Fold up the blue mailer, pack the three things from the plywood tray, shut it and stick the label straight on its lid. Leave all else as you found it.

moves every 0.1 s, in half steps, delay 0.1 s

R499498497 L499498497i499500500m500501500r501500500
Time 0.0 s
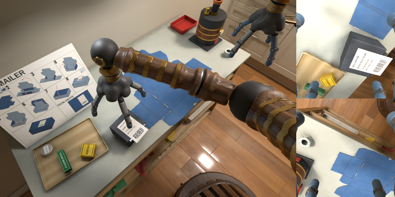C557 R615638407500600500409500459195t500390679i609500679m500609679r391500679e705576354 L466657346500600500591500541195t500610679i610500679m500390679r390500679e562593305

R478500510502506501500t500506500i494500500m500494500r506500500 L495492513504500495500t500494500i494500500m500506500r506500500
R444502530505514504500t500512500i489500500m500489500r511500500 L491480537509500489500t500488500i488500500m500512500r512500500
R421504543505518504500i489500500m500489500r511500500 L486474553513500484500t500489500i488500500m500512500r512500500
R418506546505520504500t500509500i489500500m500489500r511500500 L485474557514500482500t500497500i499500500m500501500r501500500
R418504546506522507500t500506500i489500500m500489500r511500500 L485472557516500483500t500495502i490500503m500510503r510500503
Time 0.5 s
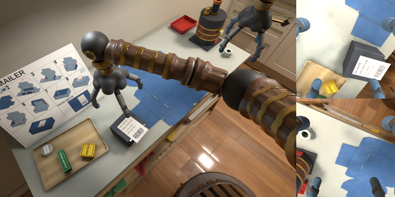C557 R603639415498600502405498469177t500402679i598500679m500598679r402500679e696577359 L464653355509599507591489541176t500598679i597500679m500402679r402500679e556588311

R420502544508522508500t500505500i489500500m500489500r511500500e431498529 L488470554516500483500t500504500i498500500m500502500r502500500
R421502543508520506500t500505500i489500500m500489500r511500500e428492531 L489470552516498483500t500499499i497500499
R420502544508520506500t500507500i489500500m500489500r511500500e426494527 L488470554516498483500t500499499i504500499m500496499r496500499
R420504546508520508500t500508500i489500500m500489500r511500500e423494524 L486472555516500483500t500488501i488500501m500512501r513500501
R418504546508522508500t500508500i489500500m500489500r511500500e422492521 L486472555516500483500t500498499i500500499m500500499r500500499
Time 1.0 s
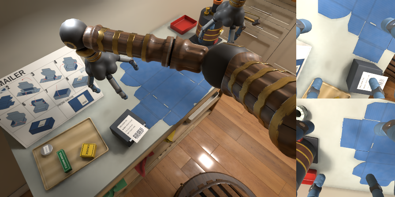C557 R580641428493599508401494488151t500412679i582500679m500582679r418500679e676576367 L461645372525595520587469538174t500597679i596500679m500404680r404500680e543576320

R418504546508522506500t500508500i489500500m500489500r511500500e420488520 L486472555516500483500t500495501i492500501m500507501r507500501
R420504546508520506500t500509500i489500500m500489500r511500500e416486519 L487472555516500483500t500504499i507500498m500493498r493500498
R420502546508520508500t500509500i488500500m500488500r512500500e413482515 L488472554516500483500i505500499m500495499r495500499
R420502544508520508500t500509500i488500500m500488500r512500500 L488472554515498485500m500495499
R420502544510522507500t500509500i488500500m500488500r512500500 L488470554515498485500
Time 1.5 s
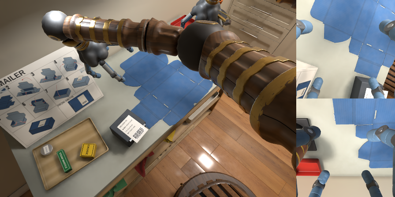C557 R558643442490599514401489508121t500425679i565500679m500565679r435500679e654572372 L458638389540586533580450532170t500595679i594500679m500405679r406500679e527565325

R420502544510522507500t500511500i487500500m500487500r513500500 L488472554516500483500
R420502546508520508500t500512500i487500500m500487500r513500500 L487472555516500483500
R420502546508520508500t500512500i487500500m500487500r513500500 L487474555516498483500
R441500532507516505500t500513500i487500500m500487500r513500500 L493480538512498488500
R476498511t500513500i487500500m500487500r513500500 L497490512
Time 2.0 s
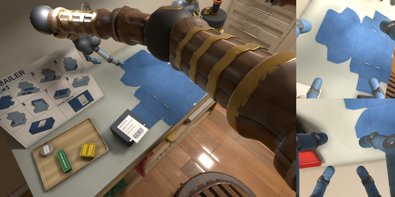C557 R536645455488597521405483526086t500442679i547500679m500547679r453500679e627565373 L455631405553573543571434525172t500596679i596500679m500404679r405500679e509557324

Rt500513499i487500499m500487499r513500499
Rt500513499i488500499m500488499r512500499 L508496497
Rt500513500i494500500m500494500r506500500
R502498496502500501500t500512500i496500500m500496500r504500500
R499498497t500505500i499500500r501500500
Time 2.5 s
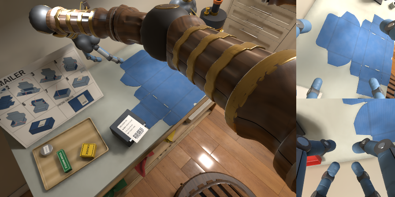C557 R535644456488597523406482528050t500462679i532500679m500532679r468500679e623564372 L455630406553572544570433524172t500596679i596500679m500404679r405500679e507556324

Rt500505497i489500495m500488495r512500495 L500500494
Rt500502500i499500500m500499500r501500500
Rt500503499i496500498m500496498r504500498
Rt500508498i491500496m500491496r509500496
Rt500500501i503500501m500503501r497500501
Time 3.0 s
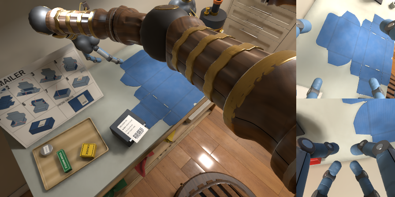C557 R534644456488597523406482528037t500469678i526500677m500526677r474500677e623564372 L455630406553572545570433525172t500596679i596500679m500404679r405500679e507556324

Rt500500501i500500501m500501501r499500501 B500499500
Ri508500504m500508504r492500504 B498494503
Rt500500501m500505502 B495484508
R506496496 B493473514
L510492498500500500500 B490464519
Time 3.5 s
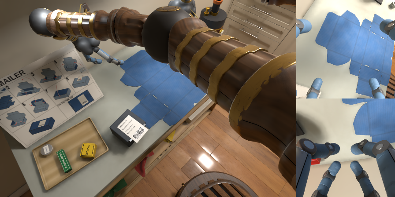C557 R534645455488597523405482526039t500470679i529500679m500529679r472500679e625564373 L456631404553572545569433526172t500596679i596500679m500404679r405500679e509556323

B488456522
B486448526
B485443529
B484440531
B484438532
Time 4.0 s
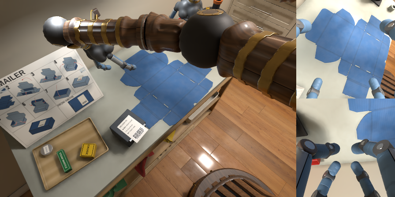C557 R542644453486597522403482517040t500470679i529500679m500530679r471500679e638564379 L468630394548572550567433532172t500596679i596500679m500404679r405500679e527556319

B484437532
B484439531
B485443529
B486448527
B488455524
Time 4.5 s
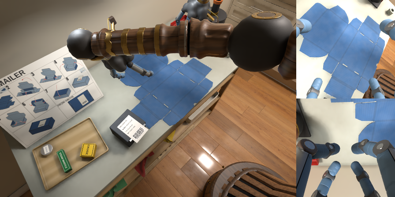C557 R550644451483597519402482504040t500470679i529500679m500530679r471500679e656564391 L486630383541572556562433541172t500596679i596500679m500404679r405500679e555556316

B490463519
B492473514
B495483509
B498493504
hold
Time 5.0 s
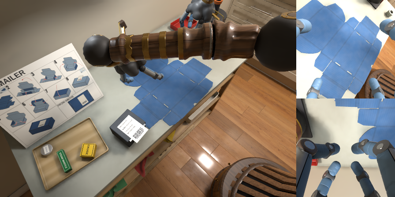C557 R553644451482597519402482499040t500470679i529500679m500530679r471500679e662564395 L492630379538572558560433544172t500596679i596500679m500404679r405500679e564556315

hold
L503498497
hold
hold
hold
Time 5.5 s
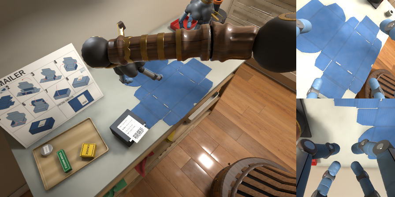C557 R553644450482597519402482499040t500470679i529500679m500530679r471500679e662564396 L491630379539572558560433544172t500596679i596500679m500404679r405500679e565556316

hold
hold
hold
R503500497 L503500497
R504508498e485506493 L504508498e488512490
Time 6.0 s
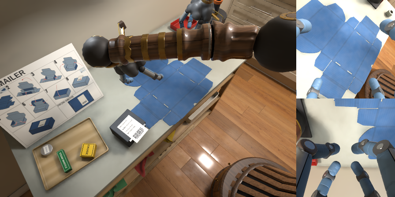C557 R553644450482597519402482499040t500470679i529500679m500530679r471500679e662564396 L491630379539572558560433544172t500596679i596500679m500404679r405500679e565556316

R504522498e485520493 L504522498e486526491
R504536498e485532493 L504534498e486536491
R503544497e484536492 L503544500e486542488
R503546497e482538490 L501548498e485544487
R503544497e484538492 L503544497e486544488
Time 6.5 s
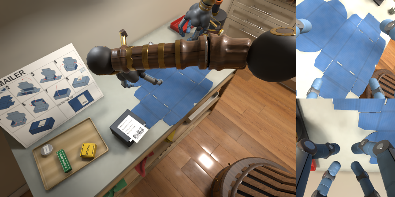C557 R553654450482597519402482499040t500470679i529500679m500530679r471500679e662572395 L492640379539572558560433544172t500596679i596500679m500404679r405500679e565564315

R504542498e484538492 L504540498e488544490
R504538498e484536492 L504538498e488542490
R504536498e485534493 L504536498e486540491
R504536498e485534493 L503536497e486538491
R504536498e485534493 L503536497e486538491
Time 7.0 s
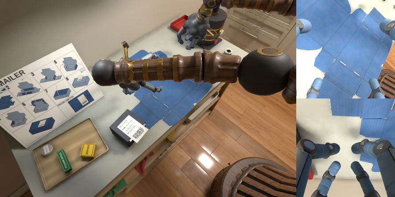C557 R553666450482597519402482499040t500470679i529500679m500530679r471500679e662584395 L492652379539572558560433544172t500596679i596500679m500404679r405500679e564576315

R503536497e485534493 L501536498e486540491
R503538497e485536493 L503536500e486542491
R503538497e485536493 L504538498e488542490
R504534498e487532494 L503534497e488538493
R504522498e488528498 L503522497e490532497
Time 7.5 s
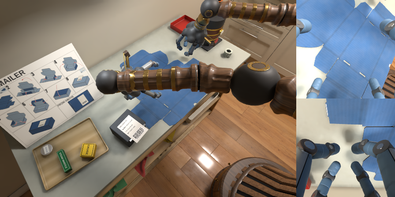C557 R553677450482597519402482499040t500470679i529500679m500530679r471500679e662595395 L492663379539572558560433544172t500596679i596500679m500404679r405500679e564587315

R501508498e487514497 L504508498e491518495
R501498498
hold
hold
hold
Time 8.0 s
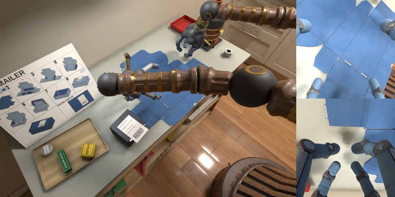C557 R553679450482597519402482499040t500470679i529500679m500530679r471500679e662599396 L492665379539572558560433544172t500596679i596500679m500404679r405500679e565591316

hold
L501498498e487512484
Le488526480
L503500497e489532478
Le491532477
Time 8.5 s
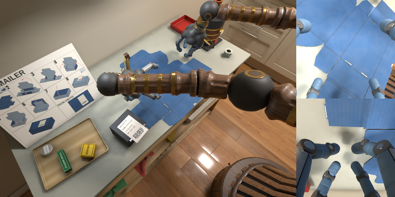C557 R553679450482597519402482499040t500470679i529500679m500530679r471500679e662599396 L491665379538572558560433544172t500596679i596500679m500404679r405500679e565594315

Le489530475
Le488528474
Le486526473
R503498497 Le486524473
Le483524473
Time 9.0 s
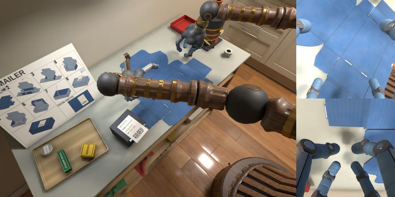C557 R553679450482597519402482499040t500470679i529500679m500530679r471500679e662599396 L492665379538572557560433544172t500596679i596500679m500404679r405500679e565603310

Le483522473
Le482518472
Le482516472
hold
Le487502487
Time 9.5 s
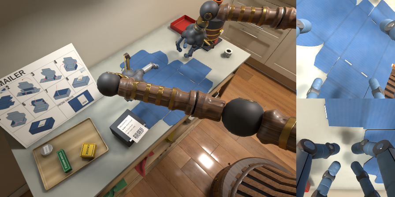C557 R553679450482597519402482499040t500470679i529500679m500530679r471500679e662599396 L492665379538572557560433544172t500596679i596500679m500404679r405500679e564610304

hold
hold
hold
hold
Re483510483
Re479522475
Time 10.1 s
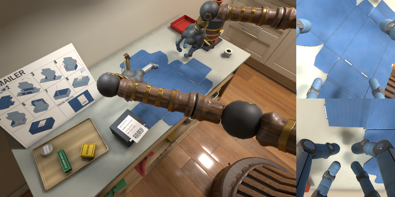C557 R553679450482597519402482499040t500470679i529500679m500530679r471500679e662599396 L492665379538572558560433544172t500596679i596500679m500404679r405500679e563612302

Re479522472
Re479518475
Re479514475
Re478512476
Re476512475
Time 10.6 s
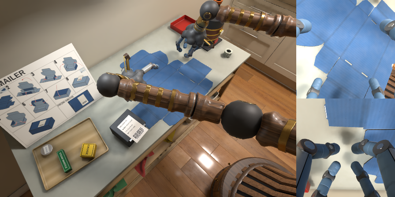C557 R553679450482597518402482499040t500470679i529500679m500530679r471500679e660606390 L491665379539572558560433544172t500596679i596500679m500404679r405500679e563611302

Re476510475
Re476508475
Re475506477
Re475504477
Re477502478
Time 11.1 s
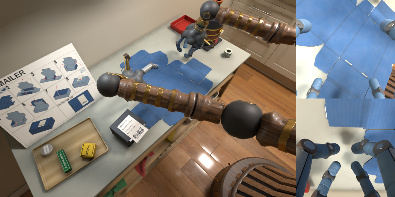C557 R553679450482597518402482499040t500470679i529500679m500530679r471500679e657612384 L491665379539572558560433544172t500596679i596500679m500404679r405500679e563611302

Re475502477
Re475500480
hold
hold
hold
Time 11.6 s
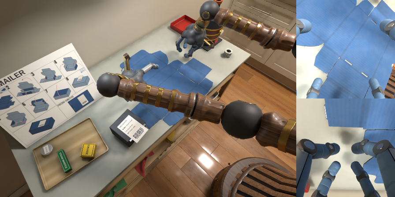C557 R553679450482597518402482499040t500470679i529500679m500530679r471500679e653615379 L491665379539572558560433544172t500596679i596500679m500404679r405500679e563611302

R502520501 L500520503
R497542503 L496542505
R499540502 L496540502
R500524500 L498524499
R501514498 L503514500
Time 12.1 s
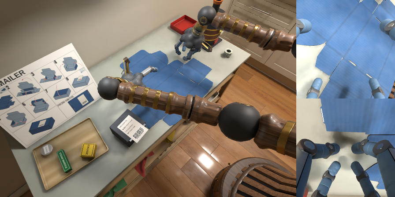C557 R552686451482597518402482499040t500470679i529500679m500530679r471500679e651613378 L490672380539572558560432543172t500596679i596500679m500404679r404500679e560611300

R504508498 L504508498
hold
hold
R503504497t500498501 L503504500m499498499
Lm499497499
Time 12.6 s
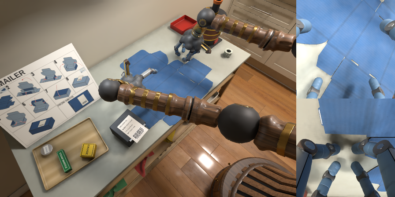C557 R552688451482597519402482499039t500472678i529500679m500530679r471500679e651613378 L490674380538572558560433544169t500596679i596500679m500407679r404500679e560611300

Rt500497501
Ri501499500 Lm499495500
R505504497 L507500498
R513502487t500497501 L513500490m500494500
R525502479 L523500482m499494499
R536500478 L532498480503500497500
R544500482499502502500t500496502 L535496483504500495500m496493499
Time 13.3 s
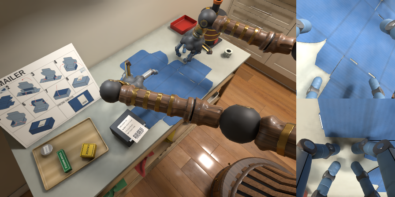C557 R554688449482597519402482499039t500471678i529500678m500530679r471500679e654617377 L492674378538572558561434544170t500596679i596500679m503406679r404500679e563614300

R547500484 L540498486505500494500m496494499
R550502487498502499500 L543498486505500494500
R550502487 L544500487506500492500m496496499
R550502487500502500500t500498501i500500501 L545500490506502492500m496497499
R550504487500504500500 L546500489506502492500m495498499
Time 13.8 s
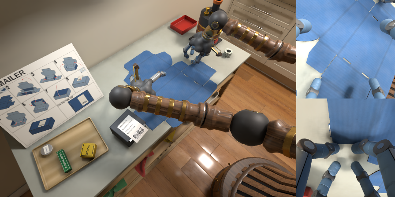C557 R566688445482597519402481500041t500470679i530500679m500530679r471500679e666630374 L501673374539569561559430541174t500596679i596500679m502403679r404500679e574623301

R551504485 L546500489506500492500
R551502485i501500500 L546500489506500492500
R550502487500502497500 L544498487506500492500
R550502487 L544500487506500492500m497498500
R550504487500502500500 L543498489506502492500
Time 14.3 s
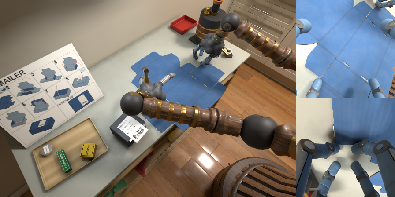C557 R579688442482596519402481503040t500470679i529501679m500530679r471500679e676639369 L513672372542564564556426537173t500596679i596500679m499403678r404500679e585631300

R550502487500502500500 L544498487506502492500
R548502486498502499500t500498501i502498501 L543500489506500492500
R539504488498502499500 L533500491506500492500m498499500
R528500492i503499501 L522498495505502494500
R509486492502500501500i503499501 L500492503509500489500
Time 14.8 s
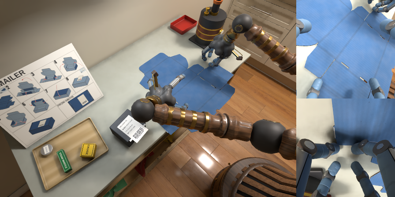C557 R591688438482596520402481504040t500470679i528500678m500530679r471500679e684646364 L523671369544559568554422533173t500596679i596500679m499404679r404500679e594636299

R490470487505500504500i503499501 L480484509514498486500m499499500
R487466466506500505500t500501499i501500500 L467480514516496484500
R490472440506500505500t500504498i499501500 L465480517515492482500m502503501
R494482417508500506500t500507497 L463484526514488477500m502507502
R496490401508500506500t500510496 L463490535512484476500m500514503
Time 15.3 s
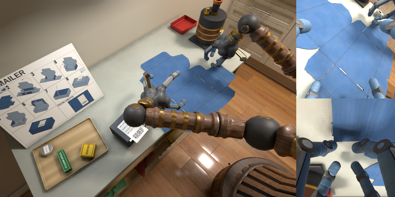C557 R591682432480595524403478504048t500462682i531500679m500530679r471500679e686649359 L517668372548546575543414526184t500596679i596500679m499393676r404500679e586631300

R494496391505500507500t500514495 L466492542513482475500m498519505
R499496395505502507500t500505498 L458494541515480473500m499509502
R502494398506500508500t500500501 L455494538513480475500m500501500
R503494399506500508500t500498501 L457494540515480479500m500498500
R502496400506500505500t500498501 L461496543517480480500
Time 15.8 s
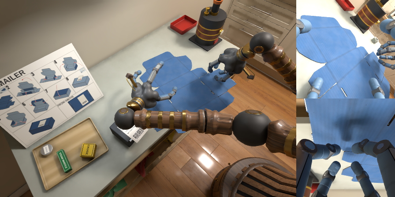C557 R590679405474591531404472502038t500472678i530500679m500530679r471500679e693659340 L505665383543527586518404521170t500596679i596500679m500407679r404500679e574623301

R501498402506500505500 L467500543517482483500
R502504410506500505500 L481500526510488491500
R501510420505500504500 L495500506504494498500
R499518429505500504500
R499524442505500504500
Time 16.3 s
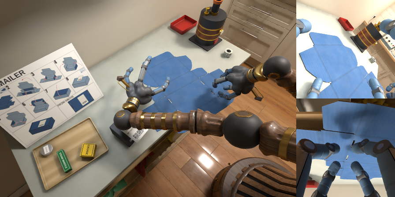C557 R589680380469588536406467500040t500471679i530500679m500530679r471500679e700664323 L497665391536512593504401511172t500596679i596500679m500404679r404500679e566619298

R500516466
L503498500
hold
hold
hold
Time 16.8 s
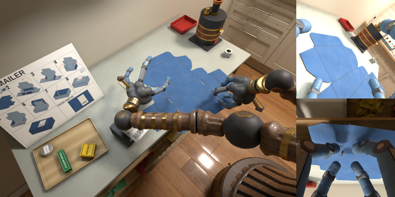C557 R589683372468587538406465499040t500471679i530500679m500530679r471500679e703665318 L497665391535512593504401511172t500596679i596500679m500404679r404500679e566619298

hold
R504498498 L506494499
R506498499
L506496499
R503498500
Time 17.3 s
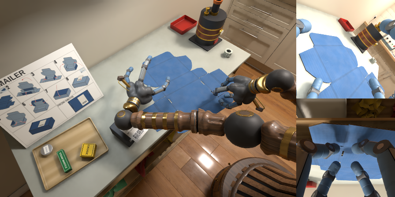C557 R589683372468587538406465499040t500471679i530500679m500530679r471500679e703665317 L497665391535512593504401511172t500596679i596500679m500404679r404500679e567619299

hold
L503496500
R509498505499502502500 L505496497497504503500
R529498519499506502500 L513498487493512512500
R544498529500508500500 L519500480489520519500
R548498532502510501500 L521500478486522523500
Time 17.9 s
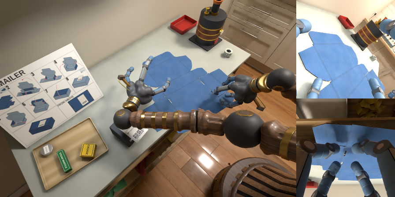C557 R592683373468587538406465502040t500471679i530500679m500530679r471500679e705665316 L498665390538516591509401513172t500596679i596500679m500404679r404500679e567619299

R548500532502510501500 L519498477486522523500
R547500534500510500500 L521498478488524521500
R548498532500510500500 L521500478486524520500e485482503
R548498532500510500500 L518500478486522520500
R544500529500510500500 L519498480488522521500
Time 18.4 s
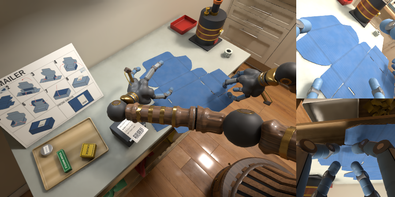C557 R605683383471586541407464510040t500471679i530500679m500530679r471500679e710666311 L504666384551536578533408521172t500596679i596500679m500404679r404500679e565617299

R535504524501508498500 L522498479488522521500
R524510518501506498500 L519500480488520521500
R512514510 L518504481490518515500
R505516504 L517508483492514509500
R502518501 L513510485495508506500
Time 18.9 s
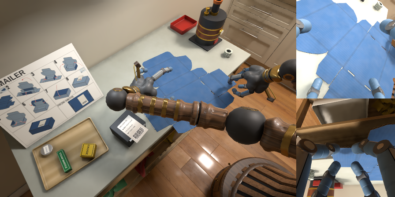C557 R613685389474587543408464516040t500471679i530500679m500530679r471500679e712666308 L509668378556554562554419522172t500596679i596500679m500404679r404500679e568618301

R499518502 L511510483
R498512506 L510508485
R496506507 L511508483
R495502509 L515504482
R498500514 L521500484500498500500
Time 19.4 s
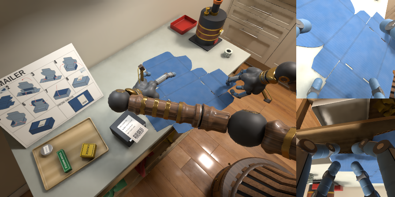C557 R612689390474587543408465516040t500471679i530500679m500530679r471500679e712666307 L511671373557557559557421522172t500596679i596500679m500404679r404500679e571621300

R506498521499496502500 L528498492500496500500
R514498524499492502500 L531500497500492500500
R517498527500490500500 L533498498500490500500
R515500528500490500500 L531498497500490500500
R514500527502492501500 L531498497501490498500
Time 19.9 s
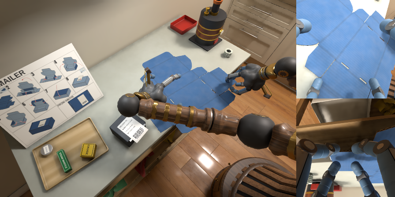C557 R613689396472587541407464511040t500471679i530500679m500530679r471500679e712666309 L518671371553558562556421526172t500596679i596500679m500404679r404500679e582629300

R512498526502492501500 L531500497501490498500
R515498526500492500500 L533500498500492500500m500500499
R515498526500492500500 L530498499500492500500
R514500527500492500500 L520498498501494498500
R514498524500494500500 L506496499503496497500
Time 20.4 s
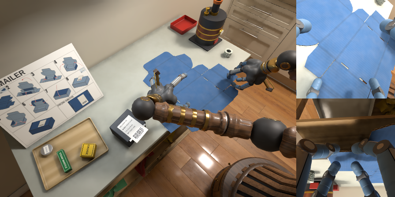C557 R617689404468587539407464503040t500471679i530500679m500530679r471500679e712666311 L526671371546558567553421531172t500596679i596500679m500404678r404500679e595635300

R509498518500496500500 L486486504506498492500
R508496506500496500500 L471480510509498489500m500500501
R512492492 L461482512512494486500
R515486482 L459484515511490483500
R511474478 L457486521511486481500
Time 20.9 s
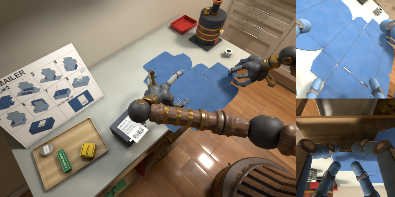C557 R620689407467587537407464499040t500471679i530500679m500530679r471500679e712666312 L521668373548550573545415528172t500596679i596500679m500404679r404500679e589632302

R499466476 L453488526512482479500
R484472469 L449492527514480477500
R469480459 L449494530512480476500
R453490448 L452494533512480479500
R440496440 L457496537514480480500
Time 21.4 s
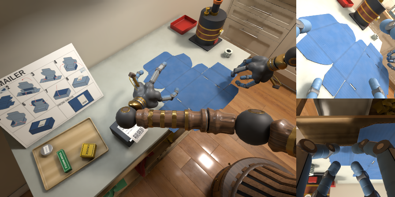C557 R617682399467587537407464499040t500471679i530500679m500530679r471500679e712666311 L507665381545530584522405522172t500596679i596500679m500404679r404500679e576623302

R436500436 L463500542518480481500
R436502436 L469502537517484486500
R437502438 L486500520508490494500
R437500438
R439500436
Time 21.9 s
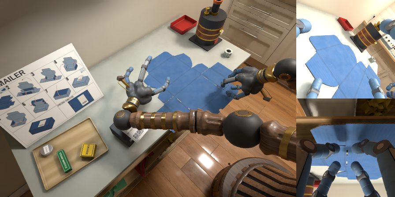C557 R597682380467587538406465500040t500471679i530500679m500530679r471500679e706665315 L497664391536512593504401511172t500596679i596500679m500404679r404500679e567619299

R450500448 L503498500
R473500473 L503500500500500500500
hold
R503498500
hold
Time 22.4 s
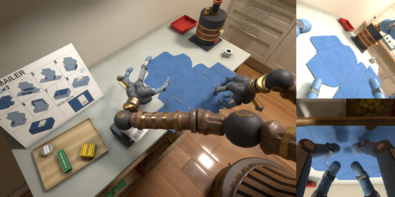C557 R588683372467587538406465500040t500471679i530500679m500530679r471500679e703665318 L497665391535512593504401511172t500596679i596500679m500404679r404500679e567619299

R503504500
R501514498
R501522498
R501524498
R500524500
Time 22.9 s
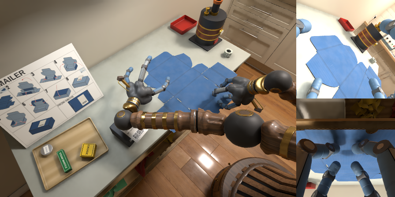C557 R588685371467587537407464499040t500471679i530500679m500530679r471500679e704665317 L497665391535512593504401511172t500596679i596500679m500404679r404500679e567619299

R498524499
R501520498 L506496505
R501510498 L514498517500502500500
L522498526503504500500
Rt500499501 L523498529
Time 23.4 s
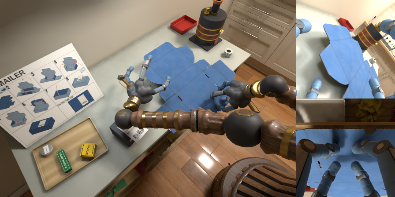C557 R588691371467587537407464499039t500471679i530500679m500530679r471500679e705665315 L499665394536512592504401511172t500596679i596500679m500404679r404500679e566618299

L524496530500502500500
L524496530500504500500
R503492500502502501500t500499500 L521498525
R502480501 L512498510
R496470505502500501500t500498500
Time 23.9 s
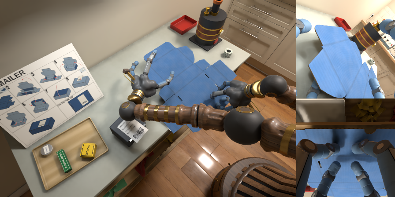C557 R588690371467586538407464500039t500471679i530500679m500530679r471500679e705665315 L504665401539511592504401510172t500596679i596500679m500404679r404500679e566617300

R490466509503498503500
R479468519503500503500t500501500
R458476535505500504500t500501500
R439482551506500505500e455484564
R433486559505500507500
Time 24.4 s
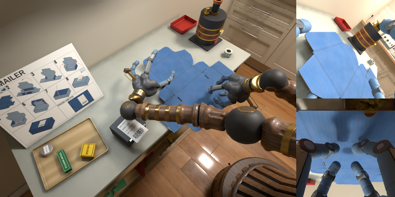C557 R582683376465585540407462499040t500470679i530500679m500530679r471500679e699664322 L504665401538511592504401510172t500596679i596500679m500404679r404500679e567617301

R438494555505500507500 Lm499501499
R455510535
R476522519
R492524506
R500524500 L504496498
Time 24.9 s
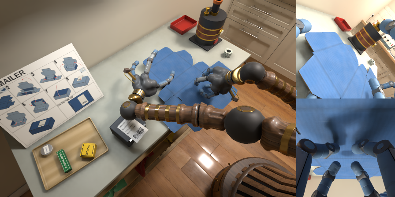C557 R567684388463582543409460498040t500470679i530500679m500530679r471500679e690660334 L504665402538511592504401510172t500596679i596500679m499404678r404500679e567617301

R501524498 Lm500501501
R501524498
R501520498t500496502
R501518498t500494503i503497501
Rt500492504 Lm500504501
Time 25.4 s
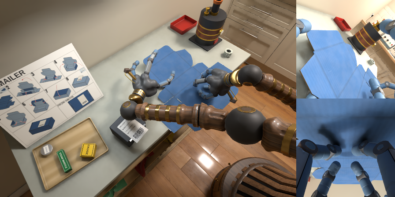C557 R567687389462582544409459497035t500475676i527503678m500530679r471500679e690660333 L504665401539511592504401510174t500596679i596500679m500402678r404500679e567617301

Rt500491505i504496502
Rt500490505i505495502 L508494499505502504500
Rt500489506 L527488496510506516500m500504501
Rt500488506i505495503 L541484495515510526500
Rt500487506i506495503 L544482495517512530500m499505502
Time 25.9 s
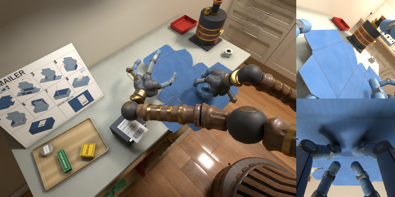C557 R567687389463582544409460497035t500475677i528501678m500530679r471500679e690660333 L509663400541510591516401503173t500596679i596500679m501403678r404500679e571619302

Rt500486506i506495503 L539484491517512530500
Rt500486506i507495503 L536488488517512530500m499506502
Rt500485506 L533488488515514528500
Rt500484506i508495503 L531488487515514528500m498507501
Rt500483506 L533490486517514527500m498507501
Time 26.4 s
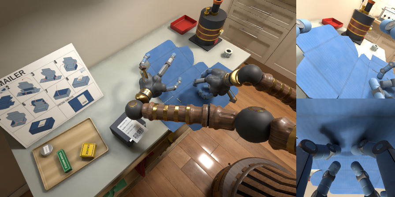C557 R567687389462582544409459497036t500474677i528500678m500530679r471500679e690660333 L516660397547510587541410488174t500596679i596500679m501402679r404500679e577623304

Rt500483506i509495503 L531490484518516528500m498508501
Rt500483506i509496503 L527492483517516530500
Rt500482506 L524494481517516527500
Ri510497503 L524494478517518527500
Rt500481507 L522494477517518527500m501506502
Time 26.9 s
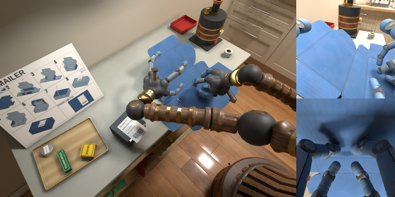C557 R567686389462582544409459497038t500473677i528499678m500530679r471500679e690660333 L523659392556511582561427469171t500596679i596500679m499405679r404500679e580626302

L522496477518516525500
Rt500481507i510497504 L522500477520516527500
Rt500480507i511498504 L522502477518516528500m502505501
L520502475518514528500
L520506473520512527500m502504501
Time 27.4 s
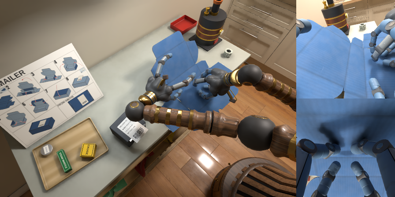C557 R567686389462581544409459497038t500472678i528499678m500530679r471500679e690660333 L529659385564514576572453449170t500596679i596500679m499406679r404500679e581629300

L520510470520514527500e498526467
Ri512499505 L519510471520514527500m501503501e493530458
L517510470521512525500e495530459
L516510469521512525500m499503500e495526462
Ri512500505 L513512469520512527500e492522462
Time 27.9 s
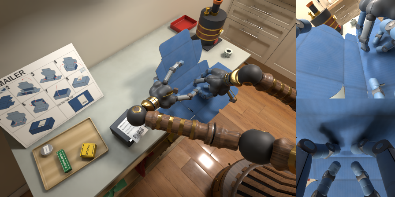C557 R567686389462581544409459497038t500472678i528499678m500530679r471500679e690660333 L534663376568518571573486433171t500596679i596500679m501405679r404500679e583638289

Ri513500505 L509512471519510524500e491516467
L505514475516508518500e492512475
Ri513501505 L503518481511506515500e491508482
L503522490m499502501e490504487
Ri514501505 L504524498e489502488
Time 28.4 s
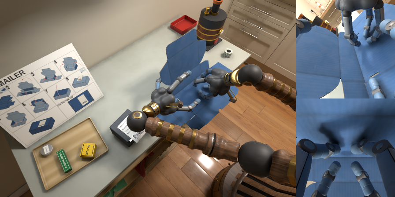C557 R567686389462581544409459497038t500472678i528499678m500530679r471500679e690660333 L535667370570521568569507428171t500596679i596500679m500405679r404500679e582642283

L503528500e488500490
L504528501r493500498e489500491
Ri514501505 L507522504m500503500r485500497e494500495
Lr479500496e496500499
Lr474500495
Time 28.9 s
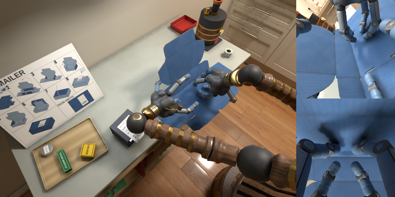C557 R567686389462581544409459497038t500472678i529500679m500530679r471500679e690660333 L534670369569524568569508428172t500596679i596500679m500404679r422500682e580642280

Lr470500494
R505516494500500500500i514500505 Lr467500493
R504500485502502501500i515500505 Lr465500491
R508486475503502505500 Lr462499490
R511480465505502507500t500486504i509499502 Lr460499488
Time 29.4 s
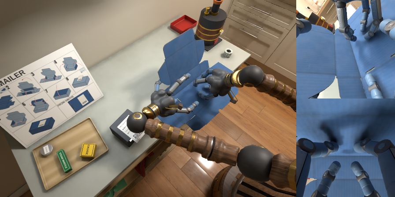C557 R567685387461580545409458497046t500464681i537501682m500530679r471500679e690660333 L534670370569524568569507428172t500596679i596500679m499404679r419501682e580642280

R518478450509502508500t500493502i501499500 Lm501503501r458498487
R529484431514500512500t500504499i490500497 Lm502503501r456498485
R537492414515500513500t500513496i488500496 Lr455498484
R541498407517502514500t500514495i489500496 Lm503503501r454498483
R541500404518500515500t500510496 Lr453499482
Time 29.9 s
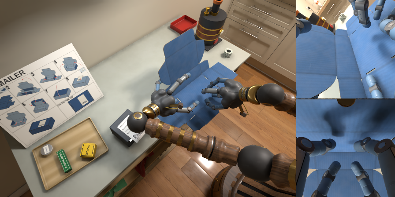C557 R574680369454571553414450492048t500463682i534500680m500530679r471500679e701664318 L534669370569524569569507428171t500595679i596500679m498405679r415500681e580643280

R541500407518500515500t500505498 Lr452499481
R537508414517502514500 Lm504502501r451499480
R528524429517500514500 Lr450499479
R517540452515500513500 Lr449499478
R506554474514500511500
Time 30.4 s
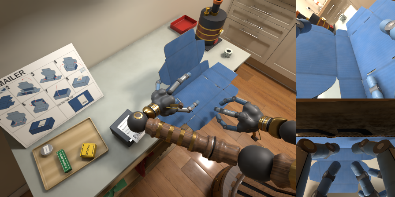C557 R583683347445555563421441483040t500470679i530500679m500530679r471500679e721665295 L534669370569524568569507428172t500596679i596500679m500404679r412500681e580642280

R493552496512500510500 Lm503502500
R479534519508500506500 Lr449499478
R470510533 Lm503502500
R472486534497500497500 Lr448499478
R478468526492500494500
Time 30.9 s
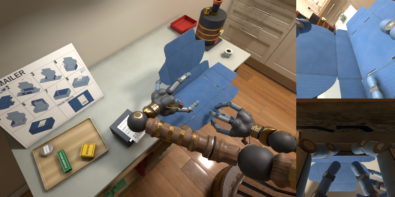C557 R578691350443546568425437479040t500470679i530500679m500530679r471500679e723664294 L534669370569524568569507428171t500596679i596500679m500405679r412500681e580642280

R487460518489500491500
R490458515488500490500 Lr448498477
R487458515486500488500t500502500
R485460518488500490500i497503499 Lm502502500
R481462523489498491500t500504499i497504499
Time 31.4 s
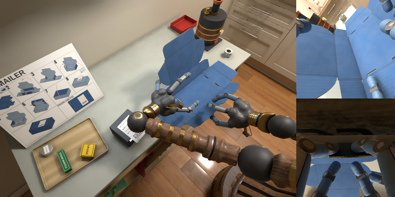C557 R575682354448559562419443486042t500468680i532497680m500530679r471500679e713665303 L534669370569523569569507428172t500596679i596500679m501404679r411500681e580642280

R478468526489498491500i496504499
R476474529489500491500i496505499
R474478531489500491500t500505498i495505498 L509524495508504499500m501502500
R473484532489500491500i494506498 L518524484516506508500e505516478
R476488529492500494500 L526522475523508514500e512526463
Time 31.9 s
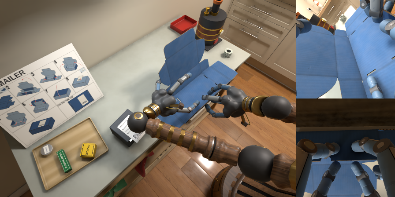C557 R569676361453569555415449491040t500470679i533498680m500530679r471500679e700664316 L535669370569523569568511428172t500596679i596500679m500404678r411500681e581643280

R486492517i493506498 L526522472526510516500m502502501e512526461
Rt500499500i493506497 L526520472526510516500e512524463
R500500503t500498501 L525522474524508515500r450504478
Ri495505498 L518520478517506511500r451505479
Rt500498501 L509518489507502504500
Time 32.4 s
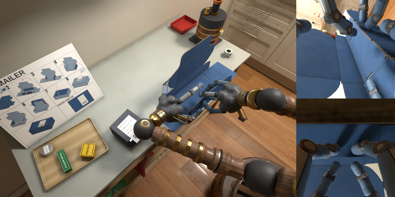C557 R566675364454571553413451492039t500472679i529501678m500530679r471500679e695663322 L541670363570522568558539429172t500596679i596500679m500404679r406493679e586650270

Rt500499500
Ri497503499 Lr455507479
Ri498502499 Lr455508479
hold
Lr455509480
Ri499501500 L500518500497500497500r455510480
L497518503498500499500
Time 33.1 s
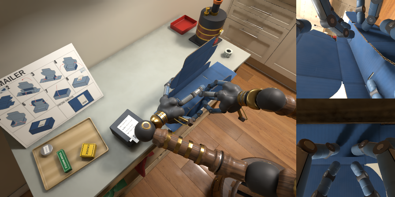C557 R566675364454571553414450492040t500470679i528502678m500530679r471500679e695663322 L542670362570520569557542430172t500596679i596500679m500404679r405494678e587651269

L496520505500500500500r455511480
Ri500501500 L495522506500500500500r455511480
L496520507500498500500
Ri500501500 Lr453508479
Ri501500500 L500520503
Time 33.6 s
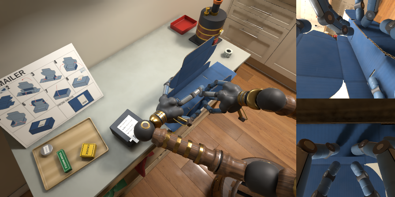C557 R566674364454571553414450492040t500470679i528501678m500530679r471500679e695663322 L541670363569521569556546431171t500596679i596500679m501405679r408502679e586650270

Lr451505479
hold
R508498499498500499500i501500501 Lm500501500r451504478
R532488493497500497500
R552478497494498501500 Lr450503479
R558474515487496503500i499500500
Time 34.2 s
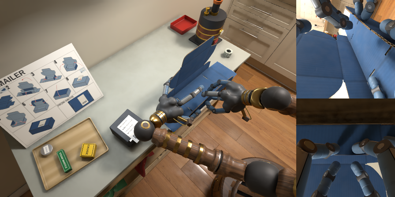C557 R571672363454573551413451493040t500470679i531501679m500530679r471500679e696663321 L541670363569521569556546431172t500597679i596500679m501404679r409502679e586650270

R559474536481492505500 Lr450502479
R555474559474490510500
R555474572470490511500 Lt500497500m500502500
R555474577468488510500
R555478574467488509500t500504500i495499500m500495500r505500500 Lt500497501r451502479
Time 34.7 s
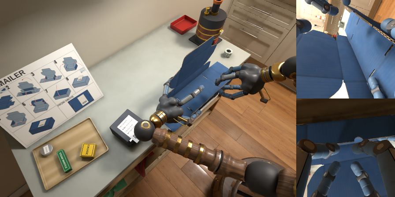C557 R586665376445578530418443497040t500470679i530501679m500530679r471500679e705665317 L541670363569521569556546431174t500598678i596500679m501404679r409501679e586650270

R555482574468488507500t500510500i489499500m500490500r510500500 Lt500496501m499501501
R556484573468488507500t500512500i487500500m500488500r513500500
R556488570466488506500t500503499i496500498m500497498r504500498
R552492572465488505500t500509496i486500493m500486493r514500493e498484574 Lt500496501r451502479
R542494574466488503500t500504500i496500500m500496500r503500500e497478586
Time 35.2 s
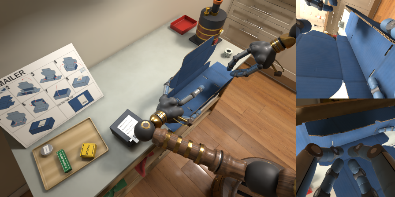C557 R601660394437578499422437507021t500480678i519500678m500520678r481500678e704663330 L541670363569521569556546431174t500597679i596500679m500404679r409501679e586651270

R530496574466488500500t500506498i491500497m500492497r508500497 Lt500495501m500503500
R508498575467488499500t500510494i484500491m500485491r516500491
R491500576470488496500t500499502i502500502m500501502r498500502
R477504575470490493500t500500501i499500500m500499500r501500500
R466508573472490493500t500498502i502500502m500502502r498500502 Lr452505479
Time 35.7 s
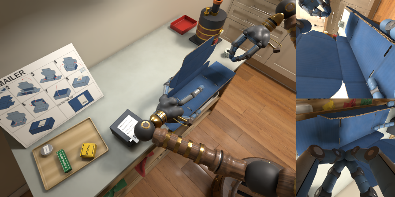C557 R605660414439573468421442517007t500486677i512500677m500513676r488500676e700654356 L541670363569521569556546431172t500596679i596500679m500404679r408498679e586650270

R455514569480492493500t500499501i503500502m500502502r497500502
R448522566484494494500
R440534562490498500500 Lr452506479
R437544554495500503500
R447562529495502509500
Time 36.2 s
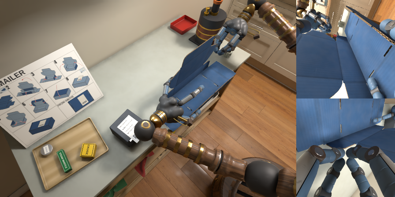C557 R591666433444566450418447522012t500484679i515500679m500516679r485500679e688636380 L541670363569521569556546431172t500596679i596500679m500404679r408499679e586650270

R460574501491504514500 Lm501503501
R480566471493504512500 Lr452506479
R496544452495502509500
R512524445 Lr453508479
R522508445504502498500
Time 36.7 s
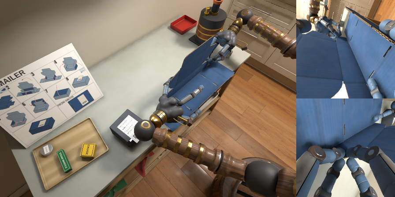C557 R585680428438557446423442527011t500485679i515500679m500516679r485500679e684634380 L541670363568521570556547431171t500595679i596500679m500405679r406497679e586651269

R522500445507502495500 Lr453509479
R512500442511502493500
R497500441514502493500t500501499m504498499 Lt500498500m501501500r454510479
R486498442515502492500 Lm501500500r454510480
R480498449518502491500i499500499m505497499
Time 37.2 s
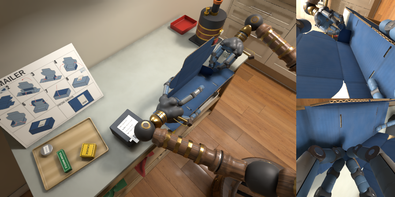C557 R588680414440565454421443523013t500484679i517500680m497517679r485500679e691648364 L541670363568521570555547431169t500595679i596500679m500406679r406498679e586651269

R476498460520502491500i499500499m505499499 Lt500498500m500499500r454511480
R477498471525504489500
R479498478529508487500 Lr455511480
R480498481531508487500m501502501 Lt500498500r455511480
R478498482533508486500 Lr455511480
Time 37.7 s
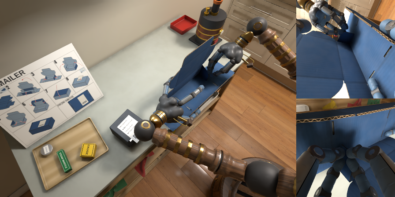C557 R582680405446580474416448515010t500484679i516500679m502514677r485500679e692653355 L541670363568521570555548432171t500595679i596500679m500405679r406498679e586651269

R477498484531508487500m500502502 Lr455512480
R477500484531508487500m499503502 Lm501499499
R477500486533508488500 Lt500498501
R475500490533508488500m499502501 Lr456512481
R474500491533508488500m499502501
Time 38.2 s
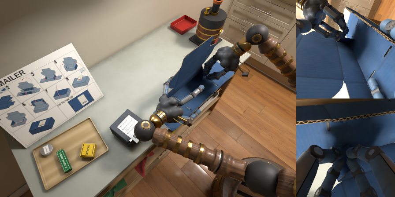C557 R576679402455589505411455506011t500484679i516500679m501515679r485500679e690655348 L541670363568521570555548432173t500596679i596500679m500403678r406499679e586651269

R472500493533508488500
R473502495535508490500m499502501 Lm502501501r456512481
R474502497532508490500e486496498 Lm502502501
R483502499522506492500m499502501 Lr456513481
R490500500513504497500
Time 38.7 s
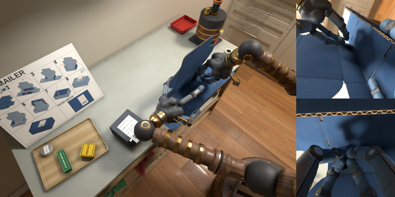C557 R570679402466587534407463500011t500484679i516500679m500515679r485500679e686655345 L540670363569521570555548432173t500596679i596500679m500403679r406499679e586650270

Lm501502501
R500500500
Lr457513481
Rm500502500 Lm501502500
Lm501503500
Lr457513482
hold
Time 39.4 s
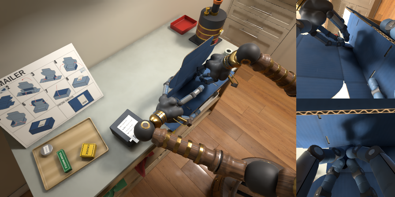C557 R569679402466586538407464500012t500484679i516500679m500517679r485500679e685655345 L540670363568521570555548432172t500596679i596500679m500404679r406500679e586650270

hold
Rm500500501 Lt500497500
Lm500502500r458513482
R499502502
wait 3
Lm501502501
R501498498m500500499
R504482495495498503500
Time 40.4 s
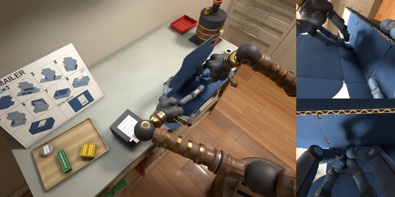C557 R569680402466586538407464500012t500484679i516500679m500516679r485500679e685655345 L540670363568521570555548432172t500596679i596500679m500404679r406500679e586650270

R508462494491496508500 Lr459514483
R515450494487494510500 Lm500502501
R522446492483494512500m500501501
R538452492479494513500
R558464493476494514500
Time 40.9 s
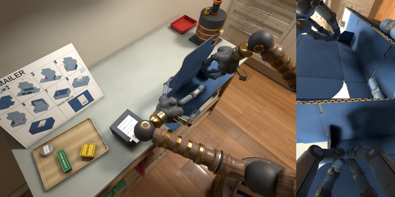C557 R574667400456587524411455501012t500484679i516500679m500516679r485500679e688656346 L540670363568521570555548432172t500596679i596500679m500404679r406500679e586650270

R578478494473492511500m500499500 Lm500501500r459513483
R593488494470490511500
R600498492470490511500
R600506487470492508500 Lt500498501
R596516481470492508500
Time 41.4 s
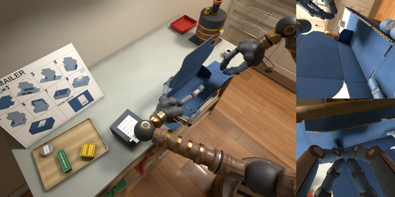C557 R596663397446584500416446507012t500484679i516500679m500516679r485500679e698660340 L540670363568521570555548432172t500596679i596500679m500404679r406500679e586650270

R592524477471492507500
R573540475475492505500
R546554476482494503500
R514564483489496501500
R491562495 Lm501501499r460513483
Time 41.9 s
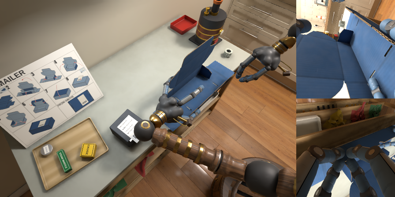C557 R614673390442578479419443514011t500484679i516500679m500516679r485500679e708664329 L540670363568521570555548432172t500596679i596500679m500404679r406500679e586650270

R483540520 Lr460513484
R483512543
R476498548
R467496543 Lr460513484
R456496534500500497500m499501500 Lm500502501
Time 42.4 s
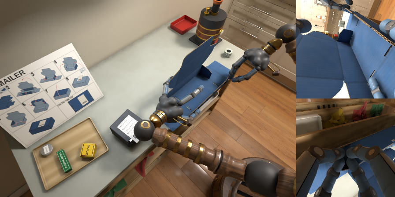C557 R609680398442578477418444514011t500484679i516500679m501515679r485500679e706663333 L540670364568521570555548432172t500595679i596500679m500404678r406500679e586650270

R448496525495500496500 Lt500499500
R446496512491496492500m498503501
R443496502487494487500 Lt500500499
R445496491486494486500 Lr459512483
R448498478486494486500m499503502
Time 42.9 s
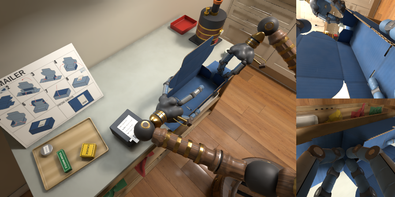C557 R594679402450580469414452515011t500484679i515500679m499515678r485500679e697656349 L540670364568521570555548432172t500595679i596500679m500404678r406501679e586650270

R458498473490494481500m500501501
R467498470495494475500m501500500 Lm501502501
R475498471500494469500i502501501m501499499 Lt500499501
R480498471504494467500i503501501
R486498467508494468500i503501502e461472525 Lt500498501m500502501
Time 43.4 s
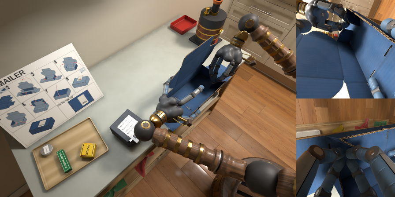C557 R585679394471588461404474512012t500484679i514500678m500516679r485500679e685649360 L540670364568521570555548432174t500598678i596500679m500404679r406500679e586650269

R488498464513496469500e468478517 Lt500497501
R491498464516496472500e475478521 Lt500496501
R493500468516496477500i502500501e489474532 Lr458512483
R498500483510498485500e497480529 Lt500496501
Ri503499501 Lt500495501
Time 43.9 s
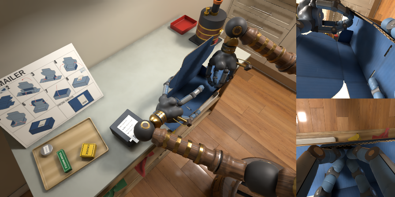C557 R584679386497596473400499507012t500485678i515501679m500516679r485500679e678642366 L540670363569521570555548432175t500599679i596500679m500404679r406500679e586650270

Lt500494501
Rt500499501i504498501 Lt500493501r458512482
Ri504497501 Lt500492501m500502500
Ri504497502
R501498498500500503500t500498501 Lt500492501
R500492500499500504500i504496502 Lt500491501r457513481
R496470505500500513500i504496502e516496516
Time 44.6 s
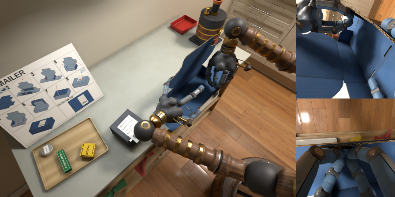C557 R584679386497596473400499507011t500485679i515502678m500516679r485500679e678641368 L540670363569521570555548432175t500598678i596500679m500404679r406499679e586651269

R494448511501502521500e531492531 Lt500491501
R494436513501504524500i501499501e539488538
R493440512499504523500i498502499e536488535
R496464507498502514500t500501500e522492521 Lr456513480
R499488502498500506500e506496508 Lt500495501
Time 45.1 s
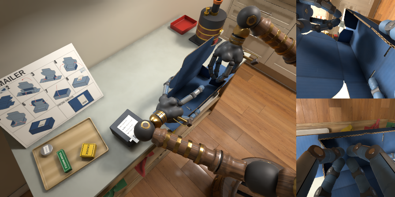C557 R582666388480595474402482509013t500483679i518498680m500516679r485500679e686639375 L540670363568521570555549432170t500594679i596500679m500404679r406500679e586650269

Lt500496501
hold
Ri499500500
Lt500497501r455512479
hold
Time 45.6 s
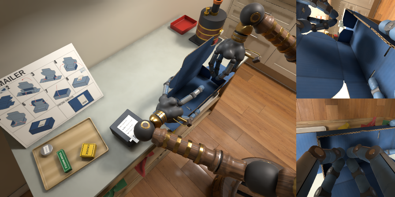C557 R581664388478594474403480510012t500484679i516500679m500516679r485500679e687639375 L540670363569521570555549432170t500594679i596500679m500404679r406500679e586650270

Lt500498501
hold
R512502505496504502500t500495500i504500500m500504500r495500500e514504502 L504518501494500492500m501501500
R536504509488516508500t500490500i510500500m500510500r489500500e547518497 Lt500498500
R555506512481524513500t500485500i515500500m500515500r484500500e565534478 Lt500498500
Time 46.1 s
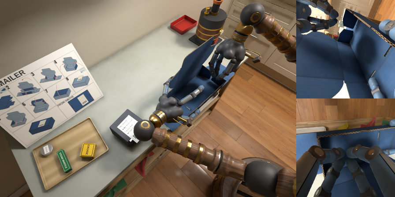C557 R582664389477593473403480511013t500484679i516500679m500516679r484500679e688639375 L540670363569521570554548432171t500595679i596500679m500404679r406500679e586650270

R561506511479524513500t500483499i518500500m500518500r482500500 Lt500499500r454512479
R558508512477524512500t500482499i519500500m500519500r481500500
R556508510478526511500t500482499i520500500m500520500r481500500 L503520500
R558508512480526512500t500486500i516500500m500516500r485500500 Lr455512480
R558508512480524512500 Lr455512480
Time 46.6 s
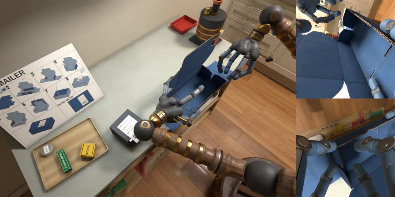C557 R597666392459583463412473538061t500459678i540500679m500540678r460500678e704651364 L540670363569521570555548432172t500596679i596500679m500404679r406500679e586650270

R558508512480524512500
R558508512480524512500
R556508510478524511500
R555508509477524512500
R552512507479524513500
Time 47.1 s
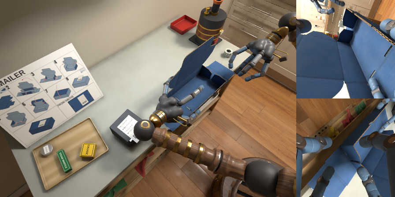C557 R613667395440569461428473564080t500451679i550500679m500550678r451500678e713659346 L540670363569521570555548432173t500596679i596500679m500404679r406500679e586650270

R543518502480524515500
R531526497480522515500 Lr456512480
R521534494480522515500
R510540491480522517500
R501548483482520519500
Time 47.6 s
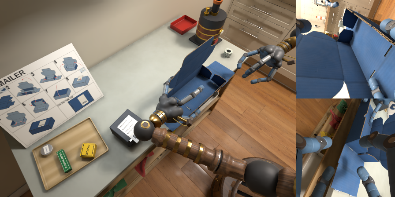C557 R623672396422551465448479583080t500451679i550500679m500550678r451500678e715664327 L540670363569521570555548432173t500596679i596500679m500404679r406500679e586650270

R497552479481520520500
R494554479481520520500 Lm501502501r456512481
R491556480481520520500
R491556480481522520500
R493554481482522519500
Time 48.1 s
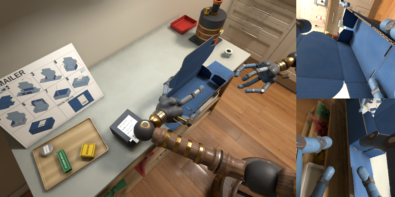C557 R622686391408528473469488594080t500450679i550500679m500550678r451500678e712666309 L540670363569521570555548432173t500596679i596500679m500404679r406500679e585650270

R491552480483520517500
R483542486486518517500
R473526498490512512500
R465510510493506505500
R458498520
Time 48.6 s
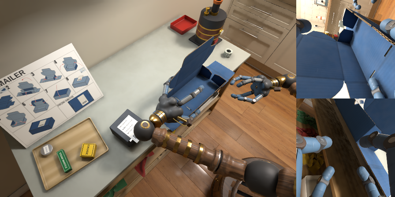C557 R617697388401509487487499599080t500450679i550500679m500550678r451500678e710665299 L540670363569521570555548432172t500596679i596500679m500404679r406500679e585650270

R463492519500502500500t500497500i502500500m500502500r497500500 Lt500497500m500502500r457512481
R481496510
R501490508504498501500t500495500i505500500m500505500r495500500
R514474517512490502500m500507501 Lm500501500
R520462527518482500500m501508501
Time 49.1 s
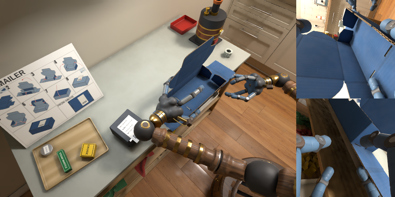C557 R611696391401508487487499599082t500447679i552500679m499549678r448500678e711665304 L540670363569521570555548432172t500596679i596500679m500405679r406500679e586650270

R517460532524478499500m503510502
R513464531526476500500m503508501
R508466528526474503500m503505501 Lr457512482
R503470521526474503500 Lt500497501
R499472517525474505500m503502501 Lm501501500
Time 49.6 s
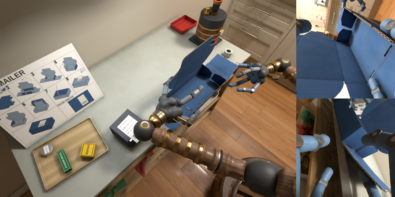C557 R615687398405511470468478592092t500445679i555500679m499557679r446500678e714665322 L540670363569521570555548432172t500596678i596500679m500404679r406500679e585650270

R493474515525474505500
R490474512526476503500m504501500
R486474507527478502500m503500500
R482474506528478500500
R478474508528478500500m502499500 Lt500496501m501501501
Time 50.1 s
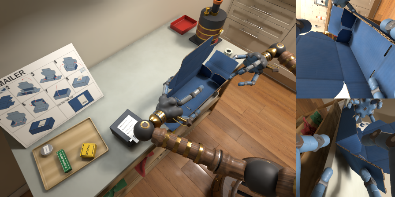C557 R613680402414518452449456574092t500445679i555500679m500557679r446499678e715661340 L540670363569521570555548432173t500596679i596500679m500404678r406500679e585650270

R469474513529480503500r499505501e499476567
R458472520533476507500m502499500r497513502e495470579
R460482514530474504500r498506501
R469484506522480502500m501500500r499503500
R484492500512490502500m500501500
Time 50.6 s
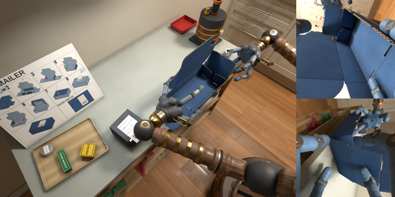C557 R606674404424531443437440550090t500445679i555500679m502554679r445499679e714655357 L540670363569521570555548432172t500596679i596500679m500404679r406500679e586650270

Lt500497500
Rm500507502 Lr456511481
Lt500498500m500502500
R488498493501500498500m501508502
R471496489504496498500m501509502
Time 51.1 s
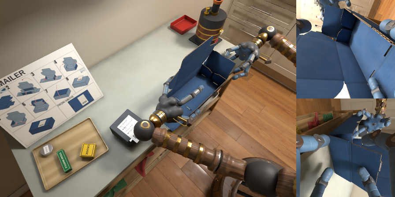C557 R604673405427533441436437544086t500445679i555500679m500550678r445500679e713654360 L540670363569521570555548432172t500596679i596500679m500404679r406500679e586650270

R456494484507494498500m501511503 Lr456511480
R447496477507492498500m503513503 Lt500498501
R445496472508492496500m504516504
R448496475511492493500m506517504
R454496477514494486500m507519504 Lr454513480
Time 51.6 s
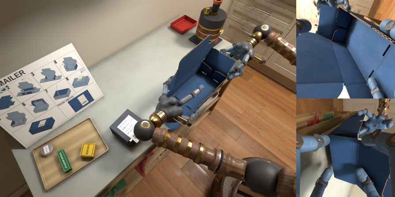C557 R595672403429537440434435538083t500445679i556499679m495548677r445500679e709651364 L540670363568521570555549432172t500596679i596500679m500404679r408499679e586650270

R461498481521496478500i497501500m508520505 Lr453514480
R464500481525496474500m509521505
R465502479526494469500i496501500m509522505 Lt500499500
R465502476527494468500i495501500m515522504e478474536 Lr456518481
R466504475528492469500i494499500m519521504
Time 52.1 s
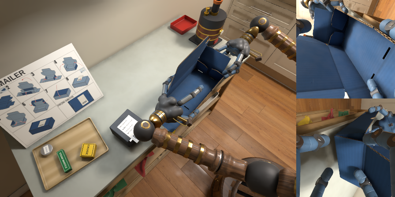C557 R589671403438558448423443528086t500445679i558501679m489551678r445500679e706648369 L539669363567523571554550433172t500596679i596500679m500404679r405495678e586651269

R468506476530492470500i493498499m522522503 Lr457519481
R469508472530490470500i491496499m524521502 Lr457520482
R467512468531490469500i489495499m526519501 Lm501501501r459521482
R469516469535488467500i487494499m526516499 Lr460521483
R474508475534490468500i491497499m525517500 Lt500501500r462522483
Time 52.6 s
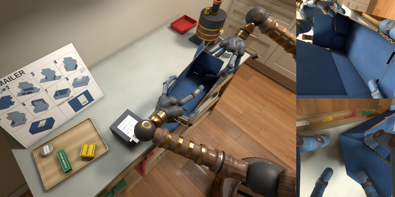C557 R585673403456581461410460519091t500445679i556500679m491555680r445500679e700642376 L539669363566525571554551433171t500595679i596500679m500404679r402496677e587651269

R479506472530490470500i493499499m526518500 Lr463521484
R482508472529488472500m527518499 Lt500499500r464520484
R482510472529486472500m528517499 Lm502503500r465519484
R482514472523488475500i495501498m529515498e456468521 Lr466518485
R485512474513488485500m530514498e470478514 Lr467517485
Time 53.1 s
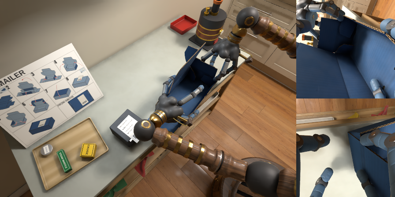C557 R582674402479596484403481513093t500445679i553498679m492558680r445500679e692635381 L539669363566524571554550432173t500597679i596500679m500404679r401502678e586651269

Ri495501498m528512498
R492510478502486494500m528510498 Lt500497501r466515485
Rm528508498 Lt500496501m500501500r465514485
Ri493498499m528506498
Ri492498499m528505497 Lt500495501m499501500r465513485
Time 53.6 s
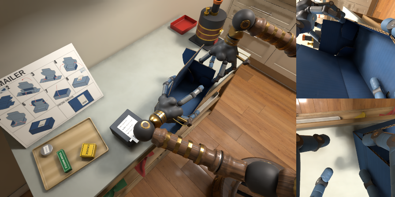C557 R581675402484598488402485513096t500445679i557501679m498561679r445500679e689633383 L539670363567523570554549432173t500598678i596500679m501405679r404503679e586651269

Ri491498499m528504497
Ri490497498m527503497 Lr465512485
Ri489497498m527502498 Lr465512486
Ri488497498m526502498 Lr465511486
Ri487497498m526501498 Lt500497502r465511486
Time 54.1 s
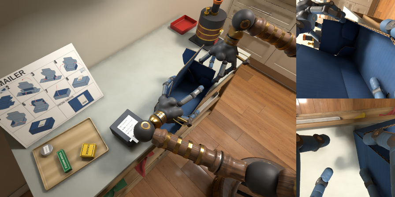C557 R581674402484598488402486513094t500445679i559500679m501559679r445500679e689633383 L539670363567523571555549432172t500596678i596500679m500405679r404502679e586651269

Ri486498497 Lm499501501
Ri485498497m526501497 Lr466512486
Ri484498497m525501497 Lt500496501
Rt500501500i490499498m517499498r502500500
R498518483505486494500i494500498m504497499r503500499 Lm500501500
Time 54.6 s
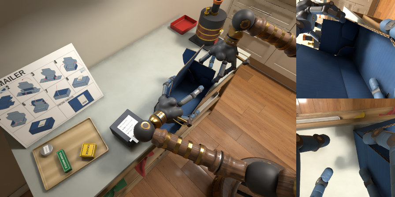C557 R581674401484598488402485513092t500445679i559500679m501557679r445500679e689633383 L539670363567523571555549432172t500596680i596500679m500404679r404500679e586651269

R502528486508486491500t500506499i488500497m501490498r510500498 Lt500497500
R502534488508486491500t500513497i479499495m501482496r519500495
R502536494508490491500t500517495i473497494m503478493r524500492
R501538498508494491500t500516494i471496493m505479492r523500491 Lt500499500r467512487
R503540503510496491500t500509496m504487494r513500494
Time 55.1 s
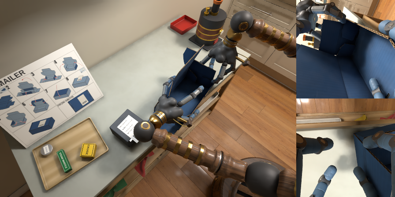C557 R581676400487598488401488508062t500457676i553505675m496539675r462500675e688633383 L539670363567522571555549432170t500594679i596500679m499404679r403500679e586650269

R505542504513496490500t500502499i476495495m504496499r504500499 Lt500501500m501502500
R506544505515496492500t500497501i479493497m504503502r497500502
R508546506516496490500t500500501i476492497m504501502r499500502
R508546506t500502500i474491497m504498500r502500500 Lt500501499
R506548508517498488500t500498501i481490500m504504501r497500501 Lr468512487
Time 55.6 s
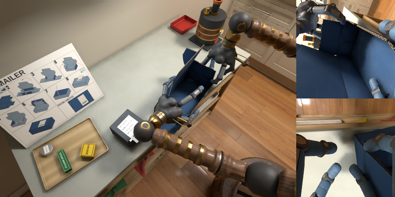C557 R581677400489599487401489507045t500464673i551510672m496529671r472500671e687632383 L539670363567522570554549432171t500594679i596500679m500404679r403500679e586650269

R509550508t500494502i486489502m504509503r492500503 Lt500501499
R509552508517498488500t500494502i486486502m503509503r493500503 Lt500501500
R509552508i487484503m503508503r495500502
R508552506519500487500t500501499i483483502m503502500r502500499 L511522506m501502500
R509554508520500485500t500501499i484482502m503502500r502500499
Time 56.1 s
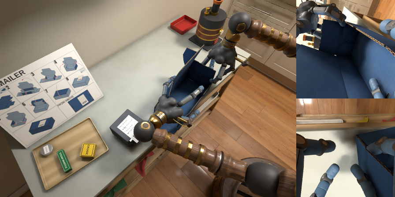C557 R582677400489599488401490506053t500460675i551518670m498532673r466500674e687632384 L540670363567522571555549432172t500596679i596500679m500404679r403500679e586650269

Rt500503499i481482502m502498499r505500498 Lr469512488
R511556506518500484500m502500500r502500499
R512556507520500483500t500504499i479480501m502497499r505500498
R512556507521498484500t500502500m502499500r502500499
R515558507521498484500t500503499i478478501m502497498r504500498 Lm501502501
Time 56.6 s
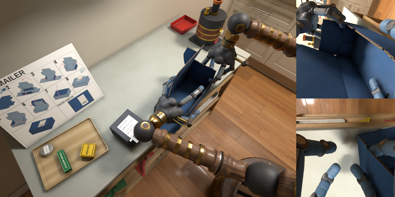C557 R582677401491599490401492507047t500463674i550522669m498530672r470500672e686631384 L539670363567522570555549432172t500596679i596500679m500404679r403500679e586650269

R515558507523500482500m503498499
R515560510t500501499 Lr470513488
Rt500501499i477477500m503499499r502500499
R517562511t500499500i478477501m503501500r500499500
R517562511t500502499i474477500m503497499r503500499
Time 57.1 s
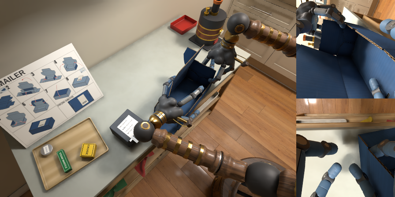C557 R582677401493599492400493506041t500466672i549523668m497527670r474500670e686631384 L540670363567522570554549432173t500596679i596500679m500404679r403500679e586650269

R517562511t500503499m503497499r504500499
Ri473476500 Lm502503500
Rr502500499 Lr471513489
hold
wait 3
Lr472513489
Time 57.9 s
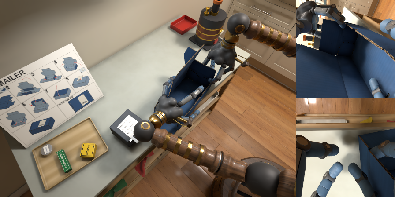C557 R582678401493599491400493505035t500469671i549525667m497523669r478500668e686631384 L540670363567522570555549432172t500596679i596500679m500404679r403500679e586650269

Lm501503501
hold
R515564513
R515568513
R515572513
R499504504500500500500i474481501r499500500 L499504504500500500500r473513490
Rt500497502i477480503m503505502r495500503
R505514504t500491505i491486503m503516508r485500508 Lr473508490
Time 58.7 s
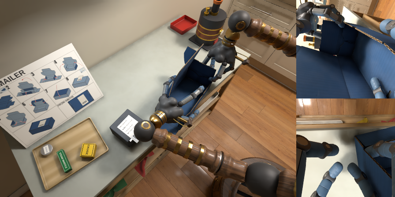C557 R582676402489598485401489507034t500469671i543518673m497522668r478500668e687632384 L539670363567523571553552433171t500596679i596500679m500405679r403506679e586651269

Rt500486507i502488506m503523510r478500510 Lm501502500r473507490
Ri504487507m504523509r480500508 L504508498r474507490
Rt500493503i504484507m504521506 Lm501501500r476506490
Rt500499501i508476506m505514503r496500501 Lr477505491
R502524494i502481505m505509502 L504518498491502492500r478505491
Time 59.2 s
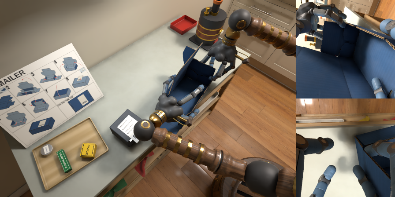C557 R582676403490599488401491507067t500454679i545519675m496541678r455500679e687631384 L539669364567522571554551433171t500596679i596500679m500406679r401506678e586651270

R502528491i500479505m506508501 L508530496486502486500m501500500r479504492
R508528494507500495500i497480505m506508502 L515534504487502484500r479504492
R520526498505504494500i494482503m507507501 L522530518t500499501r477509493
R526526503507506495500i492482502m508506501 L525526529
R530526507508506496500i490480501m509504500 L528524539m499502500r474513492
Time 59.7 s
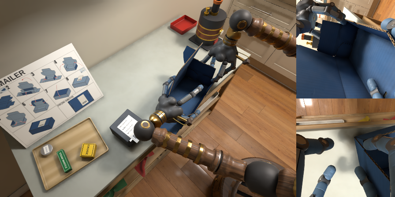C557 R584676402490599488401491511071t500455679i552509680m496546679r455500679e687632384 L540671364568523570556546431176t500599678i596500679m501404679r407495679e586650270

R532522508507506495500i487479499 L528522542t500495501r472513491
R532518506507506495500i486478498m509504501 L528520541t500491502r471514491
R531516503507506495500i485480497m510504501 L528520541t500489503m499501501r469515491
R531516503507504495500i484479496m511503501e522510495 L528520541t500487503r468516490
R531516500505502497500i484478495m512503500 L525520542t500485504
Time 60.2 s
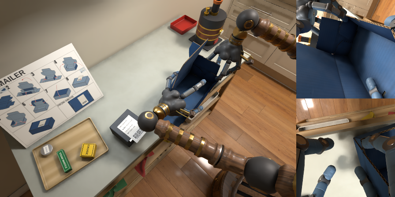C557 R591677406488599491403491523071t500455679i550505681m496546679r455500679e693636381 L545671372569524568554545429179t500604677i596500679m500405679r410495680e586649273

R531516500504502495500i484478495m513503500 L527520543t500483504m499500500r465517488
R525516498504498495500i484477494m514502500 L523520535t500481505r463518488
Ri484477494 Lt500480505r462518487
Ri484477493m515502500 L506510518t500478505r460519485
R506516489505490494500i484477493m516502500 L502498517t500477505r459519484
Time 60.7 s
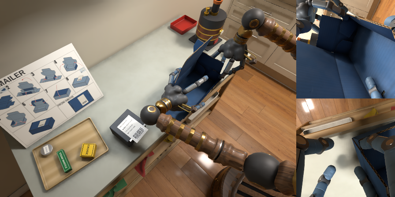C557 R595677408487599492405490530070t500455679i547503680m496545679r455500679e698638380 L548671377571524566553545428179t500604677i596500679m499405679r411495681e586648276

Rm517503500 L496490515498494490500t500475505m500499499r458520483
Ri484476493m518503500 L485488508t500474505r458519483
Ri483476492m519504500 L476490498492492491500t500474505r460517483
Ri481475492m519505500 L468496489489492491500t500476504m501499500
Ri479473491 L462500484486494491500t500478503
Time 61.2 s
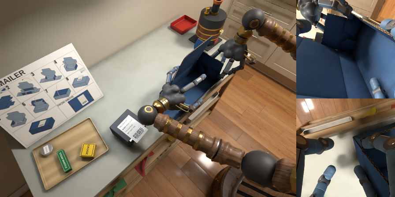C557 R595677408487599492406490532068t500455679i551504680m498543679r455500679e698639380 L545669377571519568555546430171t500595679i596500679m499404678r403503679e585647276

Ri476473490m518506500 L457502480
Ri472472489 L453504479485498493500t500480502r466512484
Ri469471488m516507500 L451506478t500481502r466511485
R509514495i465471488m515508500 L458506481487498497500m500501500r466510485
Ri461470486m513508500 L466504485t500481501r466510485
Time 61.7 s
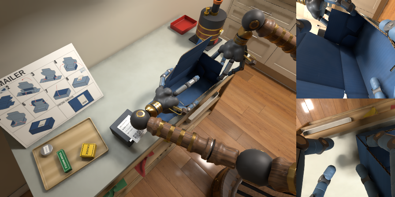C557 R595677407487599492406490532068t500455679i559508681m503543679r455500679e698639379 L538668374572516568558541429172t500595680i596500679m500403679r404503679e579644277

Ri458466484m512507500 Lr465509484
Ri456465483m511507500
Ri454464481m510507500 Lr465508485
Ri452464479 L481504492t500481500m500501501r465507485
R511514499507488495500i450464478m510508501 L485512493490498502500
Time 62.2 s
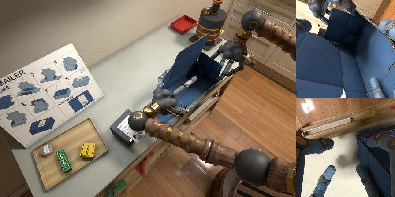C557 R594677406487599492406490531069t500455679i558509681m502544678r455500679e697639379 L536668373572516568558540429172t500595680i596500679m500403678r404503679e577643277

R507512498507490495500i448464477m510508501 L494522495494500498500r465507485
R504512498508492494500i449465476 L498526496494500498500t500482500m500502501r465506485
R503512500508494494500m512509501 L498526499m500504501r464507485
R504506498i452469475 Lt500485500
R510494498508488494500i452469475m513511502 Lt500487500m499506501
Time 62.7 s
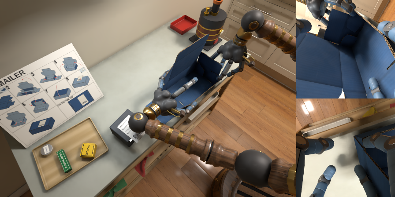C557 R594677405487599492407490536067t500455679i552505681m499542678r455500679e696639379 L537669372571515568558541430171t500592679i596500679m500401679r406500679e577643277

R516480500i453469474 Lm499507501
R525464505i454469474m515511501e512482523 Lt500488501m499507501r461509484
R534450510i454469475m516510501e525468542 Lt500488501m499507501r459509483
R538440514e534454559 Lt500489502r457509482
R533430514i455469475m517509500e532440568 Lr454510481
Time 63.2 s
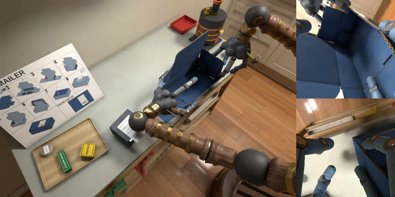C557 R596669406489599495407491535070t500455679i550506680m498545679r455500679e698636383 L537670373572515568558540429170t500593679i596500679m500403679r412499681e577643277

R523422514t500501500i459470478m514507500e525430570 Lt500489502m499506501r451510480
R505428504503486500500t500505500i485486495m504496500r506500500e512424567 Lr448511479
R479446491507482501500t500505500i495495498m502493500r511500500e496420561 Lr445511478
R452470476514476502500t500505500i497501498m503496500r506500500e476422550 Lt500496500m501498500r444511478
R426494464520474504500t500505500i498502499m504495500r505500500e451444527 Lt500499500m501497500r444512478
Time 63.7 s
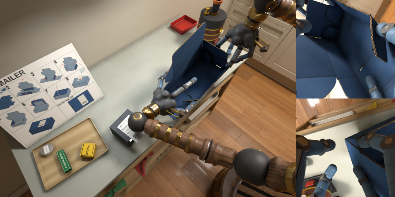C557 R595653407489599502405489530058t500460679i546498680m495538678r461500679e702619399 L536669372572515568558541430159t500587680i596500679m499408679r415498680e577642277

R408514455522476505500t500502500i498502500m508503502r501500500e435472503 Lt500502499
R400530448520476504500t500506497i489501497m515502502r510500496e427488491 Lt500503500m501498500r446512478
R406550448517478501500t500513494i477500492m522499502r521500491e429498483 Lt500504499r448513478
R414578444516476493500t500517492i473500489m526496500r526500488e425502477 Lt500503500m502501500
R494504501498500499500t500512496i488500496m526506506r513501495e502500501 L497506503501502498500t500503499m503503500r451514480 B500500500
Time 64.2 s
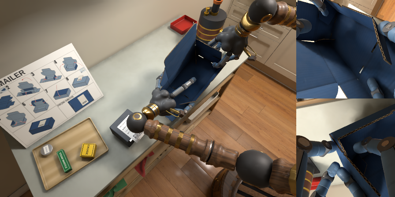C557 R577652405478595520405474519028t500463678i530500675m474512666r474498675e692611402 L533668371568521570558542431172t500593679i596500679m498401678r407498676e576643276

Rt500513496r506504498 Lt500501500r455514483
Rt500504500i500500501m515504504r501504501 L510514510m504505500r457511483
Rt500503500i494499498m510503503r502502501 L512514502501504486500m503505501r459509484
Lr460508485
Rt500488505i510499505m506526511r483502506 Lt500496501m502505501r462508486
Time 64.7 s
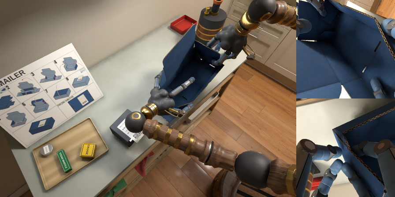C557 R578651406478596518406474521014t500478674i525501674m488512669r482498673e693611402 L531667371567522570557545431176t500597678i596500679m500402678r403503676e577644275

Ri512499506m507530512 Lr464508487
Ri514499506m510534512 Lt500496501m503506501r465507488
Ri505500501m513533510r493501502 Lt500496501r467507489
Ri499500499m516531509 Lm504507502r468507490
Rm519529508 Lm504508502r469507490
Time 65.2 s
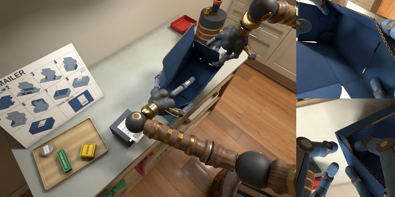C557 R579651406478596519406475521044t500465679i537500680m485529676r466500678e694611403 L531666371567522571558545432175t500596679i596500679m499402678r402502677e578644275

Rm521526507 Lr470507490
Rm523523505 Lm505509502r470507490
Rm525521504 Lm505510502r471506491
Rm527519504
Rm529518504 Lm505511502r472506491
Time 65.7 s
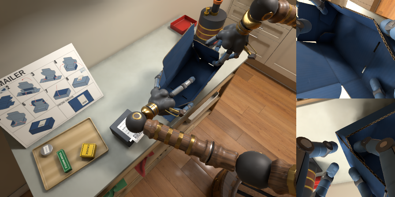C557 R579651407478596519406474522053t500465679i535500679m485538679r465500679e694611403 L531667371567523571558544431174t500595679i596500679m500401678r403502678e578644275

Rm530517503 Lt500498500r472506491
Rm532516503 Lm504512502
Rm533515503 Lr472505491
R490512481m534515502 Lm504513503r472505492
Rm536514502 Lr473505492
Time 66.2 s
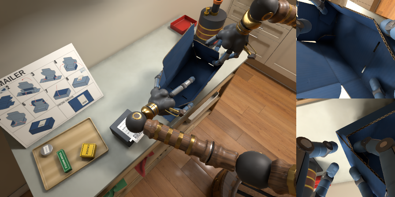C557 R579651407478595520406474523053t500465679i535500679m487538679r465500679e694611403 L531667371566523571558544431174t500595679i596500679m500402678r403501678e578644275

Rm537513502 Lm504514503
Rm539513501 Lm504514502
Rm539512501 L516518506m504515502r473504491
Rm539512501
R493520484495492496500m539511501 Lm503515502r473504492
R497528487493492499500 Lt500499500
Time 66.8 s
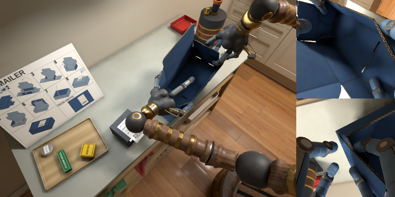C557 R579651407478595520406474523052t500465679i535500679m487537679r465500679e695611403 L531667371566523571558543431174t500595679i596500679m501402679r404501679e578644275

R504540493489492504500m539511500 Lm502516502r473504492
R507548495488492505500m539510500
R508552496486492507500m538510500 Lr474503492
R505550497486492507500m537511500 Lm503515501
R505550497486492507500i496500499m537510499 Lt500496501
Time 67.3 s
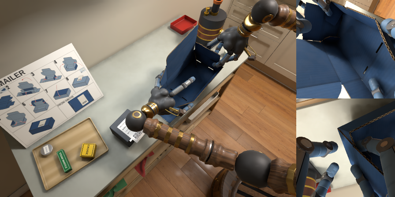C557 R582658410471595513408469524051t500465679i538500680m495536679r465500679e703618399 L532667371568524570557543430173t500597678i596500679m500405679r403499679e577644276

R507548495487494510500m536510498 Lr474507492
R507544495487494510500i491499497 Lm504510501
R507540495488494508500i488499496e522522482 Lt500493501m504508501
R502528491492494506500i485499495e513512490 Lm504506500r477508491
R499512489497494503500i481498495m528509499 Lt500491502m504503501
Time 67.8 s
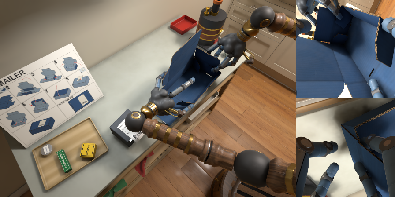C557 R585670413463593502411464528051t500465679i546501681m505536679r465500679e711627394 L532668371569522569556544430169t500600678i596500679m499411680r401498679e577643276

Ri479498494m527509499 Lt500491502m504502500r480509492
Ri477497493m526508499 Lt500490502m505500500
Ri475497492m525508499 Lt500490502m504500500r481509493
Ri474496491m524507499 Lt500490502m504499500r482509493
Ri472496490m523507499 Lt500489502m503498500r483510493
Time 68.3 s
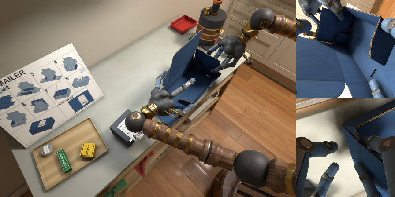C557 R585671413462592501412463528052t500465679i545502682m504536680r465500679e712628393 L532668371569521569556545430169t500598678i596500679m501410680r400498678e577643276

Ri471496489m523507499 Lm502498500r484510494
R498506490499494502500i470496488m523506499 Lm500497500r485510495
R501510493497494503500i470495487m523506499 Lr486511495
R502510494i470495486m523506499 Lt500490501m498497499r487511495
R504510493497492503500i469495486m523505499 Lm498498499r488511496
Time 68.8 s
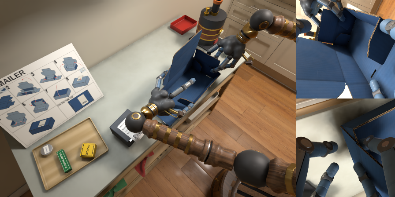C557 R585672413461592501412462529051t500465679i541501681m502536680r465500679e713629392 L533668371569521569556545430170t500596679i596500679m503406680r399499678e577643276

R504510493496492505500i468495485m522505499 Lm498499499r490511496
R502510494i467495484 Lr491511497
R502510494497494503500i467495484m523505499 Lt500495501m499501500r491510497
R502512494497494503500i467495483m523505499 Lr492508498
R504512495497494503500i467495483 Lt500498501r492507498
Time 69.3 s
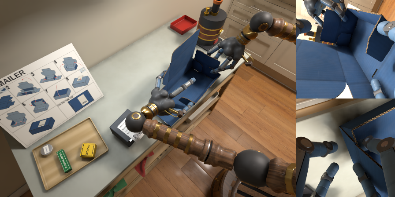C557 R585675413458591498413460530051t500465679i539500680m500536679r465500679e715631390 L533668371569520569556544430168t500591679i596500679m500403678r400503677e577643276

R504512495496494502500i467496482 Lt500500501r493505498
R504512495496494502500i467496482m524504499 Lt500501500
R502512494497492503500i466496482 Lt500501499m500502500r493503498
R502512494497492503500 Lt500501499
R504516495497494500500i466496482m524504500 Lt500502500m501502501r493502499
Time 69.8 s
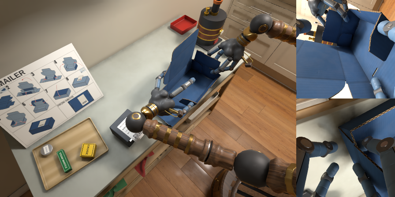C557 R586678413455589496415458531051t500465679i537500680m500536679r465500679e717633388 L533668371569520569557543430169t500592680i596500679m499403678r402505678e577643276

R500498497501500498500m524503500 L501498498500500500500t500502500m501502501r493501499
Ri465494481 L500498500m501503501r493500499
Lm501502501r494499499
Rm524502499
Lr495498499
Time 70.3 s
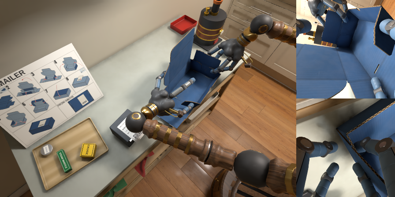C557 R586678414454589497416457533051t500465679i534499678m500535679r465500679e717634387 L533668371569521569557543430172t500596679i596500679m500404679r402506679e577644276

Ri469497483 Lt500499500r495497499
L503504500t500499500r496496499
Ri470498483 L503514500t500499500r496495499
L505518497t500503500i503500500m500498500r493496498
Ri471499483 L509512495503500503500t500504500r490497498
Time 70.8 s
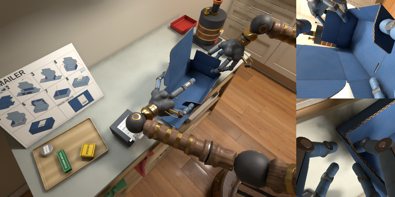C557 R586677414454589497416457533050t500465679i533498678m500535679r465500679e717634387 L533669371569521569557543430172t500595679i596500679m500404679r405501680e577644276

Ri471499484m524503498 L515508494505500507500t500506500i504500500m500496500r485500497
L518506494506500508500t500506500i504500500m500497500r482501496
Ri472499484 L516504493506502508500m501497500r481502496
R501500496 L515504494508502506500t500504500i504500500m501496500r477504495
Ri472499485m524502498 L516504493508502506500t500501500i502500500
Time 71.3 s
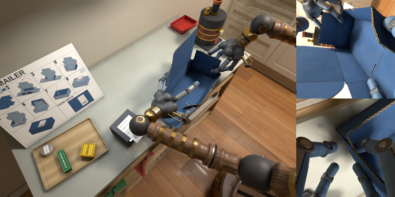C557 R586677414454589497416457533051t500465679i533499678m500536679r465500679e717634387 L535671369567523571554551433186t500604679i601500679m499398679r404496680e581647273

L516504493506502508500t500503500i505500500m502495500r475505493
Ri473499485m524501498 L514506493505502507500t500501500i503500500m502498500r477506492
L514506493506500505500t500504500i506500500m502495500r474506490
Ri473499486 L514506493505500504500r474507490
Ri474499486m523500498 L508506496502502501500r474507489
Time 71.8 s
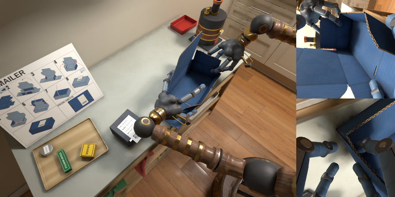C557 R586678414454589497416457533051t500465679i533499678m500536679r465500679e717634387 L539671367565524572549560436195t500607679i607500679m499390678r396497680e586650270

Lm502500501r475508489
Lm502502501r475508488
Ri475499487m523499498 L501508498
Lm502503501r474508487
Lm502503501
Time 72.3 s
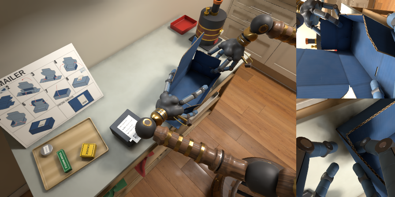C557 R586678414454589497416457533051t500465679i533500678m500536679r465500679e717634387 L539670367565524572547562437195t500610679i610500679m500387678r393498681e587651269

Rm523498498 L504510498498498499500m501503501r473509486
Ri476499487 L507512498500494500500m501503501
Ri476500488 L507512501500490500500m501503501r472510485
L507512504498486499500m501503501r472510485
Ri476500488 L508510506498482496500m501503501r471509484
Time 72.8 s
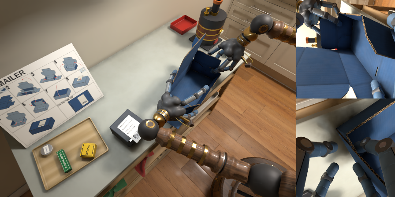C557 R586678414454589497416457533051t500465679i533499678m500536679r465500679e717634387 L540671367562524575548565440195t500610679i610500679m500389679r393499680e590653267

Rm523498497 L508510509497480495500m501503501
Ri477500488 L507510511497478495500r470509484
Rm523497497 L507508511495478493500r470509484
Ri477500489 L504508511494478492500m500501500r469509484
L500508513492478491500r470509484
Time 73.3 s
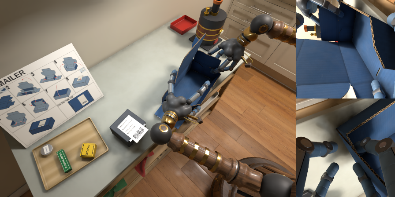C557 R586678414454589497416457533051t500465679i533500678m500536679r465500679e717634387 L542670370547524585558564450195t500610678i610500679m501392680r392500679e600658260

Ri478500489 L499508514492478491500r469509483
L497510513492482491500t500496502m500499500
Ri478500489m523496496 L496516507t500493503
L496518505495494493500t500491504m500499500r467509482
Lt500489505r466510481
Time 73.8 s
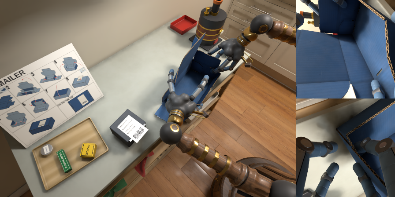C557 R586678414454589497416457533051t500465679i533500678m500536680r465500679e716634387 L542670373536525590566561456195t500616676i610500679m500391679r394499680e605661256

Ri479500489 Lt500488505
Ri479499490m521497497 Lt500487505r465511480
Lt500486505r464512479
Ri480499490 Lt500485505r463512479
Rm521498498 L497516503498494493500t500485506
R501498493t500497500i483499491m520501498r497500500 Lt500484506r462513479
R502496494i484499491 Lt500484506r462514478
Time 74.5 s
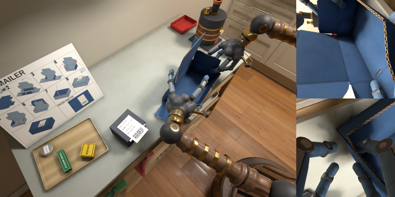C557 R586678414454589497416457533049t500465679i533501678m501534678r465500679e716634387 L542670373536526589566560456195t500614677i610500679m500390679r394497680e605661256

R501494496t500496500i486498491m520503498r496500500 Lt500483506m499501500r461514478
R503492497t500497500i488497492m519504498r496500500 Lt500483506r461515477
R503492497t500497500i490496492m519505498r496500500 Lt500483506r461515476
R504492498t500496500i492495493m517507498r495500500 Lt500483505m501500500r460516474
R504492498i493493494m516508499 L495516506496494492500t500483505r459517472
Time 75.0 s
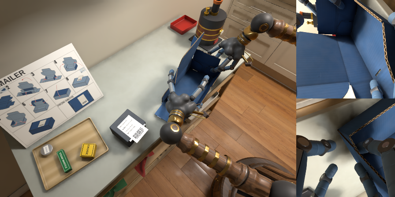C557 R586676415454589497415458532058t500460679i536504677m504538678r460500679e716633388 L542670373536526589566561456195t500612678i610500679m499391679r394497682e605661256

R504492498t500495500i495492495m515511500r495500500 L492516506496494489500t500483505r459517471
R505490497t500496500i496492496m514510500 L489514507493494486500m502500500r461518472
R507490495t500491500i502491497m513516500r492500500 L488516505493494486500t500484505r464518474
R510490490t500490500i506492498m512519499r490500500 L489516504494496485500r467519476
R518488484i507492499m511518499 L489516504494496485500r471520478
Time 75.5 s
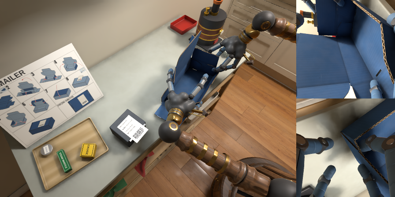C557 R588675415454589497415458532074t500453679i543501676m507547678r454500679e717633389 L541669373537526589568558455195t500610679i610500679m500390679r393497682e604660257

R525486479i506495500m511516500 L492514504494496485500r473520481
R526486475499494502500i505494501m505511501e526504493 Lr472521482
R525488479496492505500i505493501m503507501 Lt500483505r470521484
R519492490488488508500i505492502m502504501 Lr469521484
R510498498483482512500i506492502m501502501 Lt500482505r468521484
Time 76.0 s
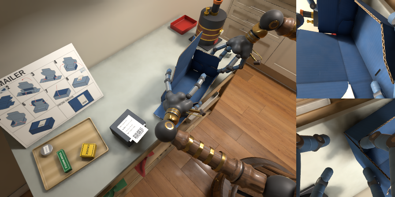C557 R594672412453588496416457532097t500445679i551501676m508562678r446500679e723635386 L540669373540526588569555453195t500612678i610500679m501390679r394499676e602659259

R504502508479480516500i502503502m501497501 Lr468519485
R501504511475480518500i500505501m503495500 Lt500488503r467518485
R500504516475482518500i499505501m502493500
R500504516475482518500i499503500m498493500 Lt500492502
R500504516475482518500m496494500 Lt500493502
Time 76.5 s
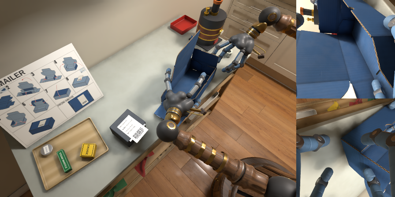C557 R595672414444577470418451527096t500445679i555499679m509561679r445500679e724635386 L540668374537526589570556455195t500604681i610500679m500390679r394501679e603659258

R500504516475482518500m496495499 Lt500494502
R499506514476482519500m498496499 Lt500495501r466516481
R499506514478484518500m497498499 Lt500496501
R499504514476484517500m497499500 Lt500496501m500501501
R499504514476482517500m497500500 Lt500496501r466515481
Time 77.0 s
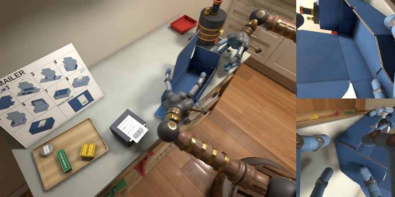C557 R595673417439556443423442526088t500445679i555500679m503553678r445500679e716632389 L540669374536526589570556455195t500606680i610500679m500390679r394502680e603659258

R497506513476482517500m498501500 Lt500497501
R498504512480486515500 Lr466514481
R499502504490494510500m499502501 Lt500497501
Rm500502501 Lm499501500r465513480
R500498497501500498500m500502501 Lt500497501
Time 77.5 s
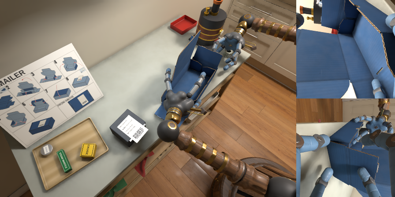C557 R595673420441534426428437528088t500445679i555500679m499553678r445500679e701625394 L539669374536527589570555455195t500608679i610500679m500390679r394502680e603659258

Rm500502500 Lr464512480
Rm501502500 Lt500497501
Lt500497501r464512479
Lt500497501m501499500r463511478
R497500497
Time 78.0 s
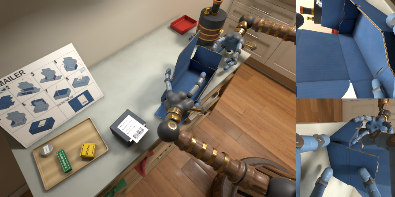C557 R595673420442534427428437528090t500445679i555500679m500555679r445500679e701625394 L540668374536526589570555455195t500609679i610500679m499391679r394502681e603659258

R481498492503498500500 Lr462510477
R466496485506494499500 Lt500498501r461510477
R457496483506492499500e461476512 Lr461510476
R456494482506492499500e460476511 Lr461510476
R457494483506494499500e461480504 Lr460510474
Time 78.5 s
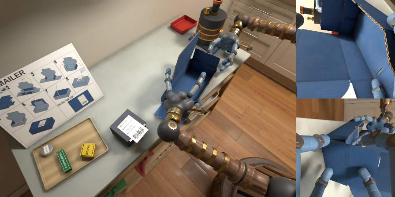C557 R588672417445537425426436523090t500445679i555500679m500555679r445500679e696622395 L540668374536526589570555455195t500610679i610500679m500390679r393501682e603660258

R460496483507494501500 Lr460510472
R472498487 L498522499t500496500r460509472
Lm501501500r463509474
Rm500503501 Lr466510476
Lt500497501r470510478
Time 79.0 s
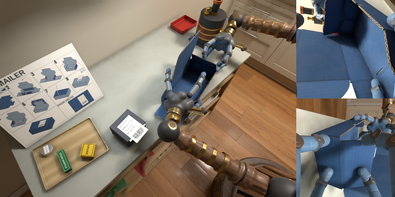C557 R581672415447539425426435518089t500445679i555500679m501554678r445500679e689619396 L540668374536526589571555455195t500610678i610500679m500390679r393500681e603660258

Lr471511481
hold
Lt500497502m499501500
Rm499504502 Lr470511486
R495498493507500495500 Lr470511487
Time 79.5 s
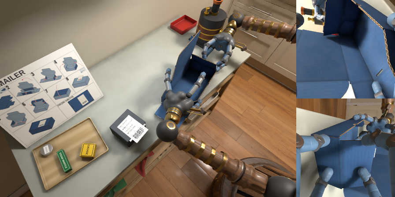C557 R581672415447539425426435518089t500445679i555500679m500554678r445500679e690619396 L540669374538525589571554455195t500610678i610500679m500391679r392500675e603659259

R490498490517498488500
R487498487525498482500 L500518497t500496501m500499499
R485496487527500480500 Lr469511485
R485496487527498480500 Lm500499500
R485498490528498482500m500502500
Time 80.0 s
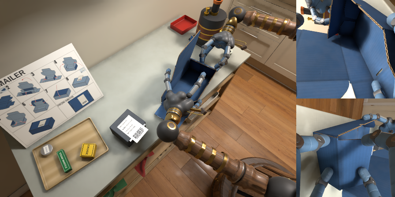C557 R579672413454559434418443506091t500445679i555500679m500555680r445500679e694619397 L540669374537526589571555455195t500610679i610500679m500390678r393500679e603659258

R484500492528500482500e496474517 Lr469512484
R484500492527500480500
R482502493527500480500 Lm501501501
R482504493527500480500m499501500
R484504494527498480500 Lt500497501
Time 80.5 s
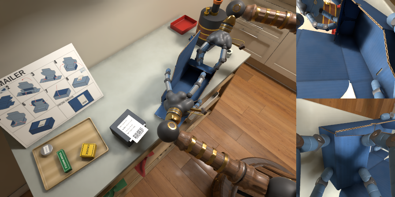C557 R575672412466581452409458493091t500445679i555500679m501556679r445500679e693613401 L540669374536526589571555455195t500610679i610500679m500389679r393500680e603659258

R487504494527498480500
R487506494528500482500 Lr467511482
R488506495527500483500m499501500 Lm500501500
R489508494527500480500m499500500e464468506 Lm500502500
R489508494527500480500m500499500e458466504 Lr466511481
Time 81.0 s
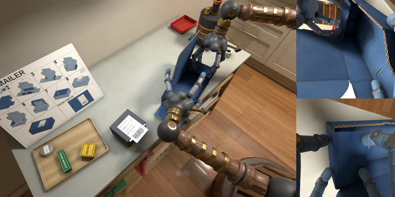C557 R572674412482595474404478484091t500445679i555500678m500556679r445500679e686606403 L540669374536526589571555455195t500610679i610500679m500390679r393500680e603659258

R491508495520500485500
R495504496511500493500m500499500 Lr465511480
Lt500497502m500499500
Lr464511479
R500500500 Lt500496502
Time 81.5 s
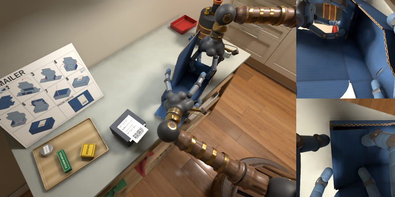C557 R571676411490599486402488482090t500445679i555500678m500555679r445500679e680601404 L540669374536526589571555455195t500610679i610500679m500391679r393500680e603660258

Lr463511478
Ri500500501
R498500499m500499500 Lt500497501r462511478
Ri499499501 Lm499501501r462511478
Lr462511477
Lr461511476
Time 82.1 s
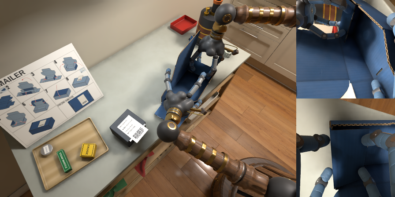C557 R571675411491599486402488482090t500445679i555500679m500554679r445500679e680601404 L540668374537526589571555455195t500610679i610500679m500390679r393500681e603659258

Rm500501500 Lt500498500r461511475
R500502500t500501500i498500499m500499500 Lm501501500
R502512501504500498500t500504499i493500498m500495499r505500499 Lr460511474
R503520503505500497500t500508498i488500497m500489497r511500498
R503520503505500497500t500514496i478500494m500479494r520500495 Lr460511475
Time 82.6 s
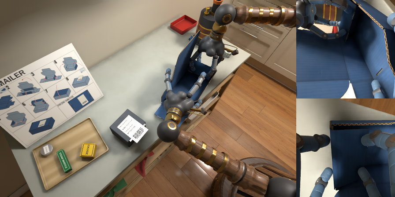C557 R571677412492599487402489482085t500447679i553500679m500552678r447500678e679602403 L540668374537526589571555455195t500610679i610500679m500391679r392500679e603659258

R502516504505500497500t500514496i478500493m500480494r520501494
R503514503t500517494i474499490m500476491r526501490 Lr460511475
R501512498504500498500i483499493m499485494 Lr459510475
R500512497t500514496i487498497m499488497r522501493
R498510496503500497500t500510498i495498501m498496501r516502495
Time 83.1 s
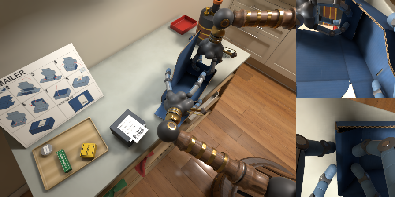C557 R572680413494599491402492482043t500464673i527501670m501527670r465498673e679602403 L540668374537526589571555455195t500610679i610500679m500391679r392500679e603659258

R498510496t500508499i498497502m498498502r514502496
R497510495503498500500t500506500i498498502m499498502r510503498 Lr460511475
R498510493503498500500t500504500i500498502m499500502r507503499 Lm501500500
R498510493501498498500i499498501m499499501
R498512493501500498500t500501500i501498501m499501501r503503500
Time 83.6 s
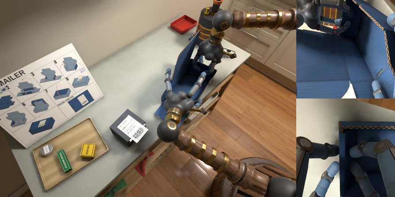C557 R573682415495600494402494482032t500472674i524500673m500523673r473497673e678602403 L540668374537526589571555455195t500610679i610500679m500391679r391500679e603659258

R498512493503500497500t500502500i499498500m499499500r504503500 Lr461511476
R497510495t500504499i495498498m499496498r506503498
R498508496501498498500t500507497i491498495m499491495r510503495
R500510497503498500500t500510495i485498492m499486492r515504492
R500510497504500498500t500510494i484498491m499485491r516504491 Lt500497501
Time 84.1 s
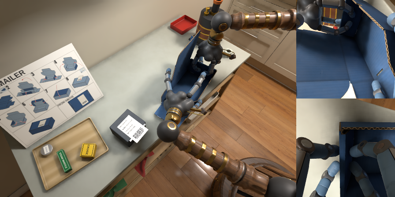C557 R573683415497600496402497482031t500473674i524500673m500523673r475497673e677602402 L540668374537525589571555455195t500610679i610500679m500390679r391500679e603659258

R501510498503500497500t500509495i482499490m500484491r517503491 Lm500499500
R500510500503500497500
R500510500504500495500
R503510500505500497500m497487492r515503492 Lt500497502
R504512501 Lm500501500
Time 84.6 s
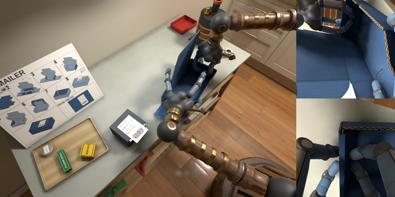C557 R573683415499600499402499482026t500474673i520504672m504520671r477497672e676601402 L540668374537525589571555455195t500610679i610500679m500389679r391500679e603659258

Ri487495492 Lr461511476
R505512504m495489494
Ri489494494 Lt500497501m500501500
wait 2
Lt500498500r462511477
hold
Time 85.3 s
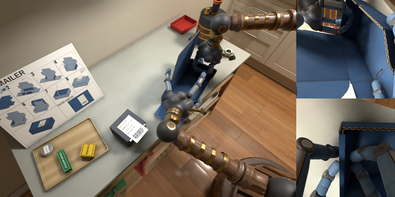C557 R573683415499600500402499481023t500475672i518506670m505518669r477497671e676601402 L540668374537525589570555455195t500610679i610500679m500391679r391500679e603659259

Lm501500500
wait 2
R505518504
R505522504
R506526502
R506530502
R506532502e493502496
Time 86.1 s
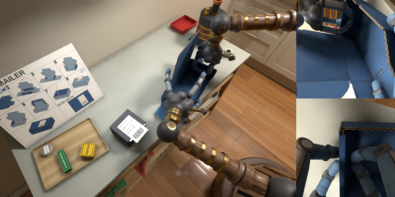C557 R573684415499600500402499481023t500476671i518507670m507518669r479496670e676602402 L540668374537525589571555455195t500610679i610500679m500391679r391500679e603659258

R506532502e493504496
Rr510505495
hold
Rt500503499r507505497 Lm500499501
Rm496492496
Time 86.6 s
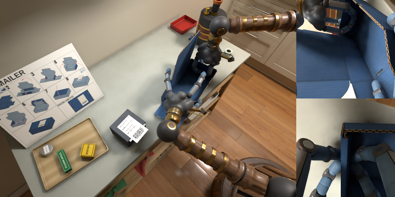C557 R574687416499600500402499481017t500480670i516505669m504516669r484495667e676602402 L540668374537526589571555455195t500610679i610500679m500390679r392500679e603659258

Ri492496496
hold
R504514498 Lm500502500
R504518498
R503520500i493496496 Lm500502500
R501518498
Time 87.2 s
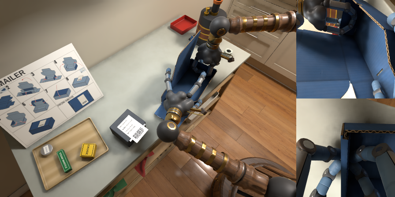C557 R574688416499600500402499481016t500480670i515505669m504516668r484495667e676602401 L540668374537525589571555455195t500610679i610500679m500390679r391500679e603659258

Lm500501500
Ri493497496m498494497
Rt500502499
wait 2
R503516497i493498496m499494497
R503520497r505504498
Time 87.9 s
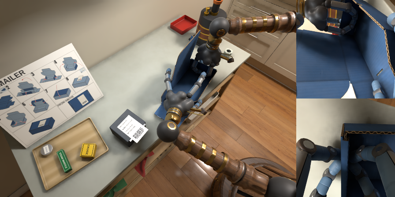C557 R574688416499600500402500482016t500480669i515504668m504516668r485495667e676602401 L540668374537525589571555455195t500610679i610500679m500391679r391500679e603659258

Lm500499499
hold
R501514498 Lm501499500r461511476
Lt500497501
hold
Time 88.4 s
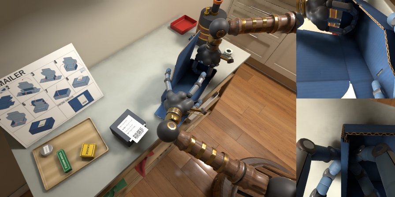C557 R574689416499600500402500481016t500480669i515505668m504516668r485494667e676603401 L540668374537525589570555455195t500610679i610500679m500390678r391500679e603659258

Ri493499497m500494497
hold
R501516498i493495496
R501518498m496493497 Lm500501500
R503516497
R503514497t500506499i489496495m497490496r508504498 Lr461511475
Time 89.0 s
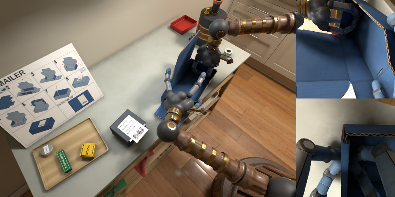C557 R574690416500600501402500482014t500481669i514503668m503514668r486494667e676603401 L540668374537525589571555455195t500610679i610500679m500390679r391500679e603659258

Lm500501500
Rt500506499m498490496 Lm500501501r460511475
Ri489498494r508504496
Rm498490494 Lt500497502
Lr461511475
hold
R500516497m499489494r508505496
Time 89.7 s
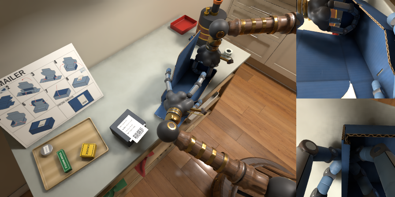C557 R574690416500600501402500481012t500482670i513503669m502513669r487494668e676603401 L540668374537525589570555455195t500610679i610500679m500390679r391500679e603659258

R500520497 Lt500497501r460511475
Rm498490495r508506496
hold
Ri489497494 Lt500497500
hold
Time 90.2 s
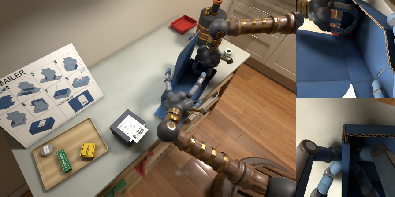C557 R574690416500600501402500481011t500482670i513503669m502513669r487494668e675603400 L540668374537525589570555455195t500610679i610500679m500390679r391500679e603659259

Lt500498500
hold
Lr460510474
L498520499m501500500
L495504496
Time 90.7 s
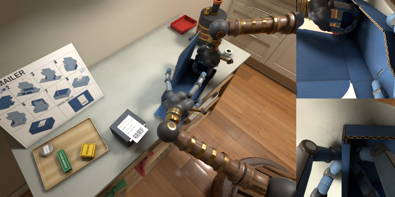C557 R574690416500600501402500481011t500482670i513503669m502513669r487494668e675603400 L540668374537525589571555455195t500609679i610500679m500391679r391500679e603659258

L490488490
L481478476492498494500t500499500m500500499
R503518497 L474478463490498497500r470507478
L463482451487498500500r480506484
L455486442487498503500t500500501m500499500r490506491
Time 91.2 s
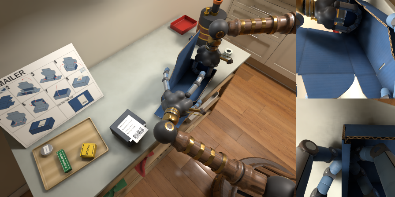C557 R574690416500600501402500481011t500482670i513502669m502513669r487494667e676603401 L536662369538528588571553453195t500609679i610500679m500391679r365507665e601659259

L451486436488498505500t500501500r499504500
L451484436486500507500r508501507
L453484438486500507500r525493517
L456484443489500507500t500498500i496500500m500503500r531489517
L474488463493502505500t500492500i491500500m500509500r531490512
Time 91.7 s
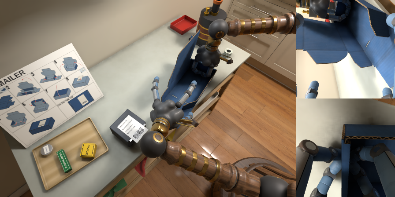C557 R574690416500600501402500481011t500482671i513502669m502513669r487494667e676603401 L523659352535540585568552448195t500609679i610500679m500390679r372508670e594657259

L491494485497506503500t500489500i488500500m500512500r524495506
R502512494500498500500 L501496496497508503500i488500500m500512500r516498502
R502508494 L501498496497508503500t500495500i488500500m500512500r514499501
R502504491500498500500 L501498496499508504500t500497500i488500500m500512500r512500500
R503498490500498500500 L502496494500506503500t500496500i488500500m500512500r512500500
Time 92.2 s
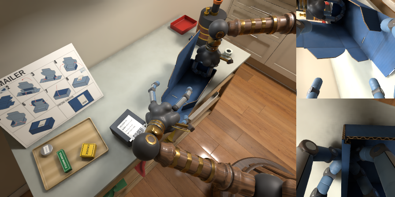C557 R574690416500600501402500480011t500482671i513502669m502513669r487494668e676603401 L520658348538543582563553443170t500597679i593500679m500407679r406500679e590655260

R511498483500502500500 L502496494499506502500t500494500i488500500m500512500r512500500
R519500477500506500500m498490493r509506495 L501496493499508504500t500491500i488500500m500512500r512500500
R523500472500508500500m499490493 L502496494499508504500t500490500i488500500m500512500r512500500
R523500472500510500500 L502496494497506503500t500490500i488500500m500512500r512500500
R523500475500510500500e516508503 L502496494499506502500t500491500i488500500m500512500r512500500
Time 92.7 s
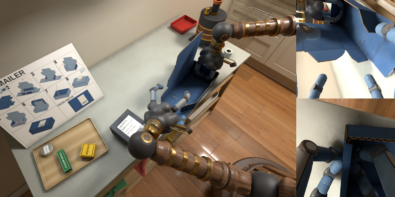C557 R577690411500600501401500485011t500482671i513503670m502513669r487494668e680605401 L520657346542545579557554438141t500586679i575500679m500425679r424500679e587654262

R522500477500508500500e514506501 L502496494500508503500t500491500i488500500m500512500r512500500
R522500477498508499500e514510499 L502496494499508504500t500490500i488500500m500512500r512500500e483492499
R522500474498508499500e513512497 L502496494499508504500t500490500i488500500m500512500r512500500
R523500475500510500500e514512499 L501498493500508503500t500490500i488500500m500512500r512500500e483494496
R523500475500510500500 L501496496500506503500t500488500i488500500m500512500r512500500
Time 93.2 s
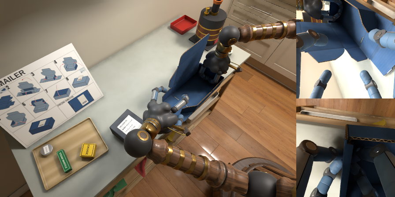C557 R583690404500600501400500494011t500482671i513503670m502513669r487494668e686608402 L521656345546547575551555434109t500571679i558500679m500442679r441500679e584653262

R520500475498508499500 L501498493497506503500t500488500i488500500m500512500r512500500e483494496
R521500478498508499500i489496493 L502498494497508503500t500488500i488500500m500512500r512500500e481494495
R513500487 L501496493500508503500t500487500i488500500m500512500r512500500
R505502494 L502496494500506503500t500487500i488500500m500513500r512500500
R503506500500502500500m500490494 L501496496499506504500t500487500i488500500m500513500r513500500e484492494
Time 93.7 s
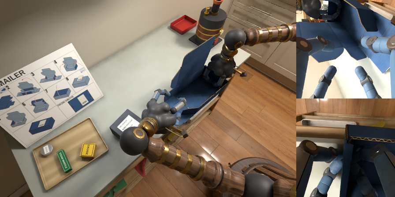C557 R587690399500600501400500500011t500482671i513503670m502513669r487494668e691611402 L521656343550549571545556430073t500552679i540500679m500460679r458500679e580651260

R502510501r509507494 L501496496499508504500t500487500i487500500m500513500r513500500
R503514503498502499500 L501496493500508503500t500487500i487500500m500513500r513500500e479494488
R502518504498504499500 L502498494499506502500t500487499i487500499m500513499r513500499e478496482
R502518504i489497493m498490494r508506496 L499498494497506503500t500486499i488500499m500509499r513500499e479494485
R503518503m498491494 L501496496499508504500t500487499i494500499m500507499r506500499e479492488
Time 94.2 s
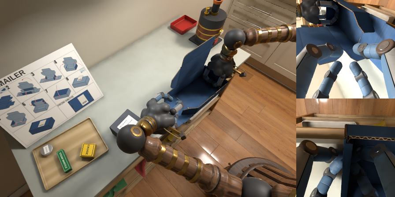C557 R587690400500600500400500503010t500483671i514503669m502513669r488494667e691612401 L521655341553551568538557427034t500532679i522500679m500478679r477500679e576650257

L503496497500508503500t500488500i495500500m500504500r505500500
L503498497500506503500t500498500i497500499m500504499r504500499e483494489
Ri489497494 L501498498499504502500t500493496i485500493m500515493r516500493e486496489
Lt500497500i499500500m500501500r501500500
Lt500494498i494500497m500506497r506500497
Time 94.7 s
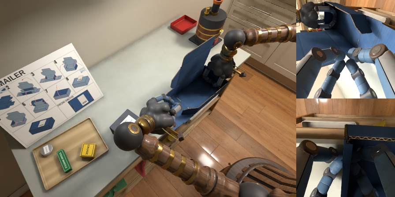C557 R587691400500600500400500503010t500483670i513503669m502513668r488494667e691612401 L521655340556553564533557425009t500517677i511501676m500489677r489501676e572649254

Lt500490495i486499491m500514491r513499491
Lt500499502i503499502m500497502r497499502
Lt500501501i501499501m500500501r499499501
Lt500503502i506499503m500495502r494499503
L500500503t500501501m500497501
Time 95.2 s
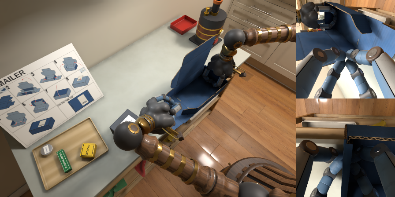C557 R587691400500600500400500503010t500483670i513503669m502513668r488494667e691612401 L521655340556553564533557425009t500515678i512500678m500487678r488500677e572649254

hold
Lm500499501r499500501
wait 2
L503496497500502503500
L502494494499506504500e486494489
L502494494499508504500
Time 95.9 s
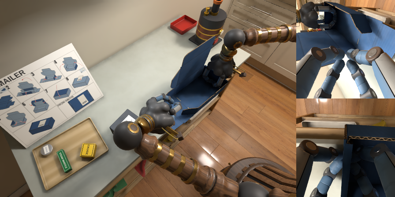C557 R587691400500600500400500503010t500483670i513503669m502513668r488494667e691612401 L521655340556553564532557425012t500516679i516500679m500484679r484500679e572649254

L502496494499506504500e482492488
L501496496499506504500
L501496496497508503500e479490488
L503496497497508503500
L501496496500506503500e482490488
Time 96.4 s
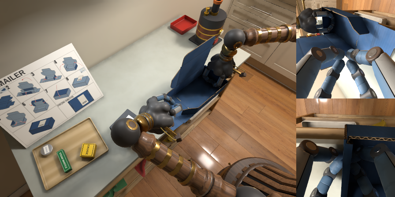C557 R587691400500600500400500503010t500483670i513503669m502513668r488494667e691612401 L521654339558556559524557422012t500516679i516500679m500484679r484500679e567647250

L501496496500506503500e482490488
L501498496499506502500e482490490
L501498498499506502500e485490496
L502498501499506504500e487492497
L503498503
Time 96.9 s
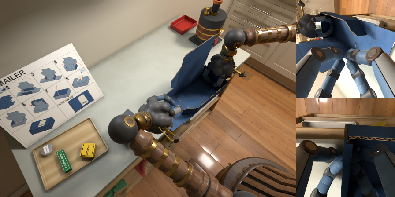C557 R587691400500600500400500503010t500483670i513503669m502513668r488494667e691612401 L521654337560558555518557420012t500516679i516500679m500484679r484500679e563645247

L502498504499502502500e488492495
L502498507499502502500e485490493
L501500508e487490494
L502500510499500502500e488492495
L502500510e490492497
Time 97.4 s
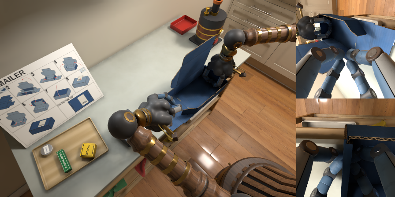C557 R587691400500600500400500503010t500483670i513503669m502513668r488494667e691612401 L521654339560560553515557419012t500516679i516500679m500484679r484500679e561643245

L501502511499500502500e488492498
L501502511e487492497
L501500508499500502500e488492495
L501500508e488492495
L502500510499500502500e488492495
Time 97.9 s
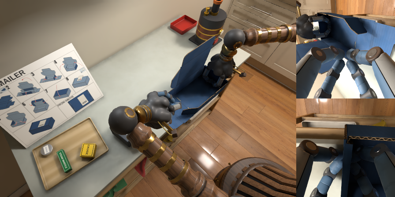C557 R587691400500600500400500503010t500483670i513503669m502513668r488494667e691612401 L520655342559561552514556418012t500516679i516500679m500484679r484500679e557641243

L501500511e488490495
L501500511499500502500e487490497
L502500510e490490497
L502500510499500502500e490490497
L501502511e488490498
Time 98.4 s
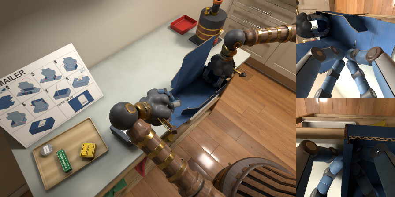C557 R587691400500600500400500503010t500483670i513503669m502513668r488494667e691612401 L520655344559562551513555418012t500516679i516500679m500484679r484500679e555639242

L501502511499500502500e492494501
L502500510e495494503
L502500510500498503500
L501500511497498503500
L501500511
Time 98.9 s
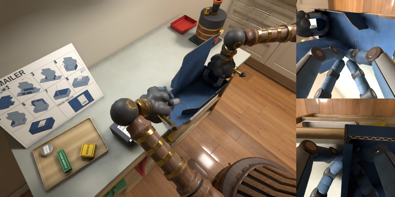C557 R587691400500600500400500503010t500483670i513503669m502513668r488494667e691612401 L520656347557564551513555417012t500516679i516500679m500484679r484500679e553638243

L501500511
L502502510500502503500
L502502510
L502500510499500502500
L502500510
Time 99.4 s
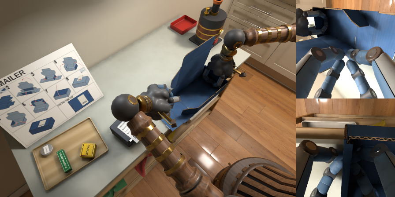C557 R587691400500600500400500503010t500483670i513503669m502513668r488494667e691612401 L520656350557565550511554417012t500516679i516500679m500484679r484500679e552637244

hold
hold
hold
L518492522499500504500
L536484545498502506500
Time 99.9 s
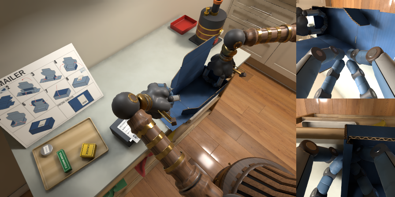C557 R587691400500600500400500503010t500483670i513503669m502513668r488494667e691612401 L520656351556566550512554416012t500516679i516500679m500484679r484500679e552636245

L538482552499504504500
L526484550501502506500
L509490549
L492494548
L480496546500500500500
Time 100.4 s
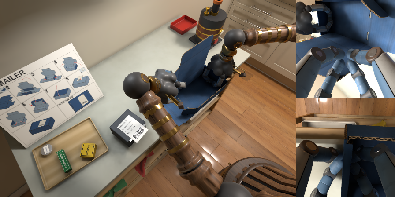C557 R587691400500600500400500503011t500483670i513503669m502513668r488494667e691612401 L526653365555568548507554416012t500516679i516500679m501485679r484500679e551634252

L474498544m499499500
Rm498491495 L469502531500500500500
L463504516
L457506498500500497500
L453514485m498498500
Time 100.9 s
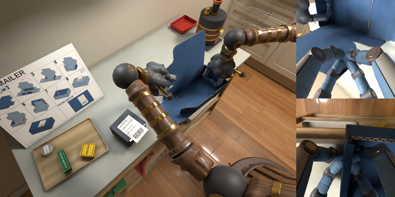C557 R587691400500600500400500503010t500483670i513503669m502513668r488493667e691612401 L516654373556568547507553416012t500516679i516500679m501485679r484500679e544623262

L459536484498500499500
L472558490500500497500
L487580500503500497500m501500501e497490516
L502590507505500494500m501501500
L525582510509498489500m501501500
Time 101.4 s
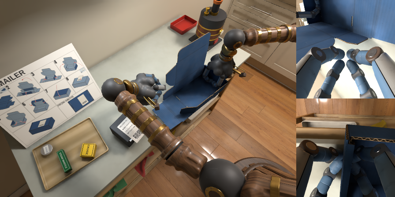C557 R587691400500600500400500503010t500483670i513503669m502513668r488493667e691612401 L509669371559565548509554416014t500516679i516500679m499483679r484500679e542619264

L546566510513498487500
L550538489
L545510470500500500500
L545496464496498505500
L550496471496498507500
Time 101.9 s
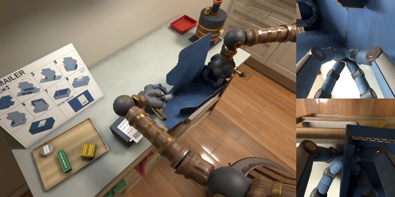C557 R587691400500600500400500503010t500483670i513503669m502513668r488493667e691612401 L519680368563558552513558419013t500516679i516500679m498484679r484500679e550629261

L558496483495500512500t500499499m503501500
L563496495494500516500t500497498
L563498508493498518500m507502500e534530481
L558500517495498519500t500493497m511503500
L544498518492498525500t500497499i495500498m511502500
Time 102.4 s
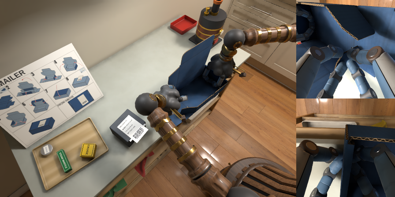C557 R587691400500600500400500503010t500483670i513503669m502513668r488493667e691612401 L534679366550570551507556417011t500515678i522499682m491485678r484501679e564644249

L534500518491496529500t500500501i492501496m512500500
L527500517492494532500t500501501i491502497m511498501
L524500518492494535500i490503496m511496502
L522500521492494535500m509494503
L521500522492492535500i498500499
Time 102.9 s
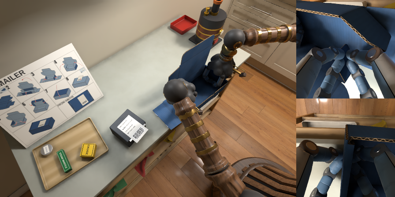C557 R587691400500600500400500503010t500483670i513503669m502513668r488493667e691612401 L540679370526584548497550414009t500515679i515501679m505486678r484500679e570649248

L518498522492492535500i501499500m500498501
L518498522494492536500
L517500524495492535500i502499500m498499500
L515502526495492535500m497499500
L510500526494492536500m496499500
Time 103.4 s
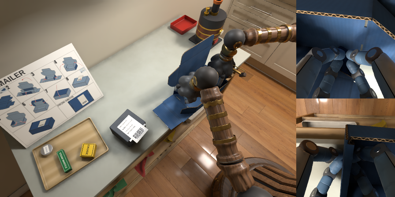C557 R587691400500600500400500503010t500483670i513503669m502513668r488493667e691612401 L544680376494590543489542410011t500515679i515500678m506484679r484500679e575651251

L508500525495492535500m495499501
L506502521497494529500m495499501
L504502514498496522500m495499501
L502500507
Lm498499500
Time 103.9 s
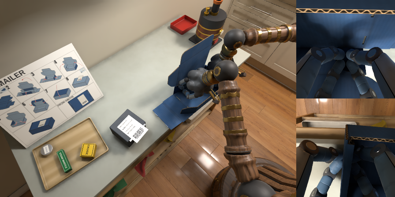C557 R587691400500600500400500503010t500483670i513503669m502513668r488493667e691612401 L545680382468587539484535408011t500515679i516500678m499485679r484500679e577651255

hold
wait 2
L501496498m500498501
L501486496503500497500e488496498
L504474493504502493500
L506456487506504487500
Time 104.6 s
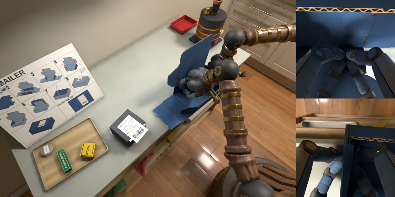C557 R587691400500600500400500503010t500483670i513503669m502513668r488493667e691612401 L545678381469586540484536408011t500515679i516500678m499484679r484500679e576651255

L507444479510506482500m501498501
L505448465511506478500m501500500
L502458447509506474500m501501500
L495470428509508471500
L490482411507510469500
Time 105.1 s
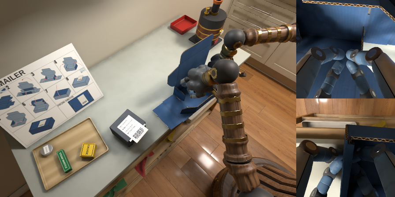C557 R587691400500600500400500503010t500483670i513503669m502513668r488493667e691612401 L547666374487587548487546412012t500515679i516500678m500483679r484500679e577652250

L492494403505510468500
L496502401504508467500
L502512400503508468500
L508520403501510470500
L513534418502508473500
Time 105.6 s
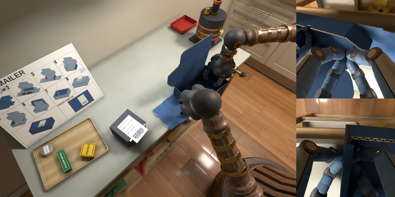C557 R587691400500600500400500503010t500483670i513503669m502513668r488493667e691612401 L546664348515583553495554416012t500515679i516500678m500484679r484500679e587658237

L515540437501506477500
L511528465
L505510488498502496500
hold
hold
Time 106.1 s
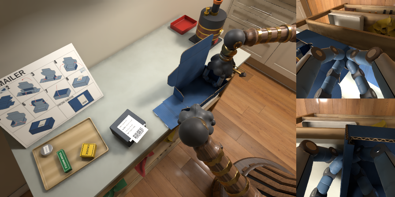C557 R587691400500600500400500503010t500483670i513503669m502513668r488493667e691612401 L549671334530579554500557418012t500515679i516500678m500484679r484500679e597662234

hold
hold
L501502498
L500502497
hold
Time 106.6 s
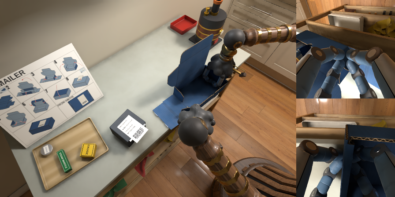C557 R587691400500600500400500503010t500483670i513503669m502513668r488493667e691612401 L549671334531579553499556417012t500515679i516500678m500484679r484500679e596662234

hold
hold
L508532509
L512560517498502499500
L491544521e484496497
L464514522e450486495
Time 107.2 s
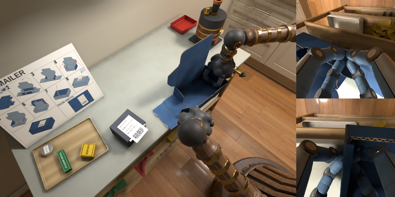C557 R587691400500600500400500503010t500483670i513503669m502513668r488493667e691612401 L550678335532579552499556417012t500515679i516500678m500484679r484500679e599662234

L454500527e438480500
L461496538e438478506
L472496547500498500500
L482496553497500497500
L495494556492502494500
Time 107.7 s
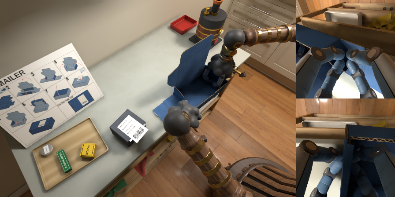C557 R587691400500600500400500503010t500483670i513503669m502513668r488493667e691612401 L540680345532579552499555416011t500515679i516500678m500484679r484500679e584657235

L505496556488504490500
L518498554485506487500m500499500
L527496549485506487500
L533496538479506493500i500499501
L535498529473506498500
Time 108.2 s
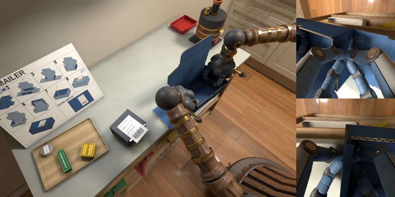C557 R587691400500600500400500503010t500483670i513503669m502513668r488493667e691612401 L543679359543581540500544410011t500515679i515501678m500485679r484500679e567648246

L536498522469506503500
L534498515470508509500i502499501
L534496510470506514500e474466544
L537496505472504518500i503500501e472466537
L537496502475504521500e472464531
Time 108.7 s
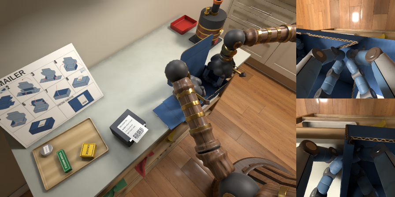C557 R587691400500600500400500503010t500483670i513503669m502513668r488493667e691612401 L552679364540591513493517402011t500515679i514499678m500484679r484500679e559638260

L534498500478504521500e474466528
L521500499487502513500e483476520
L508500499
L501498498500500500500i503501502
hold
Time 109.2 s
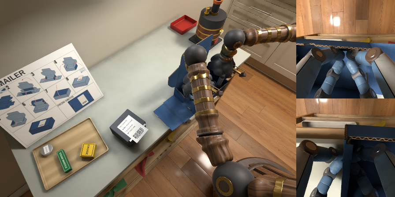C557 R587691400500600500400500503011t500483670i513503669m502513668r488493667e691612401 L558679364527596497490500401011t500515679i515499678m500484679r484500679e554632265

Li503502502
Li503502501
hold
L500492500503500500500i503502501e484488497
L496470505511498499500e467478480
L491446508521498497500i503502501e457470467
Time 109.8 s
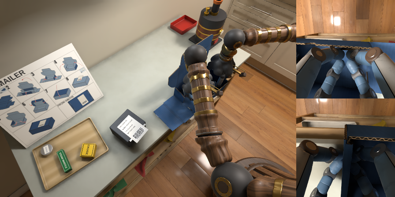C557 R587691400500600500400500503011t500483670i513503669m502513668r488493667e691612401 L558678364527596499490502401011t500515679i517500679m500484679r484500679e553631264

L491434508525498495500i501501501e461474463
L491438508522496495500i499500500e477488471
L495464506514498496500i498499499e491498485
L500488503
Li498499499
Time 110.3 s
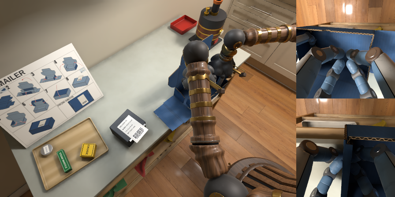C557 R587691400500600500400500503011t500483670i513503669m502513668r488493667e691612401 L556664367530594516492519402011t500515679i517501680m500484679r484500679e545627256

hold
hold
hold
hold
L493502474505488491500t500505500i505500500m500495500r495500500
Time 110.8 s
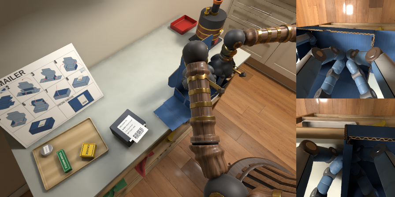C557 R587691400500600500400500503011t500483670i513503669m502513668r488493667e691612401 L556664367530594516492519402012t500515679i516500679m500484679r484500679e545627256

L485506449508476481500t500511500i511500500m500489500r489500500
L480506439509474479500t500516500i516500500m500484500r484500500
L482504441509474479500t500518500i518500500m500482500r482500500
L483506442508474478500t500518500i519500500m500481500r481500500
L485506443508476478500t500518499i519500500m500481500r481500500
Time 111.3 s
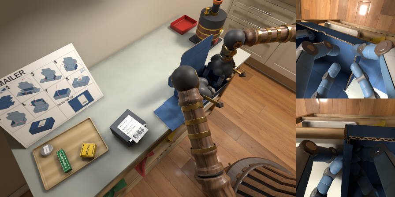C557 R587691400500600500400500503011t500483670i513503669m502513668r488493667e691612401 L552665354541586531518526405046t500534679i532500678m500468678r468500679e553638240

L485506443508476478500t500513499i515500500m500485500r485500500
L482506443508476478500t500508500e554536454
L482506443509476476500e554532459
L485508443508474478500e559534466
L486508444508474478500e564532475
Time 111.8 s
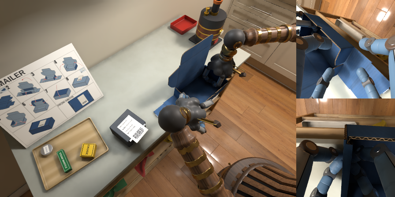C557 R587691400500600500400500503011t500483670i513503669m502513668r488493667e691612401 L547667338548572550546527415080t500550679i549500678m500451678r451500679e570650226

L488508446508476478500
L490514453508476478500
L496520461511476478500
L503528471512478479500
L508536481513480477500
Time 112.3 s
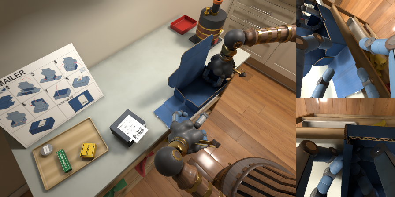C557 R587691400500600500400500503011t500483670i513503669m502513668r488493667e691612401 L544670326547556568570523433080t500550679i549500678m500450678r451500679e592660223

L512544492513480477500
L517550501515480479500
L522552505515480479500
L523554503515480479500
L522554505517480480500
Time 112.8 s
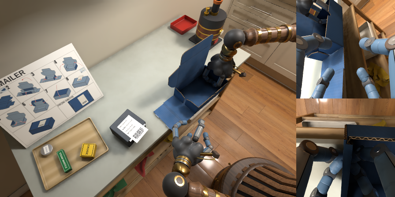C557 R587691400500600500400500503011t500483670i513503669m502513668r488493667e691612401 L548683325542534584586514451080t500550679i549500678m500450678r451500679e614665232

L522552508518480478500
L521552507515480479500
L521548509514482480500
L512534520510486485500
L501520530508490491500
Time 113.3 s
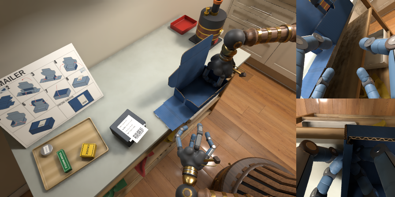C557 R587691400500600500400500503011t500483670i513503669m502513668r488493667e691612401 L553696328530512595595502469080t500550679i549500678m500450678r451500679e631665243

L491504539504494495500
L486494545
L489492530
L495494509499500502500t500503500i503500500m500497500r497500500
L489482494502506507500t500505500i505500500m500495500r495500500
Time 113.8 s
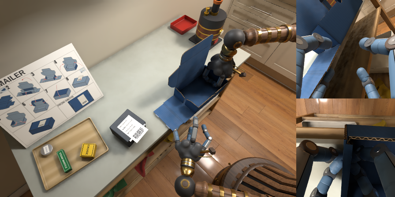C557 R587691400500600500400500503011t500483670i513503669m502513668r488493667e691612401 L550697337527509596596500473080t500550679i550500678m500451678r450500679e628665241

L477466487504514514500m501494500
L469462485503520521500m502492501
L466462490505522525500m503490502
L469466493505524525500m502493501
L475468495507526524500
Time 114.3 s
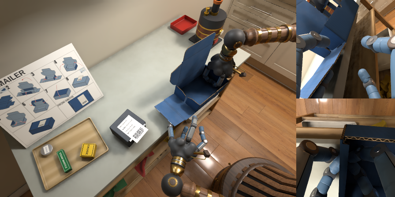C557 R587691400500600500400500503011t500482671i513503669m502513668r488493668e691612401 L543687334543512590588519456091t500555679i554500679m499444679r446500679e607664228

L484470497508526525500
L489472501509524523500m502499500
L492474506508524522500
L493474512507524524500m502501500
L496474517507522526500
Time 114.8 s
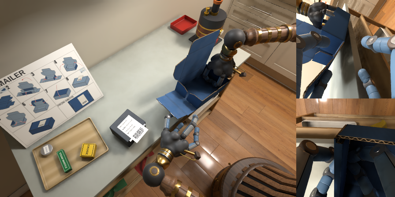C557 R587691400500600500400500503012t500482671i513502669m503513668r487493668e691612401 L540681335558517579570538440093t500555679i554500679m500442679r446500679e588659223

L499474520507520529500m502501501
L498474527507520529500m502501501
L494472536509522530500r499494501
L492478540509528530500r497493500
L494480536507524526500r499498500
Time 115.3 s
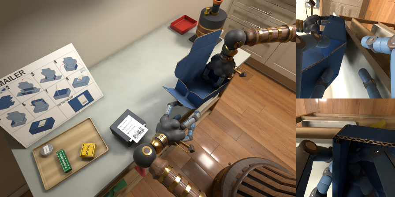C557 R587691400499600500400499503012t500482671i513503669m503513668r487492668e691612401 L539675341567529568545557431088t500555679i554500679m500447679r446502679e573652225

L498486522504514517500
hold
Lm501497500
Lm500496500
hold
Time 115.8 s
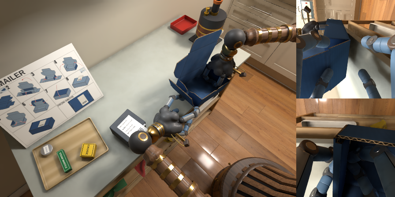C557 R587691400500600500400500503012t500482671i513503669m502513668r487492668e692612401 L538673345570534563533563429089t500555679i554500679m501447679r445500679e564647228

R501516498
R501518498
R501520498
R501522498 Lm501497501
R501524498
hold
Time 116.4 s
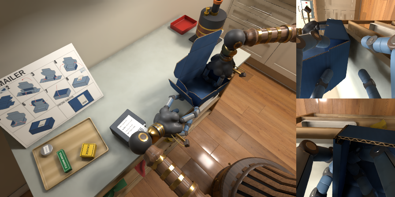C557 R587691400500600500400500503010t500482671i512503668m501512668r487492668e691612401 L538673345570534563533563429090t500555679i554500679m500445679r445500679e564647228

hold
hold
R501522498504500495500
R500522497508500491500i491498496
R500522497507500488500
R500520497507500488500 Lm502499500
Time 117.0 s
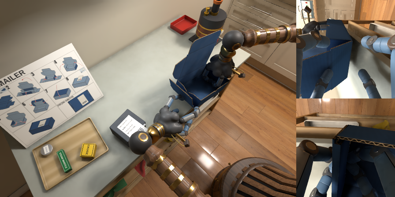C557 R587691400503600503400503503010t500482671i512502667m501512667r487492668e689611401 L538673345570534563533563429091t500555679i554500679m499444679r445500679e564647228

R500520497509500489500
R501520496509500489500
R501520496509500489500
R501518498509500489500
R501518498i491498496
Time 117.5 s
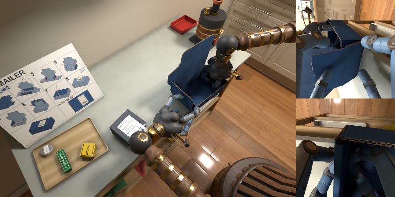C557 R587692400513599511401513504010t500482671i512502667m501512667r487492668e681609400 L538673345570534563533563429090t500555679i554500679m500445679r445500679e564647228

hold
hold
R504518498501500498500 L511496522500504503500
R504520498501500496500 L515494541501508506500
R504520498502500494500 L519494549499510507500m500499500e467478530
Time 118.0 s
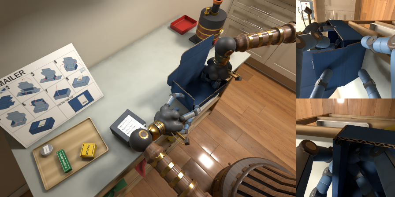C557 R587692400516598513401515504010t500482671i512502667m501512667r487492668e679608399 L540673349571535561530563429090t500555679i554500679m501445679r445500679e562645231

R504520498504500495500 L517494548499508507500e469478529
L516496544498508509500m499499500
R504520498 L514494540495506512500m499499500
L512494533489504520500
L510496526481502526500m499499501
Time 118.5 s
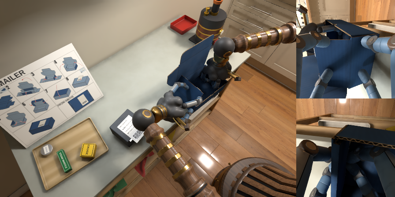C557 R587692400517598514401516504010t500482671i512502667m501512667r487492668e678608399 L543672360571546554517563424089t500555679i555500679m501446678r445500679e555640238

L508496522479500529500
L506496521479498529500m498498501
L508498519476500529500m498497501
L509500518476500529500m498497501e468466520
L507502516479500529500m498497501e469466521
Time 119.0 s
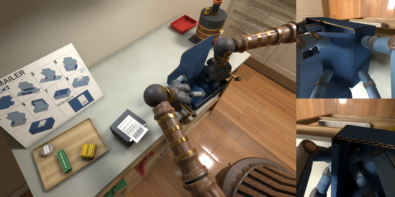C557 R587692400517598514401516504010t500482671i512502667m501512667r487492668e678608399 L544672365556571543503550413089t500555679i555500679m500446679r445500679e550635240

L508504512479500529500e473468527
L511504512476500529500
L510506513476500529500
L508506512477500528500
L509508508477500528500
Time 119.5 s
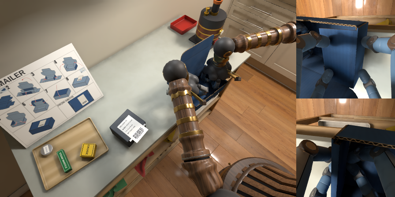C557 R587692400517598514401516504010t500482671i512502667m501512667r487492668e678608399 L545674367534591526493530405090t500555679i555500679m499445679r445500679e543626247

L511508506479500529500
L511508506480500527500m500498501
L506504505486500517500
Lm501499500
hold
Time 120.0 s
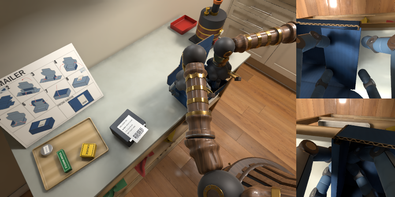C557 R587692400517598514401516504010t500482671i512502667m501512667r487492668e678608399 L546676368513599511488512401092t500555679i555500679m499444680r445500679e540619257

hold
L498512499497500503500t500499500i499500500m500503499r502500500e496492507
L494520498496500505500t500494499i492500499m500510498r508500499
L493518499496500505500t500486496i481500495m500521494r519500495
L496516499496500505500t500484495i477500493m500524493r522500493
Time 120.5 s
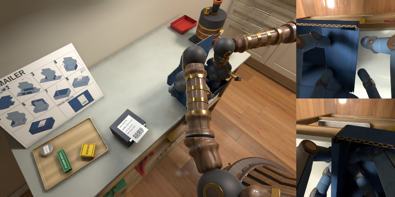C557 R587692400517598514401516504010t500482671i512502667m501512667r487492668e678608399 L545678368512599509488510401085t500552678i552500678m500447678r449500678e539618258

L498512499496500505500t500480494i472500490m500529490r527500490
L498510499t500488497i482500494m500519494r518500494
L501510498497500503500t500491498i490501497m499511497r515499495
L503510500t500494499i497501501m498504501r512498497
L503510500497502503500t500495500i500502503m498501503r509498499
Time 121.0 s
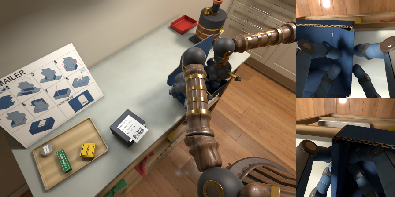C557 R587692400517598514401516504010t500482671i512502667m501512667r487492668e678608399 L543681367508599506488507401039t500532673i526499670m501474671r470501672e540618259

L503510500i497500501m499503501r507499499
L504510501497500503500t500499500i498500500m499502500r504499499
L506510499t500497500i495500498m499505498r505498499
L504508498499500502500i497501499m499504499r504498500
L503508500496500502500t500495499i493501498m499507497r507498498
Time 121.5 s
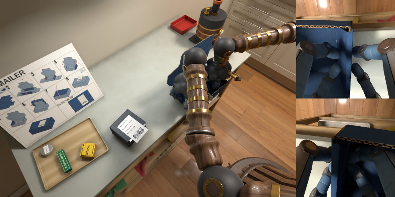C557 R587692400517598514401516504010t500482671i512502667m501512667r487492668e678608399 L543683367506600505487505401033t500528674i524499672m501475672r474502673e540618259

L503508500t500490496i486501494m499514493r515498493
L501508498497500503500t500489495i484501492m499516491r517498491
L500510497t500488494i484502491m498517491r518498490
L500510497497500503500i484503491
L500510497
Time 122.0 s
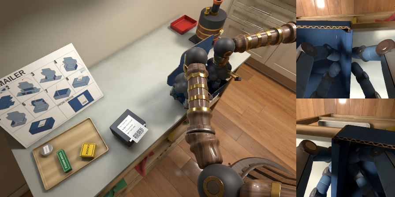C557 R587692400517598514401516504011t500482671i512502667m501512667r487492668e678608399 L542683367504600503487503401027t500525673i522496672m504478671r477502672e540618260

L500510497496500505500
L498512496495500506500
hold
L495512496
L494514495497500503500m493511494
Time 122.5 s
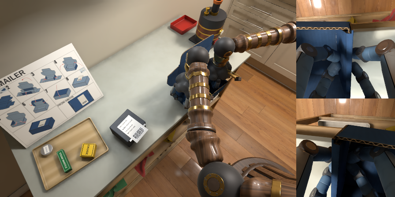C557 R587692400517598514401516504011t500482671i512502667m501512667r487492668e677608399 L542683366501600501487501401023t500524673i521495671m507482670r478502672e540617262

hold
L495514493
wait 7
L494520492
L494524492
L494528492m492511495
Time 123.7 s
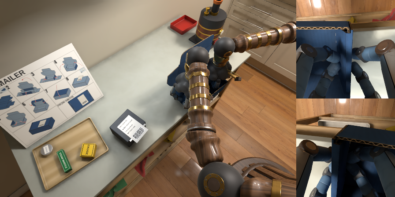C557 R587692400517598514401516504011t500482671i512502667m501512667r487492668e677608399 L542683366501600501486501401022t500524673i520493670m508482669r479503671e540617261

L494532492
L495532493r513497493
L495534493t500493497r512496494
hold
hold
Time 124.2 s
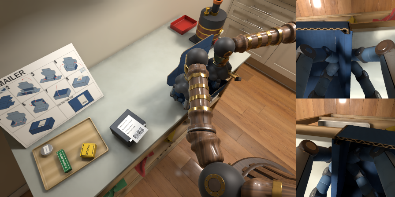C557 R587692400517598514401516504011t500482671i512502667m501512667r487492668e677608399 L542685367501600501486501401023t500522671i521491671m510480670r483505669e540618261

Lt500495498r509495496
hold
Li489506494
Li491504495m495508496
Li493502496m497506497
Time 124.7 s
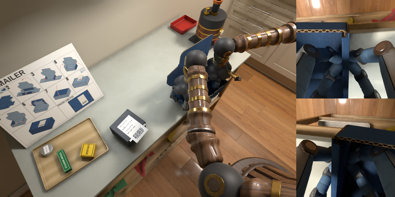C557 R586692400517598514401516504011t500482671i512502667m501512667r487492668e677608399 L541687366500600500487500401013t500518670i516496668m504485668r487505667e540618261

hold
L501514496
L501518496
Lm498506497r505496497
hold
Li493501497r505497498
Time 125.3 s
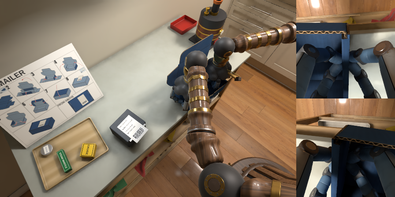C557 R587692400517598514401516504011t500482671i512502667m501512667r487492668e677608399 L541688366500600500487500401013t500518669i516496668m505485668r487505667e541619261

hold
hold
L500516497m499506497
L500520497
Li492504495m495507496
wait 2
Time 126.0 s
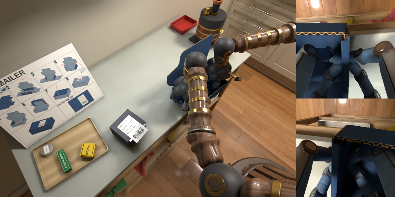C557 R587692400517598514401516504011t500482671i512502667m501512667r487492668e677608399 L541689366500600500487500401013t500517669i515496668m504485668r488505667e541619261

L501508498t500494498i489503495m497511496r509497496
hold
hold
L501512498i489502494
L501516498m497511494
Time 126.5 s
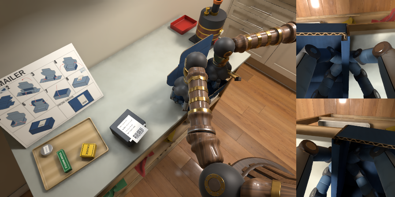C557 R587692400517598514401516504011t500482671i512502667m501512667r487492668e677608399 L541690366500600500487500401011t500517670i515497669m504486669r488505667e541619261

Li488502494
Lt500495498i488503494m496511494r508495496
hold
hold
R504518498
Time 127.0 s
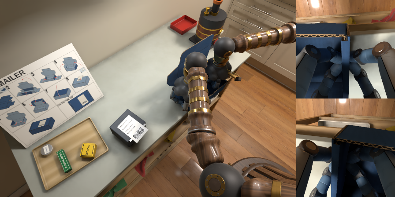C557 R587692400517598514401516504011t500482671i512502667m501512667r487492668e677608399 L541690366500600500487500401011t500517670i514497670m504486669r488505667e541619261

R504508498494504508500 L501504498
R507496498487508515500 L503492500
R510486498485508519500e552512512 L508482499500498500500t500494497r509495495e493490505
R515478497486506520500i489497494m499490494 L517476498i488503492
R528476497490504515500i489497493 L535478495500498500500m497511493
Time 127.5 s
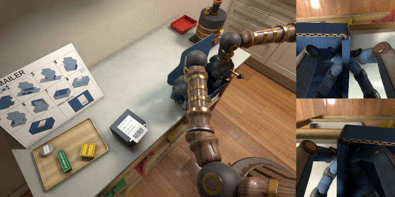C557 R587690400506600504400505508011t500482671i513503669m501513669r487493668e686610401 L542688366500600500487500401011t500517671i514497670m503486670r488505668e540619261

R542484496494500508500m498489493 L552488494500496500500
R554492498497498503500r507506496 L562494497
R558496499499498502500 L565496497500496500500
R560498500498496499500i488498492 L566498495i489502492
R560496500e550500505 L566498495500496500500
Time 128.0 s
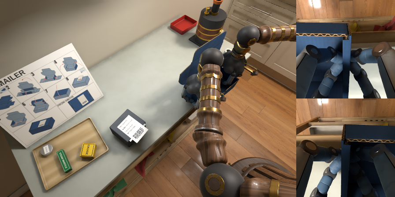C557 R600687399500600500400500507011t500482671i513502669m502513669r488493668e703614403 L556685365499600500490500401011t500517671i514498670m503486669r488505668e542621261

R560496500500498500500e553498505 L563498495
R557496500500496500500t500505497 L561498496500496497500
R536498501m497489492r506505497 L538498495
R511500499 L513498497
Rm497488492 L498500499500500500500
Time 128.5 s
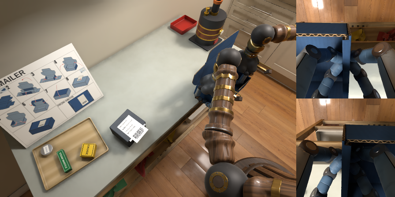C557 R613686400499600500400499504011t500482671i513503669m502513669r488493668e718614403 L570684364500600500492500400011t500517671i514497670m503486669r488505668e547625262

Rt500504498
L500500497
Ri487498491
R503496497
Rm497488491 L501498496
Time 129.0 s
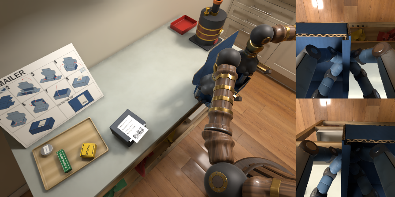C557 R613686400500600500400500504011t500482671i513503669m502513669r487493668e717614403 L569684364500600500492500400011t500517671i514497670m503486669r488505668e547625262

R501498498
Lr509496494
Rr505504498
hold
B502502500
Rm497487491 B508509500
B517519500
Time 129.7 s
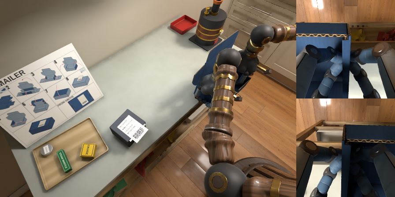C557 R613686400500600500400500504011t500482671i513503669m502513669r487493668e717614403 L569684363500600500492500400011t500517671i514497670m503486669r488505668e546625262

Ri486499490 B526529501
Li489502493 B532537501
Rt501504498 B537543501
B539545501
Rt501503498m496487490 B540545501
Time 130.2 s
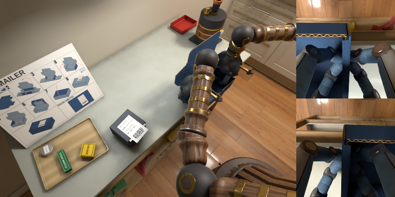C557 R590686400500600500400500504011t500482671i513503669m502513669r487493668e694614404 L546685363500600500493500400011t500517671i514497670m504486670r488505668e524625262

Rt501503498r504504498 B538543501
Rt501503498 B534540501
Rt501503498 B529534501
Rt501503499 B522525501
Rt501503499r504503499 B514516501
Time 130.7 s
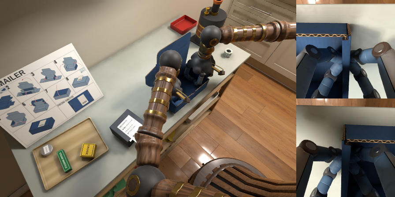C557 R559686399501600500400501504012t500482671i513503669m501513669r487493668e663614404 L515684363500600500493500400011t500517671i514497670m504486670r488505668e493625261

Rt501503499
Rm496486490
Rt501503498i486499489
Rt501503498
R497500500t501503498 Lr510497494
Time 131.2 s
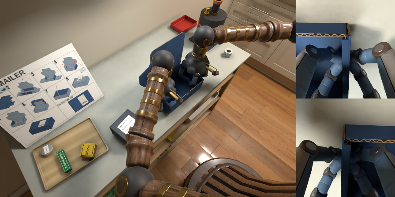C557 R554686399500600500400500503012t500482672i513503669m501513669r487493669e658614404 L511684362500600500493500400011t500517671i514497670m503486670r488505668e488626261

Rt501503498
Rt501503498
Rt501503499 Li489501493
Rt501503499m496486489
Rt501503499i485499489
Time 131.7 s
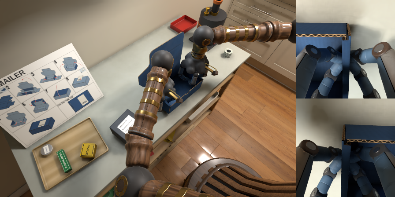C557 R553686399500600500400500503012t500482671i513503669m501513669r487493669e658614404 L510684363500600500493500400011t500517671i514497670m504486670r489505668e488625261

R501500498t501503499 L501500498
R498506499t501503499r503503499 L500506497
R498512499500502500500t501503499 L500514497
R498516499500504500500t501503499 L500516497
R498516499t501502499i489500492m497489492r502502499 L500516497t500495497i491501495m498509495r507498496
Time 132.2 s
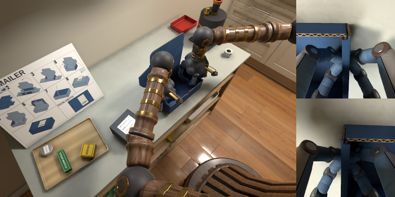C557 R553688399501600500400501504012t500482672i513503669m501513669r487493669e657615403 L510686363500600500493500400011t500517671i514497670m504486670r489505668e489626261

R500514497500504503500t500501500i496500498m499496498r501501500 L500514497t500498499i497500498m499503498r503499498
R500510497t500499500i501500500m500501500r499500500 L501510498t500501500i501500500m500499500r499500500
Rt500499500i501500500 L501504498t500501500i501500500
Rt500498500i501500500m499502500r498500500 Lt500502500i502500500m500498500r498500500
R500502497t500497500i502500500m499502500r497500500 Lt500502500i502500500m500498500r498500500
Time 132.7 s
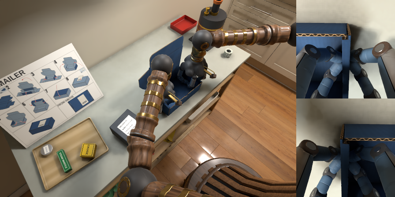C557 R553691399500600500400500506014t500480672i515503670m502514670r486492669e658617402 L510689362500600500493500400014t500518672i516497671m504485670r487506669e489627260

Rt500492502i508500502m499509502r490502503 Lt500508502i508501502m499491502r490499503
Rt500483505i517499506m499520507r482504507 Lt500518505i515502505m498482506r479496507
Rt500478507i524498509m498525509r481505508 Lt500519506i517502506m497480507r478495508
Rt500477507i526497509m498526509r485505506 Lt500512504i515502505m497485506r483496506
Rt500481506i525497508m498525508r490504504 Lt500505502i510501503r491498504
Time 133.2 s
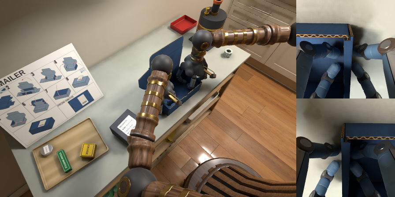C557 R553690399499600500400499506039t500468675i525502673m501527673r471496675e657617402 L510689362500600500493500400045t500534676i529498675m502470675r470503674e490627260

Rt500485504i523497507m498523507 Lt500501501i506501502m499495502
Ri521498506m499520506 Lt500501501i505501502m499495502r498499501
Ri519498506m499518506r498500501 Li505501503m499494503r499499501
Rt500498501 Li505501503m499494503
Rt500501501i515499505r499500500 Li506501503m499494503r499500501
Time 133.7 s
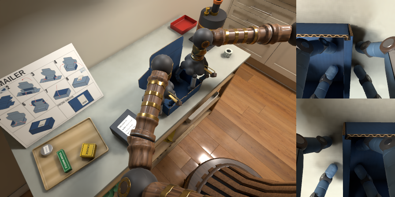C557 R553689399499600500400499506073t500450680i542499678m500542678r461500679e658616402 L510689362500600500493500400057t500540679i537500678m500463677r461500678e489627260

R503512497t500504501i513499505m499512505 L501498498m499494502
R503502497t500506500i511499505m499510504 L501488498
R503492497t500508499i509499504m499507503 L500478500
R500480497t500508498i505500502m500504502 L498468499i499500499m500501500
R500464497i501500500m500497499 L501460496i497500499m501503499
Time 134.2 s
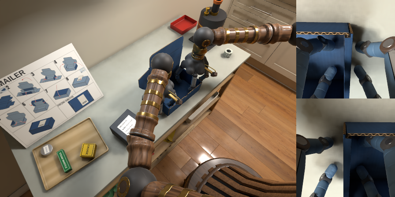C557 R553688399499600499400499506077t500455681i550499682m499551683r461500679e658616402 L510687363500600500493500400063t500540679i543500680m499457680r460500679e489627261

R501448496i490501497m501489497e490474515 L503448497
R503440497501500498500i488501496m501488496 L503440497e478466513
R501438498 L501438498e459442515
R500448500 L498450499m500501500e457440514
R500472497i498500499 L498472499i500500499e477464509
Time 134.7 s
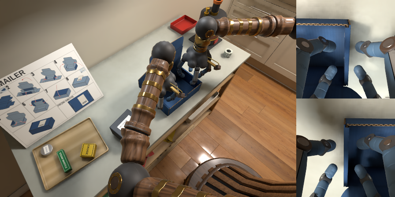C557 R553674399500600501400500506062t500460679i542500680m500541679r461500679e657610406 L510673362500600500493500400061t500540679i540500680m500459679r460500679e483619263

hold
Ri499500500
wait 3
R500500497
hold
hold
R520468507493500512500 L482480477502500501500t500502500i501500500m500499500r498500500e474470481
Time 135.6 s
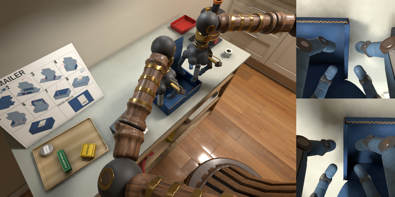C557 R553671399500600500400500506061t500460679i540500679m500540679r461500679e657609407 L510669363500600500493500400060t500540679i540500679m500460679r460500679e480614264

R537438515485496521500t500504500i497500500m500497500r502500500 L465466455503500503500e456456456
R540438518485488524500t500509500i491500500m500491500r508500500 L447468442503502503500e463472435
R534454515489482522500t500513500i488500500m500488500r511500500 L432480441504504501500e475488427
R524466518490478521500t500512500i487500500m500487500r512500500 L420484440504502501500e478488424
R520476517493472520500t500506500i494500500m500494500r507500500 L418486442503502503500
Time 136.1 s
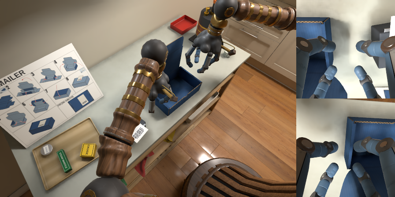C557 R560659402484598490401483499046t500468679i533500679m500534679r466500679e674609405 L499663352498600503492503400063t500542679i541500679m500459679r459500679e472608250

R520480517496470520500t500504500i494500500m500494500r505500500 L420486443
R521478518496472520500t500503499i497500499m500497499r502500499 L421486444500502500500
R523478516495472519500t500506497i492500496m500492496r506500497 L420486449498502499500e486478449
R521480515496472520500t500501499i498500499m500498499r501500499 L419486450497502500500e486474457
R516482518496472520500i500500501m500500501r501500501 L416488451496502499500e488474461
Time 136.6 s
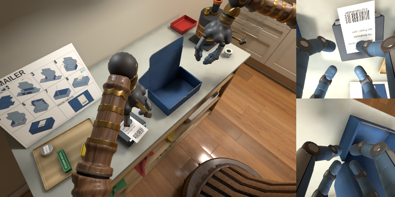C557 R565653407469593478410464474027t500477678i524500678m500524678r475500678e686611402 L476660337498600505490504401063t500542679i541500679m500459679r458500679e468604230

R510482516499470520500m500502502 L416492451496504499500
R504484517500470518500i501500501 L416498451
R497484516501468517500t500499501 L419504450497502500500
R489486517506468515500 L419510450496502502500e495482475
R483488517508468515500 L419514453495502503500e495482478
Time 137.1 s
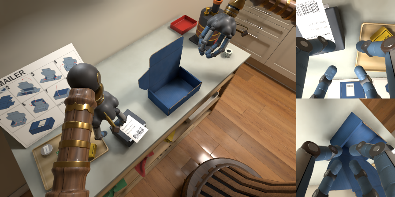C557 R567648412461586467430449451027t500477678i524500679m500524679r476500679e690612400 L452659323499600502487502401063t500542679i541500679m500459679r458500679e466599219

R482488519507468516500 L418516452e497486482
R482490519509468518500 L420518452497502503500e497490485
R480490517510468516500 L420520452497502503500e497490487
R480488517510468516500 L420520452497504503500e496488492
R479488519510468516500 L420520452499502502500
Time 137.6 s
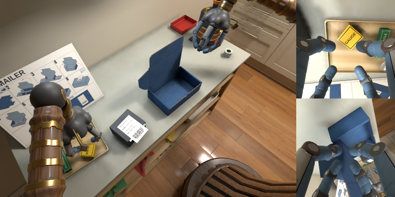C557 R561645417459583461457445428028t500476679i524500679m500524679r476500679e683609404 L429664310498600498485498401063t500542679i541500679m500459679r458500679e465595212

R479490519507468516500 L420522452501502498500
R480490517507468516500 L420526452503502497500
R480490517510468516500e463482516 L428526455504502498500
R479488519510468516500e463478516 L458514472
R480488517510470516500e460480516 L489500491502500501500
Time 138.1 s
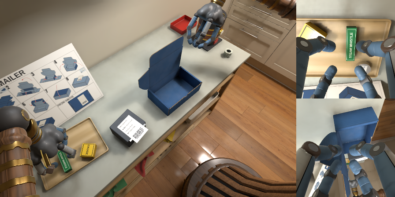C557 R555643422460580454491447416028t500476679i524500679m500524679r476500679e674605407 L407671297501600499482499402063t500542679i541500679m500459679r458500679e465594211

R480490517509470518500
R480490520509468518500
R482488519508468515500 L503498500
R480490517508468515500
R480488517510468516500
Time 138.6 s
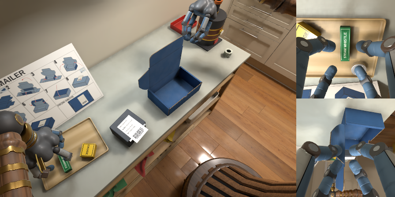C557 R549640428463577448526455414028t500476679i524500679m500524679r476500679e664601411 L405672296500600500482500402063t500542679i541500679m500459679r458500679e465594210

R479488519510468516500
R480488517510468516500e448470512
R480490517510468516500e448470509
R479488519510468516500e445470506
R480490515508470515500e445472503
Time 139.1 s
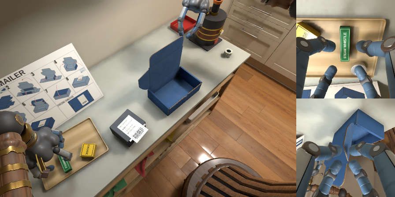C557 R543637433469577444558469425028t500476679i524500679m500524679r476500679e651594414 L405672296500600500482500402063t500542679i541500679m500459679r458500679e465594210

R489492509505482509500
hold
hold
hold
hold
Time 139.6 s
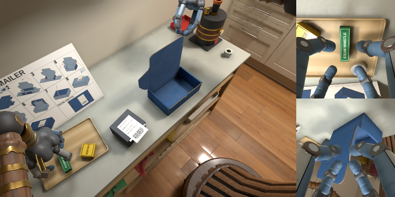C557 R540636435471577443570476433028t500476679i524500679m500524679r476500679e645590414 L405672296500600500482500402063t500542679i541500679m500459679r458500679e465594210

hold
hold
R503500500 L504496501
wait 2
R504498498
hold
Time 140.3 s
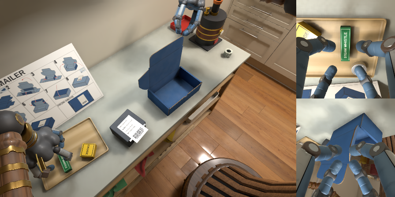C557 R540636435471577443570476433028t500476679i524500679m500524679r476500679e645590414 L405672296500600500482500402063t500542679i541500679m500459679r458500679e465594210

L503512500
L503538497
L504554495e505518512
L504552498
L504542498
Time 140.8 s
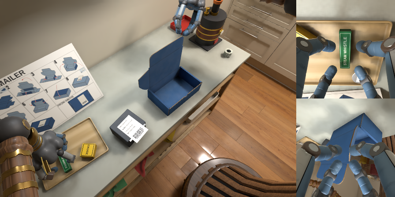C557 R540636435471577443570476433028t500476679i524500679m500524679r476500679e645590414 L405681296500600500482500402063t500542679i541500679m500459679r458500679e466597211

L504532498
L503522500t500495500i495500500m500506500r506500500
L503512500t500489500i489500500m500512500r512500500
L503504500t500488500i489500500m500513500r513500500
Lt500489500i489500500m500506499r512500499
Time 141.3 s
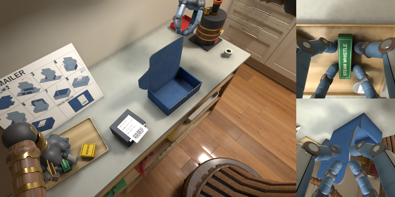C557 R540636435471577443570476433028t500476679i524500679m500524679r476500679e645590414 L405688296500600500482500402049t500535679i535500679m500466680r465500680e468601213

L503498500500502500500t500495500i495500500m500506499r507500499
Lt500499499i498500499m500504498r503500498
Lt500497497i494500496m500510496r507500496
Lt500493496i489500494m499513494r511499494
Lt500492496i488501494m499513494
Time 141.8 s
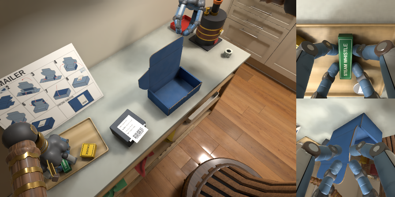C557 R540636435471577443570476433028t500476679i524500679m500524679r476500679e645590414 L405688296500600500481500402039t500530678i530500678m501471679r471501679e468601213

Li490501496
L504492498i491502496r510497496
L504484498
L503472500i491503496
L501458498
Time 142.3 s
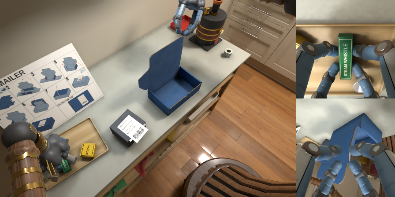C557 R540636435471577443570476433028t500476679i524500679m500524679r476500679e645590414 L406685296500600500481500402037t500529678i528499678m501472678r472501678e468600212

L501444498
L503436500m497511496r510497496e487470500
L502450501
L503476500500500500500
hold
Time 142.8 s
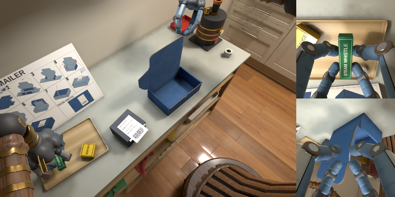C557 R540636435471577443570476433028t500476679i524500679m500524679r476500679e645590414 L405673296500600500481500402037t500529678i528499678m501472679r472501678e466595210

hold
Li491504496m497511495r510496495
L524490509499500502500
L559478526496498505500
L583470541495498506500e499500507
L588470548496498505500e497498516
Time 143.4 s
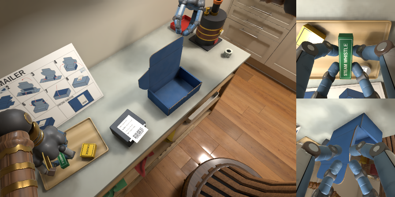C557 R540636435471577443570476433028t500476679i524500679m500524679r476500679e645590414 L411672298498600499482499402037t500529678i528500678m501472679r472501678e466596209

L585470548e495500525
L585472551497498500500e496504530
L584472552i491505496m496511495r509495496e495504537
L583472551500498500500e495502540
L583470551500498500500e496502546
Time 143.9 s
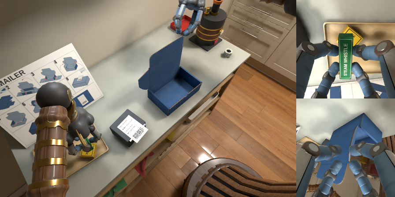C557 R540636435471577443570476433028t500476679i524500679m500524679r476500679e645591414 L434664312495600496484496401037t500529678i528500678m501472679r472501678e465596213

L584472549e496502551
L585476551499498502500e495500556
L585482551497498503500e494496560
L587488549496498505500e487474562
L588494545496498507500e489472566
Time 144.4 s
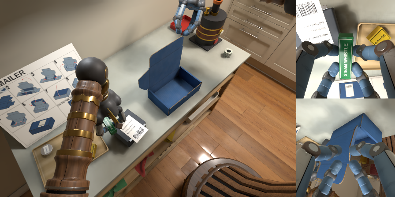C557 R540636435471577443570476433028t500476679i524500679m500524679r476500679e645591414 L457658326493600495486494401037t500529678i528500678m501472679r472501678e464596225

L589500543495498509500e492470574
L590506542494498510500i491506496m495511495e495466584
L592508543494498510500e502476591
L591510545495498509500e507470600
L588512548495498506500e515476601
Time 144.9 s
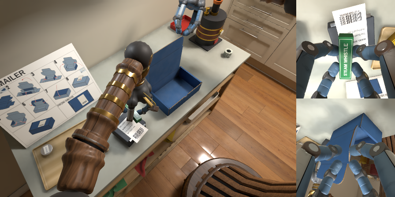C557 R540636436471577443570476433028t500476679i524500679m500524679r476500679e645590414 L485659340483598489489487401037t500529678i528500678m501472679r472501678e463585252

L585510551495498503500e524492599
L581512552496498502500e529480603
L577510554496498502500e533478601
L573510556496498502500e542498596
L569510558e549512588
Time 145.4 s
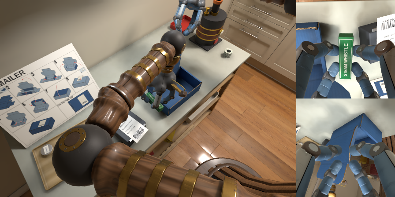C557 R540636436471577443570476433028t500476679i524500679m500524679r476500679e645590414 L505662353479596484492482402037t500529678i528500678m501472679r472501678e469581274

L565510557499500502500m494511495r509494496e549512578
L558512552497498503500e552510575
L546520544e546512560
L528528532500500503500
L508538515
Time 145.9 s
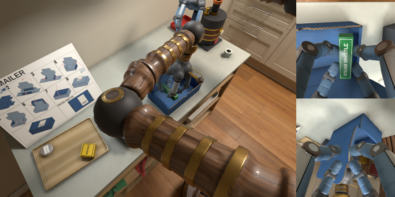C557 R540636436471577443570476433028t500476679i524500679m500524679r476500679e645590414 L522667369477595480494478403037t500529678i528500678m501472679r472501678e482584295

L493548499
L486552491
L482554490
L484544492e504518495
L490532494m493511494e504510501
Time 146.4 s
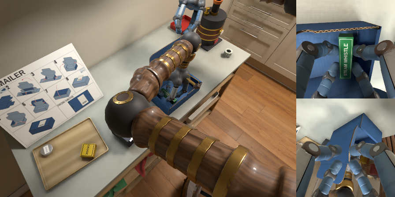C557 R540636436471577443570476433028t500476679i524500679m500524679r476500679e645590414 L520682370476595480494478403037t500529678i528500678m501472679r472501678e486591296

L492520494t500496498i496503498m496506497r505497498
L495514493t500499500i499500500m500500501r501500500
L495508496t500501500i501500500m500499500r499500500
L498504496t500502500i502501500m500498500r498500500
L500500497t500503499i502501499m499498499r498499499
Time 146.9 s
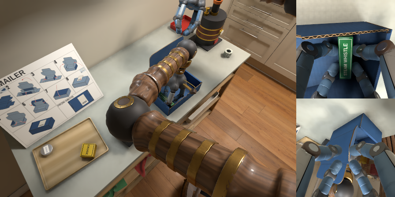C557 R540636436471577443570476433028t500476679i524500679m500524679r476500679e645591414 L518687369476595480494478403039t500530678i530499678m502471680r471501679e486593295

Lt500503500i503501500m499497500r497499500
Lt500507500i507501500m499491500r491499500
Lt500506501i507500501m499492500r490499500
Li505500501m499494500r490499500
Lr493499500
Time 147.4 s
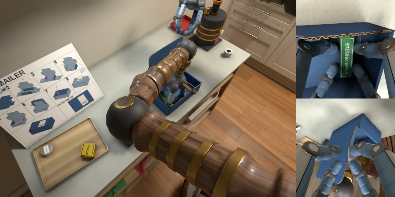C557 R540636436471577443570476433028t500476679i524500679m500524679r476500679e645590414 L518687369476595480494478403053t500537678i536500678m501464679r465500678e486593295

Lr495500501
hold
Lr498501501
Lr499501501
Lr500501501
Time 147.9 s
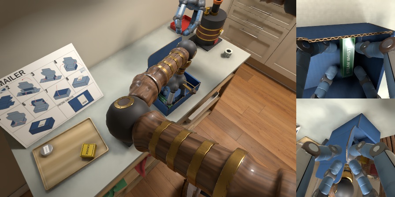C557 R540636436471577443570476433028t500476679i524500679m500524679r476500679e645590414 L518687369476595480494478403057t500538679i537500679m500462679r459499679e486593295

L500500494r501501500
Lr502501500
L498500496r503500500
hold
hold
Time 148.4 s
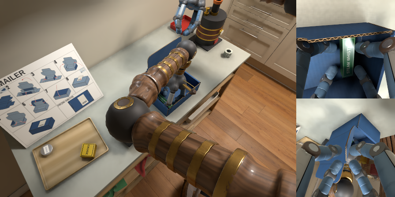C557 R540636436471577443570476433028t500476679i524500679m500524679r476500679e645590414 L518687369476595480494478403057t500539679i537500679m500462679r461500679e485593294

L506480500t500499500
L513458503i501500501
L519444505
L519436505m500501500e500470516
L514434499i499500499e497466513
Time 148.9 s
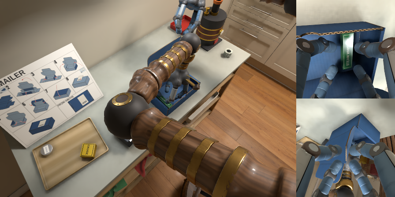C557 R540636436471577443570476433028t500476679i524500679m500524679r476500679e645591414 L521678370476595481494479402056t500538679i538500680m500462679r462500679e485590295

L503438490t500503500i502500499m500498500r498500499e490470502
L480452470501500498500t500507500i506500499m500493500r494500499
L456466450501500496500i507500500r494500500
L437476435502502494500
L430484428502502494500e445490413
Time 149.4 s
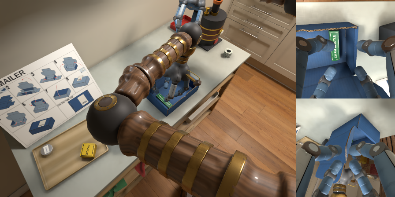C557 R540636436471577443570476433028t500476679i524500679m500524679r476500679e645590414 L516664363478596482493480402068t500544679i543500679m500457679r457500679e478583290

L427488428502502494500e451486412
L426486430501502496500r499500500e457488412
L423488433501500496500e462488411
L421490436501500493500
L415490442502502491500
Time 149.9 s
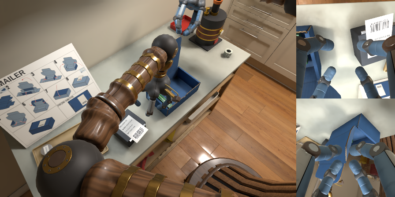C557 R540636436471577443570476433028t500476679i524500679m500524679r476500679e645591414 L495661344483597485490483402069t500544679i545500679m500455679r455500679e464580263

L413492448504502493500
L408496454505500491500e485490422
L406500460505502491500
L405500464505502491500
L405500467506502492500
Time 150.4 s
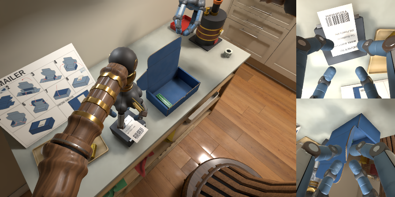C557 R540636435471577443570476433028t500476679i524500679m500524679r476500679e645591414 L470660332491599489487488402069t500544679i545500679m500455679r455500679e459578238

L405504467505502494500e499498455
L405506467504500495500e500496466
L404510469504500498500e501500474
L405512470504502498500e501502483
L408514470503502500500e501504493
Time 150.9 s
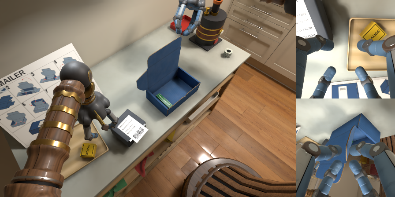C557 R540636435471577443570476433028t500476679i524500679m500524679r476500679e645590414 L442663324497600494485494401069t500544679i545500679m500455679r455500679e459577225

L408514470e501504498
L405516470503502503500e499504507
L405516470e501504508
L408516470e501506517
L408514470502502501500e501506524
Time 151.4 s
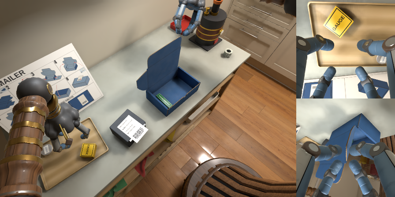C557 R540636435471577443570476433028t500476679i524500679m500524679r476500679e645590414 L413668315498600496483496401069t500544679i545500679m500455679r455500679e459578224

L407512471504502501500e500506531
L407510471506502500500e499508541
L407510471e502506554
L417510472503500500500e503506562
L450502485503500500500
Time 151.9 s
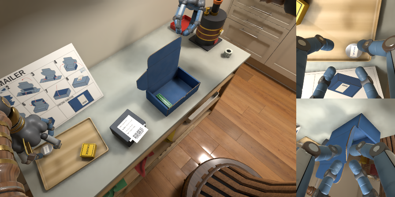C557 R540636435471577443570476433028t500476679i524500679m500524679r476500679e645590414 L389671307500600499482499402069t500544679i545500679m500455679r455500679e459579231

L488498495
L503496500
hold
L504502501t500499500i499500500m500501500r501500500
L503524503500500503500
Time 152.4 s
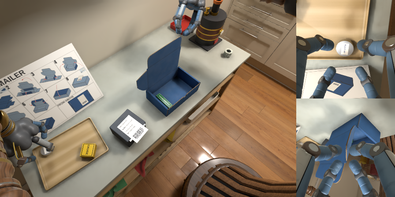C557 R540636435471577443570476433028t500476679i524500679m500524679r476500679e645590414 L384672306500600500482500402069t500544679i545500679m500455679r455500679e459580235

L503546503
L504552501499500502500
L504546501
L503534500
L506528500m500501500r501500500
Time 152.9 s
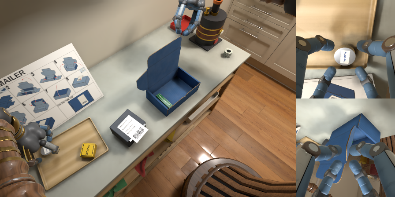C557 R540636435471577443570476433028t500476679i524500679m500524679r476500679e645590414 L384684306500600500482500402068t500543679i544500679m500456679r456500679e461585239

L503518500i499500500
L501508498t500498500i498500500m500502500r502500500
L504502498t500497499i496500499m500504499r504500499
L507498495t500498500i498500500m500501500r501500500
L509496492
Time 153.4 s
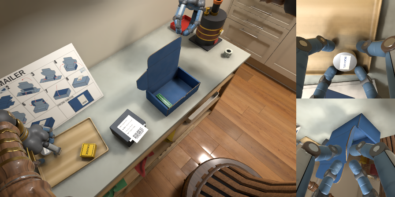C557 R540636435471577443570476433028t500476679i524500679m500524679r476500679e645590414 L384688306499600500482500402063t500541678i542500678m500459678r459500679e462588241

L509496492t500499500i499500500m500502500r502500500
L502498501t500493500i493500500m500507500r508500500
L497498510t500489500i489500500m500511500r512500500
Lt500489500i489500500m500511500r511500500
L502496501t500500499i498500499m500503499r503500499
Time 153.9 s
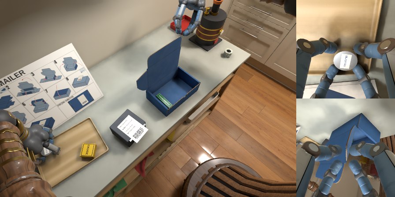C557 R540636436471577443570476433028t500476679i524500679m500524679r476500679e645590414 L384688307499600500481500402046t500532679i533500679m500466679r467500679e462588242

Lt500499498i496500497m500505497r504500497
Lt500496496i492500494m500509494r509500494
Li492500496
Li493499497m500507497
Lr507499497
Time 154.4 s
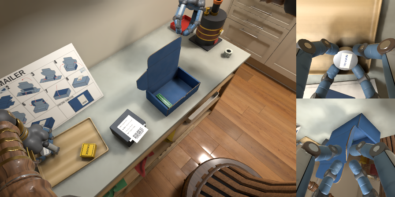C557 R540636435471577443570476433028t500476679i524500679m500524679r476500679e645590414 L384688307499600500482500402045t500533677i533501677m500468677r468500677e462588242

hold
L504488498
L504476498r507500497e496484507
L503460500
L503448500
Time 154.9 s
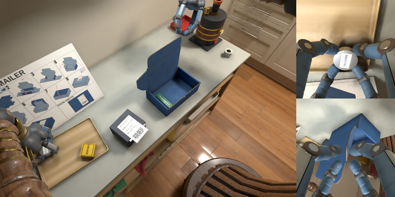C557 R540636435471577443570476433028t500476679i524500679m500524679r476500679e645590414 L384685307499600500482499402045t500533677i533500677m500468677r468500677e461587240

L504442498
L504444498
L503462500
hold
hold
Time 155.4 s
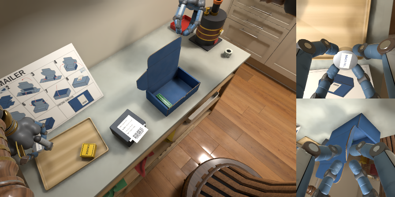C557 R540636435471577443570476433028t500476679i524500679m500524679r476500679e645590414 L384673307499600500482500402045t500533677i533500677m500468677r468500677e459580236

hold
hold
hold
L504494498
L506494500
hold
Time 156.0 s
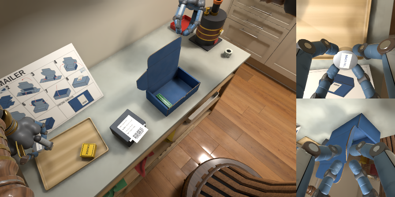C557 R540636435471577443570476433028t500476679i524500679m500524679r476500679e645590414 L384673307499600500482500402045t500533677i533500677m500468677r468500677e459580236

hold
hold
L538480516504500501500e498494480
L575466535510500501500e496492452
L588462535508498499500
L591468532505498497500
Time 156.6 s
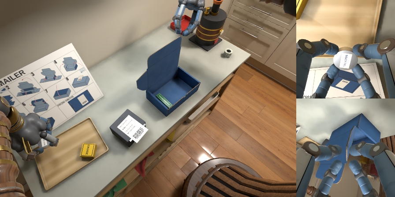C557 R540636435471577443570476433028t500476679i524500679m500524679r476500679e645591414 L392670311498600503482503402045t500533677i533500677m500468677r468500677e459579228

L594474531504498495500
L596480531502498494500e502502488
L598482530501500493500e501498496
L597482527501500493500e500502503
L597482527501498493500e500506506
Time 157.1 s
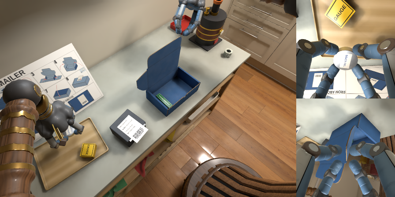C557 R540636435471577443570476433028t500476679i524500679m500524679r476500679e645590414 L418663320501600506483506402045t500533677i533500677m500468677r468500677e459579220

L596482528501498493500e500506513
L598482530501498493500e500506516
L598482530501498493500e500508518
L596486528501498493500e500510521
L596490528501500493500e501512527
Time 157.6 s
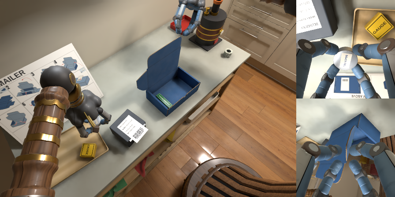C557 R540636435471577443570476433028t500476679i524500679m500524679r476500679e645591414 L444659328506600507486508401045t500533677i533500677m500468677r468500677e459580220

L596492528501500493500e502516528
L598494530501498493500e502512535
L596498531501498493500
L595500530501498493500
L595500530
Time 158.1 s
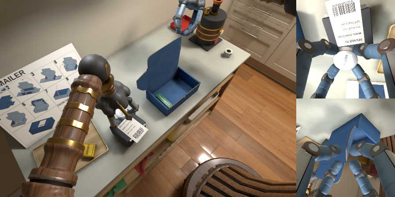C557 R540636435471577443570476433028t500476679i524500679m500524679r476500679e645590414 L471657337511599508488509401045t500533677i533500677m500468677r468500677e460583226

L595500530501498496500e505516544
L595504533502498494500e507518548
L590508536505498494500e510524547
L581520544507498495500e514532548
L571528552509500495500e519536549
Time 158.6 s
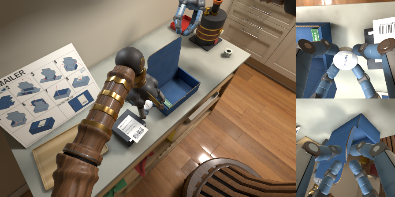C557 R540636436471577443570476433028t500476679i524500679m500524679r476500679e645591414 L497658346515598510491511401045t500533677i533500677m500468677r468500677e462588237

L565526557509500495500m499507497r507499498
L562518557508498496500
L563512558505498497500
L565506557r507499497e522514570
L562504557504498498500e522508568
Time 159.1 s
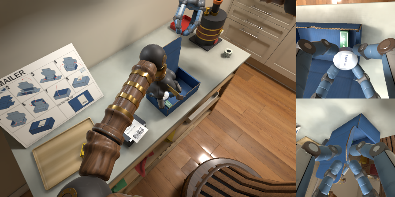C557 R540636436471577443570476433028t500476679i524500679m500524679r476500679e645590414 L516665362519597516492518402045t500533677i533500677m500468677r468500678e467596253

L562504557505498497500e524510562
L562506554504498495500e528514560
L558510552504498495500e529514558
L548520545
L534530537504500498500
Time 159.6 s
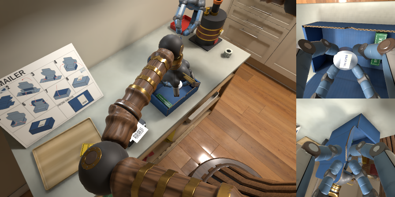C557 R540636436471577443570476433028t500476679i524500679m500524679r476500679e645591414 L534668380522596518494520402045t500533677i533500677m500468677r468500678e476600273

L521542525
L513550516
L510554513
L508552512e520520514
L508540509e515512513
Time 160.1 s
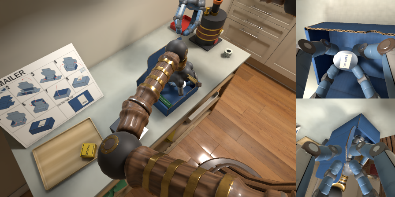C557 R540636436471577443570476433028t500476679i524500679m500524679r476500679e645590414 L539679387523595519495521402045t500533677i533500677m500468677r468500678e481606277

L503526505t500497499i495499498m500506498r505499498
L502516501t500499499i498500499m500502499r502500499
L503512500t500501500i501500500m500499500r499500500
L503506500t500501500m500499500r499500500
Lt500502500i502500500m500498500r498500500
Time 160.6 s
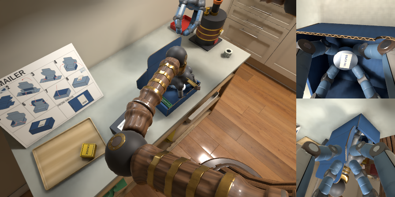C557 R540636436471577443570476433028t500476679i524500679m500524679r476500679e645590414 L540687389523595520495521402047t500533677i533500677m500467678r467500678e484608279

Lt500504501i502500500m500498500r497500501
Li502500500
Lt500505501r496500501
Lr495500501
Lt500505502
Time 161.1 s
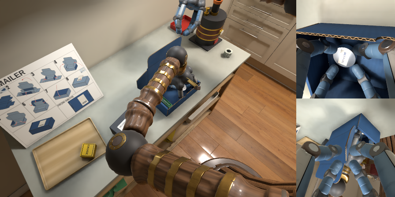C557 R540636436471577443570476433028t500476679i524500679m500524679r476500679e645590414 L541687389522595520495521402050t500534676i536500677m500464678r467500677e484608279

Lt500505502r495500501
Lt500505502
Lt500505502r495500502
Lt500505502
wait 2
L499492492r496499502
L496472486t500505503
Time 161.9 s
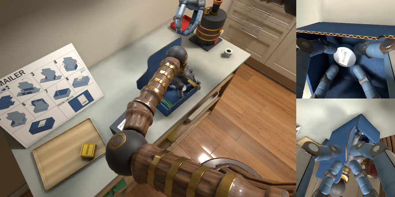C557 R540636436471577443570476433028t500476679i524500679m500524679r476500679e645590414 L541687389522595520495521402053t500537677i536500677m500464678r463501678e484608279

L493452484t500501501i501500500m500499500
L490440481t500499500m500498500r500500499e479474490
L488436477i502500500m500497500e475468489
L482436472499500502500i503500501m500497501
L470446462t500503500i505500501m500495501r497500500
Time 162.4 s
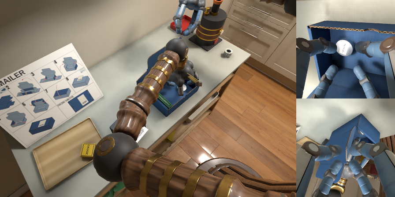C557 R540636436471577443570476433028t500476679i524500679m500524679r476500679e645591414 L538673384522595520495522403058t500539678i538500677m500462678r461500678e478603276

L453462450497500503500
L439476439495500503500r497500501e470482449
L433486431495500503500e469480440
L430490431496500505500e473484438
L427492431493500505500e476484438
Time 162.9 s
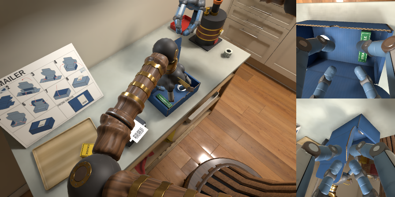C557 R540636436471577443570476433028t500476679i524500679m500524679r476500679e645591414 L523665369519597518494519402065t500542678i542500678m500458679r458500679e470597261

L426492433493500505500i501500500e479482441
L426494436495500506500e481480442
L422496437494500508500e482480446
L419498440492500506500e486480449
L418498445493500505500e489480454
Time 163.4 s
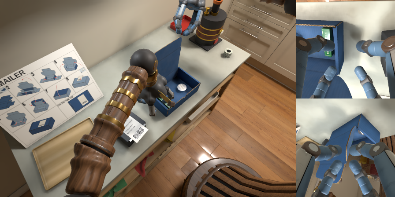C557 R540636436471577443570476433028t500476679i524500679m500524679r476500679e645591414 L499664349513598512493513401065t500542678i543500678m500458679r458500679e463591239

L417498446493500505500e491480458
L416498448494500508500e491478461
L416500448494498508500e492478462
L417500449494498508500e494480466
L417500449494500508500e494478469
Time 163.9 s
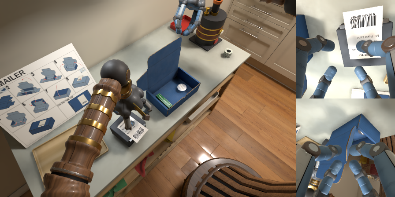C557 R540636436471577443570476433028t500476679i524500679m500524679r476500679e645590414 L477664336508599508494508401065t500542678i543500678m500458679r458500679e461587228

L419500448494500508500
L417498449494500508500
L417500449495500506500
L419506448495500506500e498484477
L422512447495500506500e500486479
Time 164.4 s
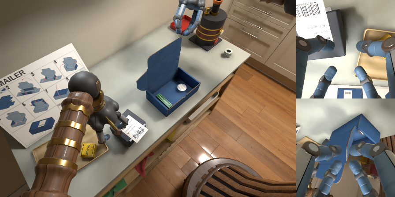C557 R540636435471577443570476433028t500476679i524500679m500524679r476500679e645590414 L453665322502600502493503400065t500542678i543500678m500458679r458500679e460582217

L422516447e502496478
L424522447497498503500e504502480
L426528446e504506483
L447522461
L479508482500500503500
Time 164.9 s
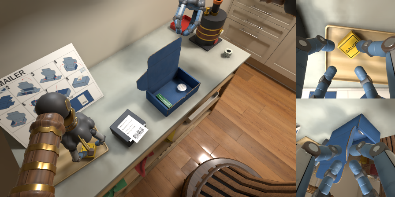C557 R540636435471577443570476433028t500476679i524500679m500524679r476500679e645590414 L432671308500600500494500400065t500542678i543500678m500458679r458500679e461581209

hold
L504496501
hold
hold
hold
L502500501
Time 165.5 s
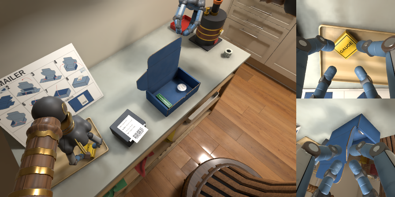C557 R540636435471577443570476433028t500476679i524500679m500524679r476500679e645590414 L430672307499600500493500400065t500542678i543500678m500458679r458500679e462581208

hold
hold
L501502498
L501522496
L500542494500500497500
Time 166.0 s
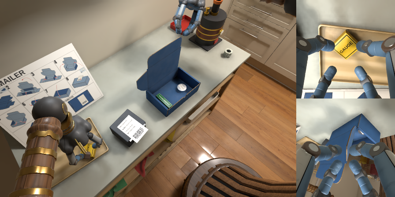C557 R540636435471577443570476433028t500476679i524500679m500524679r476500679e645590414 L430673307499600500493500400065t500542678i543500678m500458679r458500679e462581208

L501548496
L501542498
L503530500e503514513
L503520500t500498500i498500500m500503500r503500500e501508511
L501510498t500493500i492500500m500508500r509500500
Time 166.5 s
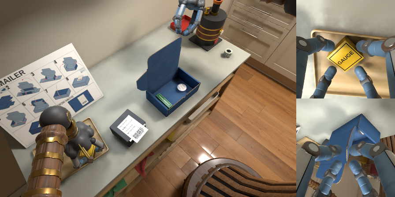C557 R540636435471577443570476433028t500476679i524500679m500524679r476500679e645590414 L430684306500600500493500400065t500542678i543500678m500458679r458500679e463588210

L503504500t500489500i489500500m500511500r511500500
Lt500499500i497500500m500503499r504500499
Lt500497498i494500497m500506497r506500497
Lt500494497i490500495m500510495r510500495
L501498498t500493497
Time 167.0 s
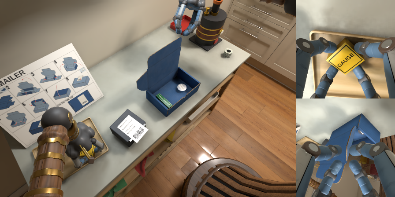C557 R540636435471577443570476433028t500476679i524500679m500524679r476500679e645590414 L430686306500600500493500400053t500537678i537500678m500464678r465500678e463588210

L501492498r509500496
L503486497
L504474498
L503462500
L500450500
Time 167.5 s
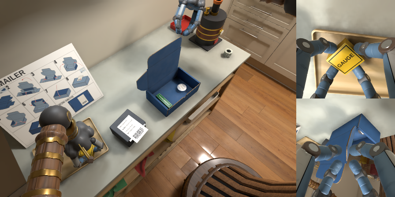C557 R540636435471577443570476433028t500476679i524500679m500524679r476500679e645590414 L430682306500600500493500400051t500536678i536500678m500465678r466500678e463587209

L503446500e491472505
L503464500
L503486500
L503498500
hold
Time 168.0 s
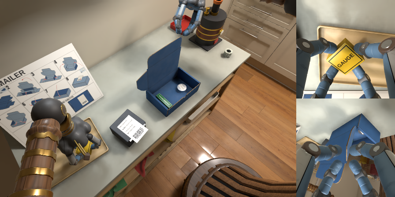C557 R540636435471577443570476433028t500476679i524500679m500524679r476500679e645590414 L430673306500600500494500400051t500536678i536500678m500465678r466500678e462582208

L506492502
L525466513498500499500
L548440527495500496500
L560434534495500496500e487472534
L567444538498500496500e489476535
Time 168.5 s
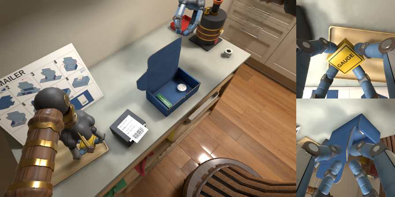C557 R540636435471577443570476433028t500476679i524500679m500524679r476500679e645590414 L438663311502600498494498400051t500536678i536500678m500465678r466500678e460578211

L575458542e493490533
L576468543503500500500i491501496m501509497r508500497e495496535
L582478545506500500500e496502536
L585484548506500500500
L585492548506500500500
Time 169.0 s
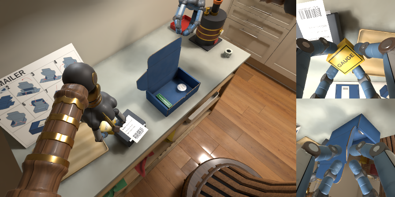C557 R540636435471577443570476433028t500476679i524500679m500524679r476500679e645590414 L458656322502600500494500400051t500536678i537501678m500465678r466500678e459575217

L585496551504502501500
L587498549e500510560
L587502549e500506565
L584506549e505514572
L587508549500500500500e508516577
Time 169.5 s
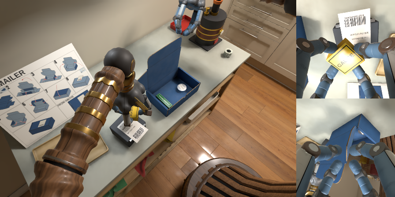C557 R540636436471577443570476433028t500476679i524500679m500524679r476500679e645590414 L481656337502600502493502400051t500536678i537501678m500465678r466500678e459578231

L587510549e511514580
L584512549499500502500
L575520550
L568528552499502502500
L564522554e526514582
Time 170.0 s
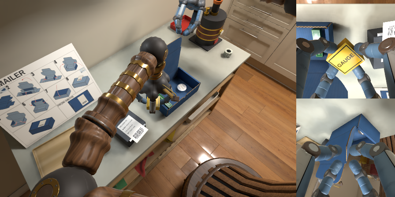C557 R540636436471577443570476433028t500476679i524500679m500524679r476500679e645590414 L503661351500600500493500400051t500536678i537501678m500465678r466500678e462583252

L560510556e527506580
L559502557t500494497r507501497e529506577
L560500556e534508575
L559502554e536508572
L554506551e536508566
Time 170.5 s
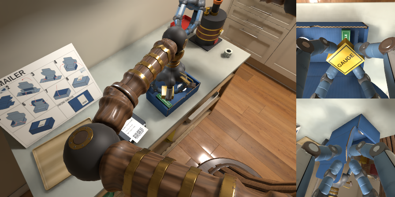C557 R540636436471577443570476433028t500476679i524500679m500524679r476500679e645590414 L522664369500600499492499400051t500536677i537501678m500465678r466500678e472585278

L540520539
L525532526
L510544513
L499552504
L496556502
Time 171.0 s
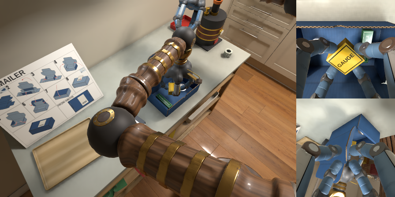C557 R540636436471577443570476433028t500476679i524500679m500524679r476500679e645591414 L528672376500600500492500400051t500536677i537501678m500465678r466500678e478589285

L496552502e513520506
L498540499
L498524499t500495498i493501497m500506497r505501498
L498516499t500498499i498500499m500502499r502500499
L498512499t500501500i501500500m500499500r499500500
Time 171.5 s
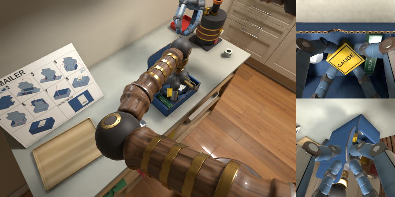C557 R540636436471577443570476433028t500476679i524500679m500524679r476500679e645590414 L528684377500600500492500400051t500536678i537501678m500465678r465500678e480595285

L500508497t500501500i501500500m500499500r499500500
Lt500502500i502500500m500498500r498500500
Lt500502500i502500500m500498500r498500500
Lt500503500i503500500m500497500r497500500
Lm500495500r495500500
Lt500502500
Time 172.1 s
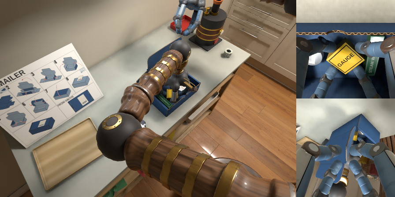C557 R540636436471577443570476433028t500476679i524500679m500524679r476500679e645590414 L528686377500600500492500400059t500540678i540501678m500462678r462500678e481596285

Lt500502501i502500501m500496501r496500501
hold
L500498497
Lt500501500i501499500
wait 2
L498498496
L497498495
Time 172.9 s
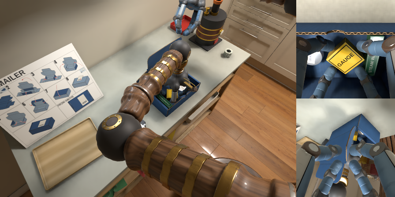C557 R540636436471577443570476433028t500476679i524500679m500524679r476500679e645590414 L527686377500600500492500400066t500543679i543500679m500457679r457500679e481596285

hold
hold
hold
L503478497
R498498496 L504456495
L504440495499500502500
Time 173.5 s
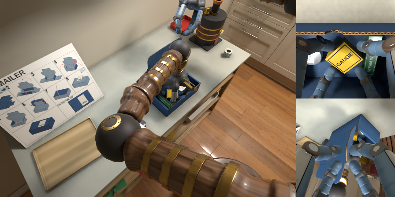C557 R540636436471577443570476433028t500476679i524500679m500524679r476500679e645590414 L527684377500600500492500400066t500543679i543500679m500457679r457500679e480596285

L504434493e489466507
R500498494 L501432490501500498500e483466496
L497436482505500494500t500498500i498500500m500503500r503500500e477478475
L484448469509500486500t500492500i492500500m500509500r509500500
R497496495 L469464456514500480500t500489500i489500500m500512500r513500500
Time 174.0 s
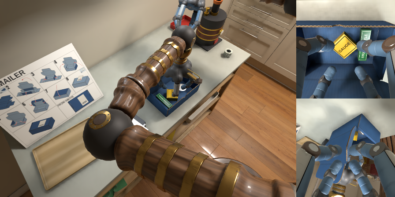C557 R540636435471577443570476433028t500476679i524500679m500524679r476500679e645591414 L528667375501600502492502400066t500543678i543500679m500457679r458500679e475588282

L460478445521500475500t500489500i488500500m500513499r513500499
L458486441523500472500t500489500i488500500m500513499r513500499e470542365
R500498494 L461490444522500474500t500489500i488500500m500513500r513500500e483542371
L463492451521500475500t500489500i488500500m500512500r512500500e495542384
L470496462517500480500t500489500i489500500m500505500r505500500e505540407
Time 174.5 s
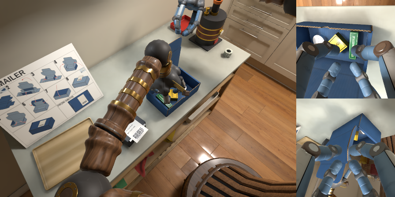C557 R539636435471577443570476433028t500476679i524500679m500524679r476500679e645591414 L518660362523595520495522403032t500527679i527500679m500475679r475500679e466596249

R500498497 L478502471511500483500t500495500i494500499m500506499r506500499
L486506483507500488500t500498500m500501499r501500499
L491510489508500491500t500498498i495500497m500507497r507500497
R500500497 L491510492506500492500t500498500i498500500m500502500r502500500
R500498497500498500500 L492510491506500492500t500498499i498500499m500502499r502500499
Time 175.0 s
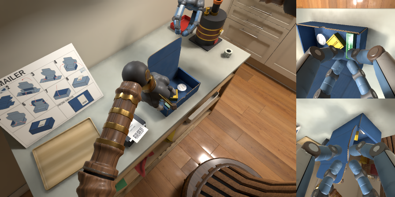C557 R539636435471577443570476433028t500476679i524500679m500524679r476500679e644591414 L513661356536588531499534406015t500517678i517500678m500483678r483500678e469605231

R500498497 L492510491506500492500t500496499i495500498m500504498r505500498
L491512492506500492500t500500501i500500501m500499501r499500501
R500498494 L491510492506500492500t500499500i498500500m500501500r502500500
L492510491506500492500t500497498i495500497m500505497r505500497
R500498497 L494510492506500492500t500501500i502500501m500499501r498500501
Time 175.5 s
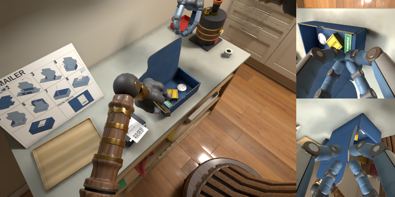C557 R538636434472577442571476433028t500476679i524500679m500524679r476500679e644591414 L510664354543583536502540408010t500515678i514500678m500485678r486500678e472611224

R500498497 L491510492507498495500t500502501
L492512494507500495500
R501498496 L495516493505500494500
R500498497 L498524496e508512499
R500498497 L503530500501500498500e506510505
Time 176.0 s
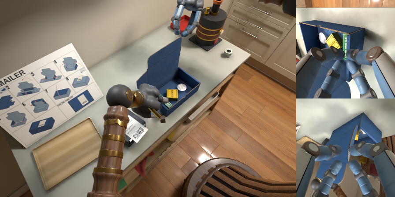C557 R538636434472577442571476433028t500476679i524500679m500524679r476500679e643591414 L508667352548578541505545411011t500516679i516500679m500485678r485500679e476617218

R500498497 L504530501
L504524501
R501498496 L501520498
L501522498
L504522501
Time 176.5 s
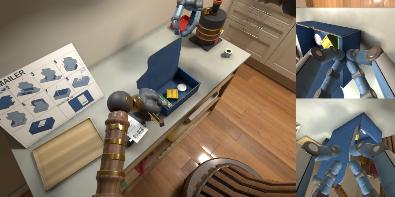C557 R537636433472577442571476433028t500476679i524500679m500524679r476500679e643591414 L508673353549577542505546411012t500516679i516499678m502484678r485500679e478619218

Li499503500m497501500
Li498504500m496502500
Li497504500m495502500
Li497505500m494502500
hold
Li497505500m493502500
R502498501 Li496506500
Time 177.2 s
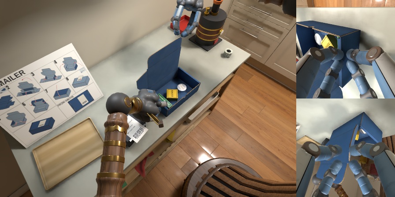C557 R537636433472577442571476433028t500476679i524500679m500524679r476500679e643591414 L508674352549576543506546412013t500516679i517498679m503483679r485500679e479620218

Lm493502500
R500498500 Lm493502500
Li497506500m493502500
L506522502i497507499m492502499
R501510493
R500530479500498500500
R497540469
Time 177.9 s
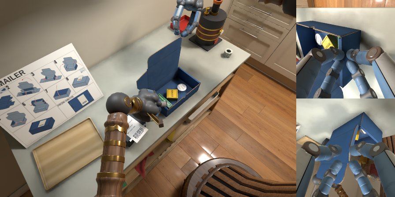C557 R537636433472577442571476433028t500476679i524500679m500524679r476500679e643591414 L508673352550575543506546412012t500516679i516499679m501484679r485500679e479620218

R497538469500502500500e511526491 Li498507499m492502499
R500536472500504500500e514524493 Li498508499m492502500
R501532474498506499500 Lm491502500
R500524479498512496500
R500516484497518495500
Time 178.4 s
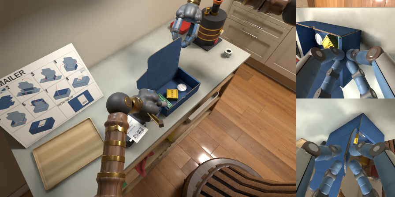C557 R537647425471577443569476432028t500476679i524500679m500524679r476500679e646599411 L508673353549575543506547412012t500516679i516499679m501485679r485500679e479620218

R504508493495526493500 Lm490501500
R504502495493532489500 Lm490500500
R505498497492534491500 Li497508500
R511498496492534491500e535514493
R514500496492534491500e538514492 Lm489500500
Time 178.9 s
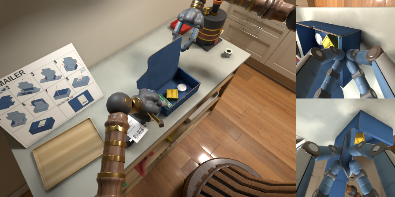C557 R537649423463577447547467418028t500476679i524500679m500524679r476500679e654605409 L508673353549575543506547412011t500516679i516499679m501485679r485500679e479620218

R514500496492534491500e536518491 Li498509500
R515500494492534491500e536520488
R514500493491534492500e536520486 Li499509500
R515500492491536492500
R513500490491536492500
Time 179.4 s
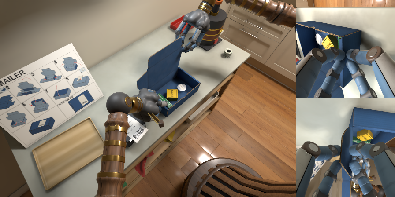C557 R540649422453576456515458411028t500476679i524500679m500524679r476500679e665610406 L508673353550575543506547412012t500516679i515499679m500485679r485500679e479620218

R512500489491534495500 Li500510500m489500500
R512500489491534495500t500500499
R512500489491534495500e531520482
R512500486491536495500e531520482
R510500485491536495500m499500500 Li500510500m489499500
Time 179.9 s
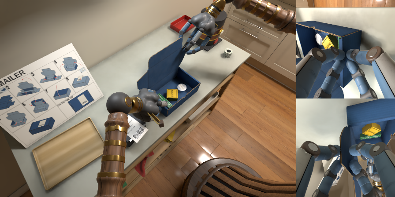C557 R544649420444576467482450415028t500476679i524500679m501524679r476500679e675617400 L508673353550575543506547412011t500516679i515499679m501485679r485500679e479620218

R508500484493534496500t500501500
R506500484493534496500m498500500 Lm489499501
R507500482490536497500 Li501510501
R504500483491536498500t500501500 Li501511501
R503500481491536498500 Lm488498501
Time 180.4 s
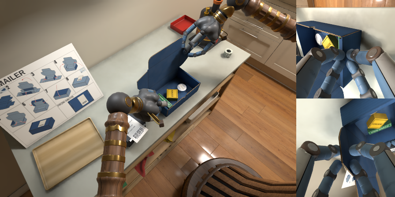C557 R546649416438576482453445431028t500476679i524500679m501524679r476500679e683625393 L508673353549576543506547412011t500516679i515500678m501485678r485500679e479620218

R503500481491536498500
R501500483491536498500t500501500
R500500482490534499500e499526473
R497500482490534499500e496526473
R496502483492536501500e490530471 Li502511501
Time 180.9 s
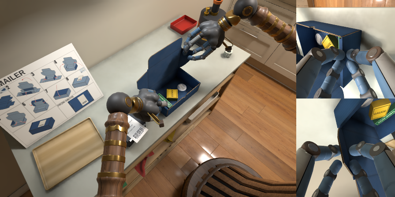C557 R546649412435576497432441456028t500476679i524500679m500524679r476500679e684633384 L508673353549576543506547412011t500516679i515500678m501485678r485500679e479620218

R495502481492536501500 Lm488497501
R493500481490536499500
R491500482492536501500m499499499
R491502482490536502500 Lm487497502
R490502484490536502500
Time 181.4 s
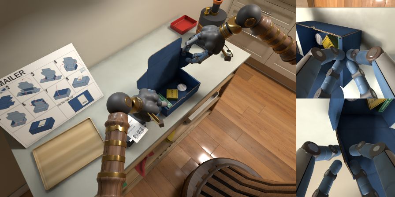C557 R545649408437576513423438487028t500476679i524500679m500524679r476500679e680642376 L508673353549576543506547412011t500516679i515499678m501485678r485500679e478620218

R489500485493534502500 Li502512502
R489502485493534502500
R491502489493526502500 Lm486496502
R495502493497512500500 Li503512501
Rm500500501
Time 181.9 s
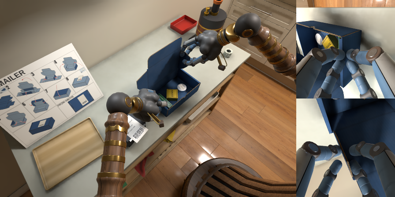C557 R543649404441576527425436517028t500476679i524500679m499524678r476500679e671649367 L508673353549575543506547412011t500516679i515499679m501485679r485500679e478620218

hold
R500500500m501500500
hold
Lm486495501
R497502500 Li503513501
Lm485495502
R498502499t500500499 Li503513502
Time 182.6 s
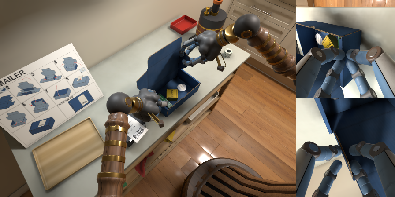C557 R542650405442577527425437517027t500477679i524500679m500524679r476500679e671649367 L508673353549575543506547412012t500516679i516500678m500484678r485500679e479620218

hold
Li503513502
R500500500500498500500t500497500i503500500m500503500r497500500
R503500505503490500500t500494500i505500500m500505500r495500500 Li504513502
R508500509504482498500t500493501 Lm485495502
R513500513504474498500
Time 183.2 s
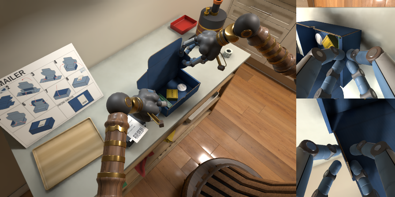C557 R543650405441576525424437512034t500473678i526500679m500526678r473500679e672648368 L508673353549575543506547412012t500516679i515499679m500484679r485500679e478620218

R511500515507466498500t500496501e536470532
R510500516508464499500
R509500518508464499500t500499500 Li504514501
R508500515508464499500
R511502512508466499500t500502500
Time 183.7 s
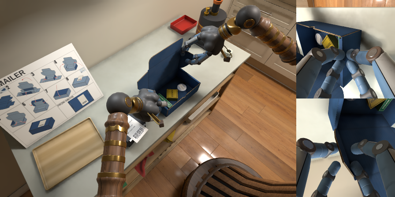C557 R545650409436576511423438482040t500468679i528500679m500528679r471500679e680641376 L508673353549575543506547412012t500516679i515500679m500485679r485500679e479620218

R522512502507470498500t500501500i499500500m500499500r502500500 Li504514502
R529522493506476500500t500504499i494500498m500495498r506500498
R525524482503486500500t500502500i501500500m500501500r500501500 Lm485494502
R516524472t500501500i501500500r499500500 Lm485494502
R501522462497508500500i503500501r497500501 Li505514502
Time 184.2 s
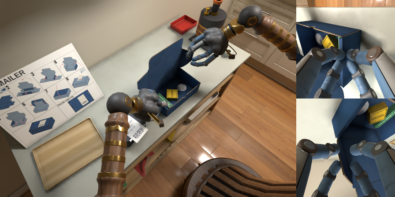C557 R551654407435576501429440463035t500472678i526500678m500527678r474500678e688638377 L508673353549576543506547412012t500516679i515500679m500485679r485500679e479620218

R488516456496518499500m500501501
R476508457494524500500
R467502459493526502500e464532468
R457498467494526508500e459530468
R452496476494526510500r501502499
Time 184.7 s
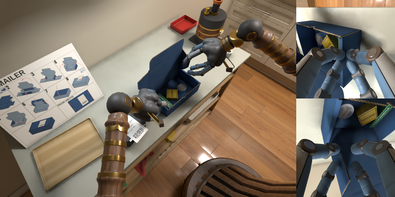C557 R546657396435575510425437480038t500471679i528500679m500529679r470498679e684647366 L508673353549576543506547412012t500516679i515500679m500485678r485500679e479620218

R448496485495526512500 Lm485494503
R445498493497522510500r502504499 Li506514502
R448500503498516509500
R451502511501510508500r502504500
R462506515 Li505514502
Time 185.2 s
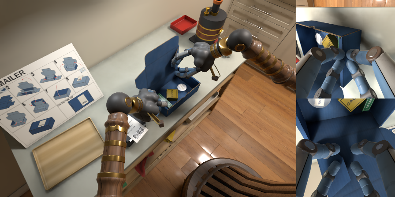C557 R530656395431569521429430498038t500471679i528500679m500529679r472500678e669653359 L508673353549575543506547412012t500516679i516500679m500484679r485500679e479620218

R472508515502502504500 Lm484493502
R487506510r499502501
Rr498501501
R500500500r497501501
Li504514502
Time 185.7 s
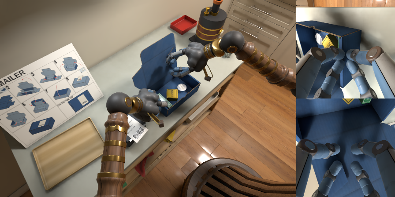C557 R526657397430568522430429498038t500471679i528500679m500529679r473501678e667653360 L508673353549575543506547412013t500516679i516500679m499483679r485500679e479620218

Rr496501501
Rr496501502
Rr495501502
Lm485495502
Rr495501502
hold
R506498500497500500500r495501502 Li504513502m486496502
R526492485493498499500r494500502
R547484469491496498500r495500502
R557482459487494497500e533504483 Li503513502
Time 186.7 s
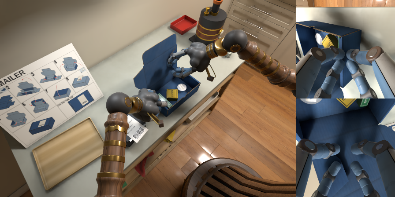C557 R532656394430569519430429500038t500471679i528500679m500529679r469500680e670654357 L508673353549575543506547412013t500516679i516500679m500484679r485500679e479620218

R559486458483492496500r498500501e533500491 Lm486496502
R561492465477490494500
R558500471471488491500t500502500i497500500m500497500r505500499
R550510487469488490500t500508500i491500500m500491500r512500499
R540516502468488489500t500512500i488500500m500488500r515500499
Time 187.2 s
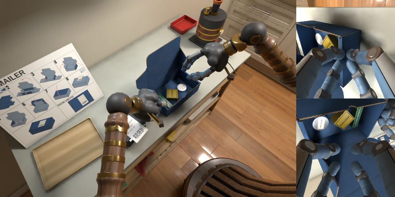C557 R547655385434575497425434509033t500473679i526500679m500526679r471500680e678654355 L508673352549575543506547412013t500516679i516500679m499484679r485500679e479620218

R534518515466486487500t500507500i495500499m500494499r508500499 Lm487497501
R530518523469486487500t500506497i489500495m500489495r512500494 Li503513501
R527522527472488487500t500502500i497500500m500497500r504500499
R522524526475490489500t500504498i494500497m500494497r507500497
R517526530481492492500t500510495i486500492m500486492r514500492
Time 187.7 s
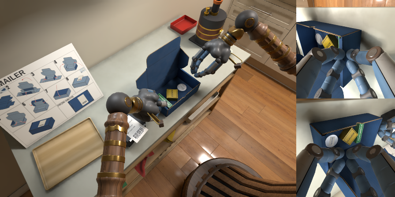C557 R555660389443577471418446516013t500483678i515500678m500515678r484500677e679648365 L508673353549575543506547412012t500516679i516500679m499484679r485500679e478620218

R514528533486494491500t500500501i501500501m500501501r499500501
R510530529489496491500t500501500i498500500m500498500r501500500 Li503512501
R508532525491496492500t500498502i502501502m500502502r498500502 Lm488497501
R503534513t500499501i503500502m500502502r497500502
R499534504498500499500t500502500i497500499m500497499r503500499
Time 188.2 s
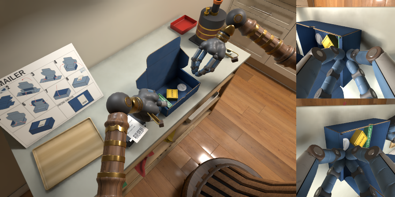C557 R558668396451576458413454518008t500485677i513500677m500513677r487500677e678644373 L508673353549575543506547412012t500516679i516501679m500484679r485500679e479620218

R498530499t500499501i503500502m500502502r498500502
R500526497i502500501m500502501e500502497 Lt500503500i506512501m488494501r497500500
R500522497 L506520500t500508500i512512500m488488501r492500500
R498526496 L504516501i513511500m488487501
R497524495m498502501 L503512503i514511501m489486501
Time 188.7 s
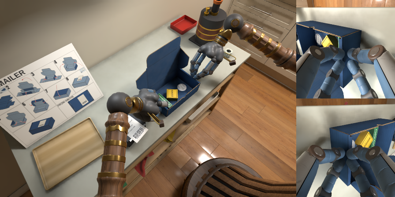C557 R558674397450576458414453518011t500484679i515502678m502515678r485500679e678645372 L508674353549576543505546412019t500521679i519502678m498482678r481500678e479620218

Ri501497502 L500508503i511507502m491488502
Rm496501501 L502498501i508507502m493489503
Ri500495502m495501502 L503486500i506506502m494492503
Rm494501502 L498472499502502501500i502499502m500496503
Ri500494502 L493462496503506503500i495491500m507503500
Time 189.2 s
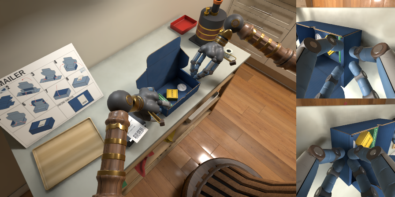C557 R559674397450575457414453519012t500484679i516503678m503516679r485500679e678645371 L508671353548577542505546411036t500524679i532512679m489468680r477500679e477619219

Ri501493502m493501501 L486460491508516509500i493489500m510507499e481472497
Rm493501501 L478462489515524513500i493491499m509508498e481472495
Ri501492501m492501501 L473464488517526514500
L473464488517528514500
Ri501492502m492502501 L475466487517528514500
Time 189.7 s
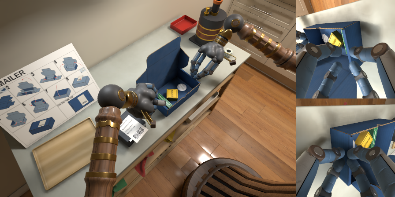C557 R558674397450575457414453519011t500484679i515502678m502515679r485500679e678645371 L503661350548577542484555418029t500524679i524500679m500475679r477500679e474613217

Ri502491502m491502502 L473466488517528514500
L475466489517528514500
Rm491503502 L475466492517528514500
Ri503490502m490503502 L474468497517526514500e489478501
Rm490504502 L477472502517526514500e489478504
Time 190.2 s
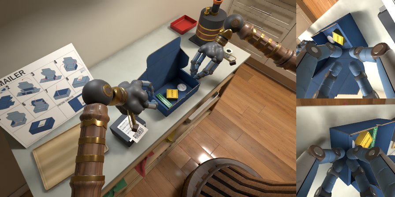C557 R558674397450575457414453519011t500484679i515502678m502514678r485500679e678645371 L495651347549577542453563439028t500524679i524500679m500476679r477500679e471607215

L478474508518528515500
Rm489505502 L480476512518528515500
Ri504489502 L479478519517528514500
L478480523517528514500
R494524495m489505502 L479482525517526517500
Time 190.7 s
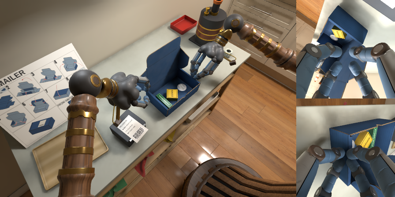C557 R558674397450575457414453519011t500484679i514502678m501514678r485500679e678645371 L489645351549577542432563463028t500524679i524500679m500476679r477500679e469604218

Ri505488503m488506502 L481482526517526517500
L482480524518528515500e490484528
Rm488506503 L479480525518528515500e490484528
Rm488505503 L479482525517526514500e492486528
Ri505487503m488505503 L479482525517526514500
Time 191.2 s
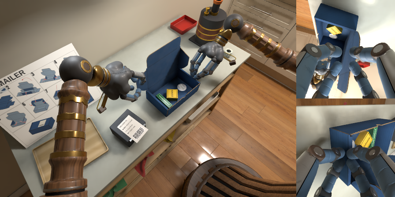C557 R558674397450575457414453518012t500484679i515501678m501515678r485500679e678645371 L483639358549577542416555497028t500524679i524500679m500476679r477500679e466599227

L479480525518528515500
Ri505487503 L482482521517526514500
L490490515511514509500
Ri506487503m487506503
Ri506486503
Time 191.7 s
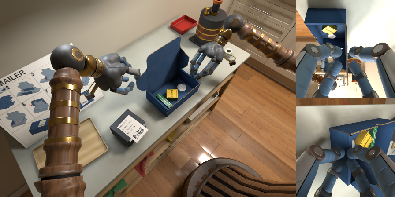C557 R558674397450575457414453519011t500484679i515501678m501515678r485500679e678645371 L479636363549577542413545518028t500524679i524500679m500476679r477500679e465597232

hold
hold
Ri506486504m487507503
hold
Ri507485504 L502500501
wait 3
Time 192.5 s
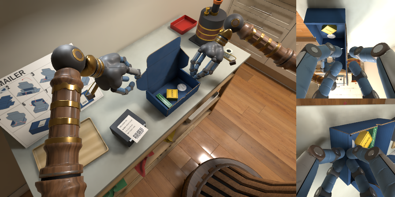C557 R558673397450575457414453519013t500484679i515501679m499517679r485500679e678645371 L479636363548577542413545518028t500524679i524500679m500476679r477500679e465597232

Ri508485503 L509522511498498499500
Ri508484503 L519540521498494499500e507516516
L522544524498492499500e508518512
Rm489505502 L520538520500492500500
L520534517500492500500
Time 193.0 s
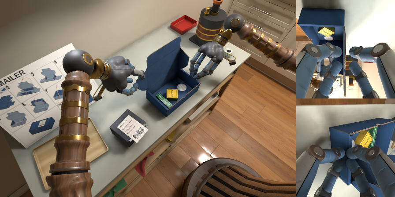C557 R558674397449575457414453519013t500484679i515501679m499517679r485500679e678645371 L483644367547577543412546514028t500524679i524500679m500476679r477500679e466600234

L520528517498492499500
Ri508484503 L515520510497484497500
Rm490504502 L509512505495474496500
L506504500495468493500e504508477
L505500497495464493500
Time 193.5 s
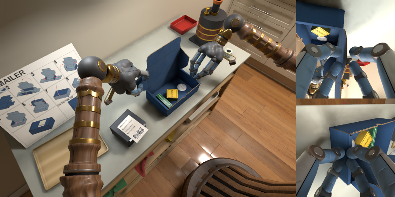C557 R558674397449575457414452519013t500484679i516501679m499516679r485500679e678645371 L487650371542577548413549498028t500524679i524500679m500476679r477500679e469606234

Ri508484503 L506498492495464493500
L512500489495464493500
L516500490496464492500
L515500492496464492500
Ri508483503m490504502 L516500493496464492500
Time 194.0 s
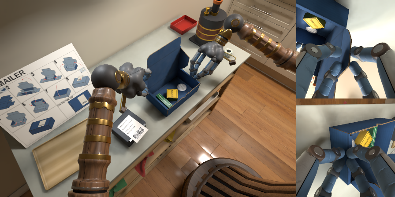C557 R558674397449575457414452519012t500484679i516500679m499516679r485500679e678645371 L489649369529576558423554466029t500524679i524500679m501476679r477500679e471609226

L519500493496464492500
L519500495496464492500m498500500e513520490
L518502497496464492500t500499500
L520502498498464490500
Rm491504502 L523502501498464490500t500498500m497500501
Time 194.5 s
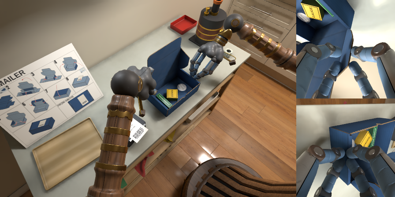C557 R558674397449575458414452519012t500484679i516500679m499516679r485500679e678645371 L492649367513577563444558441029t500525679i524500679m502476678r477500679e475616221

L522502502498464490500
L520502504499462492500m497500501
L519502505499462492500
Ri509483503 L520502507501464490500m497500500
L519502508501464490500t500499499
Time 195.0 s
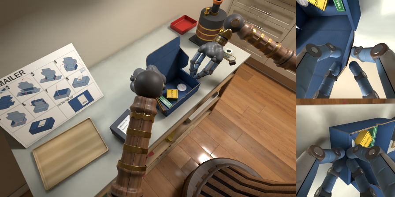C557 R558674397449575458414452519012t500484679i516500679m500516679r485500679e678645371 L497649368498577564473561426028t500524679i524500679m500476679r477500679e483626224

L518502507499464492500
L518502510501464493500m498500499
L515502510502466491500t500502499i502500500m498497499r497500500e527528533
Ri508483503 L507502504501482496500t500505500i505500500m498494499r495500500
L497502497500504503500t500506500m499493499
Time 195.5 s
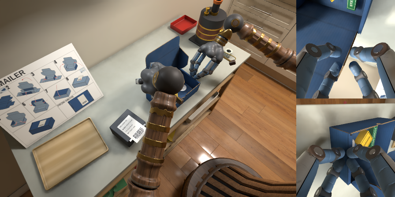C557 R558674397449575458414452519012t500484679i517500679m500516679r485500679e678645371 L501649370484577562503563423029t500524678i524500679m499475679r476500679e491635232

Ri507483503 L488502493498522506500t500506500m499494500
L484502492499532507500t500504500
L481500492499536507500t500503501m500499501
L482500493498536509500t500499500i497500499m501502500r503500499
L484500494499536510500t500495498i492500496m501507497r508500496
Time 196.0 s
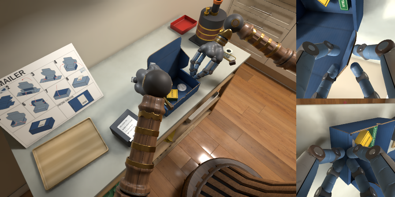C557 R558674397449575458414452519012t500484679i516500679m500516679r485500679e678645371 L497649368494577564480562424043t500531678i529500679m500469679r472500679e486630227

L485502493499536507500t500491497i488500495m500511495r512500495
L493510481500532506500t500493497e479470469
Rm490503502 L499520470500526506500r505500498
Ri506483503 L509524468500516503500t500499500i500499500m499504499r499500500
L521526475500508500500t500501501i504500501m499501500r496500501
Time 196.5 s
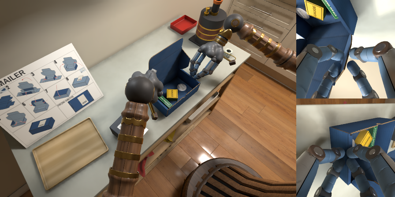C557 R558674397449575458414452519012t500484679i516500679m500516679r485500679e678645371 L496652364507577564454559434026t500523675i517500674m501477675r483500674e480622219

L536524488500496497500t500503502i507500503m500497502r493500503
L546518502498482496500t500506503i510500504m500493504r489500505
L551508517500476494500r489500505
L548500527502474494500r491499503
L540498536505472494500r495498502
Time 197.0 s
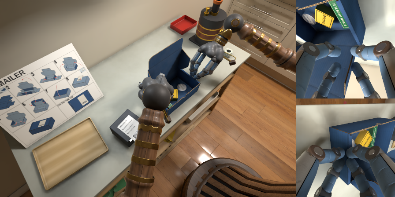C557 R558673397449575458414452519012t500484679i516500679m500516679r485500679e678645371 L506657363503576565464561430036t500528679i527500678m500472678r470502679e487630218

Ri507483503m491504502 L531498544508472494500
L523498551511474493500r500497500
L515498554512476495500r502496500
L505500554510482498500r503496499
L497504550508490499500r504495499
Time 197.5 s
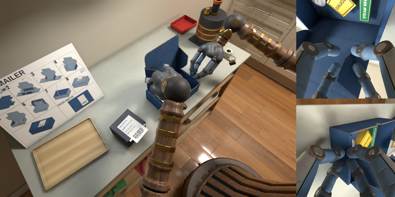C557 R558673397449575457414453519012t500484679i516500679m500516679r485500679e678645371 L512656376491571570485568429038t500529679i528500678m500472679r467502680e498641230

L492506543r503496499e501500527
Ri507483503 L489508532504498501500e495496519
L492506516
hold
hold
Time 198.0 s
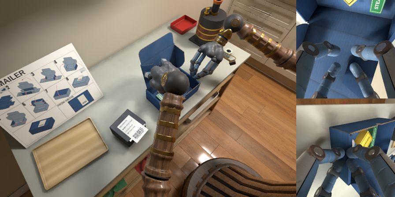C557 R558674397449575457414452519012t500484679i516500679m500516679r485500679e678645371 L510657385488569572488571430038t500529679i528500678m500472679r472499678e500642237

hold
Lr498499501
Rm492503501
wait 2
Rm492503501 L512492476500502494500r497500501
L525484451496504489500
L530482439495506488500
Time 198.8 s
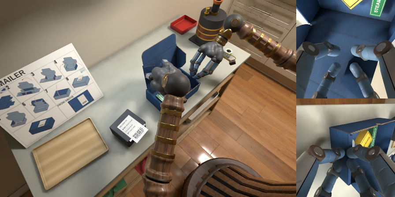C557 R558674397449575457414453519013t500484679i516500679m500517679r485500679e678645371 L512656381491569572489571431038t500529679i528500678m500472679r472499679e500643235

L530484439493506486500
L529488438491508482500e497496461
L529490441490508481500t500497500i498500500m500503500r503500500e489490467
Rm493502501 L522480456485506487500t500495500i496500501m500505500r506501500
L519466474480502496500t500495500
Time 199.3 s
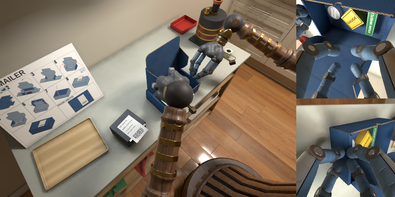C557 R558674397449575457414453519013t500484679i516500679m499517679r485500679e678645371 L521652364505575566495566425033t500527679i527500679m500474679r472499679e499642225

Rm493501501 L516452493476498506500t500495500i495500500m500505500r506501499
L515442504474496515500t500497499i496500498m500504498r505500498
L513436513473496517500t500499500i498500500m500501500r502500500
Rm493501501 L509432518473496514500t500498499i497500499m500503499r503500499
L504428524473498511500t500496498i493500497m500506497r506500497e457404626
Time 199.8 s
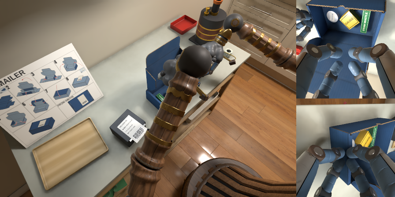C557 R558674397449575457414453519013t500484679i516500679m499516679r485500679e678645372 L524638364496587548492548413024t500522679i522500679m500478678r478500679e487629245

L501424530470498508500t500500501i500500501m500500501r500500501e469396628
Ri506483502m493501501 L498428537471498507500t500501501i502500501r499500501e484402619
L490438546475498505500
L480454559479498503500
Rm493501500 L472466568485498503500e496414567
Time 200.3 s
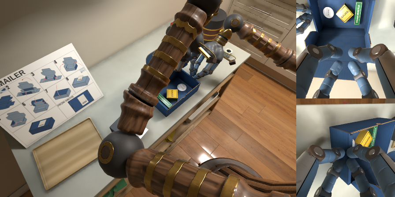C557 R558674397449575457414453519013t500484679i517500679m500516679r485500679e678645371 L522620374489597524491523403023t500522679i522500679m500479679r479500679e480604278

L467474574487500500500e482388550
Rm493500500 L461476577488500498500e483370546
L470482558493500499500e493404533
L485490524e497460510
R496524489i505482502
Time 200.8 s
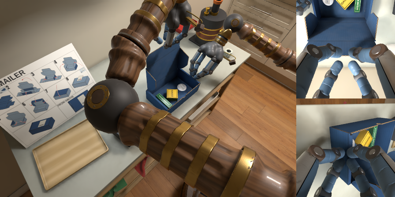C557 R558674397449575457414453519013t500484679i517500679m500517679r485500679e678645371 L515614392489599512492511401023t500522679i522500679m500479679r479500679e479574294

hold
Ri504482502m493499500
hold
L498502499
Rm494499500 L497502497
hold
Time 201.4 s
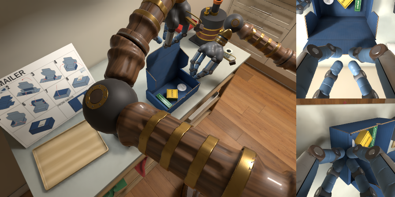C557 R558674397449575457414452519013t500484679i516500679m500516679r485500679e678645371 L515614392489599513492512401023t500522679i522500679m500479679r479500679e478574293

hold
L498502499
L492516506e497488500
L488530514e494480498
L487530513e497492497
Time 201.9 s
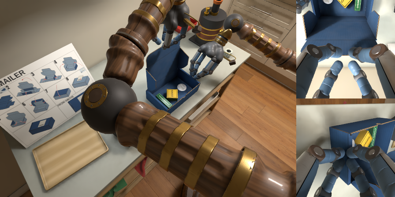C557 R558674397449575457414452519013t500484679i516500679m500516679r485500679e678645371 L514617393489599513492512401023t500522679i522500679m500479679r479500679e478574293

L492526506503498500500e500508497
Rm495498500 L496526502e501514498
L498524499t500497500i497500500m500503500r503500500
L500516497t500495500i495500500m500506500r505500500
Ri504483501 L500510497t500495500i495500500
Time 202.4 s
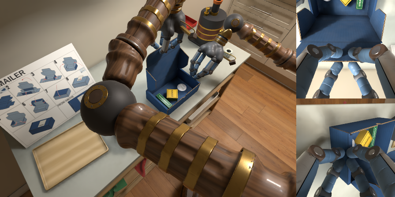C557 R558674397449575457414452519012t500484679i516500679m500516679r485500679e678645371 L512624395489598513493513401021t500520679i521500679m500479679r480500679e477574292

Rm494498499 Lt500495500i494500500m500506500r505500500
Lt500495500i494500500m500506500r505500500
Lt500495500i494500500m500506500r505500500
Ri503483501 L500500497t500500499i499500499m500502499r506500499
L504500493505500504500t500493496i490500494m500511493r510500494
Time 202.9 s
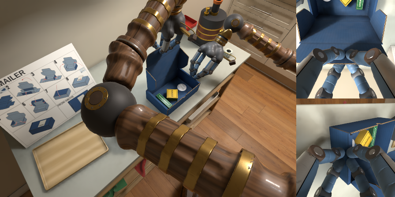C557 R558674397449575458414452519012t500484679i516500679m500516679r485500679e678645371 L512625395489598514493513401009t500514680i515500680m500486681r485500680e477575292

Rm495498499 L509502486509500511500t500487491i480500487m500520486r519500487
L514502480516500516500t500481488i473499482m500527481r525500482
L516500477520500517500i475498484m501526483r524501484
L515502479523500519500t500484490i477498484
Ri502483501 L514504480526500522500r523502484e488506477
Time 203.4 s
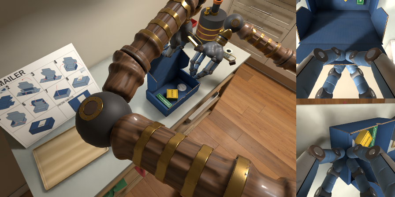C557 R558674397449575457414452519012t500484679i516500679m500516679r485500679e678645371 L515625391477594526490525404004t500512677i512501678m499488678r488499678e475577288

L513506482526500525500i477497484
L511508483526500525500
L511512483526500525500
L511516483528500523500i477495485m503525483r524503483
L513524482528500523500e501516493
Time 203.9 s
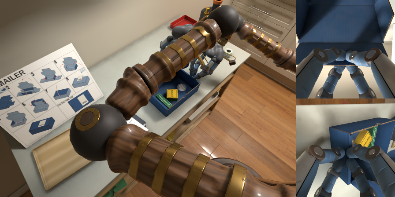C557 R558674397449575457414452519013t500484679i516500679m499516679r485500679e678645371 L519627387457575551481547414004t500511677i512502677m498488679r487499678e473581281

L511530483526498525500
Rm496497499 L509538486526498525500
L505544491526500525500
L500548497526500525500t500486491i477499484r523504484
L493548505525498523500e517528511
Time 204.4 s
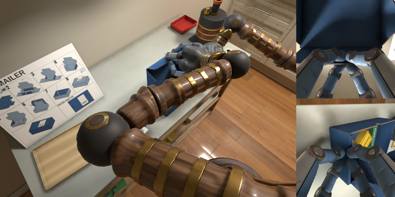C557 R558674397449575457414452519012t500484679i516500679m499516679r485500679e678645371 L521633384444550566470561427003t500511677i511501677m499489678r488499677e474586281

L488548511523498522500e517522514
L483548514522500521500e517520514
Rm497497499 L480546517519500518500
L482540516514500514500m505524484r523505485
L489530507506500508500
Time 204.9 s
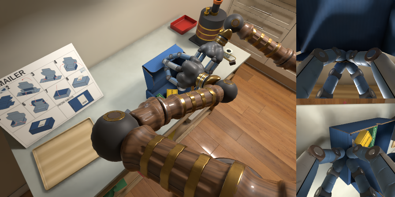C557 R558674397449575457414452519013t500484679i516500679m499516679r485500679e678645371 L518642389436521574457570443004t500512678i511502677m498489678r487499677e478592285

Lt500483489i477498484m502525483r524501484
L500512497494500495500
Rm497496498 L501508496491500492500
Ri502484501
hold
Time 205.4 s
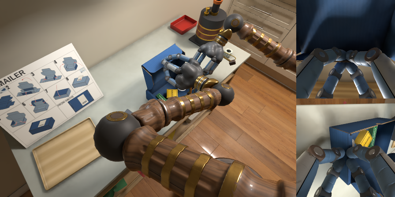C557 R558674397449575457414453519012t500484679i516500679m500516679r485500679e678645371 L517643389436518575455570445004t500512678i511502677m497488678r487498678e479594285

hold
L503496490482498487500
L510480482471498478500
L514474480468500473500e480472486
L511472481468500473500
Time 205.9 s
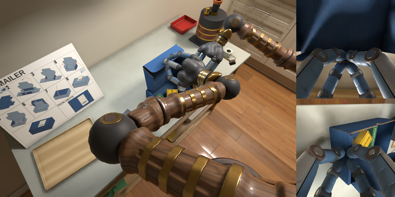C557 R558674397449575457414453519013t500484679i516500679m500516679r485500679e678645371 L519639387438533572462567436004t500512678i511502677m498489678r487498677e477592283

Rm497495498 L509470486467500475500
L505472491468500476500t500488493i483499489m501519488r518501489
Rm498495498 L502482494480500483500t500496498i494500497m500507497r506500497
L500492497491500492500t500501500i501500500m500499500r499500500
Ri501484501 L498498499495500496500t500502500i502500500m499498500r498499500
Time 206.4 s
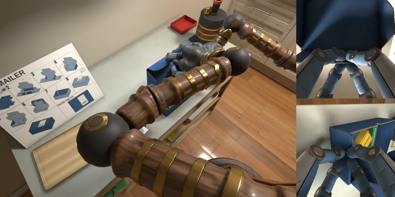C557 R558674397449575457414453519012t500484679i516500679m500516679r485500679e678645371 L522633384447559562473557423004t500512678i511502678m498488678r488499678e474586281

L500500497t500502500i502500500m500498500r498500500
L504496493497500497500t500502500i503500500m500497500r498500500
L510490485494500495500t500509500i509499500m501491500r492501500e500494503
L521480475488498490500t500516500i515499500m501486500r486501500e498488506
Rm498494498 L526472469483498486500t500519501i519499501m502481501r481501501
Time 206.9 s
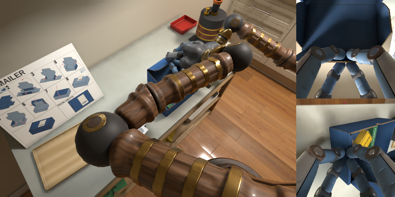C557 R558674397449575457414453519012t500484679i516500679m500516679r485500679e678645371 L525631380450565557477554419023t500522678i520501677m498480678r479499678e474585281

L523468475480500483500t500519501i520499501m501480501r479501501
L517466486479500482500t500517500i520499501m501480500r479501501
L505464507475500479500t500513500i516499501m500484500e499462517
L492462525474500478500e496436523
L489460535474500475500r496500500e501442524
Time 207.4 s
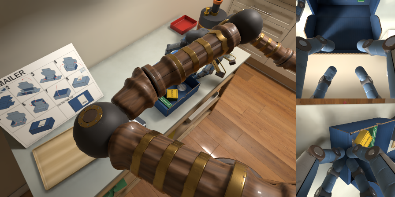C557 R558673397449575457414453519012t500484679i516500679m500516679r485500679e678645371 L528623378462582543484540410071t500546679i545500679m500455679r455500679e474580284

Ri501484500 L488462537474500475500i502500500e505444528
L484470538474500475500e505444525
L481482539474500475500e514462530
Ri500484500m498495497 L477496540474500475500
Rm498495497 L474508541475500477500
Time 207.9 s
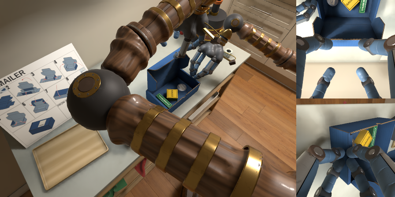C557 R558673397449575457414452519012t500484679i516500679m500516679r485500679e678645371 L525616388483597519491518402076t500547679i548500679m500452679r452500679e475565291

Ri500485500 L474514541474500478500
L476516538475500479500
L485510521487500487500
L495502506498500496500
Rm498494497
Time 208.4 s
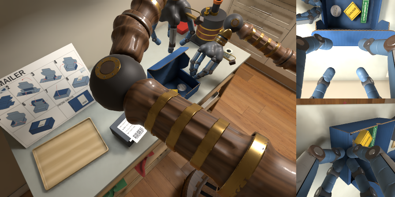C557 R558674397449575457414453519012t500484679i517500679m500516679r485500679e678645371 L520619397501600500493500400076t500547679i548500679m500452679r452500679e483566301

Ri499485500
hold
hold
L496518499
L493534502
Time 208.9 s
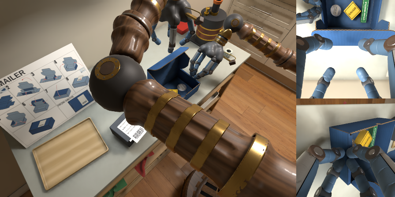C557 R558674397449575457414453519012t500484679i516500679m500516679r485500679e678645371 L520619397500600500493500400076t500547679i548500679m500452679r452500679e483566301

L496538499e501516498
L502534494e500514497
L515530479e495516491
L530526465
L535526459
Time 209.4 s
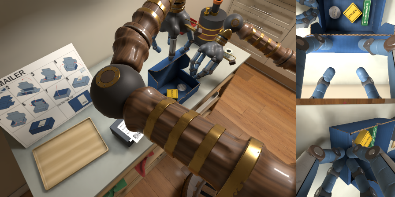C557 R558674397449575457414453519012t500484679i516500679m500516679r485500679e678645371 L522629395500600500493500400075t500547679i548500679m500452679r452500679e482571299

L534532456t500501500
Rm499493497 L533536457
L533540460502500501500
L530546465506500505500
L524550468512500510500e492526478
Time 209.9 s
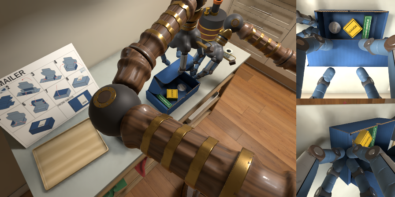C557 R558674397449575457414453519012t500484679i516500679m500516679r485500679e678645371 L532639384498600502493502400076t500548679i547500678m500452679r452500679e480579294

L520552473516500516500e493520481
L516550477517498517500m501500500e496522483
L514548483520498517500
Ri499485500 L510546488520500517500
L504544493517500514500r501501500
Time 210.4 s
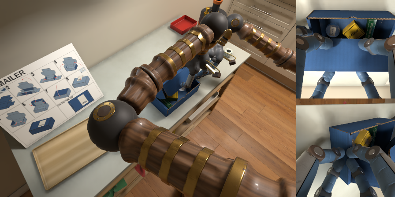C557 R558674397449575457414453519012t500484679i516500679m500516679r485500679e678645371 L537652378484597519492518402076t500548679i548501679m500452679r452500679e478586288

L500540497514500512500
Rm500496498 L498534499512500510500
Ri499484500m501503501 L498530499511500509500i499498500
Rm501505502 L498518499
L497506500i499497500
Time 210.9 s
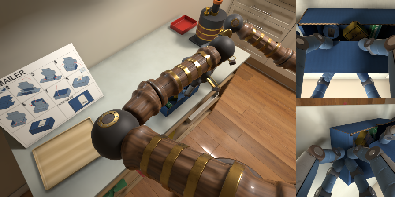C557 R558674397450575457414453519008t500484679i516501679m500512677r485500679e678645371 L537661378475592530489528405077t500548679i549501679m500452679r452500679e479592286

Ri499483499
hold
L497504500502498501500t500499500i499496500e502492507
Ri499482500 L500510497506498508500r501501500e502498504
L502518494511500512500i498496500
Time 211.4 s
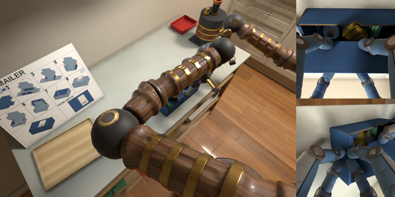C557 R558674397450575457414453519011t500484679i516501678m500515678r485500679e678645372 L537662378473591531489529405076t500548679i548501679m500452679r452500679e479591286

Rm500502501 L502522491515500513500
L503520490515500513500r502501500
Ri499481500 L505520491512498510500m500501500
Rm500502502 L505518491t500501500i498498500
L505512491492500494500r502502500
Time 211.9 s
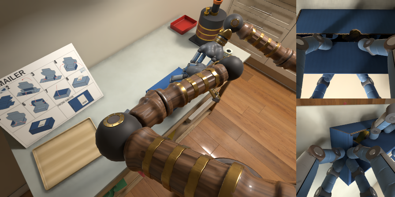C557 R558674397450575457414453519011t500484679i516501679m500515678r485500679e678645371 L538666376464584542485539409077t500547679i549500679m499451679r451499679e480595285

Rm500503502 L504508493479500482500i497498500r503503500e497496497
L502504494474498478500m502503499e496494499
Ri498480500 L502504494474498475500i497499499r504504499
L502506494474500475500i496499499
Ri498480499m499504501 L501508496474500475500m502504500r504505499
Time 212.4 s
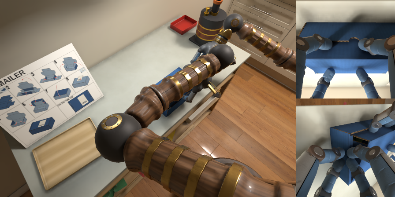C557 R558674397450575457414453519011t500484679i516501679m500515679r485500679e678645371 L540668374479595524490523403077t500548679i549500680m499451679r451498680e480595285

L500510497474498475500i497499499m502503500
Rm499503501 L501510498474498475500i498500499r503503499e508502512
L501510498477500478500i501501499
Ri499479499 L498508499481500482500i502502500
L500512497488500490500m501500500r498498500
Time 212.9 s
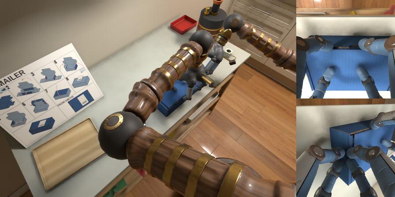C557 R558674397450575457414453519012t500484679i516501679m500516679r485500679e678645372 L541671373500600501493501400074t500548679i545499678m500454679r455503678e481596287

L498512499m501499500r498497501
hold
Lm500498501r497497501
Lm500498501r496497501
Ri499478499m500502502 L498508499m500498501r496496501
Lm500497501r495496501
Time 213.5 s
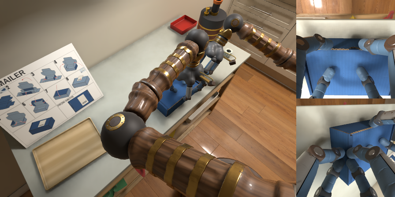C557 R558674397450575457414453519012t500484679i516501679m500516679r485500679e678645371 L541672373502600498493498400074t500548679i547500678m500454678r454502678e482597287

hold
Rt500497500i502478498m500505502r497500500 Lm500496502r495496502
R495522491t500492500i508478498m500512501r492500500
R495518491i509478498m500514501 Lr495496502
R496514489i509478499m499515502 Lm500495502r494496502
R498508490i509480501m499514503 L500506497
R495498491i504506502m498512504 L500488497
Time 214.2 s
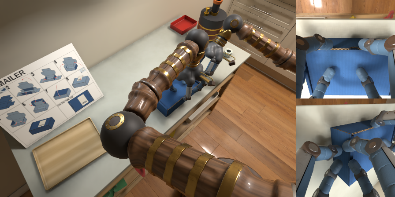C557 R558675397450576458414454519025t500476679i524481677m501521676r477500679e678645371 L541672373502600498493498400074t500548679i547500678m500454678r453500678e482597287

R496488492i500517502m498512505 L497470497m500494502r494497502
R498472496i498518502m499509505 L497456497m500499500r500501500
R500462497i499513501m500498501 L501454496m500502499r503503499
R503474497m501492499 L503470497m500503499r504503499e498484506
Rm501491498 Le499490504
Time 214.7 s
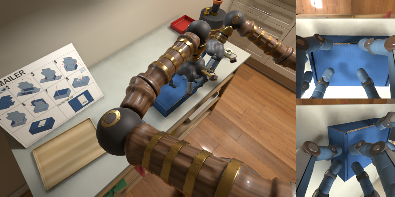C557 R557669397451576458413454518036t500476679i524499679m499531681r477500679e678644373 L541663373502600498493498400078t500548679i547500678m500450679r450499679e481594288

hold
hold
hold
hold
R501498496 L500498494
R502498494
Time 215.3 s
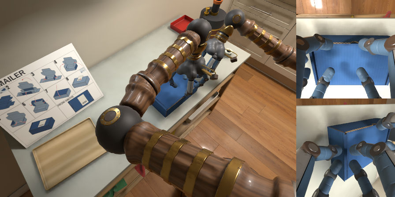C557 R558669397451576458413454518028t500476679i524500679m500524679r477500679e678644373 L541662373502600497493497400077t500548679i547500678m500452679r452500679e481592288

hold
R500500497
hold
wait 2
R497498500 L498500499 B499500500
R495498503 L496500502 B497500500
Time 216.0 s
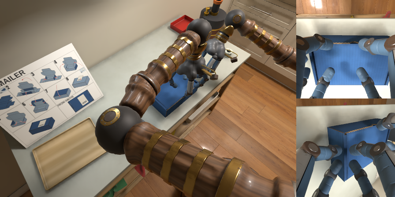C557 R558669396451576458413454518028t500476679i524500679m500524679r477500679e678644373 L541662373502600497493497400077t500548679i547500678m500452679r452500679e481592288

R493500505 L493498505 B495500500
R492498506 L492498506 B493500500
R489498509 L489498509 B491500500
R487498510 L488498511 B490500500
R485498511 L486498514 B489500500
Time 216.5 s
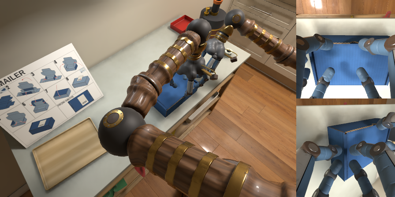C557 R558669397451576458413454518028t500476679i524500679m500524679r477500679e678642373 L541662373502600497493497400077t500548679i547500678m500452679r452500679e483592286

R484498516 L483498514 B488500500
R482498519 L482500516 B487500499
R482500519 L480500517 B486500499
R480500517e483480527 L479498519 B485500500
R479498519 L479498519 B484500500
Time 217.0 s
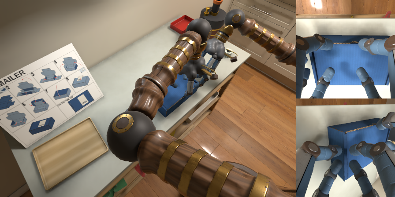C557 R558669397451576458413454518028t500476679i524500679m500524679r477500679e679639373 L541663373502600497493497400077t500548679i547500678m500452679r452500679e488591283

R478496520 L481498520e506488515 B484500500
R478498520 L481498520 B484500500
R479498522 L478498520 B484500499
R481500520 L478500520 B484500499
R481498520 L481498520 B485500500
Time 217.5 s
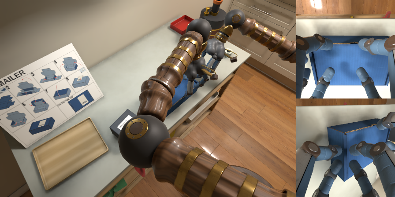C557 R558669396451576458413454518028t500476679i524500679m500524679r477500679e680633372 L541663373503600497493497400077t500548679i547500678m500452679r452500679e497588279

R480496517 L480498517 B486500500
R480498517 L480498517 B486500500
R482500516 L482498516 B486500500
R484498516 L484498513 B488500500
R487496513 L487498513 B489500499
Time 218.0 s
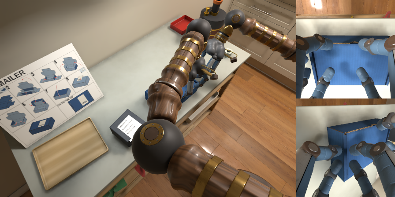C557 R558669396451576458413454518028t500476679i524500679m500524679r477500679e680630370 L541662373502600497493497400077t500548679i547500678m500452679r452500679e503588276

R488498511 L487500513 B490500499
R488498508 L490500509e505492509 B492500500
R489498507 L492498506 B494500500
R493498505 L493498505 B495500500
R496498502 L496498502 B496500500
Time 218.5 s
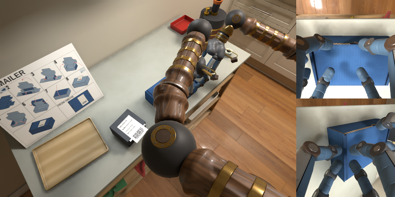C557 R558669396451576458413454519028t500476679i524500679m500524679r477500679e680628369 L541663372502600497493497400077t500548679i547500678m500452679r452500679e507586275

R498498499
hold
hold
R500498497 L497498495502500501500m500501500r501500500
L478492476506500505500t500494500i495500500m500506500r507500500
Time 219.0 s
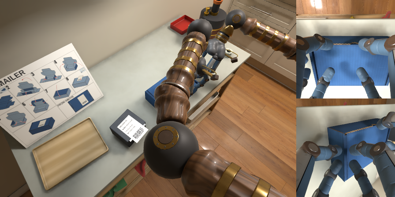C557 R558669396451576458413454519028t500476679i524500679m500524679r477500679e680628369 L541663372502600497493498400077t500548679i547500678m500452679r452500679e507586274

R501498496 L456486459512500510500t500489500i489500500m500512500r512500500
R498506493 L437482445517500514500t500488500i489500500m500512500r512500500e446498424
R495514493 L427482437518500515500t500488500i489500500m500513500r513500500e444494414
R495518496 L424482435520500517500t500498500i497500500m500504499r504500499e446494406
R497516497 L424484435519500518500t500493497i489500496m500512495r512500495e453498404
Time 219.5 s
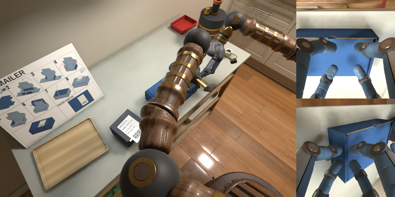C557 R558671396451576458413454519028t500476679i524500679m500524679r477500679e680628368 L528659362492599510492509401052t500535679i536500679m500464679r464500679e496585257

R498506496 L427486434519500518500t500497500i497500500m500504500r503500500e460500401
R498494496501500498500t500503500i497500500m500497500r503500500 L433486434519498518500t500497499i496500499m500504499r505500499e467502399
R497476500503500497500t500502499i496500498m500496498r504500498 L441490433520498519500t500493497i490500496m500510496r511500496e475506401
R495460503505500494500t500508496i487500494m500487494r513500494 L451496431520496519500t500499501i499500501m500499501r499500501e482512402
R482452506513500485500t500501500i498500499m500498499r502500499 L466502428522494521500t500497499i495500498m500505498r505500498e490518406
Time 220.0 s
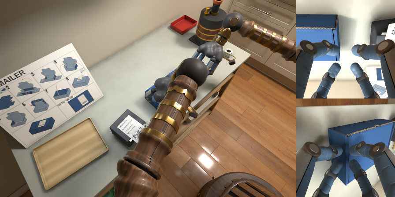C557 R557671396452577459413455518024t500478679i522500679m500522679r478500679e679628369 L508655345474592529490527404037t500529677i529500677m500473677r473500677e485585228

R471452507519500477500t500506497i492500496m500491496r508500496 L478508427522492524500t500504503i505500504m500494504r493500504
R464450509522500474500t500509495i487500493m500487493r513500493 L486514426522492524500t500499500i499500500m500501500r501500500
R464450509523500475500t500498501i504500502m500504502r496500502 L496518424522490524500t500502501i504500502m500495502r495500502
R464450509523500475500t500500501i499500500m500499500r501500500 L501518423522490524500t500501501i502500501m500497501r497500501
R465452507523500472500t500494504i508501505m500508505r491501505 L503516424522490526500e520538429
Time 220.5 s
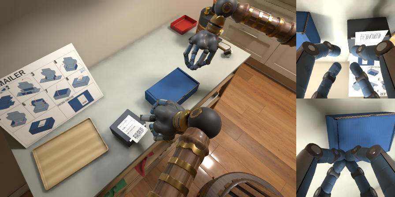C557 R549658399469591473405471512006t500486675i512499674m500511674r489499674e667612379 L501658325454577545489545411035t500528678i527500678m500473678r474500678e485594202

R464452509523500472500t500498501i502500501m500501501r499501501 L500518425522488526500e525538432
R464452509523500475500t500503499i495500498m500495498r505500498 L501516430522488524500e527536439
R465454510523500475500t500499501i503500502m500503502r497500502 L502510457514494514500e519524461
R470456509520500475500
R482472506513500485500m500506503
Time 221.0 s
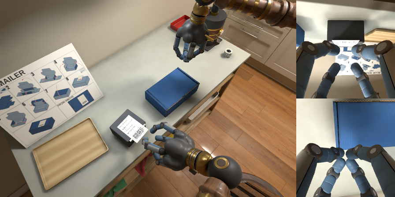C557 R540646402493600494401494508011t500483677i514500676m500513676r487500676e646592384 L500661307436556553486559421040t500530679i529500679m500470679r471500679e491603183

R496490502507500495500
hold
hold
hold
hold
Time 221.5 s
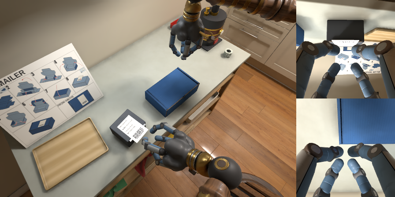C557 R538642404500600501400500508019t500480679i520500679m500519679r481500679e639586384 L500661308436556553486559420040t500530679i529500679m500470679r471500679e491603183

R503500500 L503498500
L504496501
R504498501
hold
hold
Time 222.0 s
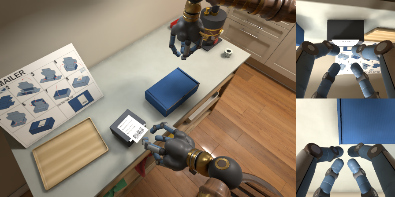C557 R538642404500600501400500508019t500480679i520500679m500519679r481500679e640586384 L501661308436556553486559420040t500530679i529500679m500470679r471500679e491603183

hold
L495522506505500507500
L487546513510500513500
L484552513511498515500
L483546514510500513500e514528514
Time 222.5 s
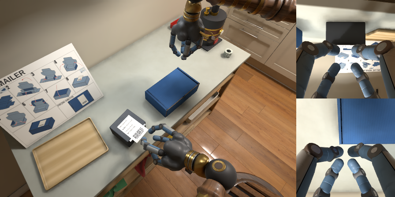C557 R538642404500600501400500508019t500480679i520500679m500519679r481500679e640586384 L498667310433549555482561423040t500530679i529500679m500470679r471500679e493607184

L482534516508500509500e506514515
L480520517503500505500
L479510519
L477504518502500501500
L482500516
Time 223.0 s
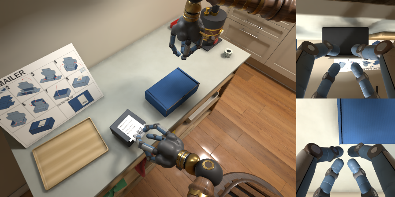C557 R538642404500600501400500508019t500480679i520500679m500519679r481500679e640586384 L492674315429542557478564426040t500530679i529500679m500470679r471500679e495611187

L487498513
L493498505
hold
L503496500
Lt500497500i497500500m500502500r502500500
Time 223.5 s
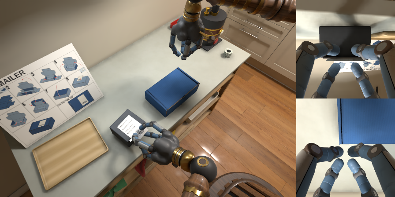C557 R538642404500600501400500508019t500480679i520500679m500519679r481500679e640586384 L489675317429542557478564426040t500530679i529500679m500470679r471500679e495611188

Lt500495500i495500500m500504500r505500500
Lt500495500
Lt500495500i495500500m500505500r505500500
Lt500495500i495500500m500505500r505500500
Lt500495500i495500500m500505500r505500500
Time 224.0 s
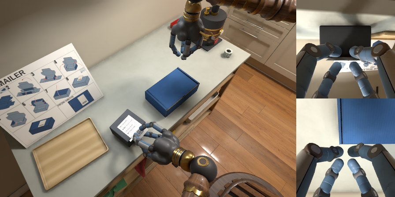C557 R538642404500600501400500508019t500480679i520500679m500519679r481500679e640586384 L489674317429542557478564426029t500524679i524500679m500475679r476500679e495611188

Lt500495500i495500500m500505500r505500500
Lt500495500i494500500m500505500r505500500
Lt500495500i494500500m500505500r505500500
Lt500494500i494500500m500505500r505500500
Lt500494500i494500500m500505500r506500500
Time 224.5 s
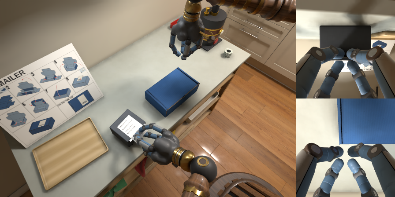C557 R538642404500600501400500508019t500480679i520500679m500519679r481500679e640586384 L489674317429542557478564426015t500516679i516500679m500482679r483500679e495611188

Lt500494500i494500500m500505500r506500500
Lt500499499i494500499m500506499r501500499
Li493500499m500501499
L500500500t500495497i493500496m500505497r507501496
Lt500491496i489499494m501509495r511501495
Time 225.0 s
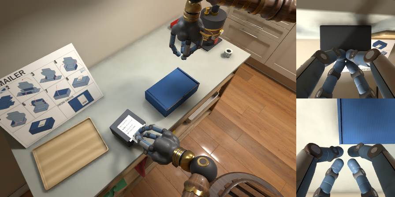C557 R538642404500600501400500508019t500480679i520500679m500519679r481500679e640586384 L489674317430542557478564426009t500514680i512501681m499486679r485499679e495611188

Lt500488495i486499491m501513493r515501493
hold
hold
Lt500491495
hold
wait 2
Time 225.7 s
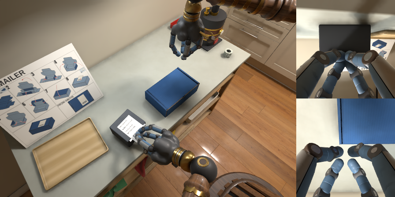C557 R538642404500600501400500508019t500480679i520500679m500519679r481500679e639586384 L489674317429541557478564427004t500510679i511499679m499486679r488498679e495611188

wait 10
L509496495
L515490492
L523480485
L522468482t500493496i489502493m500510494r510501494
L517464486t500495497i491502495m500508496r508501496e491484498
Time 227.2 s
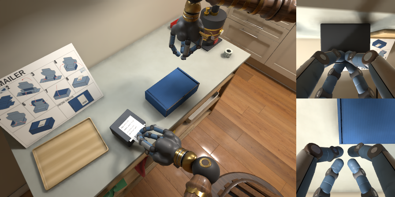C557 R538642404500600501400500508019t500480679i520500679m500519679r481500679e640586384 L492671315430542557478564426003t500509679i510498679m499487679r488499679e495610186

L517460488
L516456490
L516452490t500494497r509500495
L513446490500500500500
L513446490e489480501
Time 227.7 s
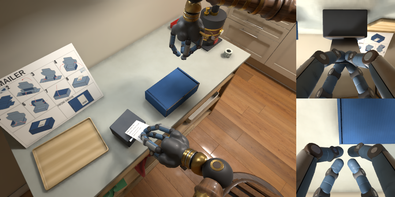C557 R538642404500600501400500508019t500480679i520500679m500519679r481500679e640586384 L495661312430542557478564426003t500510679i511499679m499487679r488499679e493606185

L509468495
L504488498t500493496i490501494m500509495r510500494
L503498500t500494497i491501495m500508496r509500496
hold
hold
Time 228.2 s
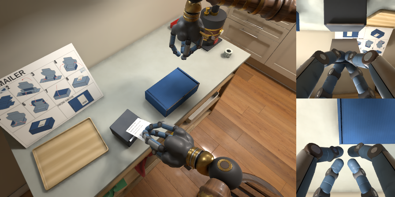C557 R538642404500600501400500508019t500480679i520500679m500519679r481500679e640586384 L497653311430542557478564426003t500510679i511499679m500487679r488499679e491603184

Lr509500495
hold
hold
hold
L511486540500502500500
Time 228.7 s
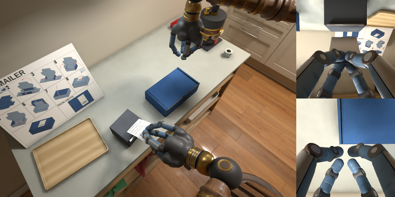C557 R538642404500600501400500508019t500480679i520500679m500519679r481500679e640586384 L497654311430542557478564426003t500510679i511499679m500487679r489499679e492604184

L519474578503506500500
L523472592503506500500t500493496i489501494m499509495r510500494e495510584
L528474588500506500500i488501493m499510494r511500493e497506588
L542482581499506502500i490501494m499509495r510500494e503510591
L552492575497506500500i488501493m499510494r511500493e509514593
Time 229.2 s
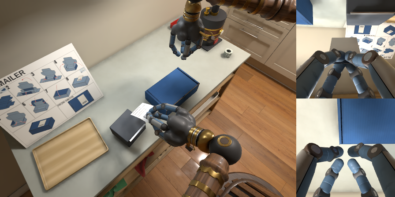C557 R538642404500600501400500508019t500480679i520500679m500519679r481500679e639586384 L501648329432542560476565428003t500510679i511499679m500487679r489499679e491606201

L556498573496506499500i490501494m499509495r510499494e514516590
L555504574497506497500t500495497i491501495m499507496r508499495e519518583
L550508578499508494500e523516576
L546512580502508494500t500494496i490502494m499508495r509500495e524514572
L550514578503506497500t500493496i489501493m499510494r510500494e528512575
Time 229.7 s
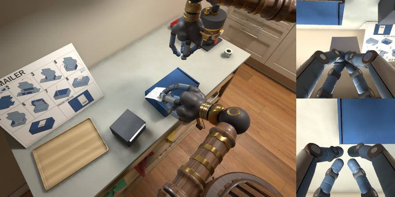C557 R538642404500600501400500508019t500480679i520500679m500519679r481500679e640586384 L517649353438546563473563427003t500510679i511498679m499487679r488498679e497611229

L554516576500506500500i488501493m499511494r512499494e531510578
L553518570499508502500t500492496i487501493r512499493e532508574
L550520562500506503500e533508564
L535526542500504503500
R499500494 L520532519
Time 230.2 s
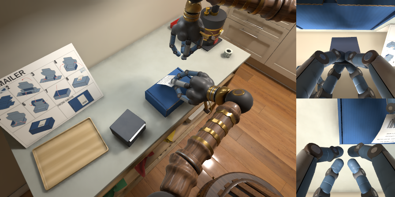C557 R538642404500600500400500508019t500480679i520500679m500519679r481500679e640586384 L531655373440546566469563428003t500509679i511498679m499487679r489498678e506614248

R488512483 L509534502
R477522471 L506532492t500494496i489502494m499510495r510500495
R471526466500498500500 L507528488501502498500t500495497i491502495m499508496r508500496
R471528466e469504484 L507524488
R473528467 L509524486r509499495e503506497
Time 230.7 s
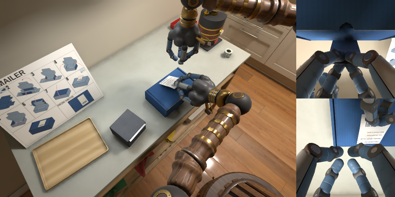C557 R534647399500600500400500507019t500480679i520500679m500519679r481500679e636588381 L533663374441546567468563429003t500510679i511499679m499487679r488498679e508618247

R474528468 L510522488m501508496
R473528467 L506512492
R474524468 L503504497
R484512482 Lm500508495
hold
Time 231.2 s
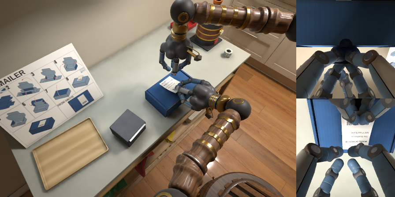C557 R526655391500600500400500507019t500480679i520500679m500519679r481500679e629591377 L535668372441546567468563429003t500510679i511499679m500487679r488498679e509620246

R503498500
hold
hold
hold
L500498497
hold
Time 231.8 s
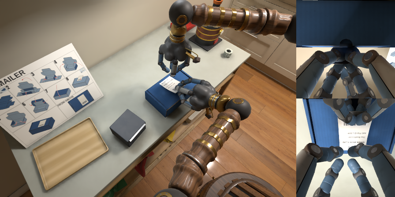C557 R525656390500600500400500507019t500480679i520500679m500519679r481500679e629591377 L535668372441546567468563429003t500510679i511499679m500487678r489498679e509620247

L500498497
hold
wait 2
R496520489
R490544481
R487552479497498500500 L501498498
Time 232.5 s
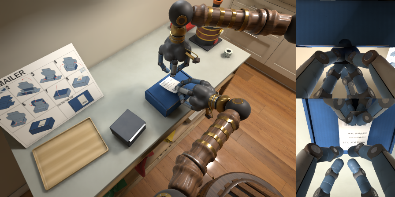C557 R525657390500600500400500507019t500480679i520500679m500519679r481500679e628592376 L534668372441546567468563429003t500510679i511499679m500487678r489498679e509619246

R487544481
R493534486
R498526493
R503520497e491502495
R503518497
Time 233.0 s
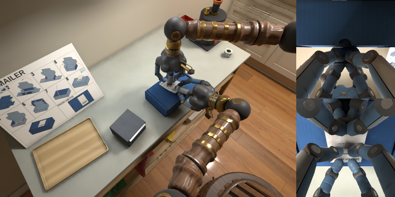C557 R522669386500600499400500506019t500480679i520500679m500519679r481500679e625597372 L534668372441546567468563429003t500510679i511499679m500487678r489498679e509619246

R501516498
R501520498
R503520497 Lr509499495
Rt500497502m499502501 Li490502494m500509495
Rr497502501 Lm500508496
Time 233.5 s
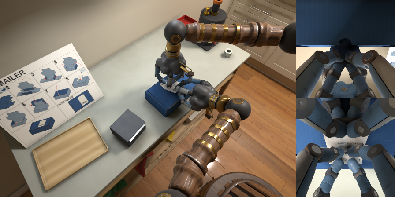C557 R521671386499600500400500506016t500482678i519500678m501518678r482499678e625597372 L534668371441546567468563429003t500510679i511499679m500487678r489498679e509619246

hold
Rt500496503i502500501m498503502r496503502 Li491501495
Rt500495503
Rt500494503m498504502 Lt500496498i493501497m500506497r506499497
Lt500499499i498500499m500502499r502500499
Rt500493503m497504503r495503503 Lt500501500i501500500m500499500r499500500
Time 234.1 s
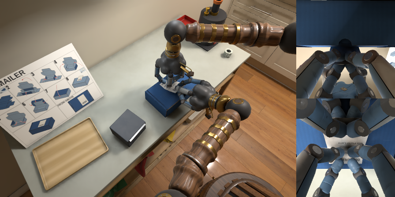C557 R521671386500600499400500506016t500483678i519500678m501518678r482499678e625597371 L534668371441546567468563429003t500510679i511499679m500487679r488498679e509620246

Ri503500502 Lt500501500m500499500r499500500
Rt500492504m497505503 Lt500502500i502500500m500498500r498500500
Rt500492504 Lt500503500i503500500m500498500r497500500
Rm497506503r494503504 Lt500507500i507500500m500494500r494500500
Rt500491504i504500502m496507503 Lt500516501i514500500m500489500r489501500
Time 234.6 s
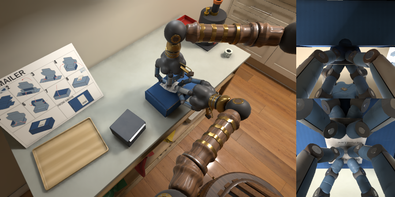C557 R521671386499600500400499506016t500482678i519500679m501518678r482499678e625597372 L534668372441546567468563429007t500511678i512499679m500485679r486498679e509620246

Rr493504504 Lt500518501i517500500
Rt500490504 Lt500518501i519498501m500495500
Rm498507504r492504504 L504496495t500515502i519495503r497501500
Rr491504504 Lt500514504i520494505
Rr491504504 Lt500500501i503499502m500503499r503501499
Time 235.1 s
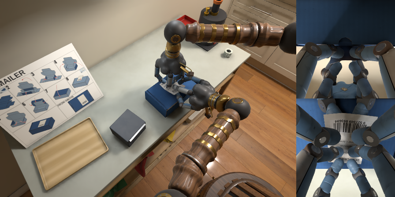C557 R521671386499600499400500506019t500480679i520501679m498519678r482500678e625597371 L534668372441546567468563429034t500529677i524500676m500475679r476499679e509619246

Ri503499501m500508503r491504504 Lt500491498i493501499m500507496r508500496
Lt500487496i487502496m500511494r512500494
Rr491503504
Rt500494503m501508503
Rr491502504 Li497500499m500502499r502500499
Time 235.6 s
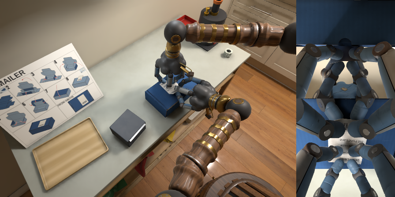C557 R521671386500600500400500506021t500479679i521501679m498520679r481501678e625597371 L534668371441546567468563429017t500522676i518500674m500485674r485500674e509620246

Ri502498501m502507504 Lt500507503i509500505m500490505r490500505
Rt500494503r490502504 Lt500504502i505500503m500494503r494500503
Ri501498501r490501504 L500498500t500500501i500500501m500500501r499500501
Rt500495503m503507504 Lt500494498i493500497m500507497r506500497
Lt500495498
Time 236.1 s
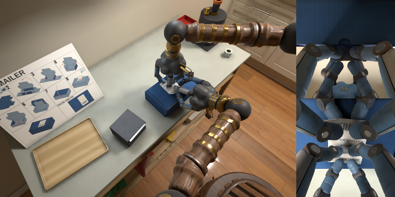C557 R521671386500600500400500506021t500479679i521499679m498520679r480501679e625597371 L534668371441546567468563429022t500523677i520500676m500482676r482500676e509619246

Ri501500500 Lt500504502i505500503m500493503r493500503
Rt500496502m504507503r491500504 Lt500505503i509500504m500489505r489500505
Ri500500499 L501498498i511500505
Ri499501500 L504498495i507500503r495500502
Ri499501500m505507503r491499504 L512498489i502500501m500499501
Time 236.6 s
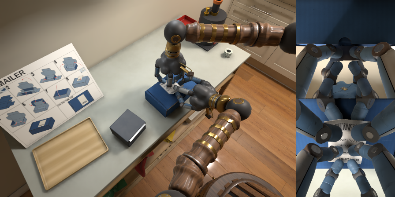C557 R521671386500600500400500506021t500479680i521499679m498520679r480501679e625597371 L534667371441546567468563429029t500525678i524500678m500476678r477500678e509619246

Ri499501500 L518498481i499500500
Rt500497501r492499504 L519498477
Rm505507503r492498504 L519496477
L519488477e497498497
L516480474t500503500i503500499m500497499r497500500
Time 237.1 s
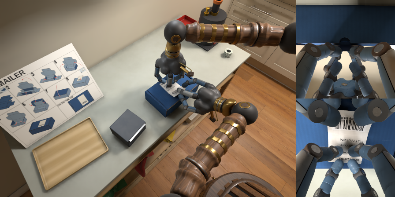C557 R521671386499600500400500506021t500479679i520500679m500520679r480501679e625597371 L539667366441546567468563429030t500525679i525500679m500475679r475500679e509621244

Rt500498501 L497476469497502495500t500508500i508500500m500492500r491500500
Rr491498504 L473476464495504488500t500513500i514500500m500486500r486500500
Rm504507503r491497504 L451474459493504484500t500517500i517500500m500483500r483500500e451470434
L439474457493506481500t500517500i519500500m500481500r482500500e447460423
Rt500499501 L436474458494506479500t500512500e448456415
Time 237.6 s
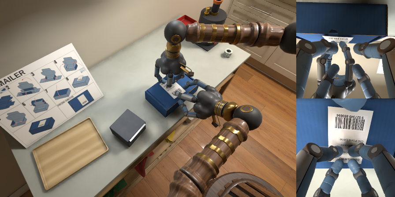C557 R521671386499600500400499506021t500479679i520500679m500520679r480501679e625597372 L533660356448554567472563427060t500541679i539500679m500461679r461500679e499615229

R504518498 L436474458494506479500i508500500
R505504497498500499500r491496504 L438474456493506481500
R509490495 L438472456491506480500e462446417
R518486484t500501500 L438472456492508478500e464434421
R527484473t500502499m499499500r498499501 L438472456493508481500
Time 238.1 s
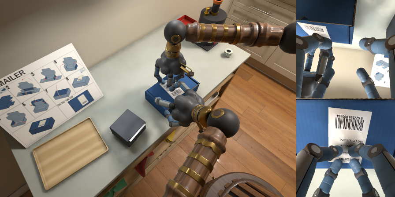C557 R522670385500600500400500506027t500478680i520500679m503525681r475499681e626597372 L518654345462566565480563425080t500550679i550500679m500450679r451500679e490604210

R534488466m497495498r506502498 L439472455493506481500
R536494463m496494498r508502497 L444472458493506481500
R530504470m498495498r507502497 L465484476496504489500
R518510481e507506501 L489494494
R510516491m500499499 L502500501498500499500
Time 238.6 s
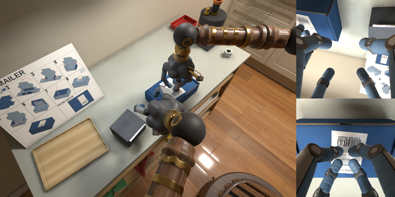C557 R529668377500600500400500506021t500480679i520500679m500521680r479499680e634602374 L503648334477574563485562423080t500550679i550500679m500450679r451500679e484589192

R505518497 L503500503
R505518497
R504514498
R504516498
Rm499500501
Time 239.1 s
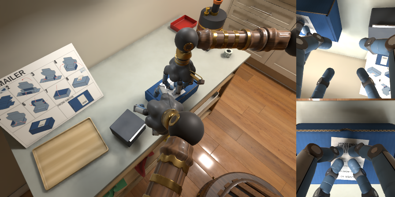C557 R530672376500600500400500506019t500480679i520500679m501519678r481500678e635604374 L503648334478575563486561422080t500550679i550500679m500450679r451500679e484589192

Rr498500501
Rm499501501
Ri499499500
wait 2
Rr497501502
hold
Rm499502502 L504500501
Ri501500500
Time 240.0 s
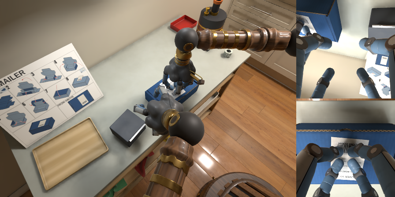C557 R530672376500600500400500506019t500480679i519500679m500519678r481500678e635604374 L503648334478575563486561422080t500550679i550500679m500450679r451500679e484589192

Rm498502502 L503498503
Rr496501502 Le498494506
Rm498503502
R504512498
R504498498r496502502 L503500500
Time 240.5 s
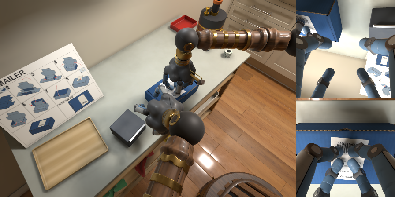C557 R530672376499600500400499506019t500480679i520500679m500519678r481499678e635604374 L503648335478575563486561422080t500550679i550500679m500450679r451500679e484588193

R504480498t500499500r496502502
R506464502m499503501
R511458506t500498500i502500500m501502500r499499500
R520460514500500503500t500493500i508500500m501507499r494499499
R529464524502500504500t500487500i513500500m501511499r489499499
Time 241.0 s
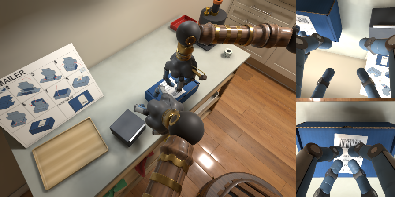C557 R531665377500600500400500506024t500479679i521500679m499522680r477501680e636602375 L503648335478575563486561422080t500550679i550500679m500450679r451500679e484588192

R536466532502500504500t500483500i517500500m501516499r484499499e535488521
R536468535501500506500t500482500i519500500m501518500r482500500e539488522
R536468535502500507500t500483500i519500500m500519500r481500500
R537468533502500507500t500488500
R537468533502500504500m500508500
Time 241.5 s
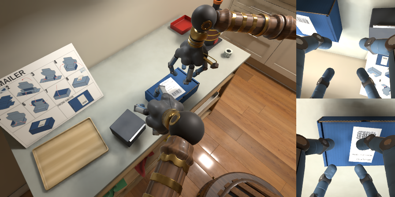C557 R541655387493600502400493506074t500452679i547500679m500547679r453500679e650600382 L503648335478575563486561422080t500550679i550500679m500450679r451500679e484588192

R537468533502500504500r497500500
R537466533501500506500
R539468535501500506500e537488515
R539468535502500504500
R534470531502500504500
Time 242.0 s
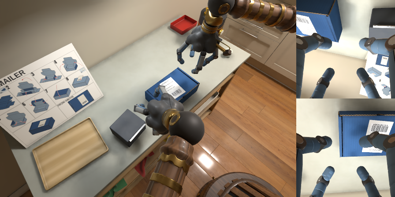C557 R550647396489599503401488506080t500450679i550500679m500550679r450500679e659598385 L503648335478575563486561422080t500550679i550500679m500450679r451500679e484588192

R522480518
hold
hold
hold
hold
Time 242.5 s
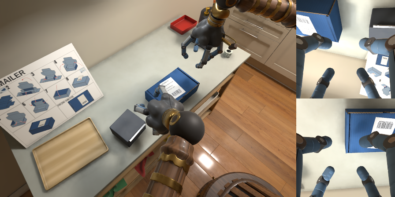C557 R553643399487599504401487506080t500450679i550500679m500550679r450500679e664597386 L503648335478575563486561422080t500550679i550500679m500450679r451500679e484588192

hold
hold
hold
hold
hold
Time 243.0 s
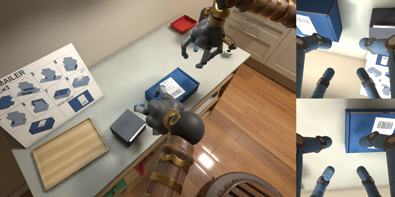C557 R554643399487599504401487506080t500450679i550500679m500550679r450500679e664597387 L503648335478575563486561422080t500550679i550500679m500450679r451500679e484588192

hold
hold
hold
hold
hold
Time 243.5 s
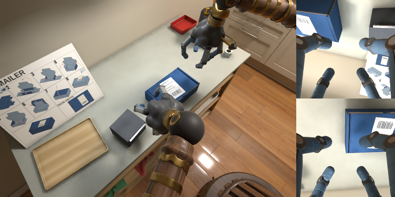C557 R553644399487599504401487506080t500450679i550500679m500550679r450500679e664597387 L503648335478575563486561422080t500550679i550500679m500450679r451500679e484588192

done
